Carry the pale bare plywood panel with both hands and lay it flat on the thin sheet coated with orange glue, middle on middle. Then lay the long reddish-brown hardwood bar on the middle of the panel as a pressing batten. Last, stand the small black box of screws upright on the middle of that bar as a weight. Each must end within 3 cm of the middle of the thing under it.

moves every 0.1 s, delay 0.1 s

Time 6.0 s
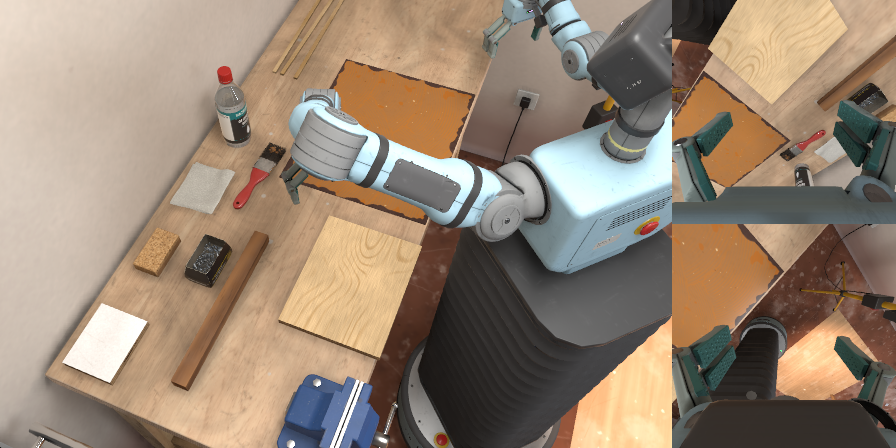C557 R613760545500600500592500539120e635721492 L497755435500600500408500461120e501664385

hold
L499500500500501500500
L496500500501503500500
L491501500502507500500
L485501500503512501500
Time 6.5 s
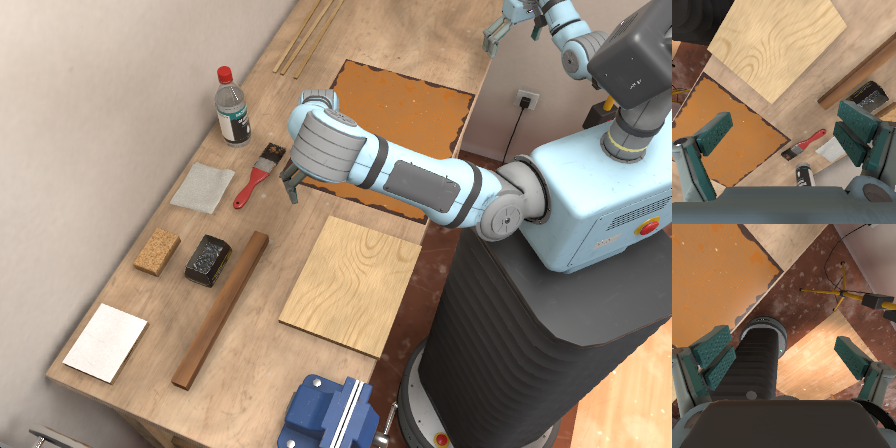C557 R613760545500600500592500539120e635721492 L496755435500600501407501464120e501664385

L479503499503517501500
L474505497503521502500
L469508493504525502500
L466511490504527503500
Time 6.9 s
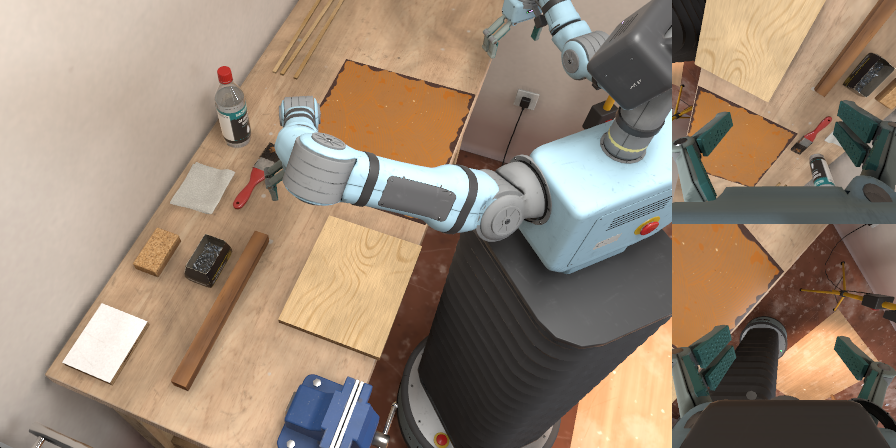C557 R613760545500600500592500539120e635721492 L487757435500600506401501489120e498671380

L463515485504530503500
L465521480502532503500
L468527475502534503500
L472533470501534502500
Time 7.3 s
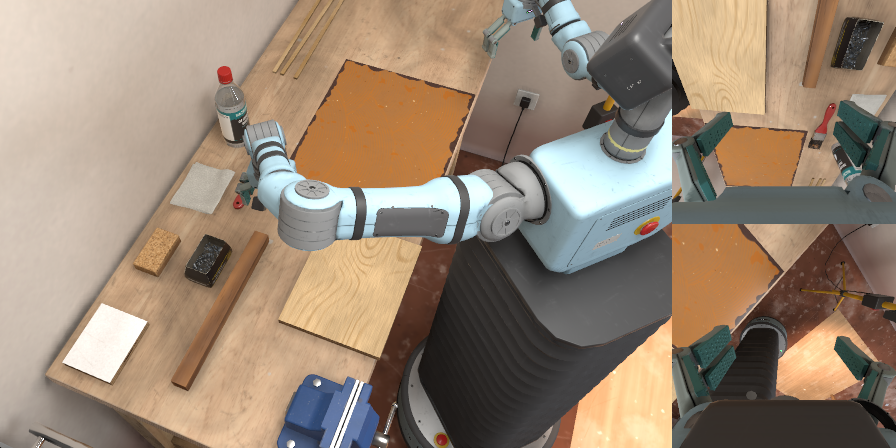C557 R613760545500600500592500539120e635721492 L473764428503599511406499533120e494685370

L478538467500534501500
L486543465500535500500e503545486
L495545465500534498500
L503547467501532496500
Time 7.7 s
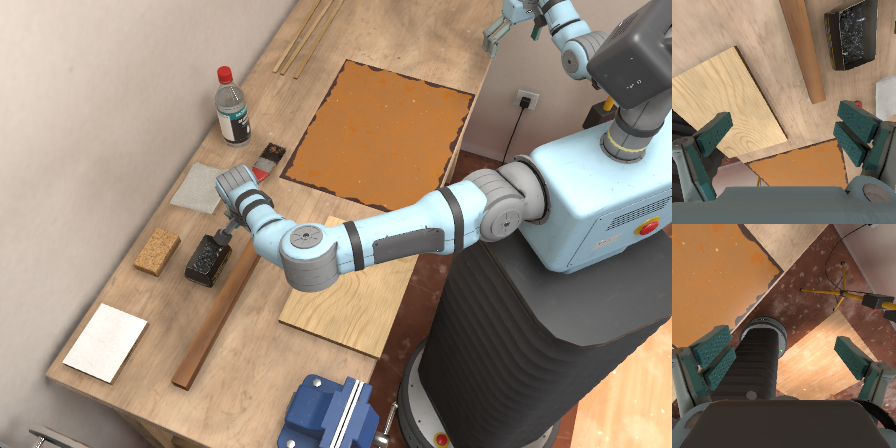C557 R613760545500600500592500539120e635721492 L465780415510599512433498574120e494704363

L509546469501530495500
L514542473502527495500
L517537478502524495500
L518531482502521495500
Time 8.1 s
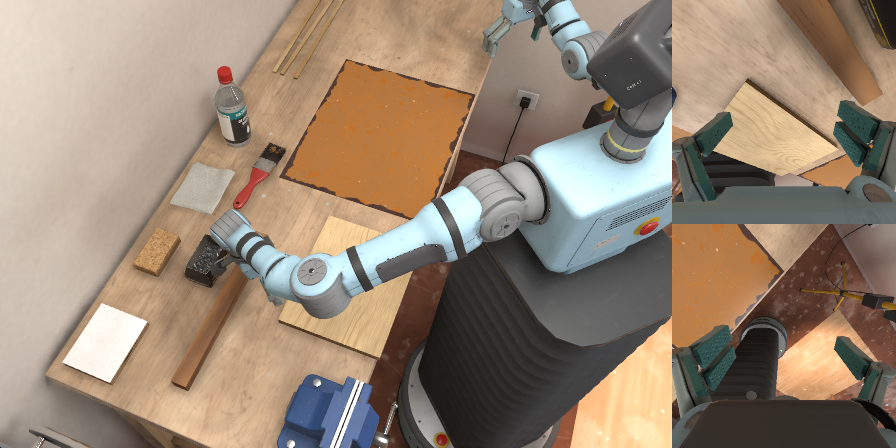C557 R613760545500600500592500539120e635721492 L469798403523597509469499595120e498722360

L516524487502516495500
L512517490501511497500
L507509495500506498500
L503503498
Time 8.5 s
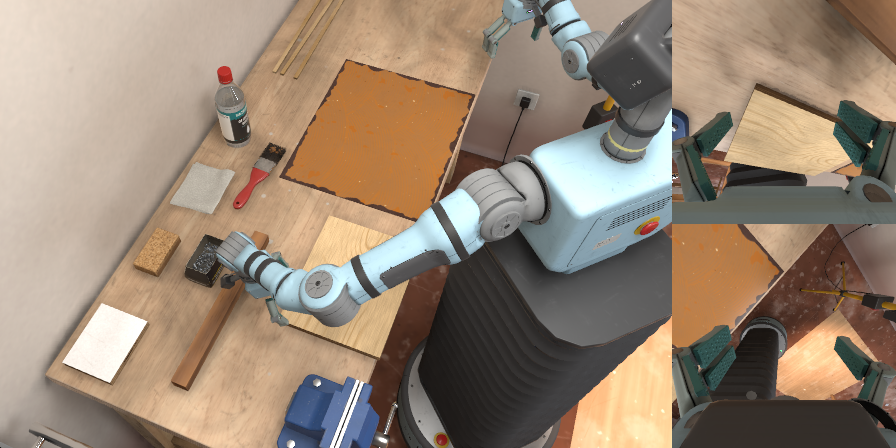C557 R613760545500600500592500539120e635721492 L474807398530595506489497599120e501730360

L501500500500500500500
hold
L500500500
L500503500
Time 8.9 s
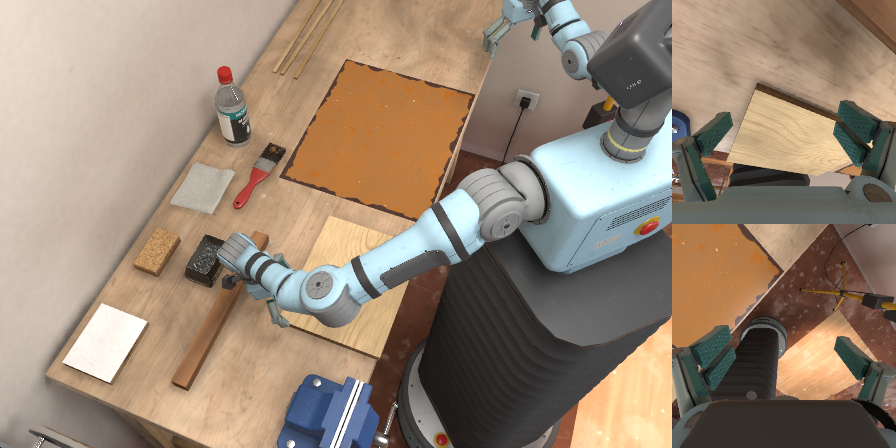C557 R613760545500600500592500539120e635721492 L475808398531595506490497599120e502731360

L500513499
L500523499
L502525499
L503521501
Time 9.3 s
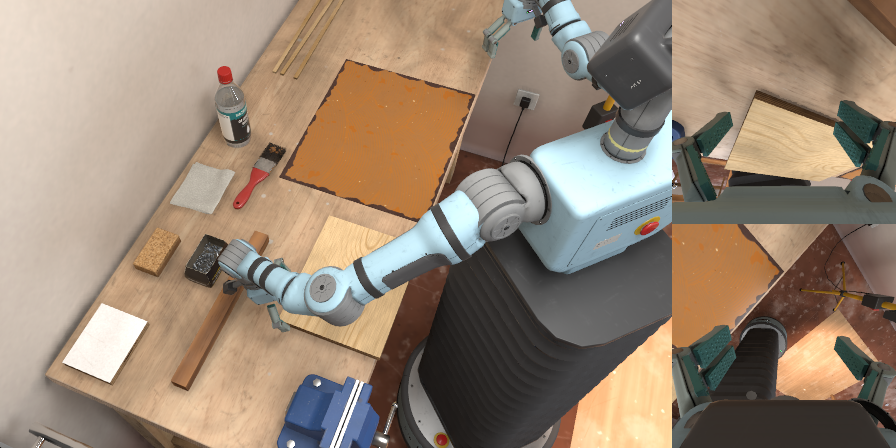C557 R613760545500600500592500539120e635721492 L475814397531595506490497599120e503736363

L505513502
L508507504
L513502506
L519501507
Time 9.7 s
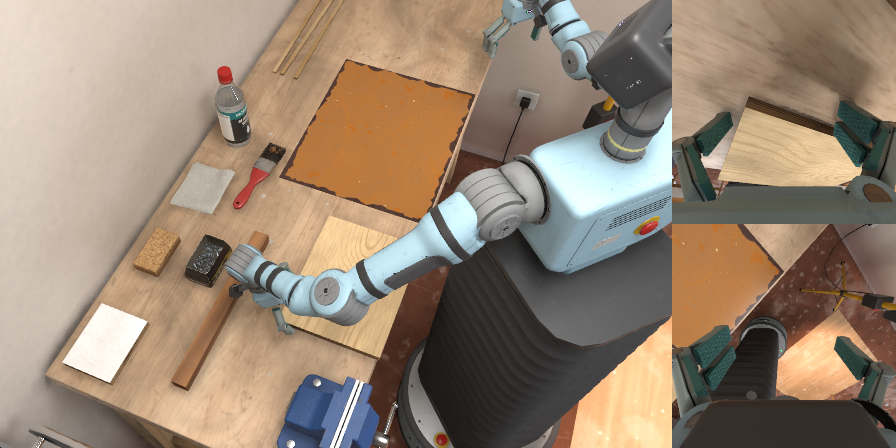C557 R613760545500600500592500539120e635721492 L477819398531595506490497599120e506741364

L526500510
L531499512
L533499513
L532499512
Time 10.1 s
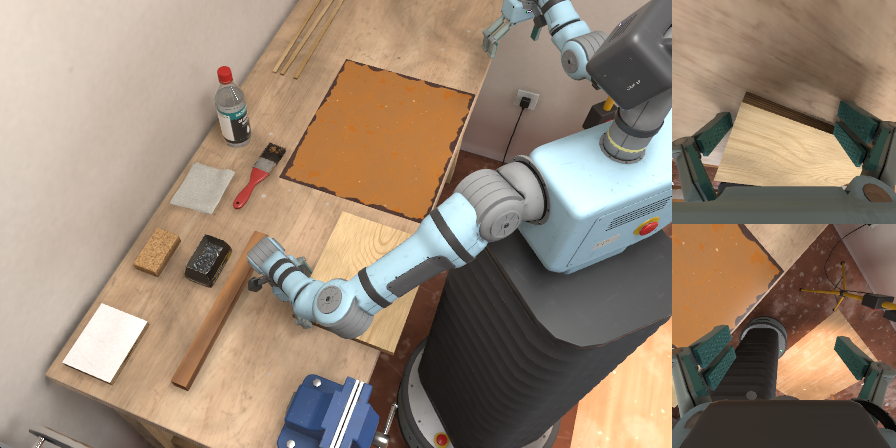C557 R612759545500600500592500539120e635721492 L488819402529595506490497599120e507739359

L530499512
L525499510
L515499506
hold
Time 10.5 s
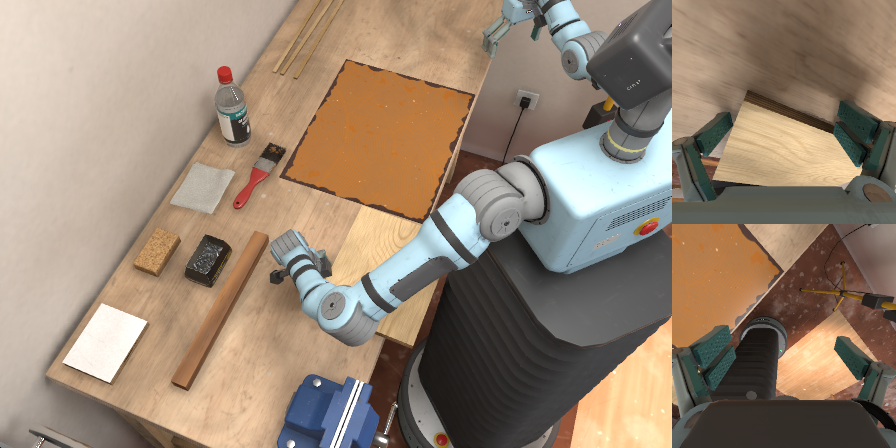C557 R613760545500600500592500539120e635721492 L499819407530595506490497599120e509740356

hold
L500500500
hold
R499503498499500501496 L499498500
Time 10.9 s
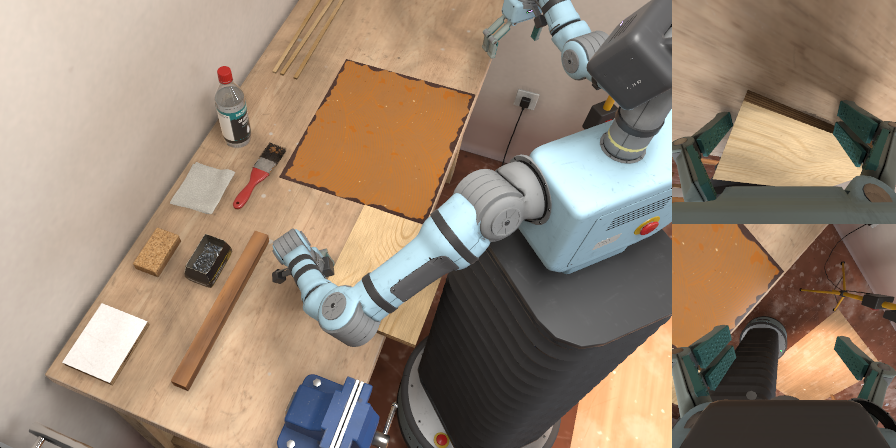C557 R613760545500600500592500539120e635721492 L499819407530595506490497599120e509740356

R494515490495498507500 L497491500501500500500
R488527482492497513500 L495484503502501501500
R486533477490497516500 L494479511505502503500
R486534475490497516491 L493478519508503506500
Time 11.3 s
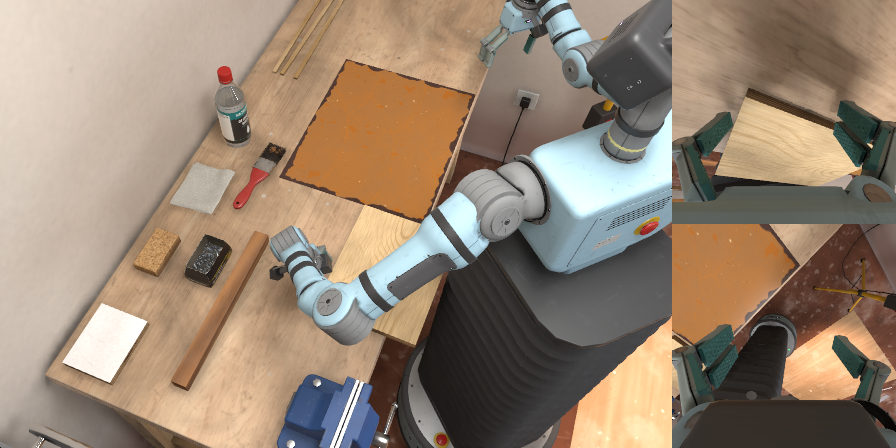C557 R609767540489599493590513541116e636726491 L498815408529595508491495599120e507736355

R486534473489497517500 L493480528512503508500
R486533471489497517488 L494485533515503509500
R487532470489497517500 L495489535517503509500
R488530469490497517486 L496492532518503509494
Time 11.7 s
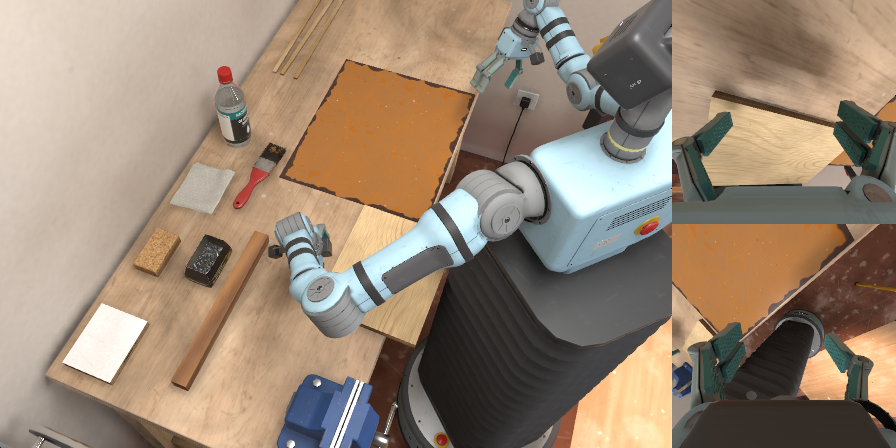C557 R603780529467592478583539541097e642738487 L495807419519596522497478597120e503727355

R488530467490497518500 L498495530519503509500
R489529465490498518485 L501497527519502509488
R490528462490498518500 L503497524520501509500
R491526462490499517486 L505497520520501509494
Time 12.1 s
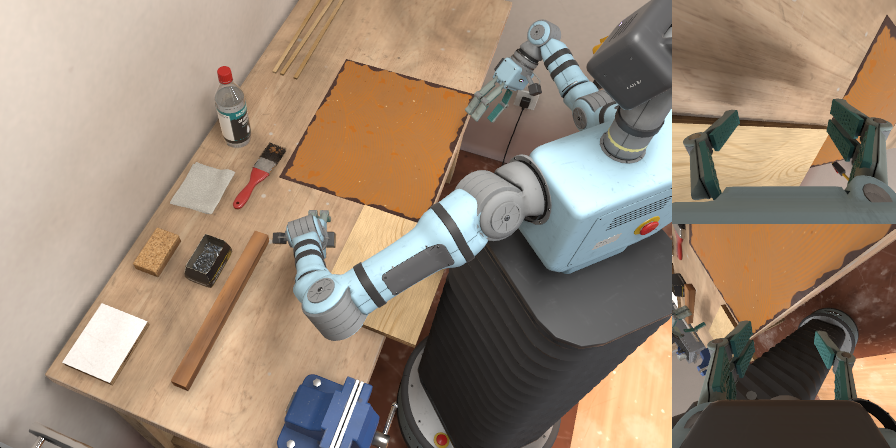C557 R598792516448578466569562537075e647750480 L495805431509589545504454589108e503727353

R491525460490499517500 L506497516519501508500
R492523459491500518488 L506497512519500508494
R492523456491500518500 L508496508519500508500
R493522454491500518493 L510495505519499508493
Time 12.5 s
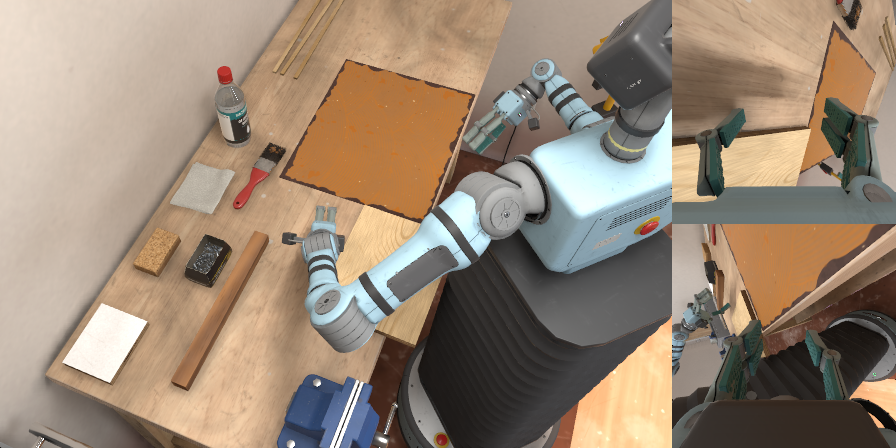C557 R594802499431558456551581529055e652761470 L497804437500574567512433573096e507729349

R493520451491501518500 L511494501519499508500
R493518450491502517500 L514493497519499507493
R492516449491502516500 L517492490519498507500
R491515448492502516500 L520491484519496507491
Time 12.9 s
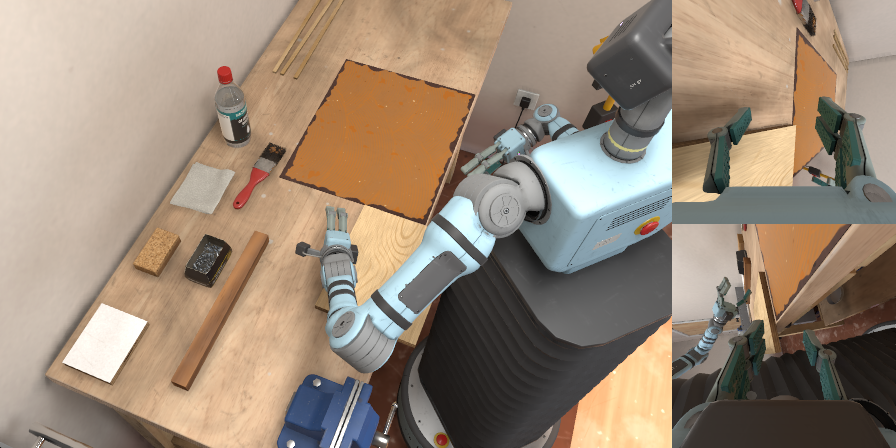C557 R590810480419534452530594518050e656769456 L502802437493553584519418553082e514734342

R490513448493503515500 L525491477518495507500
R488510447493503514500 L530492470517494506490
R485507447493503513500 L534495464516493505500
R485505453494503511500 L536497460515493504492
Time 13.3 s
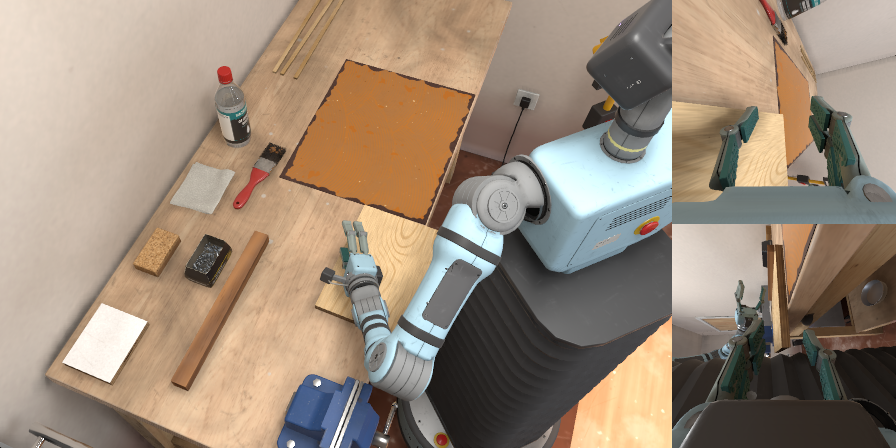C557 R585815458412512453509599507050e656774442 L513798427482530594523409533064e529738332

R490503471497502507500 L538499459514494503500
L538500460513495502494
L540502461512496500500
L541503464511498499500
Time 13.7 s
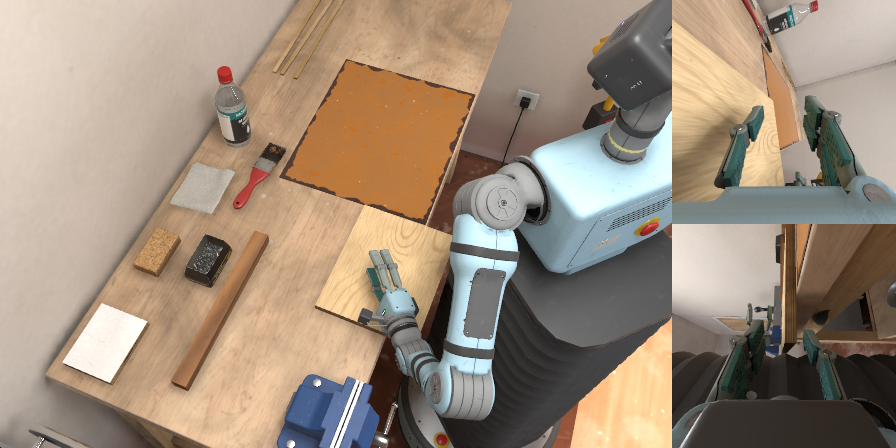C557 R581816448410502455501600504050e653774434 L528798409471510595525405517052e553741324

L542504465510499498500
L543505465510499497500
L543509465509500495500
L540514467507500493500
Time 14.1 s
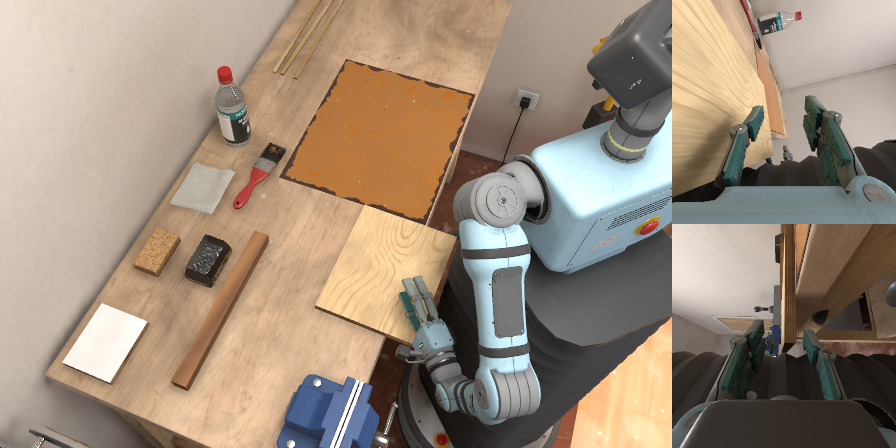C557 R581816448411503455501600504050e653774435 L545799394468497595521402504052e572743325

L535524470505500491500
L526533475502500489500
R500500500 L513540483500499489500
L500541490498499490500
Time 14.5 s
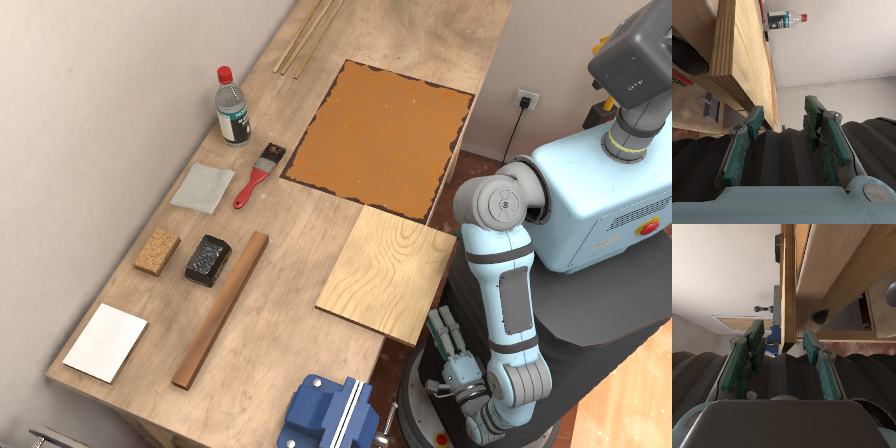C557 R581816448411503455501600504050e653774435 L559809381466496594508400498052e579750332

L496529497498499493500
hold
hold
L500502499
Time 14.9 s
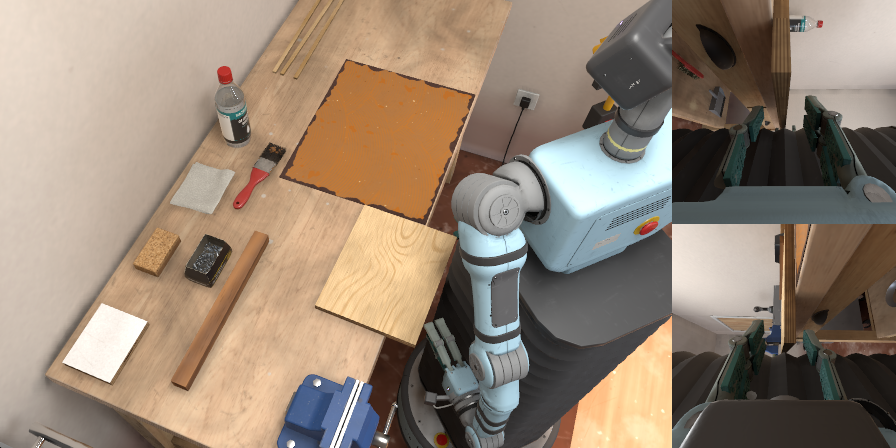C557 R581816448411503455501600504050e653774434 L558818380465499594500400499052e575762344

hold
hold
hold
hold
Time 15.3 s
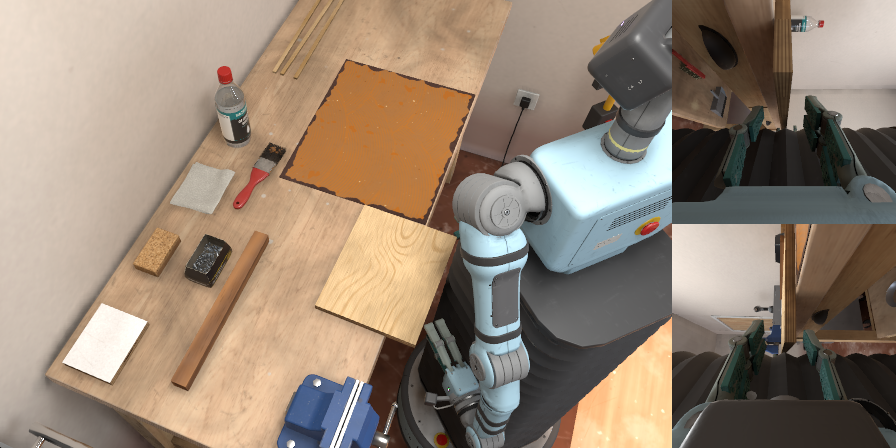C557 R581816448411503455501600504050e653774434 L558819379465500594500400500052e575762344

R494500500500500500494 L494500507500500500494
R489500499 L488500513500500500488
R486500499 L484500516
R486501499 L484501516500500500494
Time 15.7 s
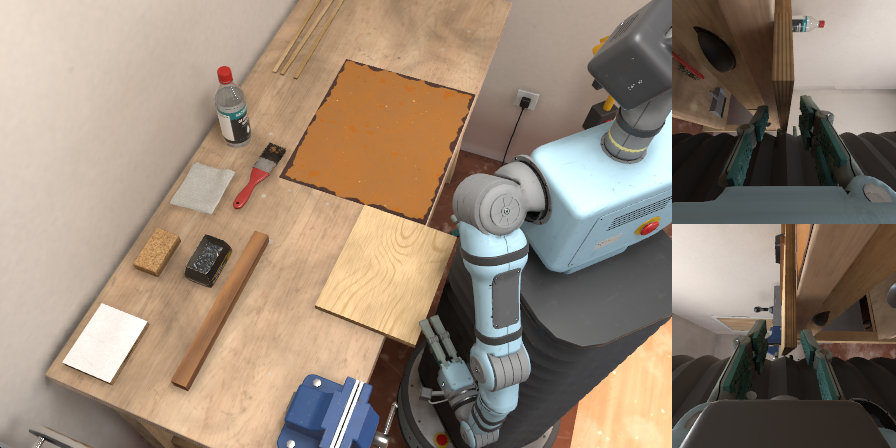C557 R578816448411502455501600504044e651774435 L555819383465500594500400500040e575761342

R486501499 L485501515
R487501499 L485500514
R492500500 L491500509
R497500500 L497500503
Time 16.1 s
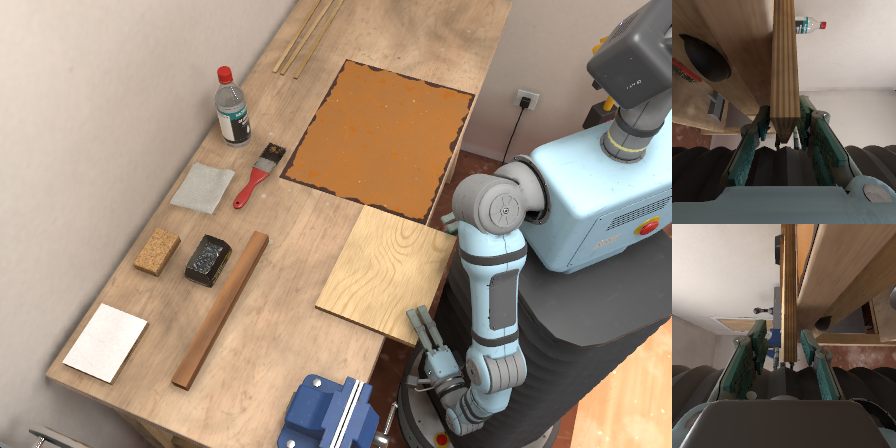C557 R573816448411502455501600504044e647773437 L549819389465499594500400500033e573760341

R500500500
L501500500500500500466
hold
L500500500
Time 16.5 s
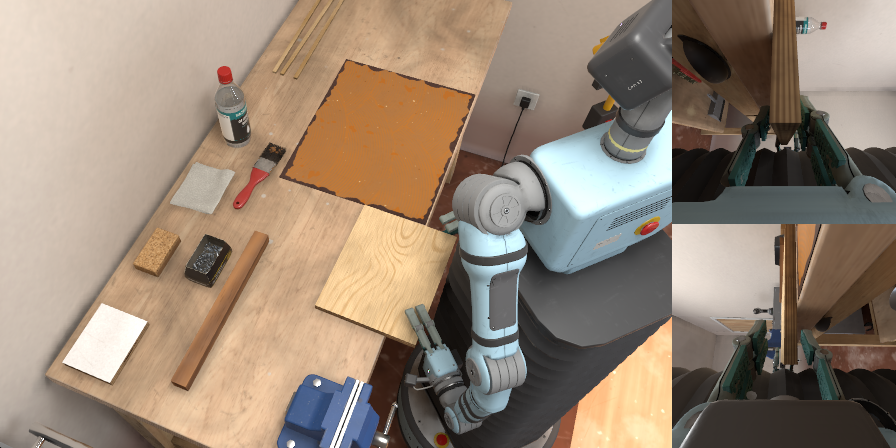C557 R572816448411503455501600504044e646773437 L548819390465500594500400500027e573759341

hold
hold
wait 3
L500498500504500498500
L500495500508500496500
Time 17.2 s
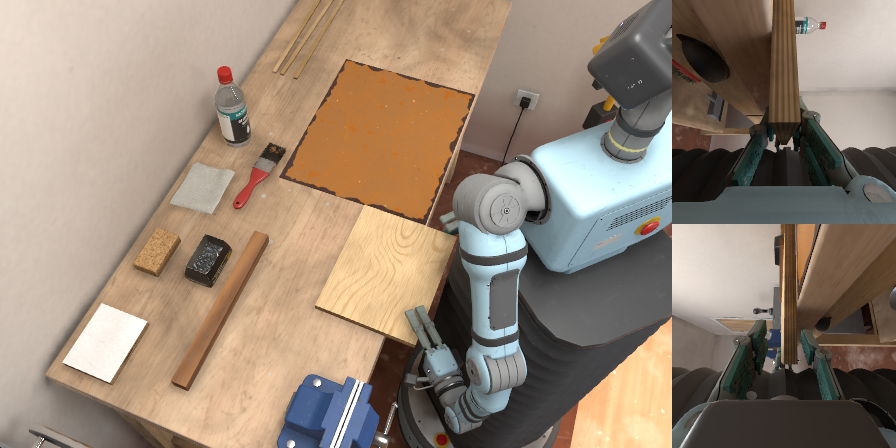C557 R573816448411503455501600504044e647773437 L548819390465499594500400499018e573760341

L501495502508499496500
L502497505
L506498511503498498500
L509497515503498497500
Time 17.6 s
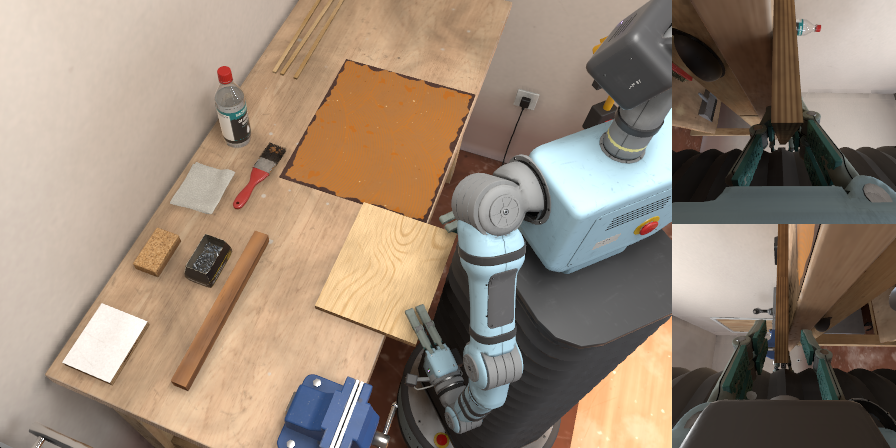C557 R572817448411503455501600504044e647773437 L549818390464495593499400494018e573761343

L511497518504498497500
L511497518504499498500
L507498512
L502497505
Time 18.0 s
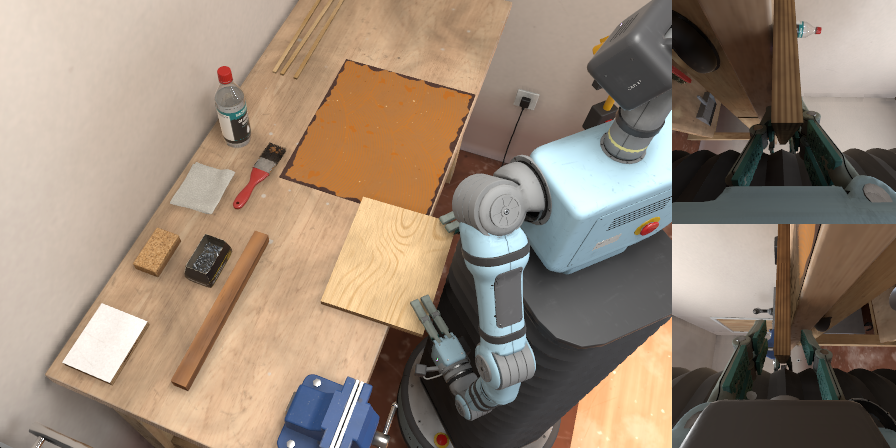C557 R572816448411503455501600504044e647773437 L553818397459495591499400494018e578761344

L500497501
L500498501504501498500
L500498501
hold
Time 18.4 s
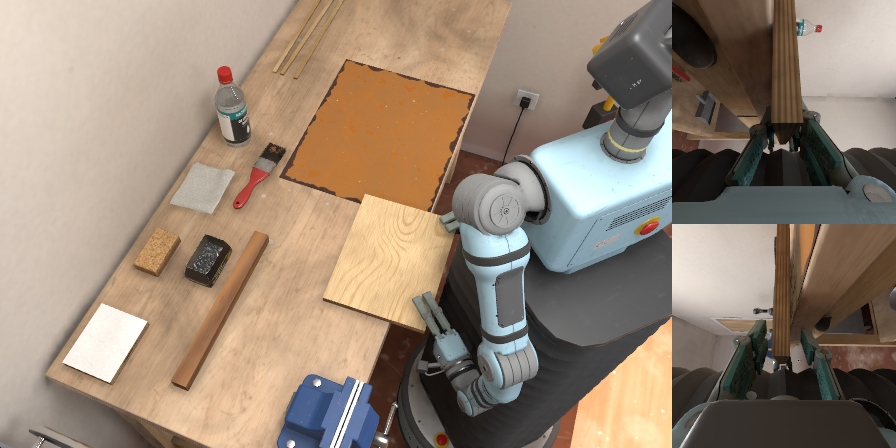C557 R572816448411503455501600504044e647773437 L553818398460495591498400494018e579761344

R500500500500500500460
R500500500500500500460 L500498501504501497500
R500500500500500500460
R500500500500500500472
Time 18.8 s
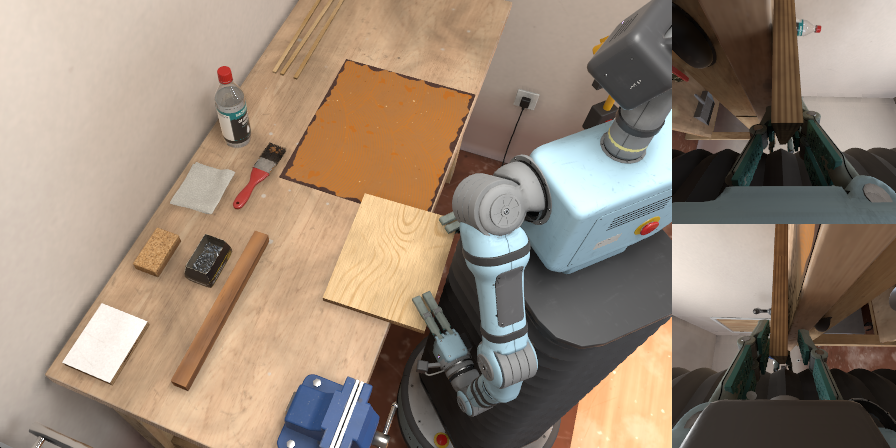C557 R572816448411503455501600504028e647773437 L553818398460494591498400493018e579761344

L500497500505501498500
hold
hold
hold
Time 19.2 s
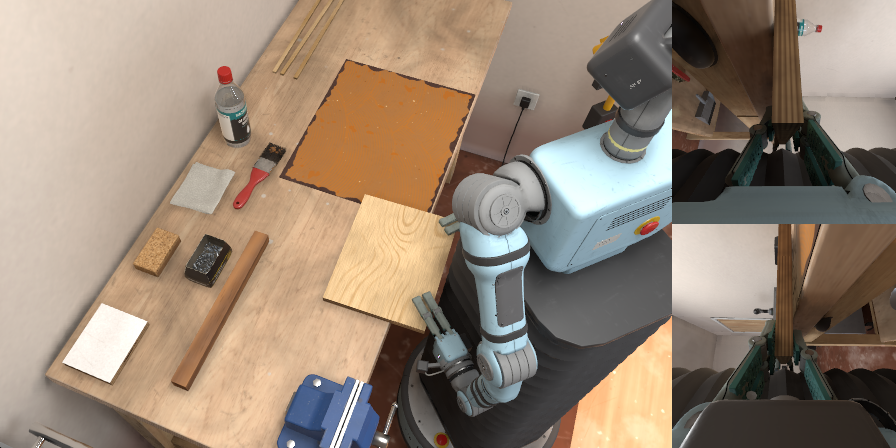C557 R572816448411502455501600503018e647773437 L553818398460495591498400494018e579761344

R500495501501500502500 L500493501502501500500
R501488503501500503500 L500488503500501503500
R502481509502502503500 L498480510500503503500
R503478516501505503500 L496477519501504502500
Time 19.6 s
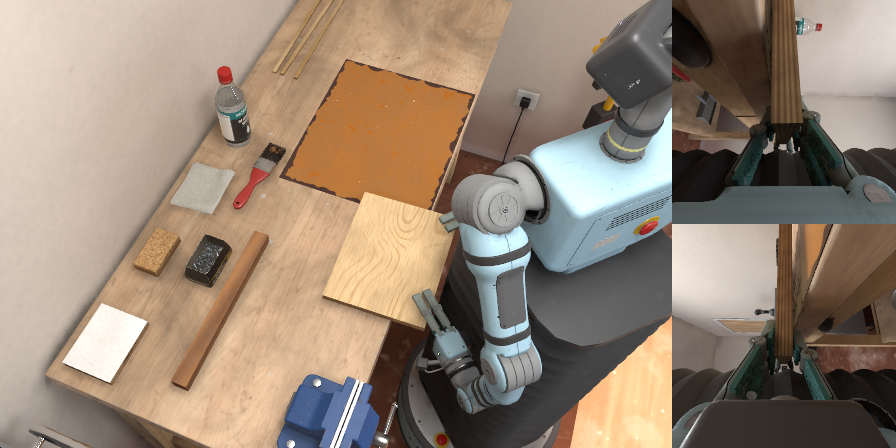C557 R572814449410502456501600503018e647773436 L553816399460496592499400495018e580759341

R504477525500507502500 L494475530500506501500
R504478532500509502500 L492476537500508501500
R503483537500510501500 L491479543500509501500
R502488540500511500500 L490484547500509501500
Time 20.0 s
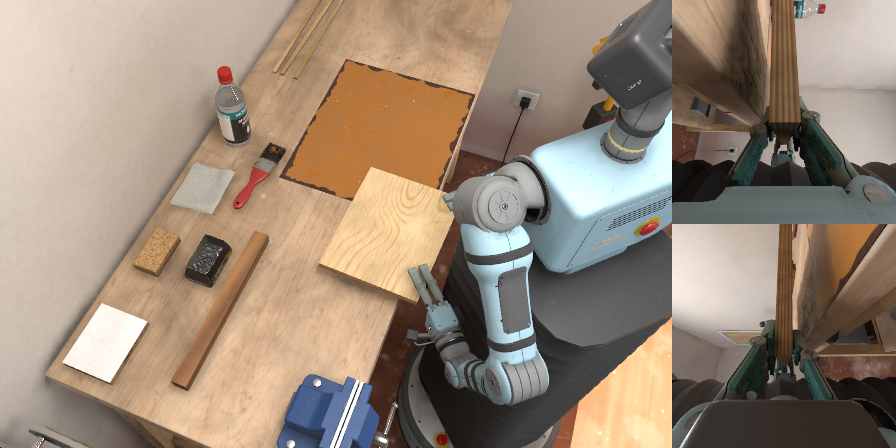C557 R574805460406502466502600501018e651774433 L550807412469499595497400498018e579753334

R502492542500512500500 L489488549500509500500
R502496542501513499500 L489492549500510500500
R501498541501513499500 L489495549500510500500
R501499541501513498500 L489496549500509500500
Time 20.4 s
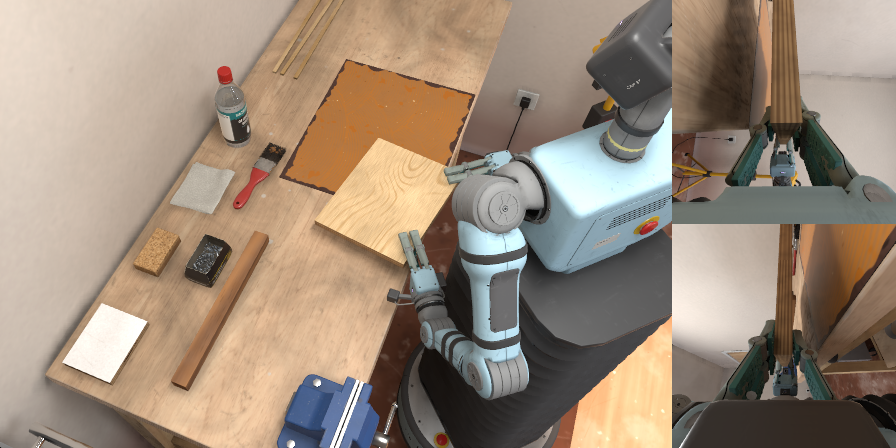C557 R576803477402503480504600496018e654774438 L545803433482502598494400501018e573757337

R500500540501514498500 L488497549499509500500
R500501541501514498500 L488498550499509500500
R500501540501513498500 L488498549499508500500
R499500539501513498500 L488498548499507500500
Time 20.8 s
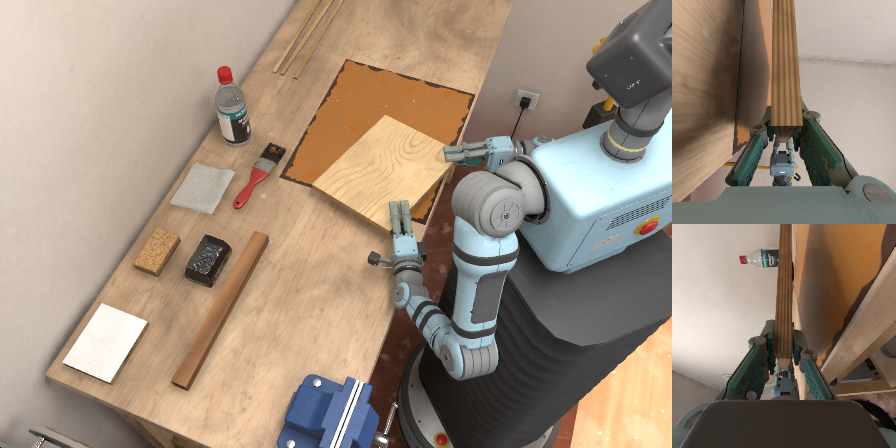C557 R576803494400505497506600493018e655773445 L541803454497505600492400505018e564766349

R499500538501513498500 L488498548499507500500
R499500538501513498500 L488498548499507500500
R499500536500513498500 L489498547499507500500
R499500534501512497500 L489498543499506500500
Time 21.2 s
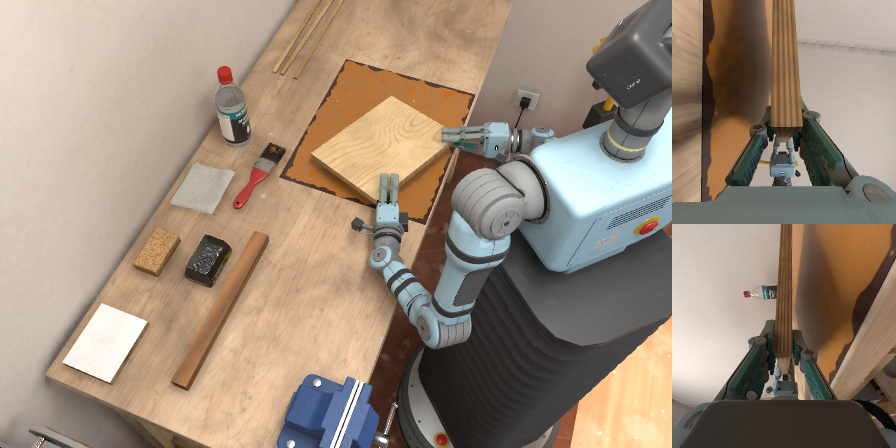C557 R576804509401508513507599489018e653770452 L536804474510508599490401509018e555772366

R499500530501510498500 L491498538500505500500
R499500526501509498500 L492498532500504501500
R499499522501508498500 L493497528500503501500
R499499519501508498500 L494497524500502501500
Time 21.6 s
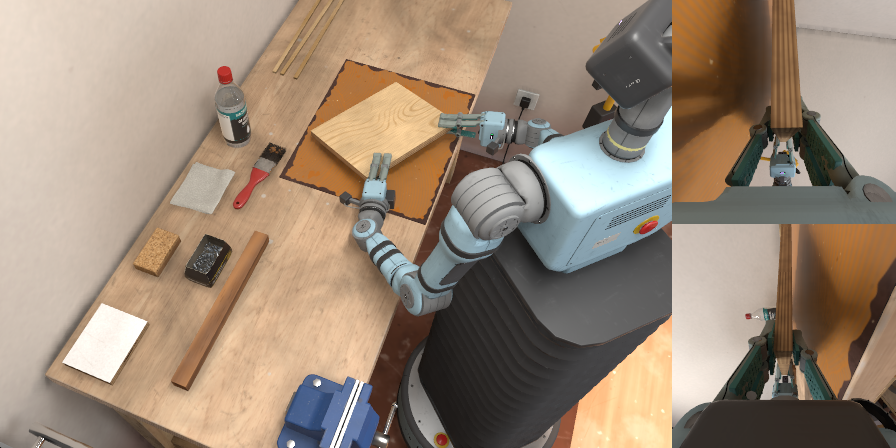C557 R576804521404511524508599487018e651767458 L533804490520509598490401512018e548774384

R500499511 L497497513
L499498504
R501500500
hold
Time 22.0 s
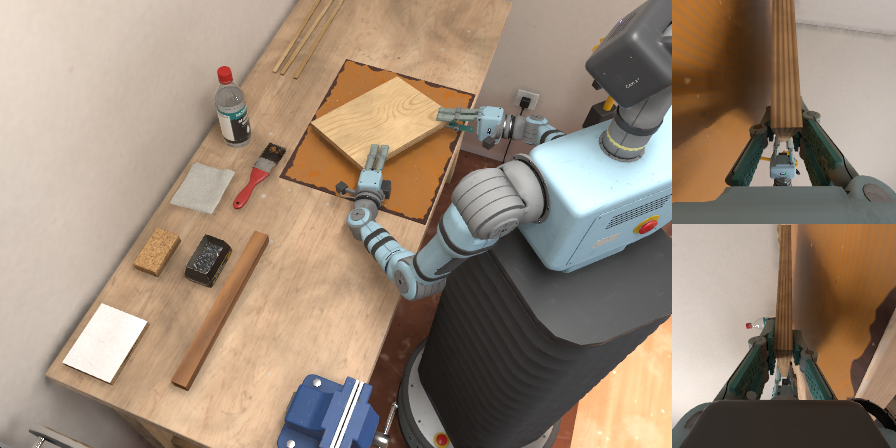C557 R576804525405512528508599486018e650766461 L532804495522510597489401513018e546773391

hold
R501504500 L499502499
R501509500501501499510 L499507499501499501500
R501510500500501498500 L499508499499499500500
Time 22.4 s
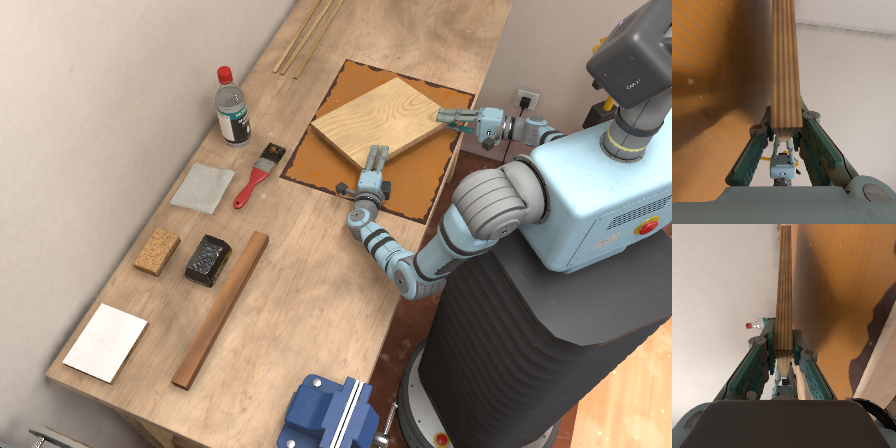C557 R576805525405512529508599486018e649765461 L531805495522510597490401513018e546773392

R501508500497501496513 L500508500495499499516
R500505500492500493500 L501504500492499495500
R499502500487500490511 L501501501488499492526
R499501501484500489500 L499500501485500490500
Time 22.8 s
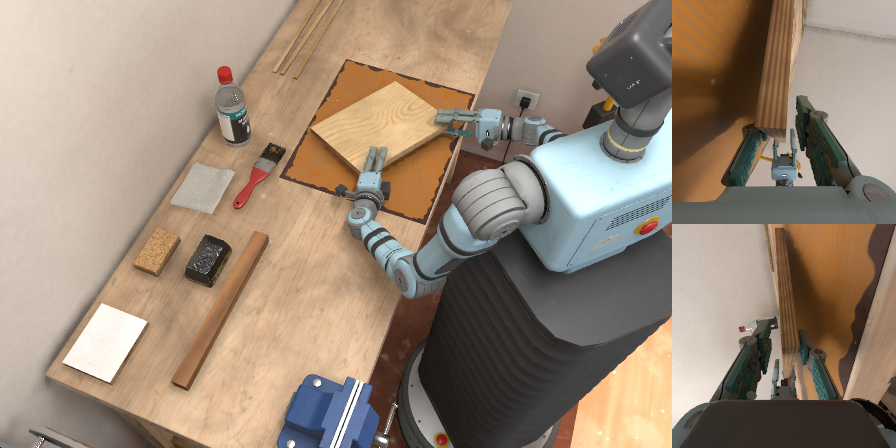C557 R575808525406520528515597478036e649765462 L531808495522519596485404522039e546773393

R499501502484500489514 L499501501484500489511
R499502503485500489500 L498501502485500489500
R499502502486501489500 L498502502485499489500
R502502498489501492500 L501501498489500492500
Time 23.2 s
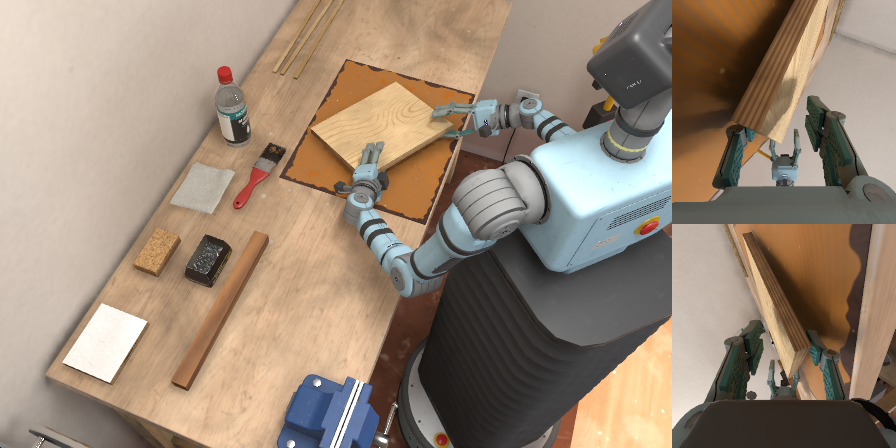C557 R575809526411540521529586458056e648765462 L531809496526536590471414542057e544772393

R505501493494500496500 L504500493494500496500
R507500489 L508499489
R508499488 L509499488
R507499489 L508499489
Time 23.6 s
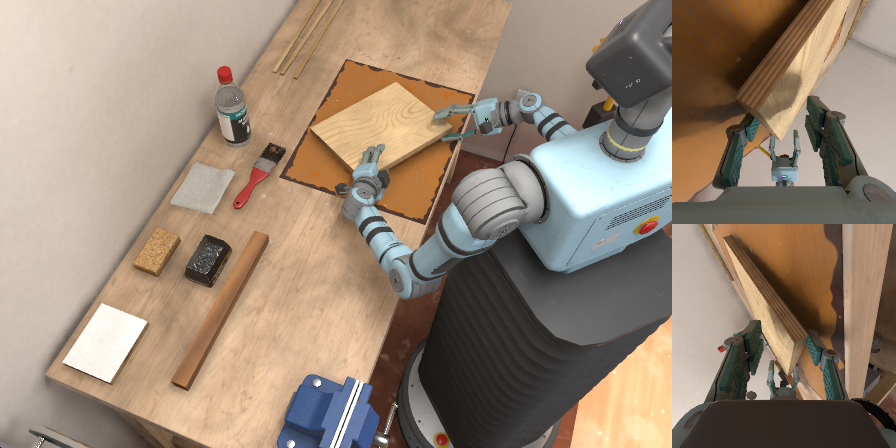C557 R577809524414547518533581451056e649766460 L532809493527542587467419549056e543772392

R506500491 L506499491
R506500492 L505499492
R506499492 L506499492
R507498490 L507498490
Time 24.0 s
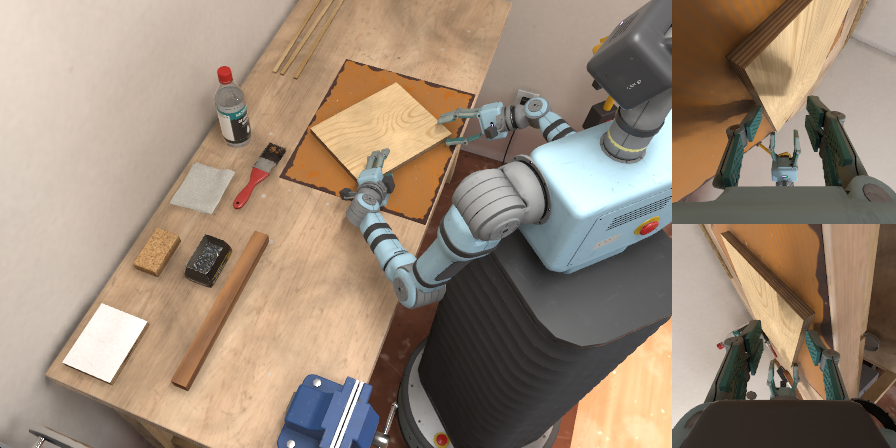C557 R579809520413547518533581451056e651769456 L535809490527542587467419549056e545773387

R507497489 L508496489
R505497492 L506497492
R502499496 L503499497
hold
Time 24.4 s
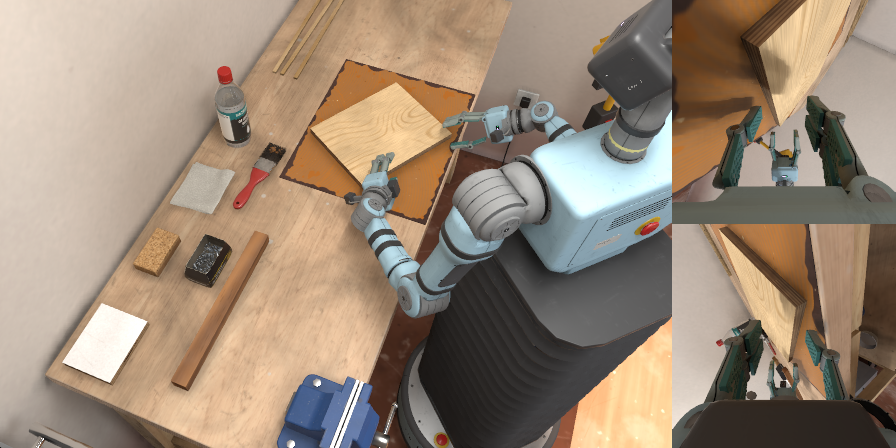C557 R582808516413547518533581451056e654771451 L537808486527542587467419549056e546773383

hold
hold
hold
R512493495 L495489496501499501497
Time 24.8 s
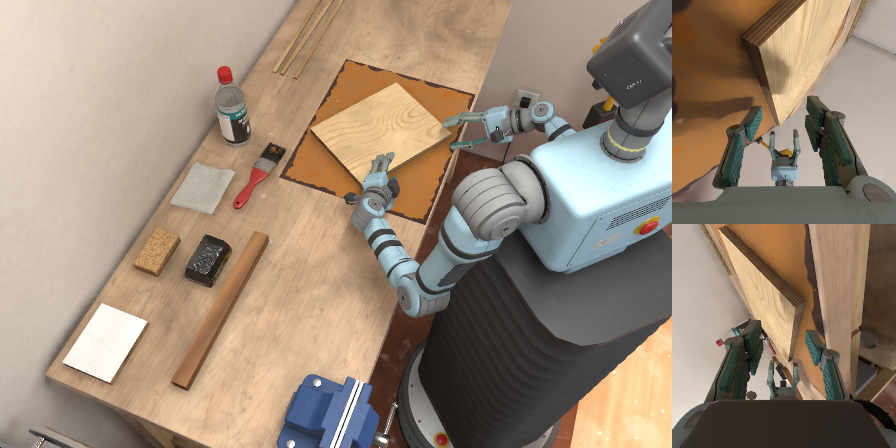C557 R582808516413547518533581451056e654771451 L537808486528541587467419549056e546773383

R524486490 L487478492503498502500
R530484487 L473476494505495504500
R529484488 L461482498507491505500
R529484489 L450489500508487507500
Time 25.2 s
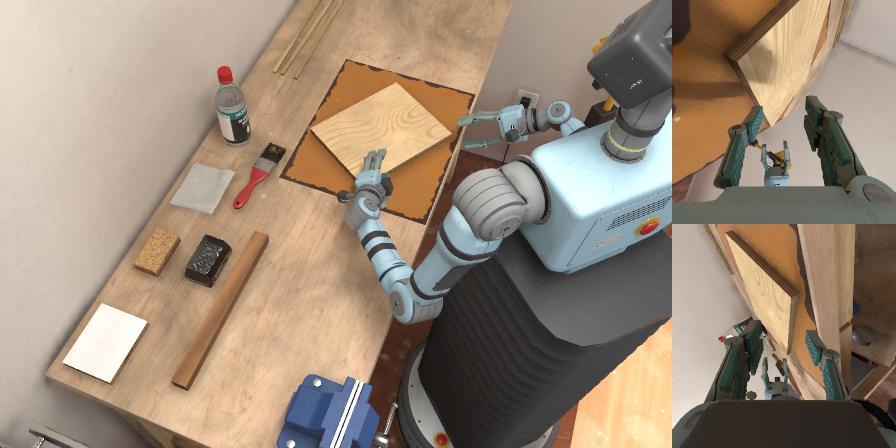C557 R591803512414547518533581451056e661773447 L530801484522538590468416544053e542772378

R527485489 L444496499508485509500
R517491493 L442501496506483510500
L442504492504482510500
R500499500 L442506487503480510500
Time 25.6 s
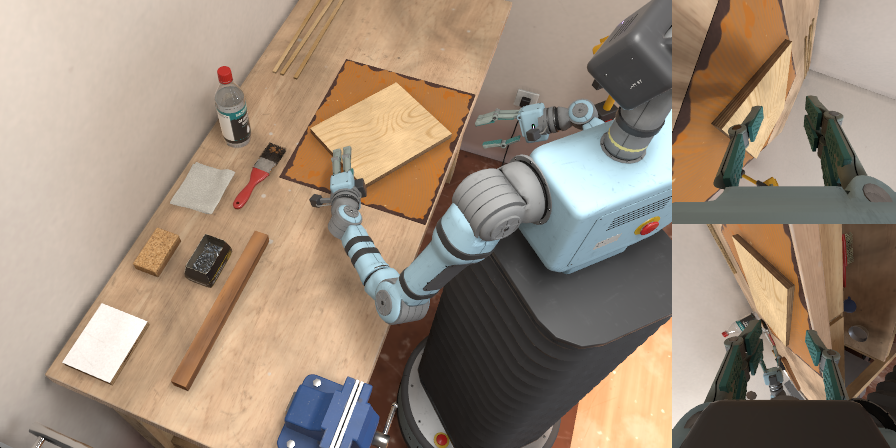C557 R600798509414547518533581451056e673773443 L507799484499530595471409529053e535769377

L445506485502480510500
L447505482500480509500
L451504481499481508497
L462502484499484507500
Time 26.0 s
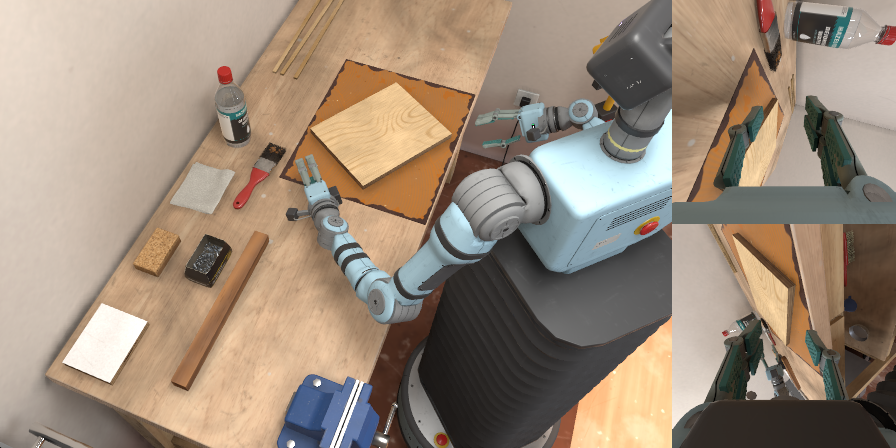C557 R600798509413547518533581451056e673773443 L485801478471527592476405520053e532767376

L475502489499489505500
L482501492499491503500
L483501492499492503500
L484500493499493503500
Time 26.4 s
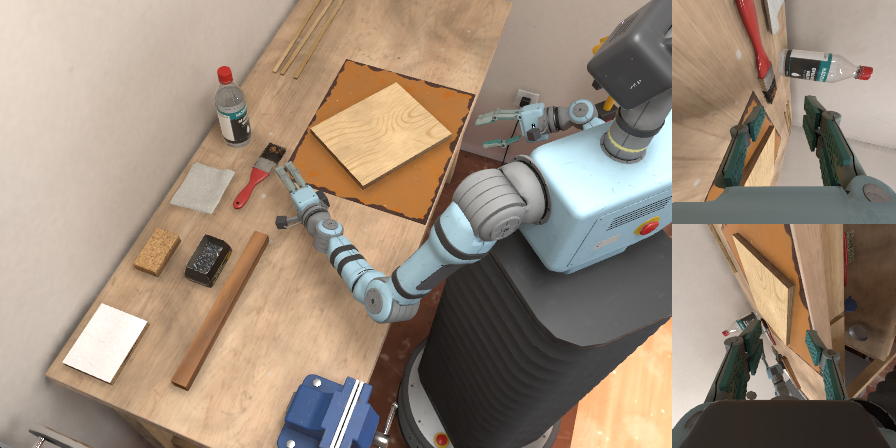C557 R600798509413546518533581451056e673773443 L474801474457525587479404518050e530766376

L482499492499492503500
L472498486498488504500
L461497479495483505500
L457495476493481504500
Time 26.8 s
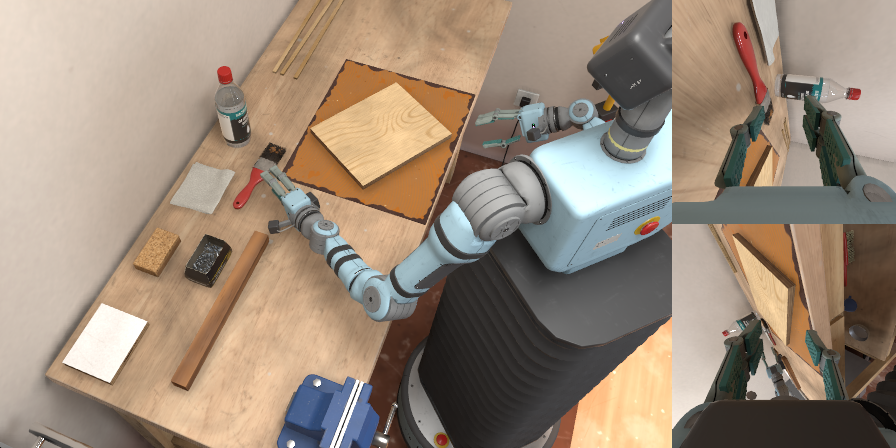C557 R600798509413546518533581451056e673773443 L465800469444524580482403517050e529766377

L457494475492480503500
L458491475492480503500
L460489474491481503500
L462488474490481501500
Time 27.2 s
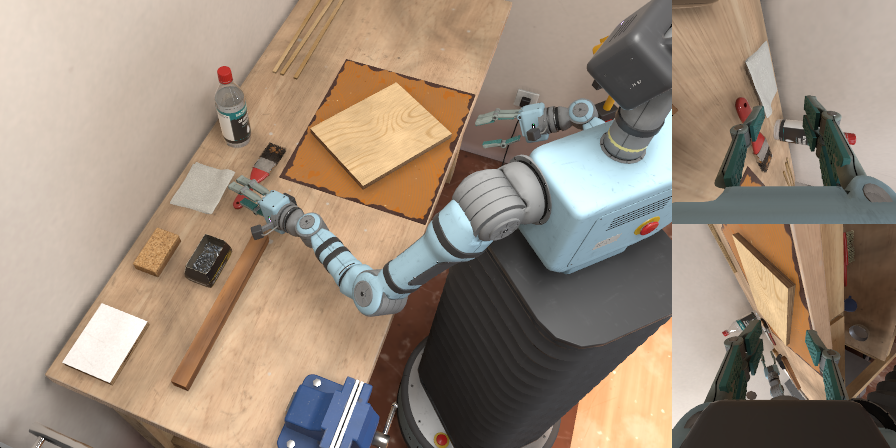C557 R600798509413546518533581451056e673773443 L447797459425528559481404522050e525763378

L465488473489481499500
L468489473489482497500
L472489473488484496500
L476492472488485493500
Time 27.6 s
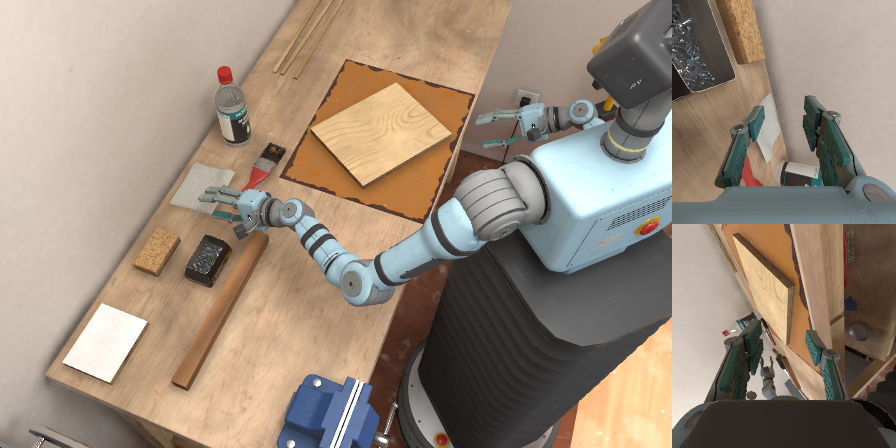C557 R600798509413546518533581451056e673773443 L432793448414537534473409531050e519759381

L481495470488486491500
L485498469488487489500
L489500469487488488500
L492500469488489487500
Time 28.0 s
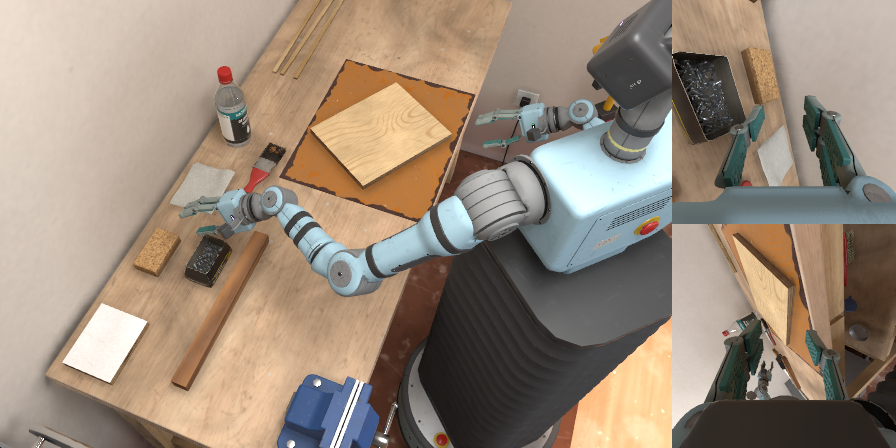C557 R600798509413546518533581451056e673773443 L425791436415552511455419539050e513754384

L496501469488490486500
L500502468489490485500
L503503468490491484500
L507505469490492483500
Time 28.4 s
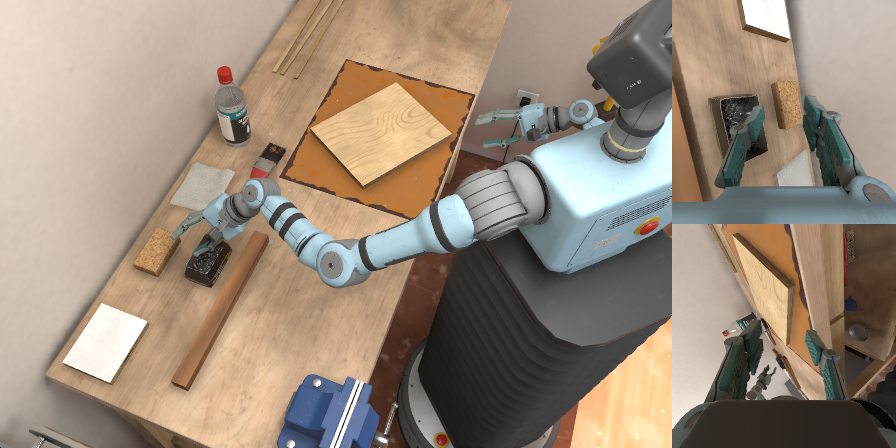C557 R600798509413546518533581451056e673773443 L423792424427568491436437543050e508749386

L511507469491493482500
L515510470492493482500
L517512471492494482500
L521514472493494481500
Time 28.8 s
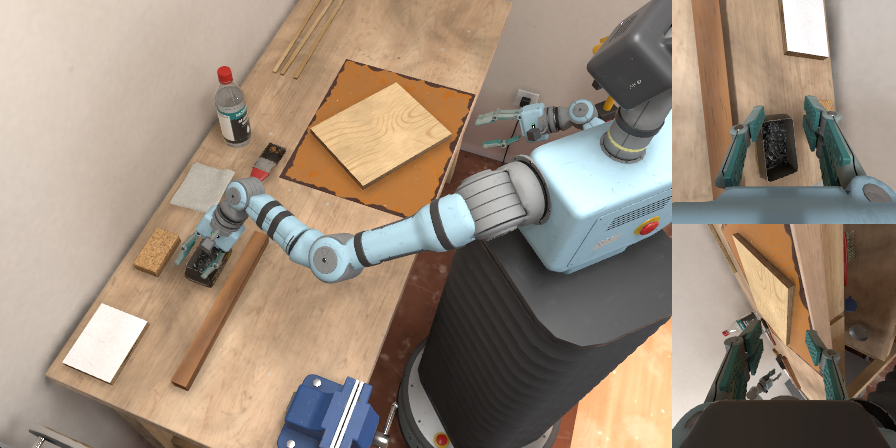C557 R600798509413546518533581451056e673773443 L428795411447581475419460543050e504744386

L524516472494494480500
L527517473494494480500
L527516476495495481500
L519511485497497487500
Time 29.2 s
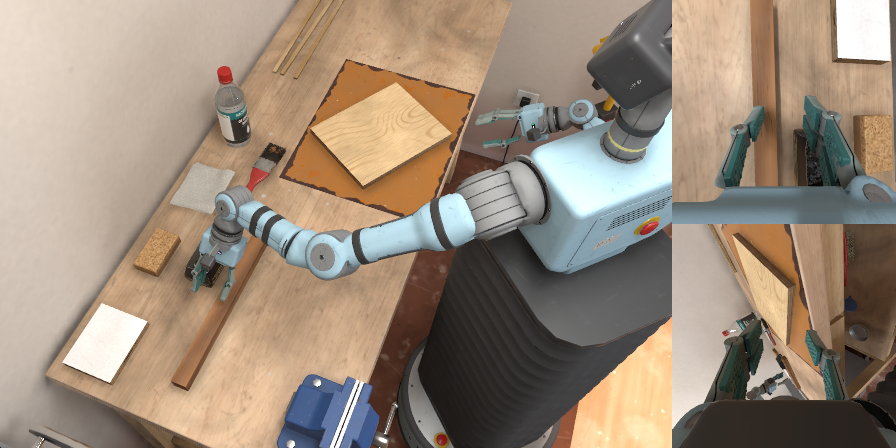C557 R600798509413546518533581451056e673773443 L437802400472589465409486539050e503742387

hold
L502500499
hold
L500501499
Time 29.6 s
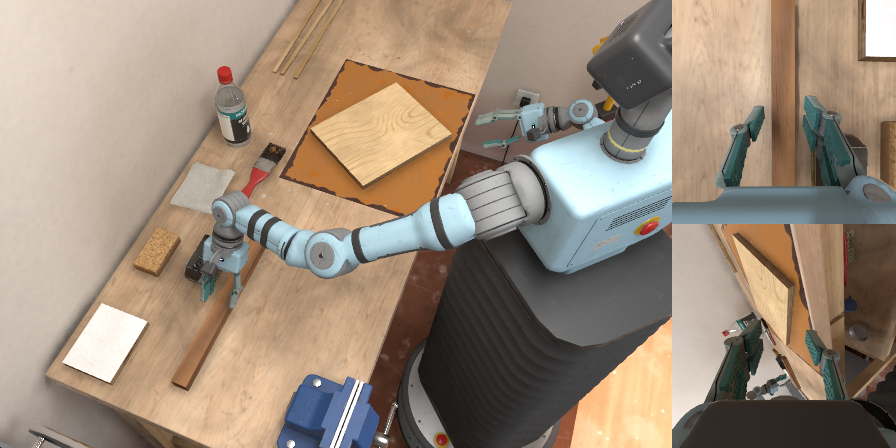C557 R600798509413547518533581451056e673773443 L440804397480591463408495538050e503742388

L500507499
L500513500
L500516501
L500517501
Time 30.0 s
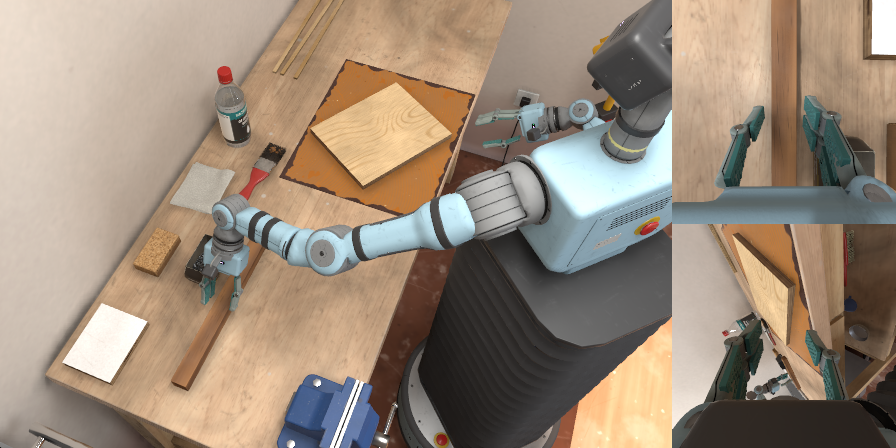C557 R600798509413546518533581451056e673773443 L440808397480591463407495537050e503742389

L500516501
L500515501
L500510500
hold
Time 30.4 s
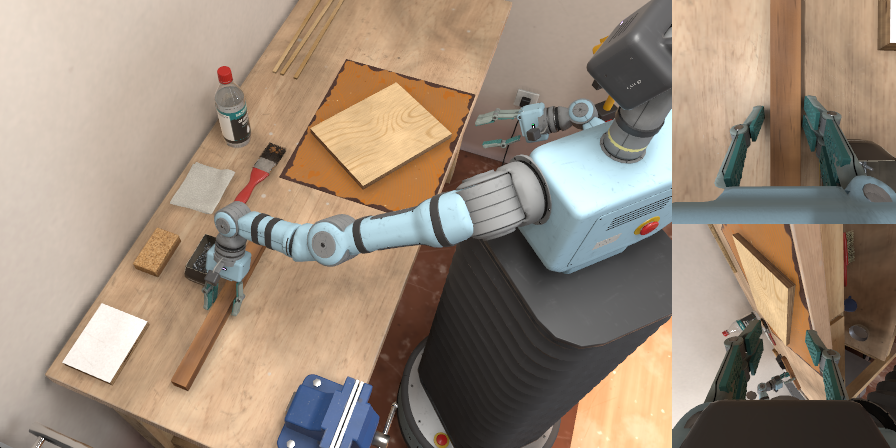C557 R600798509413547518533581451056e673773443 L441814397480591463407495537050e504742395

hold
L500500500500500500460
L500500500500500500460
L500500501500500500460
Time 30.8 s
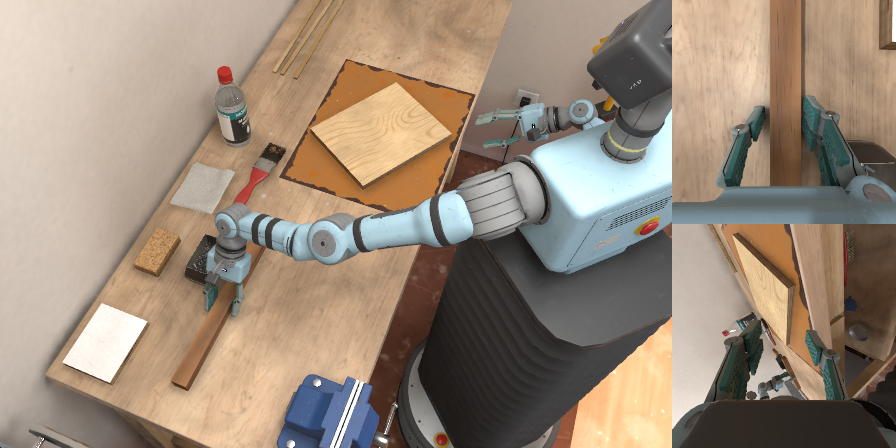C557 R600798509413546518533581451056e673773443 L441815397480591463407495537042e504742395

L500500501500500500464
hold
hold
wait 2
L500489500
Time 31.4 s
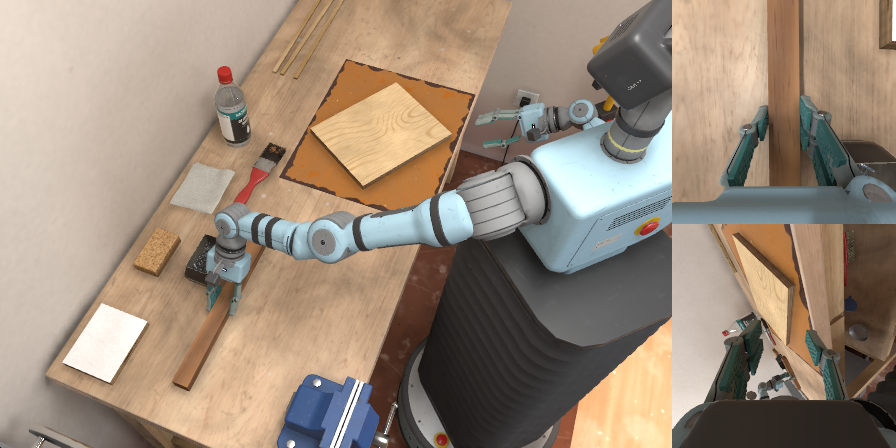C557 R600798509413546518533581451056e673773443 L440815397480591462407495537035e504742396

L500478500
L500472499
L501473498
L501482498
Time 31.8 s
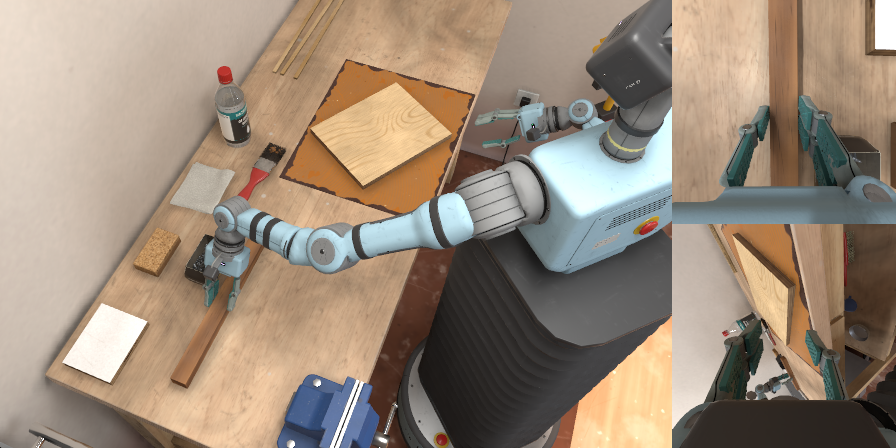C557 R600798509413547518533581451056e673773443 L440808398479591463408494538037e503743390

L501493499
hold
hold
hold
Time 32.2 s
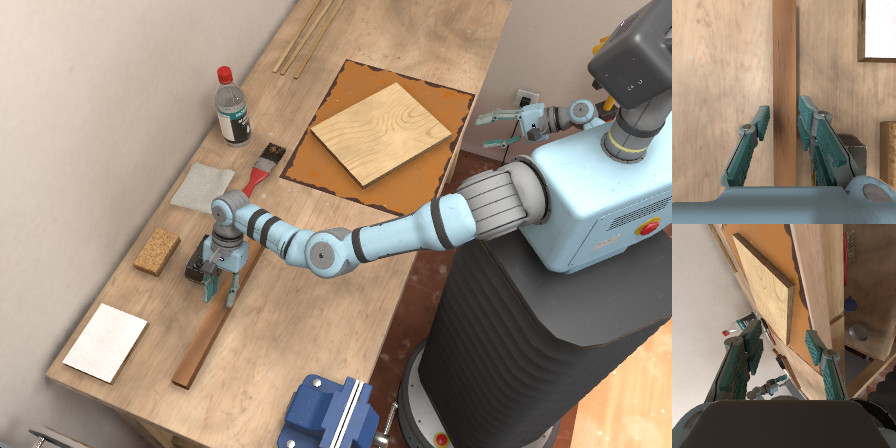C557 R600798509413546518533581451056e673773443 L441803397480591463407495537037e503742388

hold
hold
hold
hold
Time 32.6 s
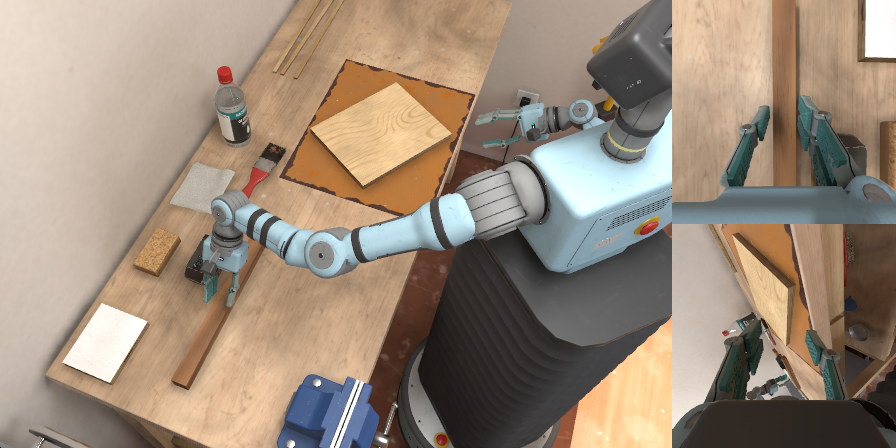C557 R600798509413547518533581451056e673773443 L441803397480591463407495537036e503742388

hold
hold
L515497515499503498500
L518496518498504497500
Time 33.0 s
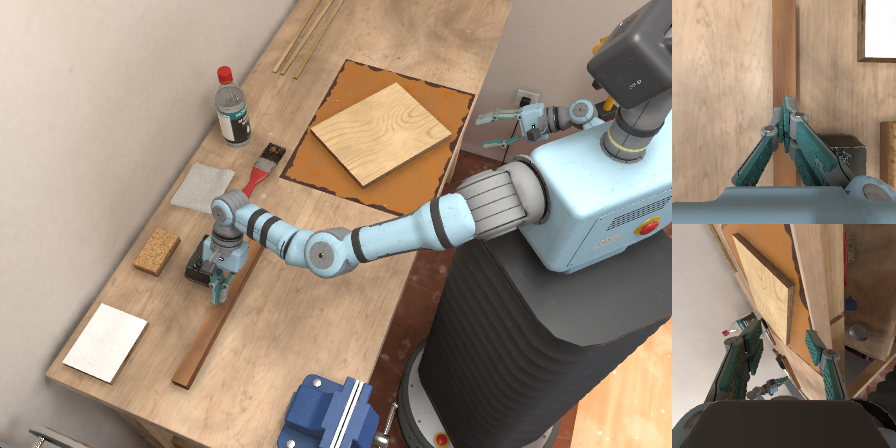C557 R600798509413547518533581451056e673773443 L441803397480591463407495537000e503742388

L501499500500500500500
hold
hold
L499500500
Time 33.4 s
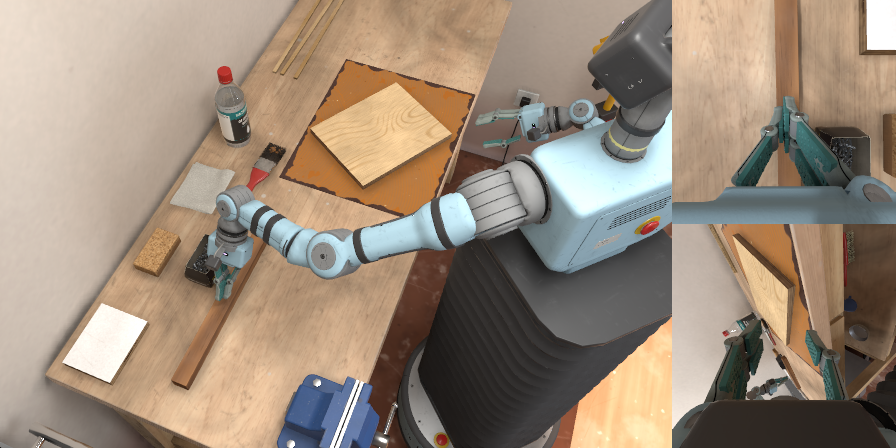C557 R600798509413546518533581451056e673773443 L443803399480591462408496539000e503742387

hold
L500500500500500500540
L501499500500500500540
L500499500500500500540
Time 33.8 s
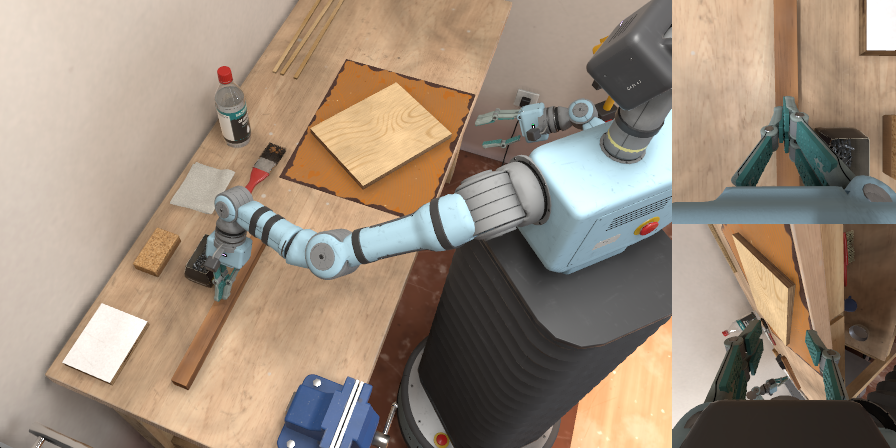C557 R600798509413547518533581451056e673773443 L442803399480591463408496539000e503742387

L500500500500500500539
hold
hold
hold
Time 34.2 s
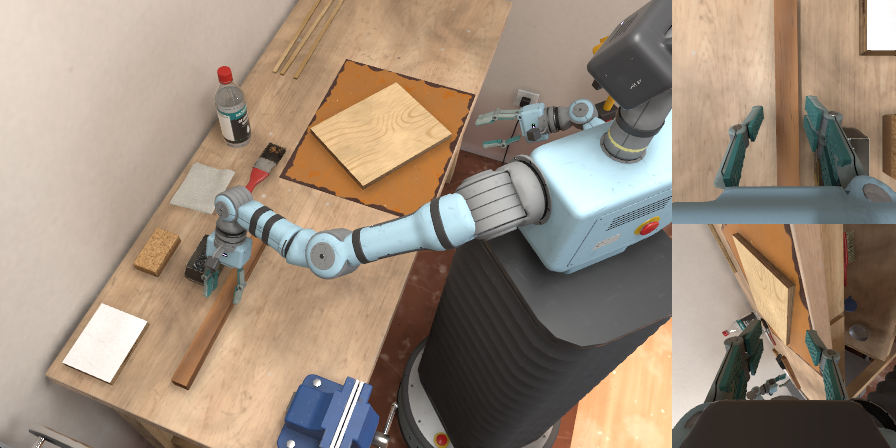C557 R600798509413547518533581451056e673773443 L442803399481591463408496538053e503742388

L498504498500500502500
L496511496501499505500
L495517496502499505500
L496519498502499503500
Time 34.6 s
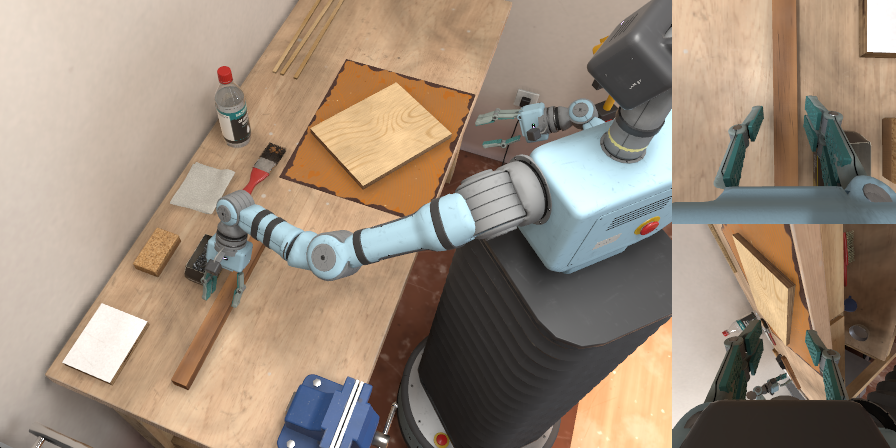C557 R600798509413546518533581451056e673773443 L441806398477590463408492538053e504743387

L498519499
L500519501500500501500
L500514501
L500507501
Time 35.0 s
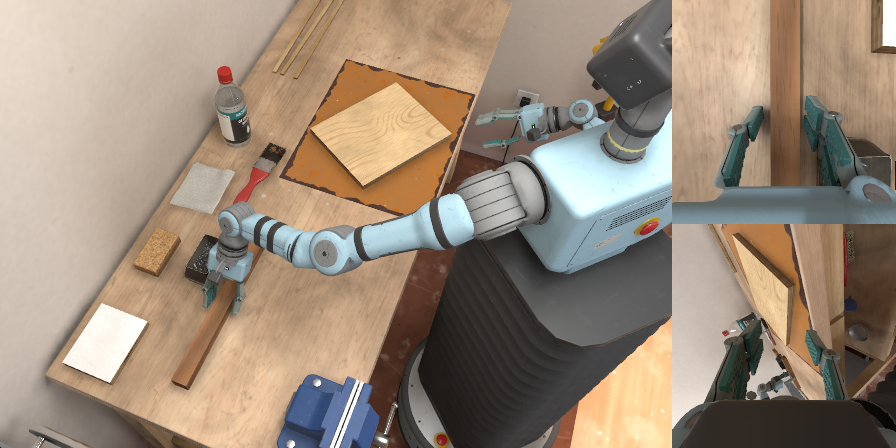C557 R600798509413547518533581451056e673773443 L441814398477590464407491537053e505744391

hold
L501500500500500501460
L501500500500500501460
L500500500500500500460
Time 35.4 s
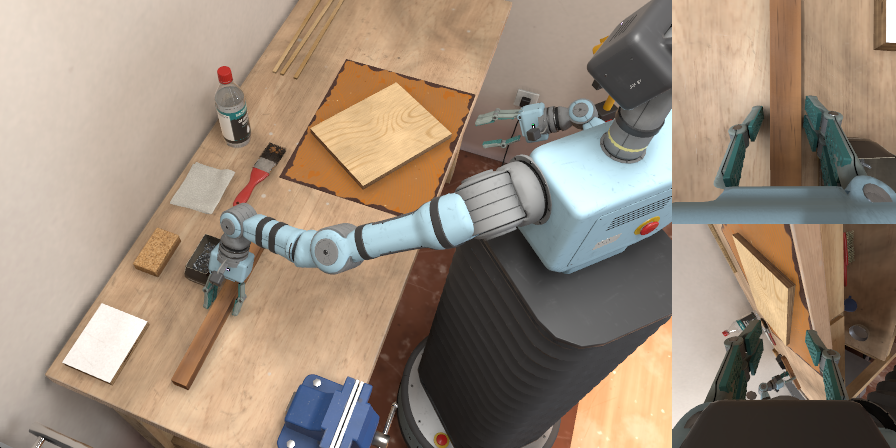C557 R600798509413546518533581451056e673773443 L441815398475590464408490537049e505745392

L500500500500500500460
L500500500501500500490
L500500500501500500490
L500500500500500500490
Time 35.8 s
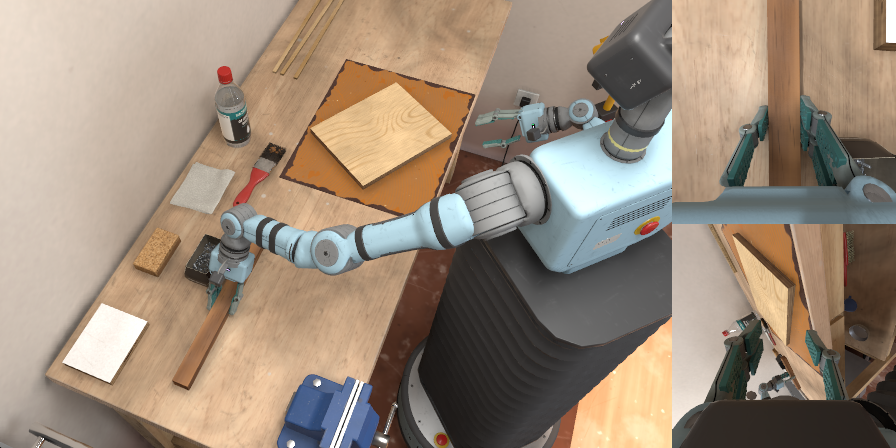C557 R600798509413546518533581451056e673773443 L441815398475590464408490537035e505745391

hold
hold
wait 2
L500489500
L500478500
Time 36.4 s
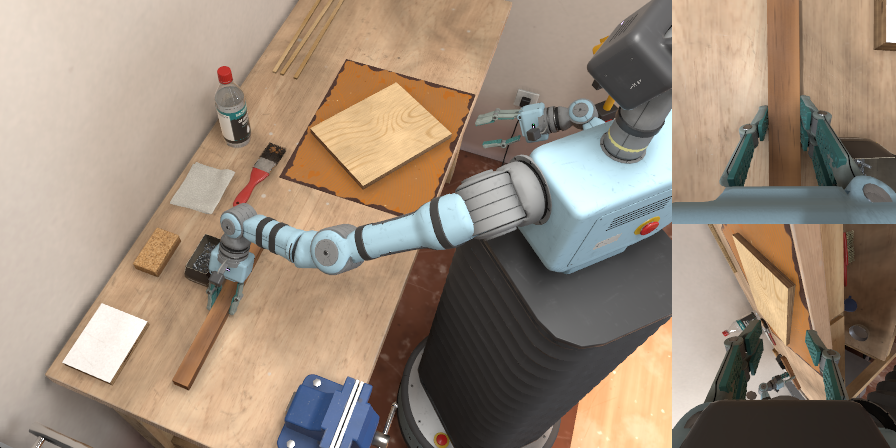C557 R600798509413546518533581451056e673773443 L441815398476590464408490537035e505745391

L500472499
L501473499
L501481500
hold
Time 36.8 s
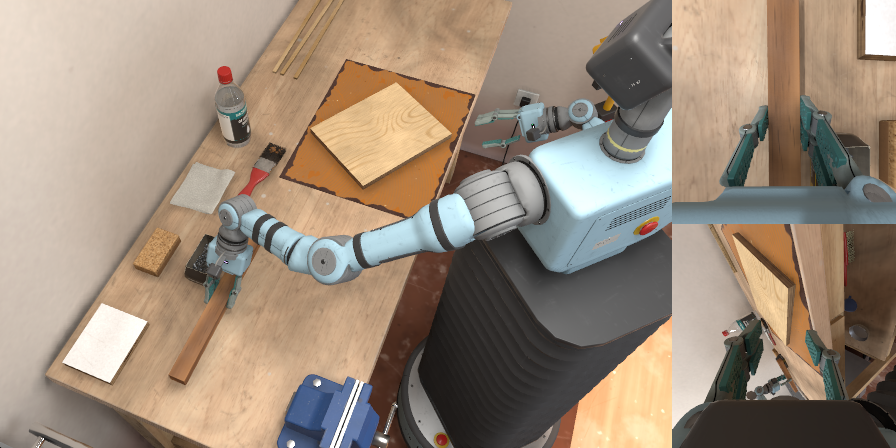C557 R600798509413547518533581451056e673773443 L441805398475590464408489537035e504744385

L500498500
hold
L502498502500501499500
L514492514498505496500
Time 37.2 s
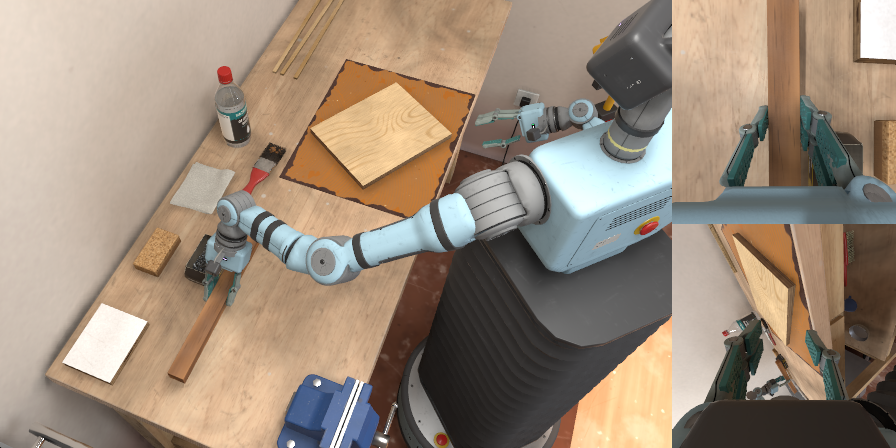C557 R600798509413547518533581451056e673773443 L441804398476590464408490537035e503743384

L527485529496510493500
L531481540496514493500
L527481545498516494500
L521482547499517496500
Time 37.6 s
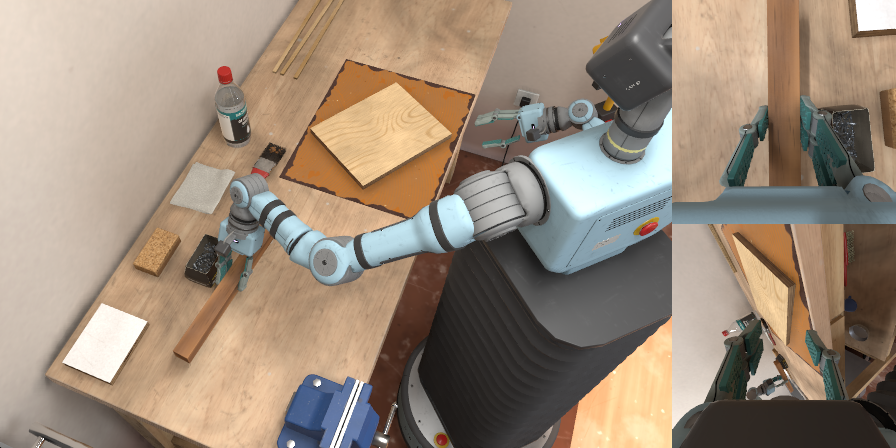C557 R600798509413547518533581451056e673773443 L449799408476590463413497549035e505746387

L518484548500518498500
L517487547501519499500
L517490546501520500500
L517493545501519500500
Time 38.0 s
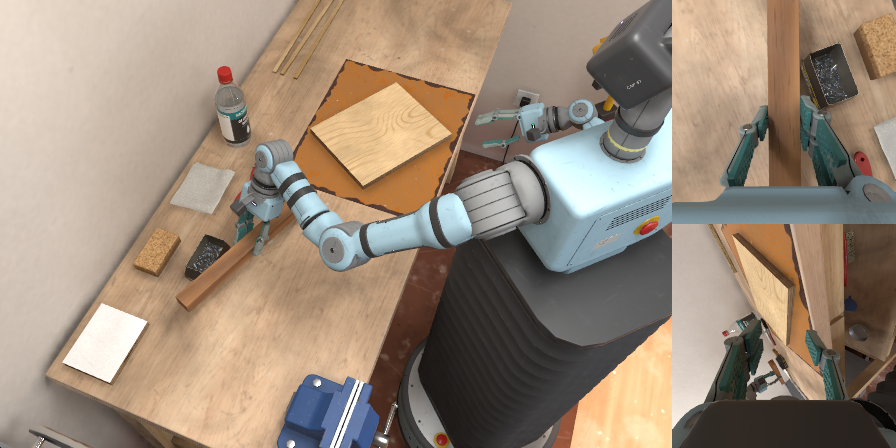C557 R600798509413547518533581451056e673773443 L457792427470590469429500570035e510750397

L519495545500519500500
L521497544500519500500
L523499543501519499500
L524501542501519499500
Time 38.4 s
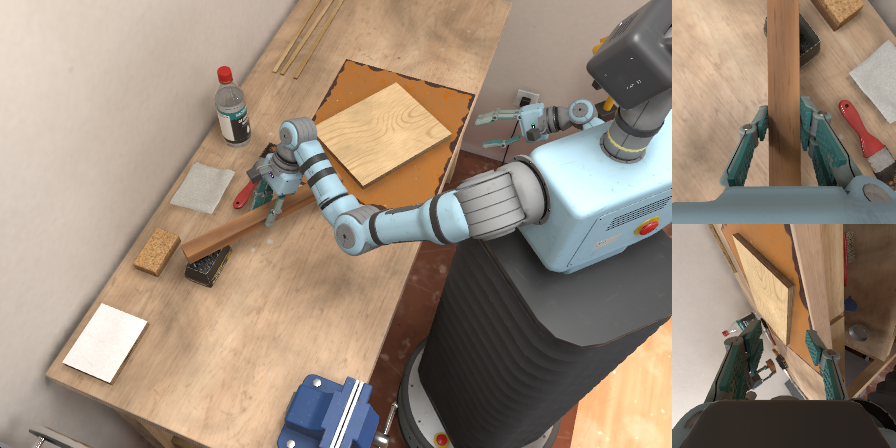C557 R600798509413547518533581451056e673773443 L465791445462590478451501587035e517754408

L524502539501519500500
L526503539501520500500
L527504538501519499500
L528505538500519499500
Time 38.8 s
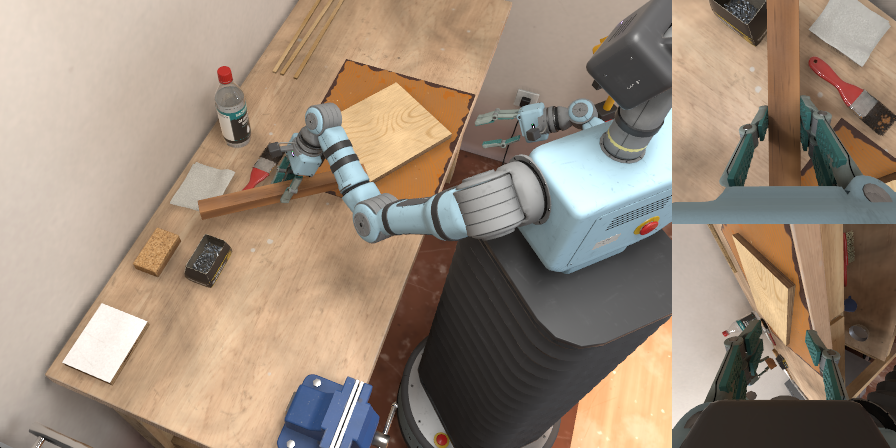C557 R600798509413547518533581451056e673773443 L475792462458590490477500597035e527757417

L529505537501519500500
L530505536501519500500
L531504535501519499500
L530504534501519499500
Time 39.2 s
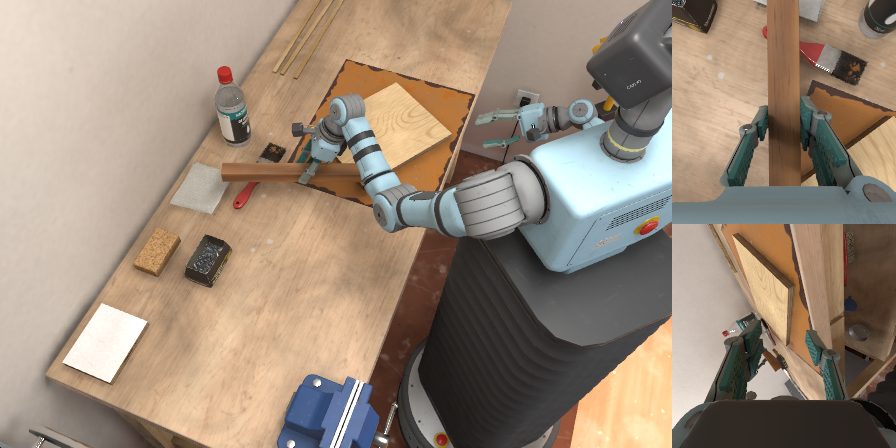C557 R600798509413547518533581451056e673773443 L487794477457590502505501600035e537758424

L530504534501519499500
L530504534500519500500
L530503533500520500500
L529502533501520500500
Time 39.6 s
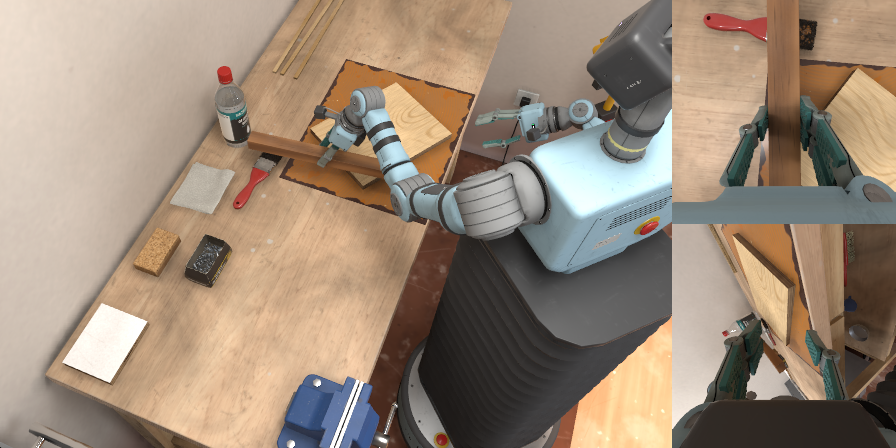C557 R600798509413547518533581451056e673773443 L500796491460591513532501595035e546757430

L529502532501519499500
L529502532501519499500
L528501531501519499500
L529502530501519499500
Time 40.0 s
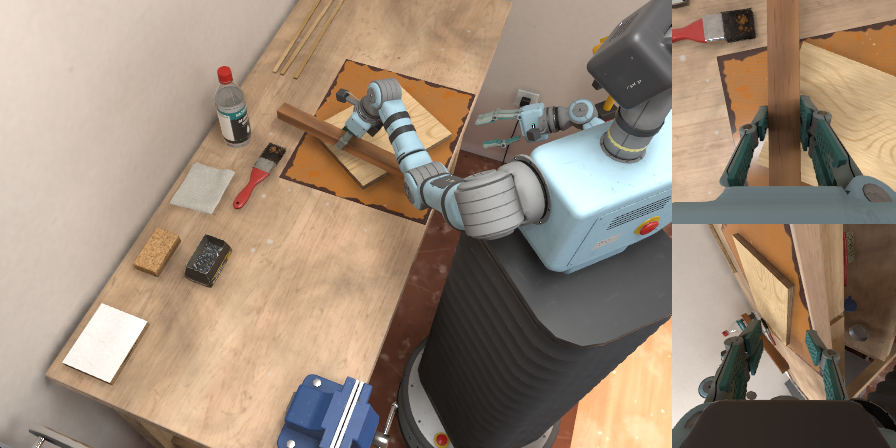C557 R600798509413547518533581451056e673773443 L512798505465591524558501582035e552755435

L530502530501519499500
L530502529501519500500
L529502527501519500500
L528505523501517499500
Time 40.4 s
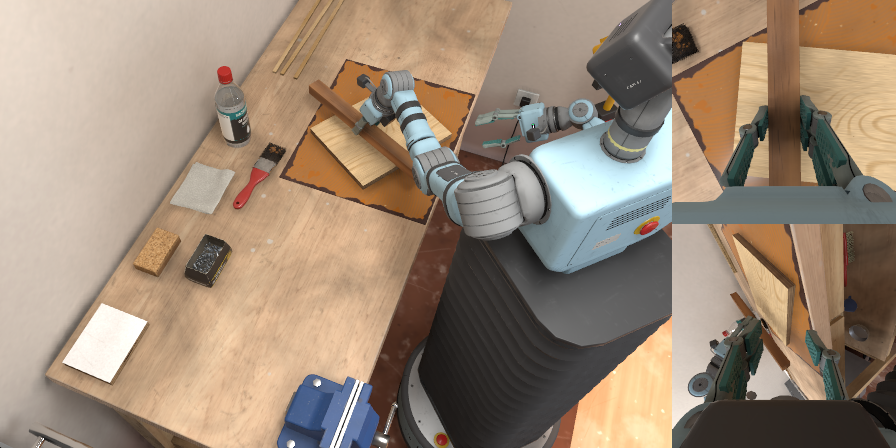C557 R600798509413547518533581451056e673773443 L524799517473591532578501563035e556750441

L525508518501515499500
L517514512501510499500
L509518506501506499500
L503514501
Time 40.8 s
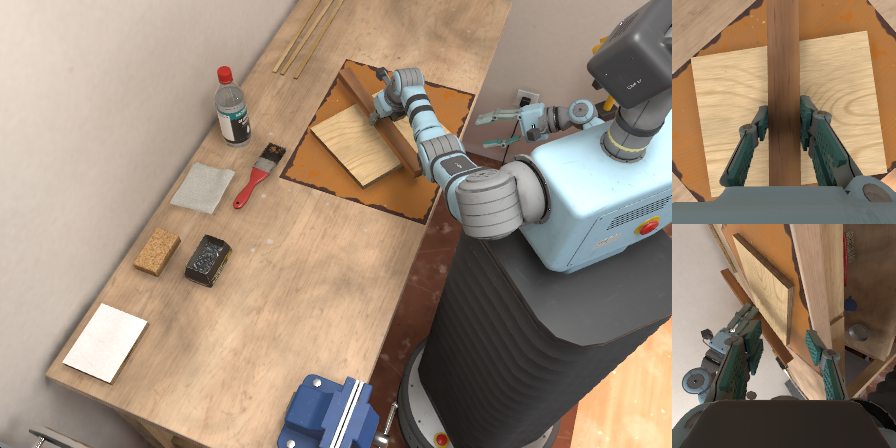C557 R600798509413547518533581451056e673773443 L534803525480590538590501545035e558745445

hold
hold
hold
hold
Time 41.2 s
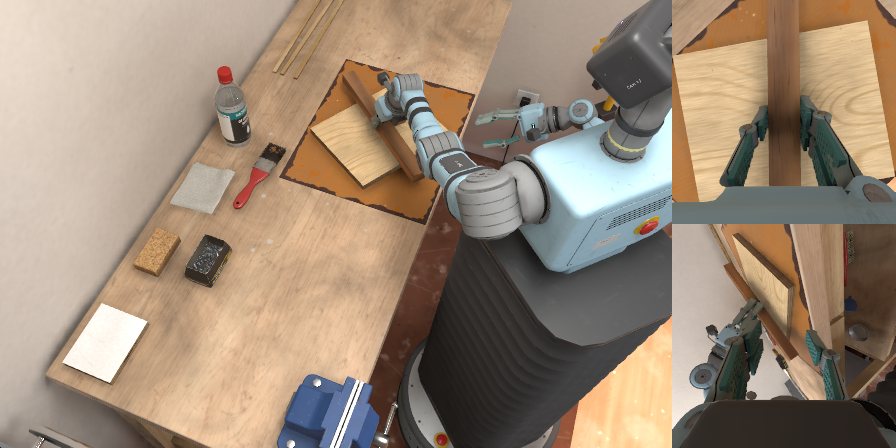C557 R600798509413547518533581451056e673773443 L535806526482590539590500543035e557744445

hold
L500503500
L500506500
L500507500
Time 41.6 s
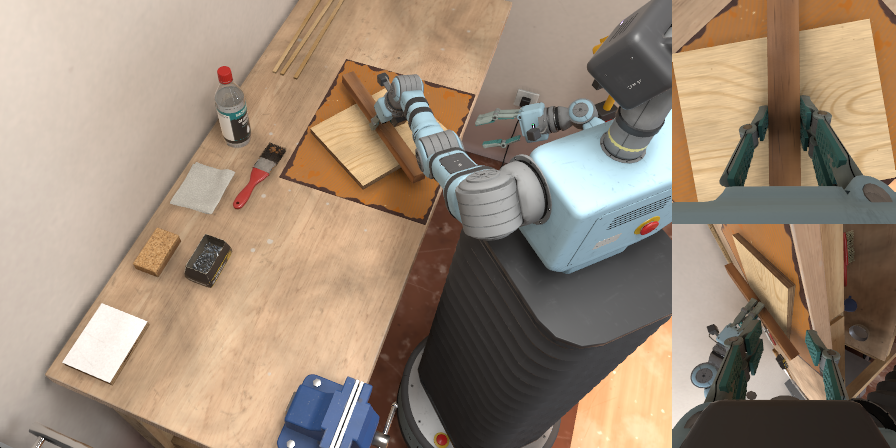C557 R600798509413546518533581451056e673773443 L535808526482590538590500543035e557744446

L500507499500500500528
L500504499
hold
hold
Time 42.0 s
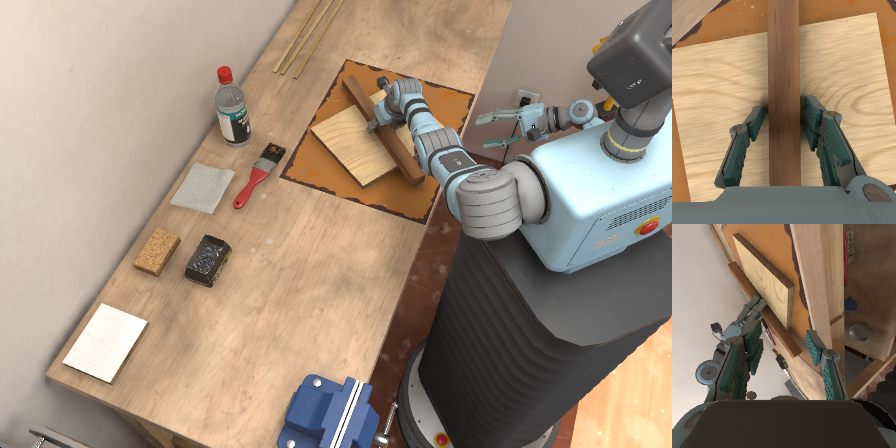C557 R600798509413547518533581451056e673773443 L535810526482590539590500543060e556742446

hold
hold
L499487500
L496474499500499500500
L487470496500497500500
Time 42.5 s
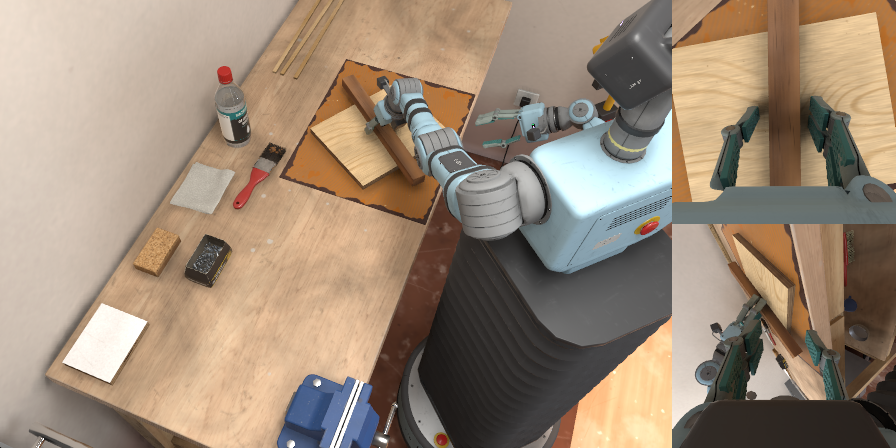C557 R600798509413546518533581451056e673773443 L534808526482591538590500543064e556743446

L477474492500496499500
L465481486501494499500
L455487480501492500506
L450495474500491500500
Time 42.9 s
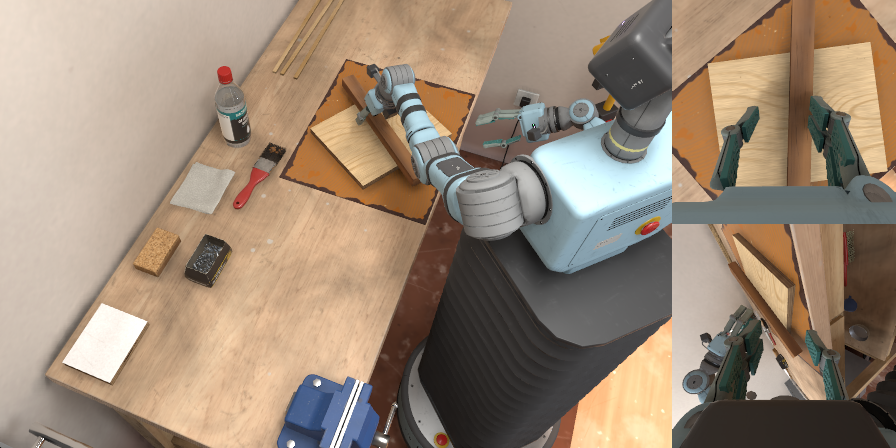C557 R600798509413546518533581451056e673773443 L526797523481590538588498548064e553747443

L449500470500491500512
L451504468500491500500
L453505465500492501509
L454505464500492501500
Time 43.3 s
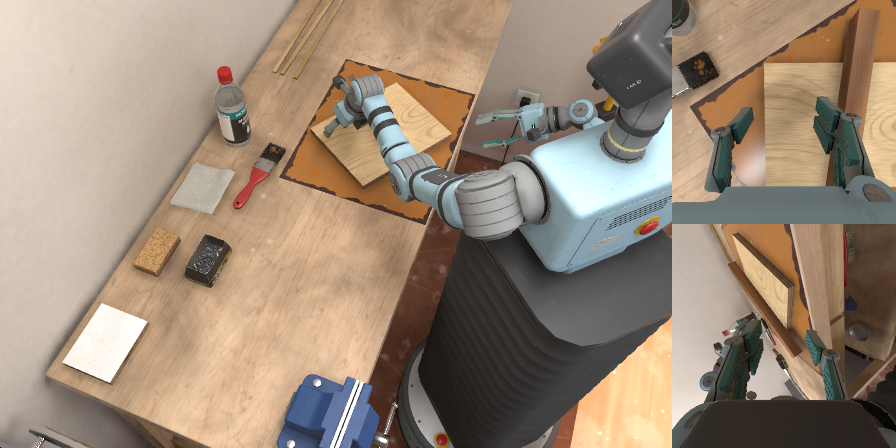C557 R600798509413546518533581451056e673773443 L506797512477590537581497558078e543751436

L455505463500492501508
L455506461500492501500
L457505461500492502509
L458504460500492502500
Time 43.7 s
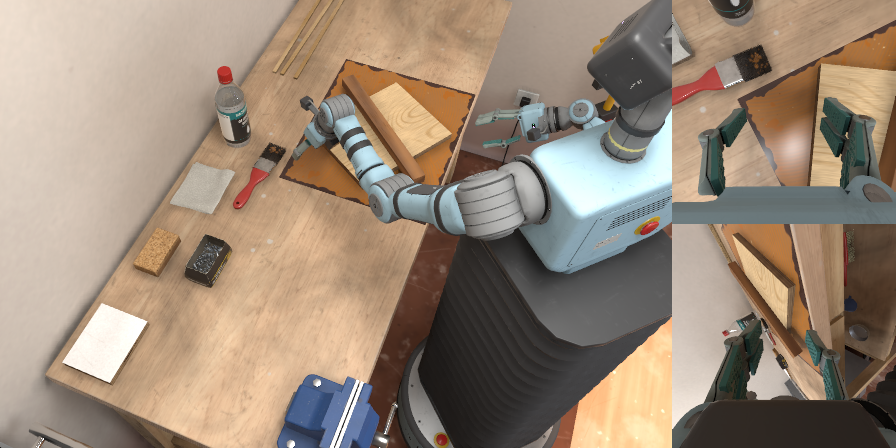C557 R600798509413546518533581451056e673773443 L487799497472590535575498567093e532755425

L459503459500492502509
L460502458500492501500
L461501457500493501512
L462500456500493501500
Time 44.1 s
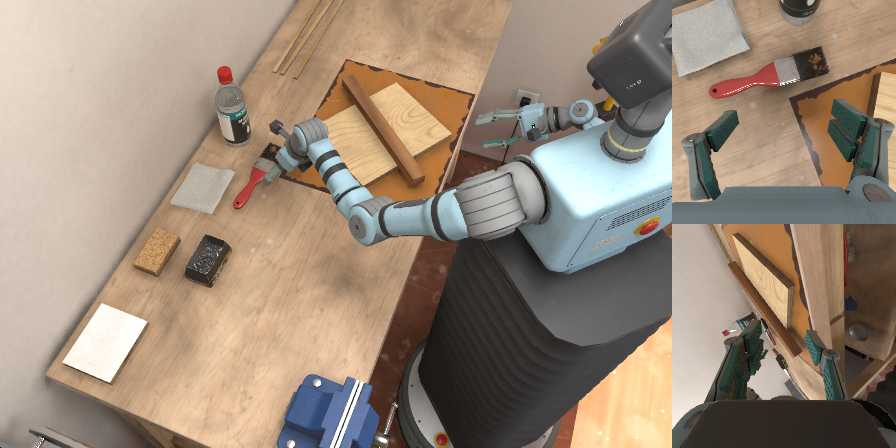C557 R600798509413546518533581451056e673773443 L470800481467589532567498574109e522755412

L463500456499492502500
L464500456499492502500
L464499454499491502500
L466499453500491501500
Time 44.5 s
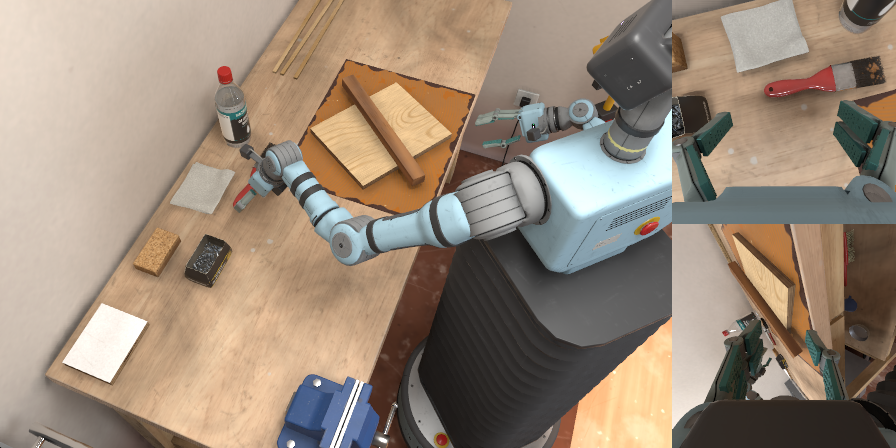C557 R600798509413546518533581451056e673773443 L454800463462588528558499581120e513752399

L467499453500492501500
L468500451500492502500
L470500451500491502500
L472501450500490502500
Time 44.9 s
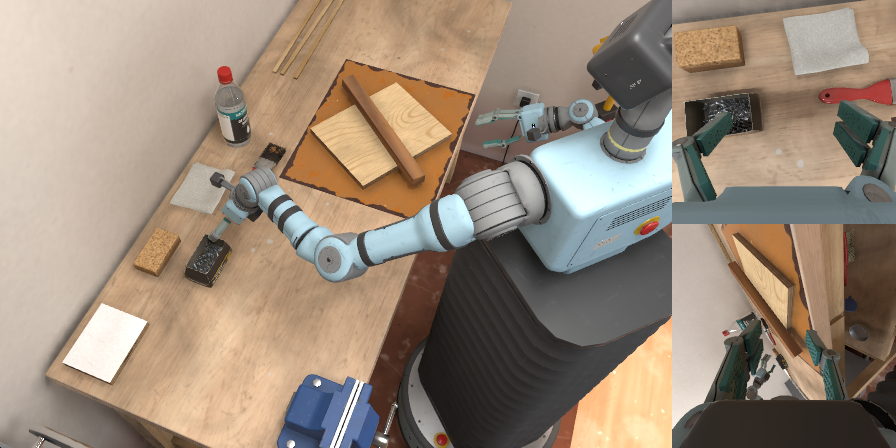C557 R600798509413546518533581451056e673773443 L439800443458587524548499587120e506747387

L474502452500491502500
L484502469499494501500
hold
hold
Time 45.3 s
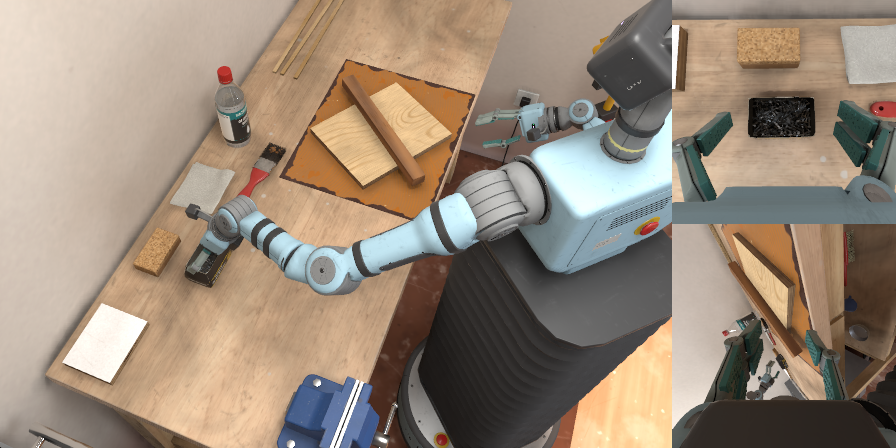C557 R600798509413546518533581451056e673773443 L429801425454587520538499593120e503742378

hold
hold
hold
hold
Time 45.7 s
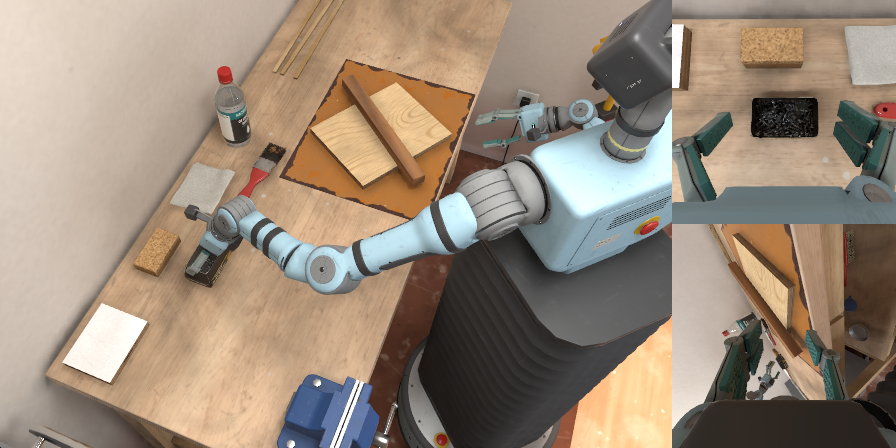C557 R600798509413546518533581451056e673773443 L429801425454587518537500593120e503742379

L501500500
hold
hold
hold
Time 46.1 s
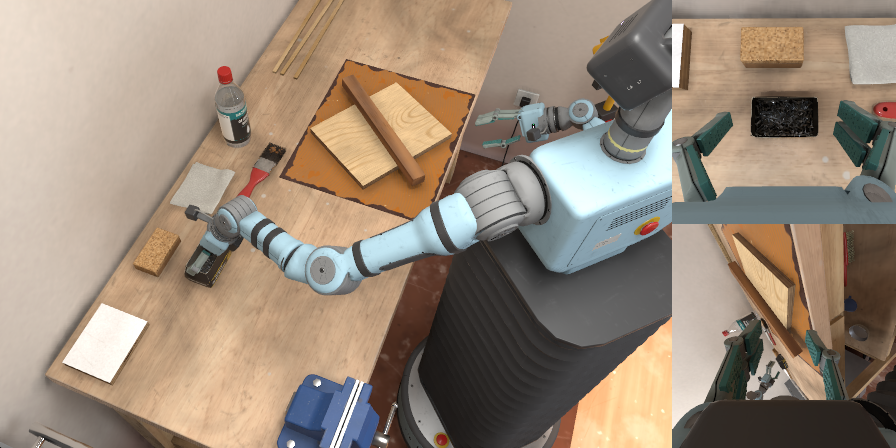C557 R600798509413547518533581451056e673773443 L429801425454587518537500593120e503742378

L500508500
L500517500
L500521500
L500521501
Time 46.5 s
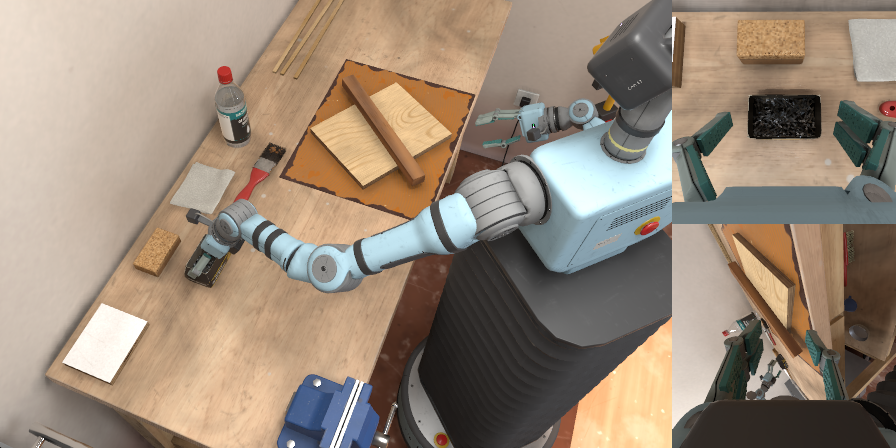C557 R600798509413546518533581451056e673773443 L429805425454587518537500593120e504743380

L500520500
L501519500
L501512500
hold
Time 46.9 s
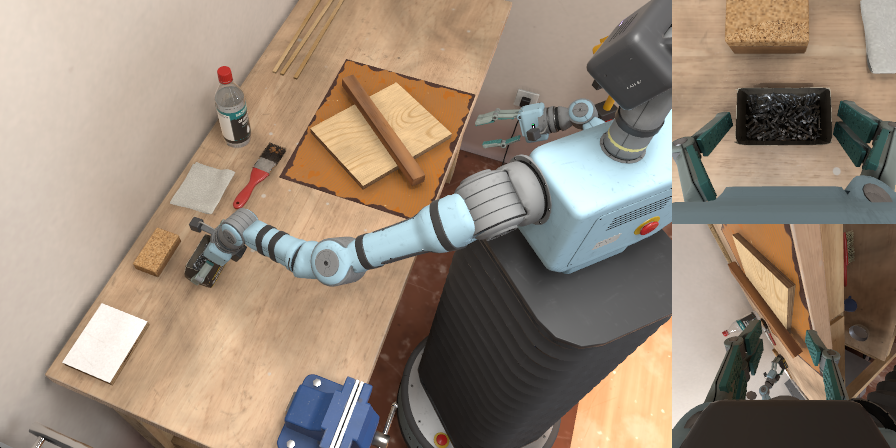C557 R600798509413547518533581451056e673773443 L429814426454587519537500593120e506746385

hold
L500500499500500500460
L500500499500500500460
L500500500500500500460
L501500501500500500460
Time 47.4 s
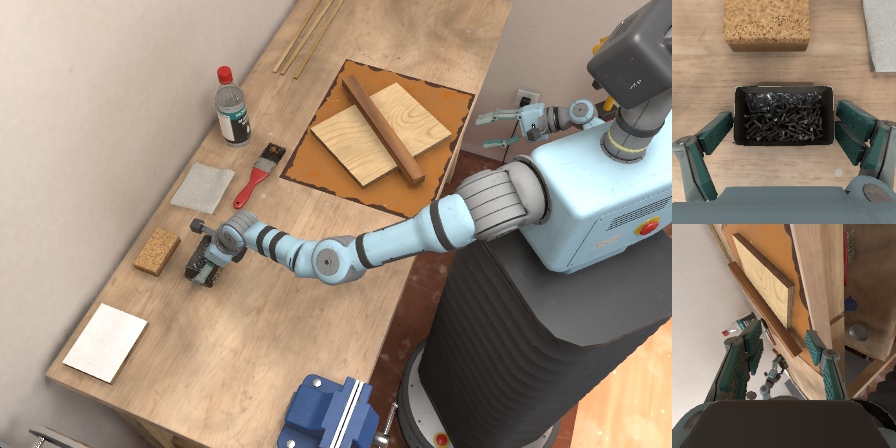C557 R600798509413546518533581451056e673773443 L429814425454587518537500593112e506746386

L501500501500500500490
L500500500500500500490
L500500500500500500490
hold
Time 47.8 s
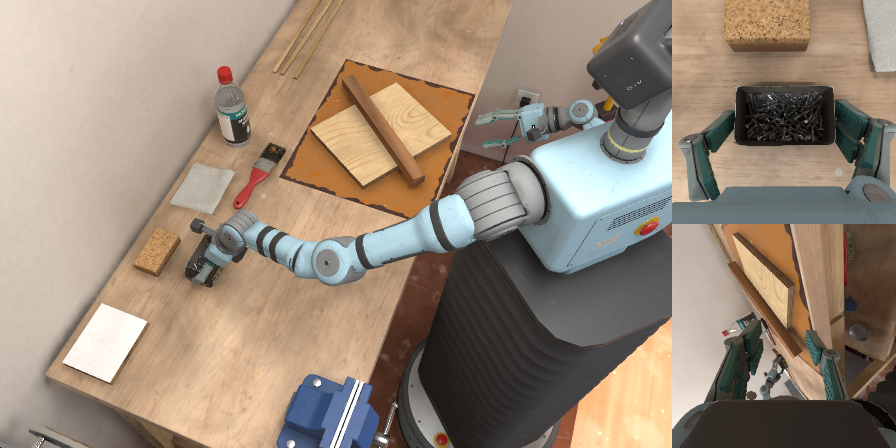C557 R600798509413547518533581451056e673773443 L429814425454587518537500593111e506746386

hold
hold
hold
L500489500
L500478500
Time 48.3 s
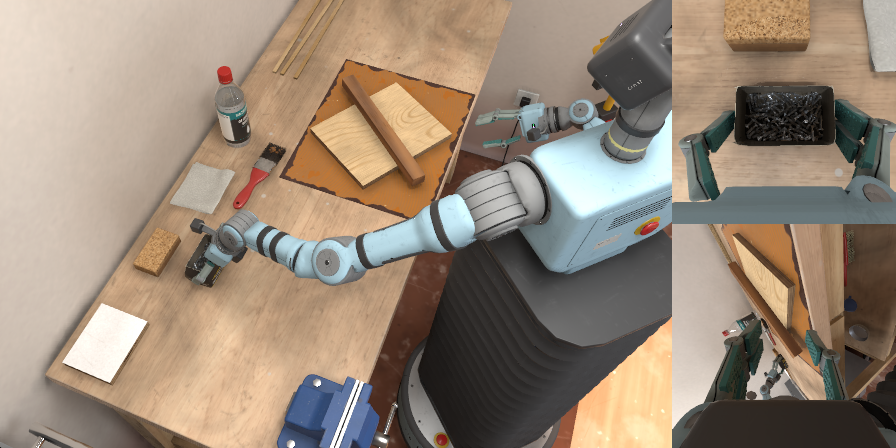C557 R600798509413546518533581451056e673773443 L429814425454587518537500593111e506746386

L498469501501500501500
L500472500
L501481500
L501490500
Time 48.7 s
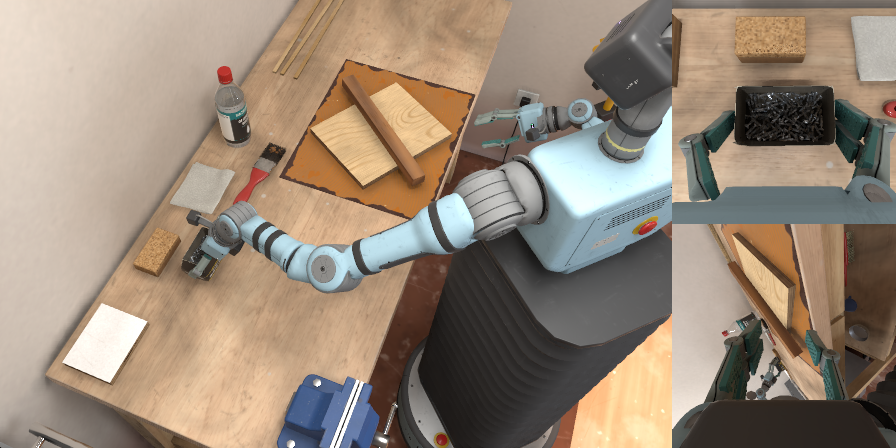C557 R600798509413547518533581451056e673773443 L429805426454587519537500593111e504743380

hold
hold
hold
hold
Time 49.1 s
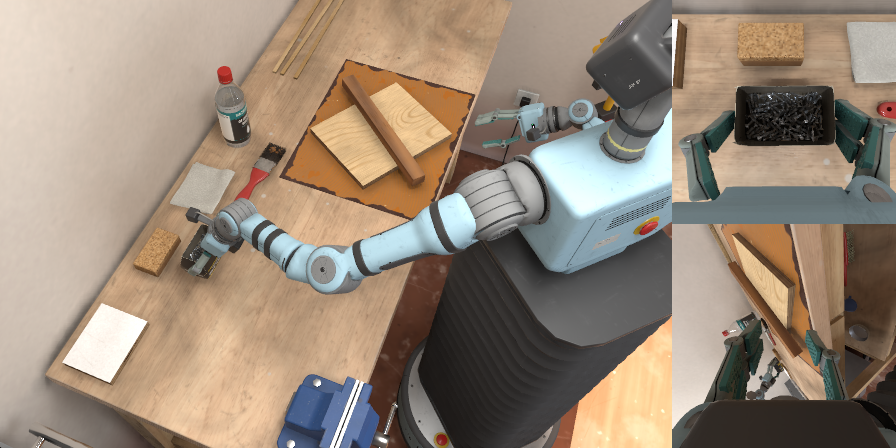C557 R600798509413547518533581451056e673773443 L429803426454587519537500593111e504743379

L511494520500502500500
L521491541500503500500
L527489555501503500500
L528489554501504500500
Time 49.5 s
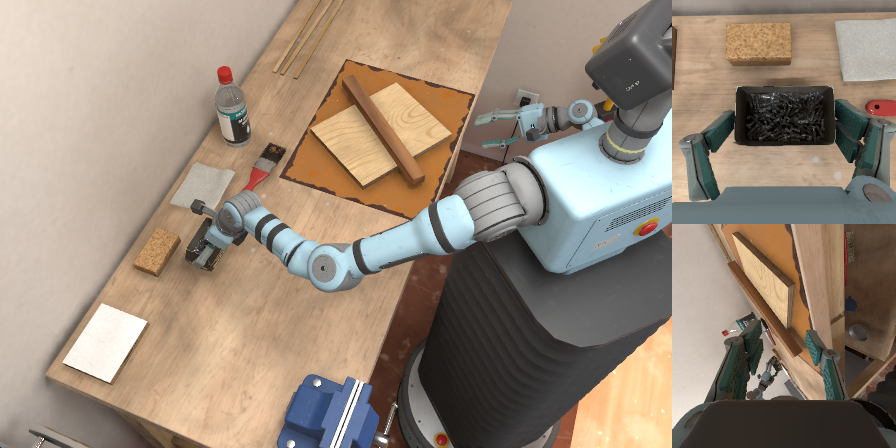C557 R600798508413547518533581451056e673773443 L433802433454587518539501592111e505745383

L529489553501504500500
L529491550502504500500
L531492550502504500500
L533494548502505500500
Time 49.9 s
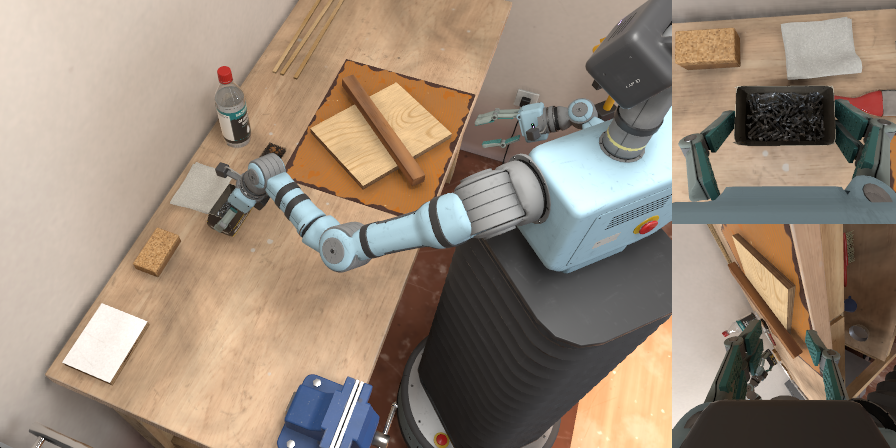C557 R600798509413547518533581451056e673773443 L444799454455587520543501590111e510750397

L534495547502505500500
L535496547501506500500
L536496547501507500500
L537495546501508500500
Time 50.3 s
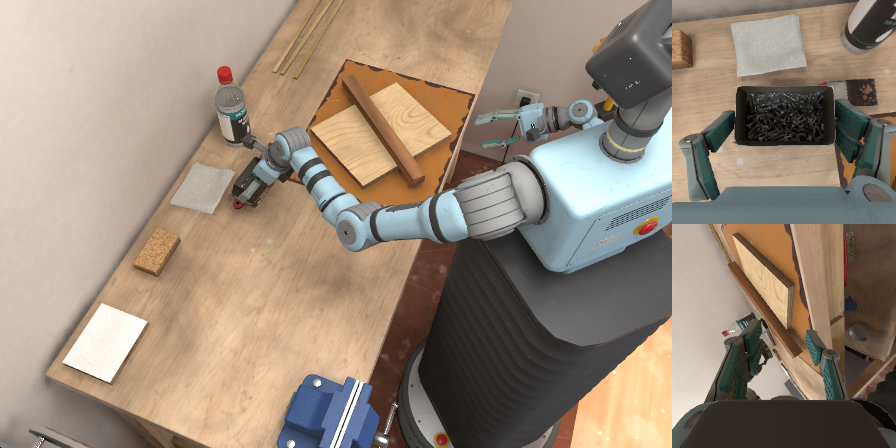C557 R600798509413547518533581451056e673773443 L458798473456587524549501587111e518753411

L537495544501508500500
L538494544501509499500
L539494542501510499500
L540493540501511499500
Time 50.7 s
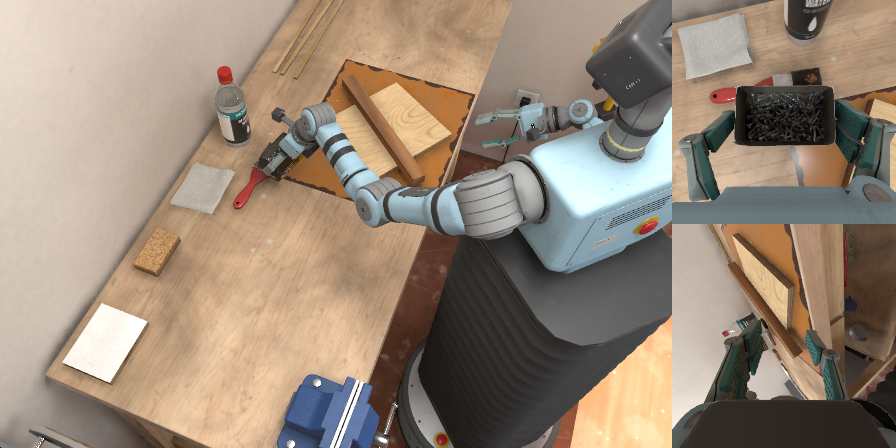C557 R600798509413547518533581451056e673773443 L473797492459587528559501581111e528752424

L543492538501511500500
L545491537502512500500
L547490534501512499500
L548489531501512499500
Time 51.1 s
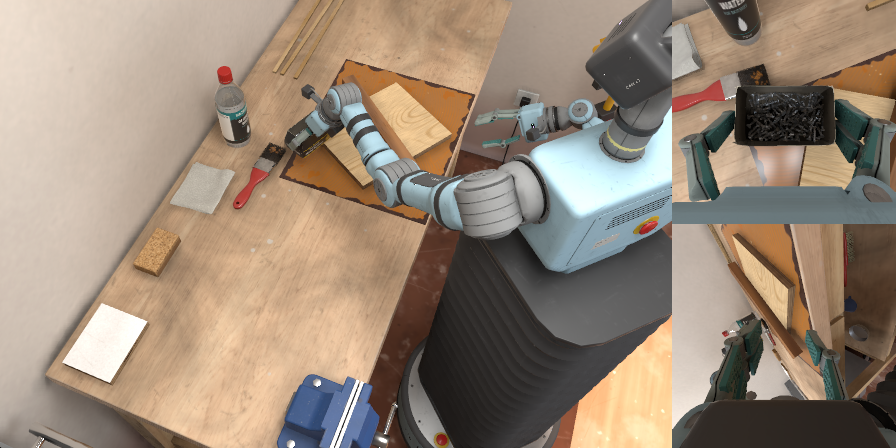C557 R600798509413547518533581451056e673773443 L490795508464587535571501571111e537750434

L550489527501511500500
L551490524501511500500
L553492520501511499500
L554494517501511499500
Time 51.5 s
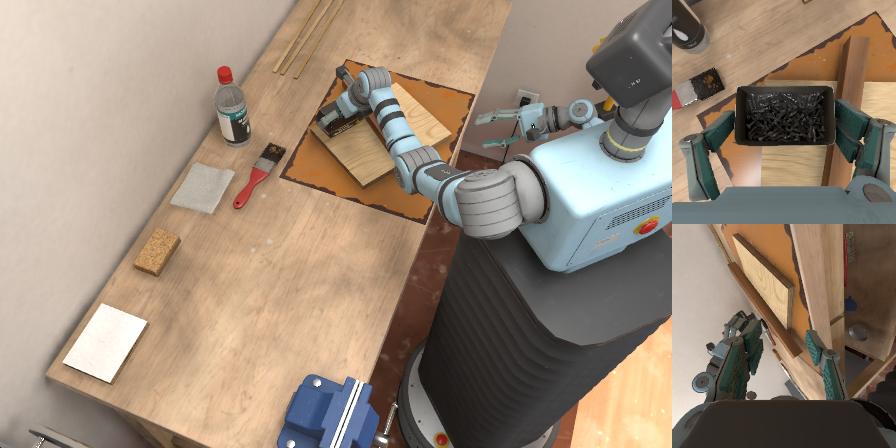C557 R600798509413547518533581451056e673773443 L510792520470587540581501558111e548748440

L551500512500510499500
L543507508500508499500
L530515504500506499500
L517520501
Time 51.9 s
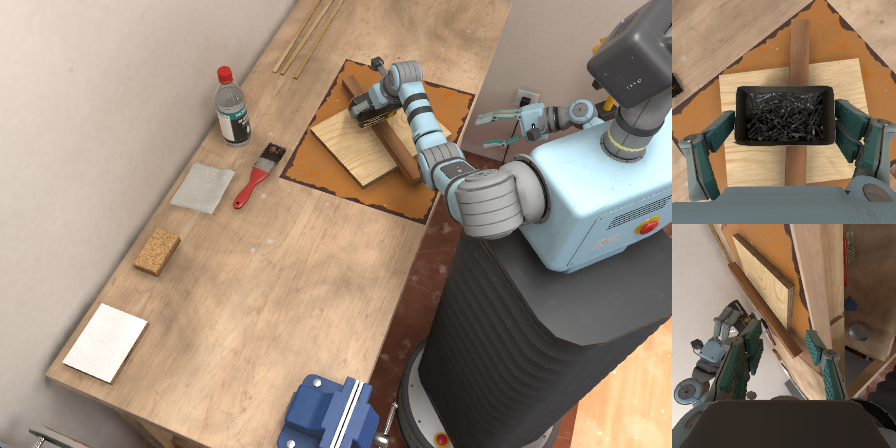C557 R600798509413547518533581451056e673773443 L530792525476587544588501547111e559749442

L506513499
hold
L500497498501500500500
L500498498
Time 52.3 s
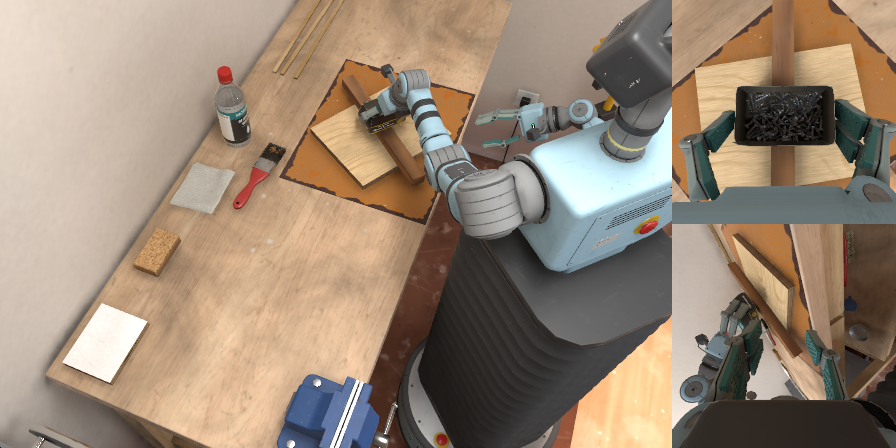C557 R600798509413547518533581451056e673773443 L535798526478587545590500544111e561750441

hold
hold
L500501499
L500505499
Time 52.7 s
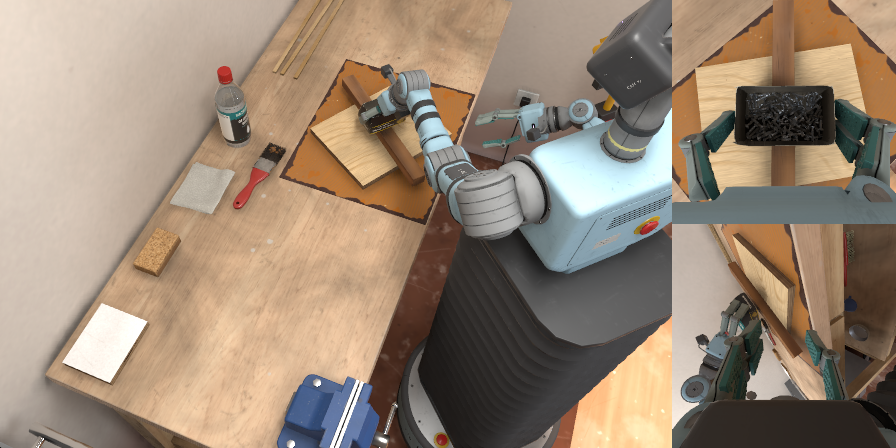C557 R600798509413547518533581451056e673773443 L535798526478587545590500544111e561750441

L500507499
L500507499500500500510
L501504499
hold
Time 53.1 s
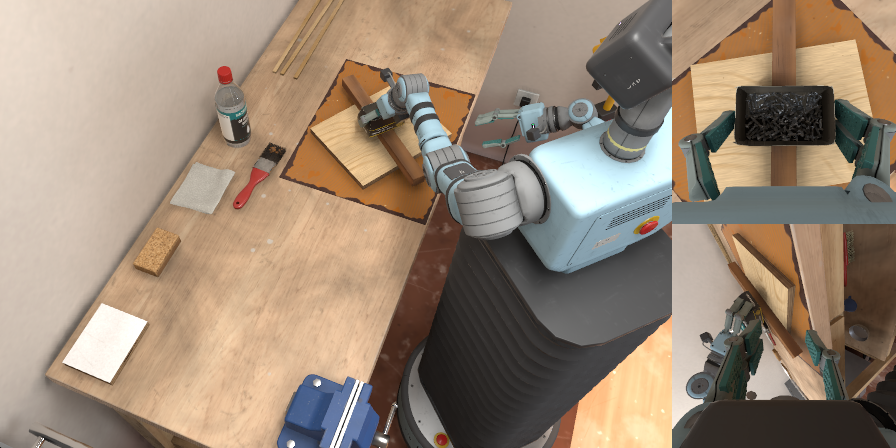C557 R600798509413547518533581451056e673773443 L535802526478587545590500544112e561750441

hold
hold
hold
hold
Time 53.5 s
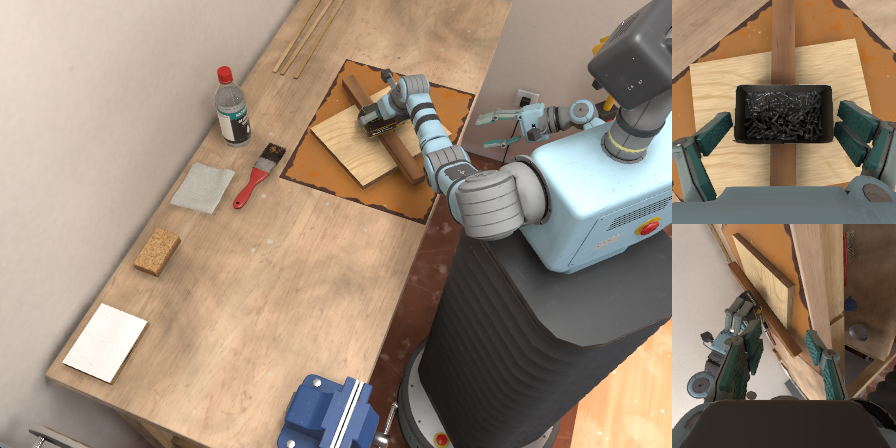C557 R600798509413546518533581451056e673773443 L535801526478587545590500544120e561750441

hold
L499500499
hold
hold
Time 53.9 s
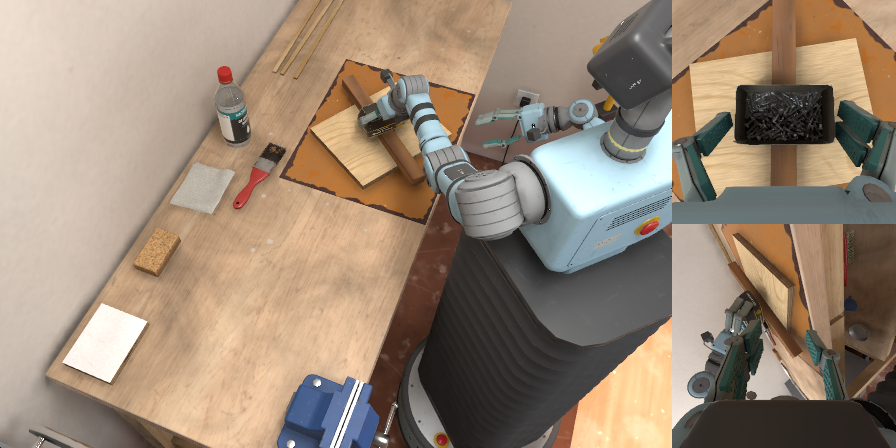C557 R600798509413546518533581451056e673773443 L535802526478587545590500544120e561750441

hold
L501487496
L503475493
L503468492
L499468491500499500500
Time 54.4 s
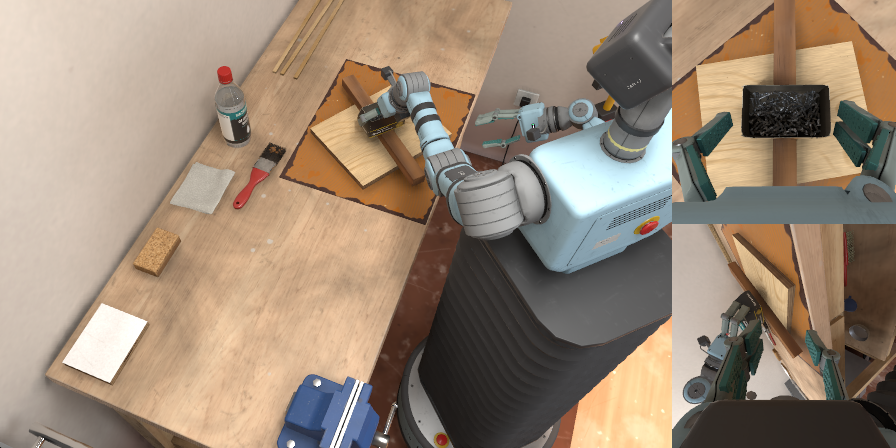C557 R600798509413546518533581451056e673773443 L535797524478586545590500544120e562752440

L491466490500496500500
L483464488499494500500
L476463486499492500500
L474464486499492500500
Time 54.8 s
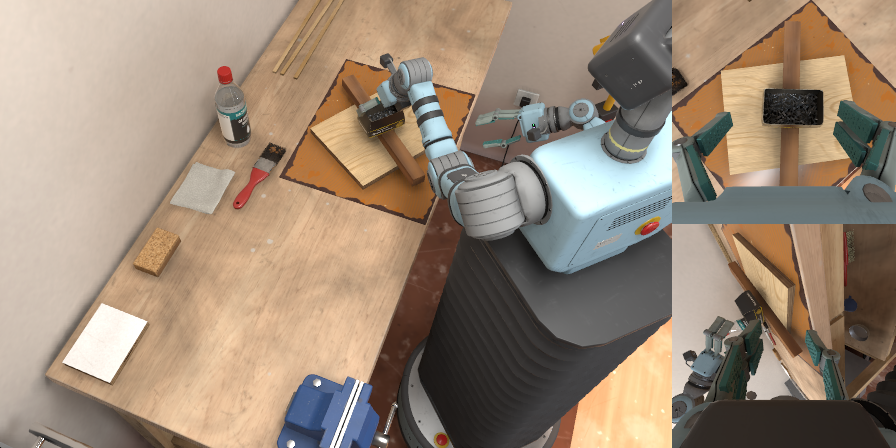C557 R600798509413546518533581451056e673773443 L532783520476586545588499548120e562752439

L482476490499494501500
hold
hold
hold
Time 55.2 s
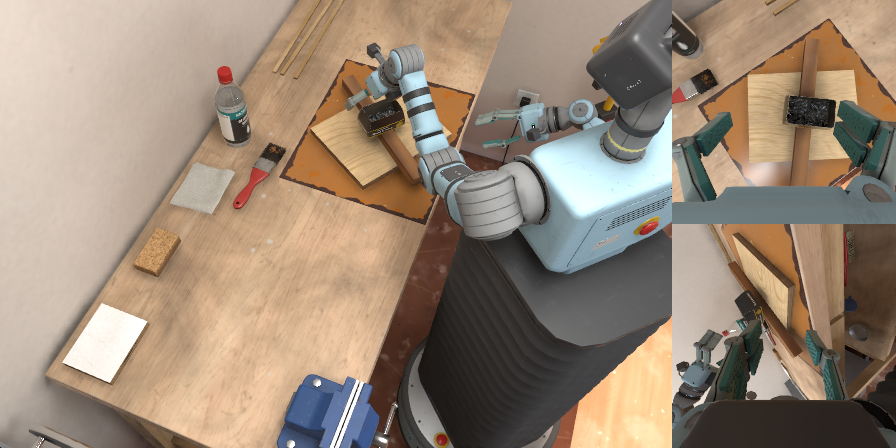C557 R600798509413547518533581451056e673773443 L525773516473586543584500554120e559750441

hold
hold
hold
hold
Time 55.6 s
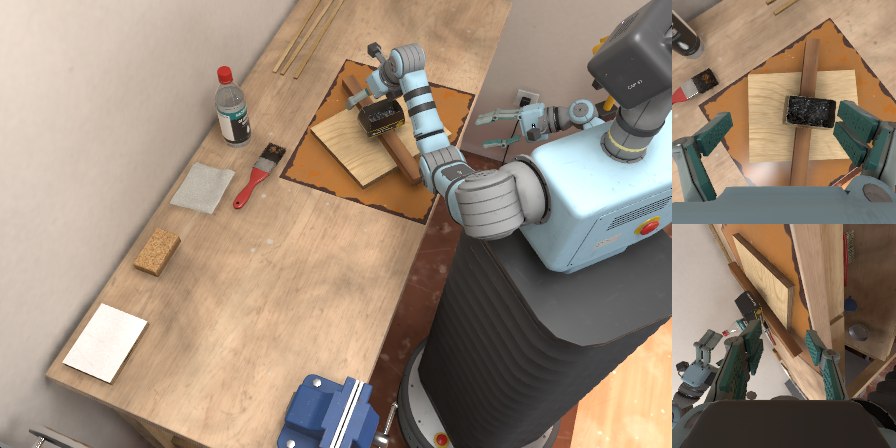C557 R600798509413546518533581451056e673773443 L525773516472586542584500554120e559750441

hold
L500499500
hold
hold
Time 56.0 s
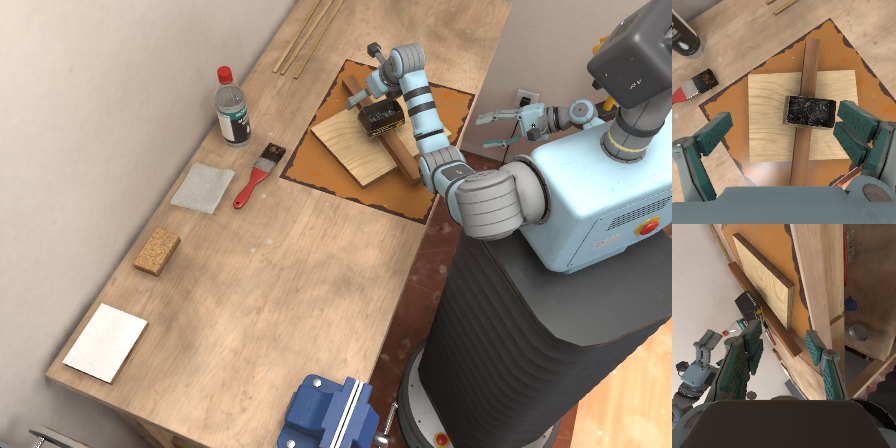C557 R600798509413546518533581451056e673773443 L525773516472586542584500554120e559750441

hold
hold
hold
hold
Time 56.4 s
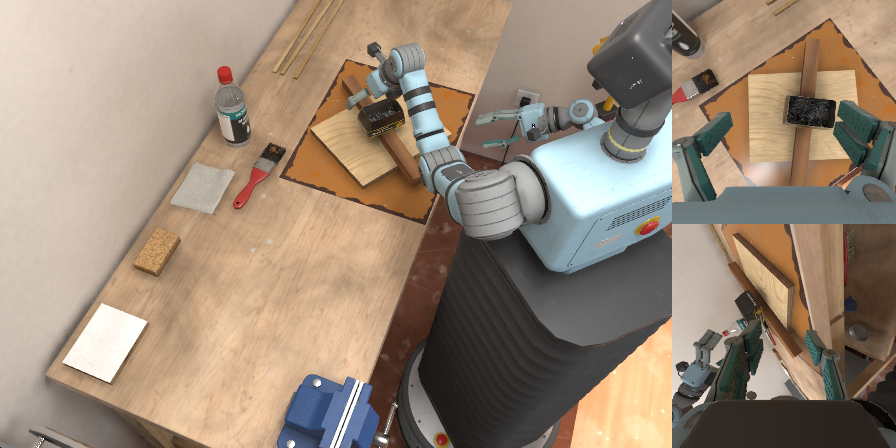C557 R600798509413546518533581451056e673773443 L525773516472586542584500554120e559750441

done
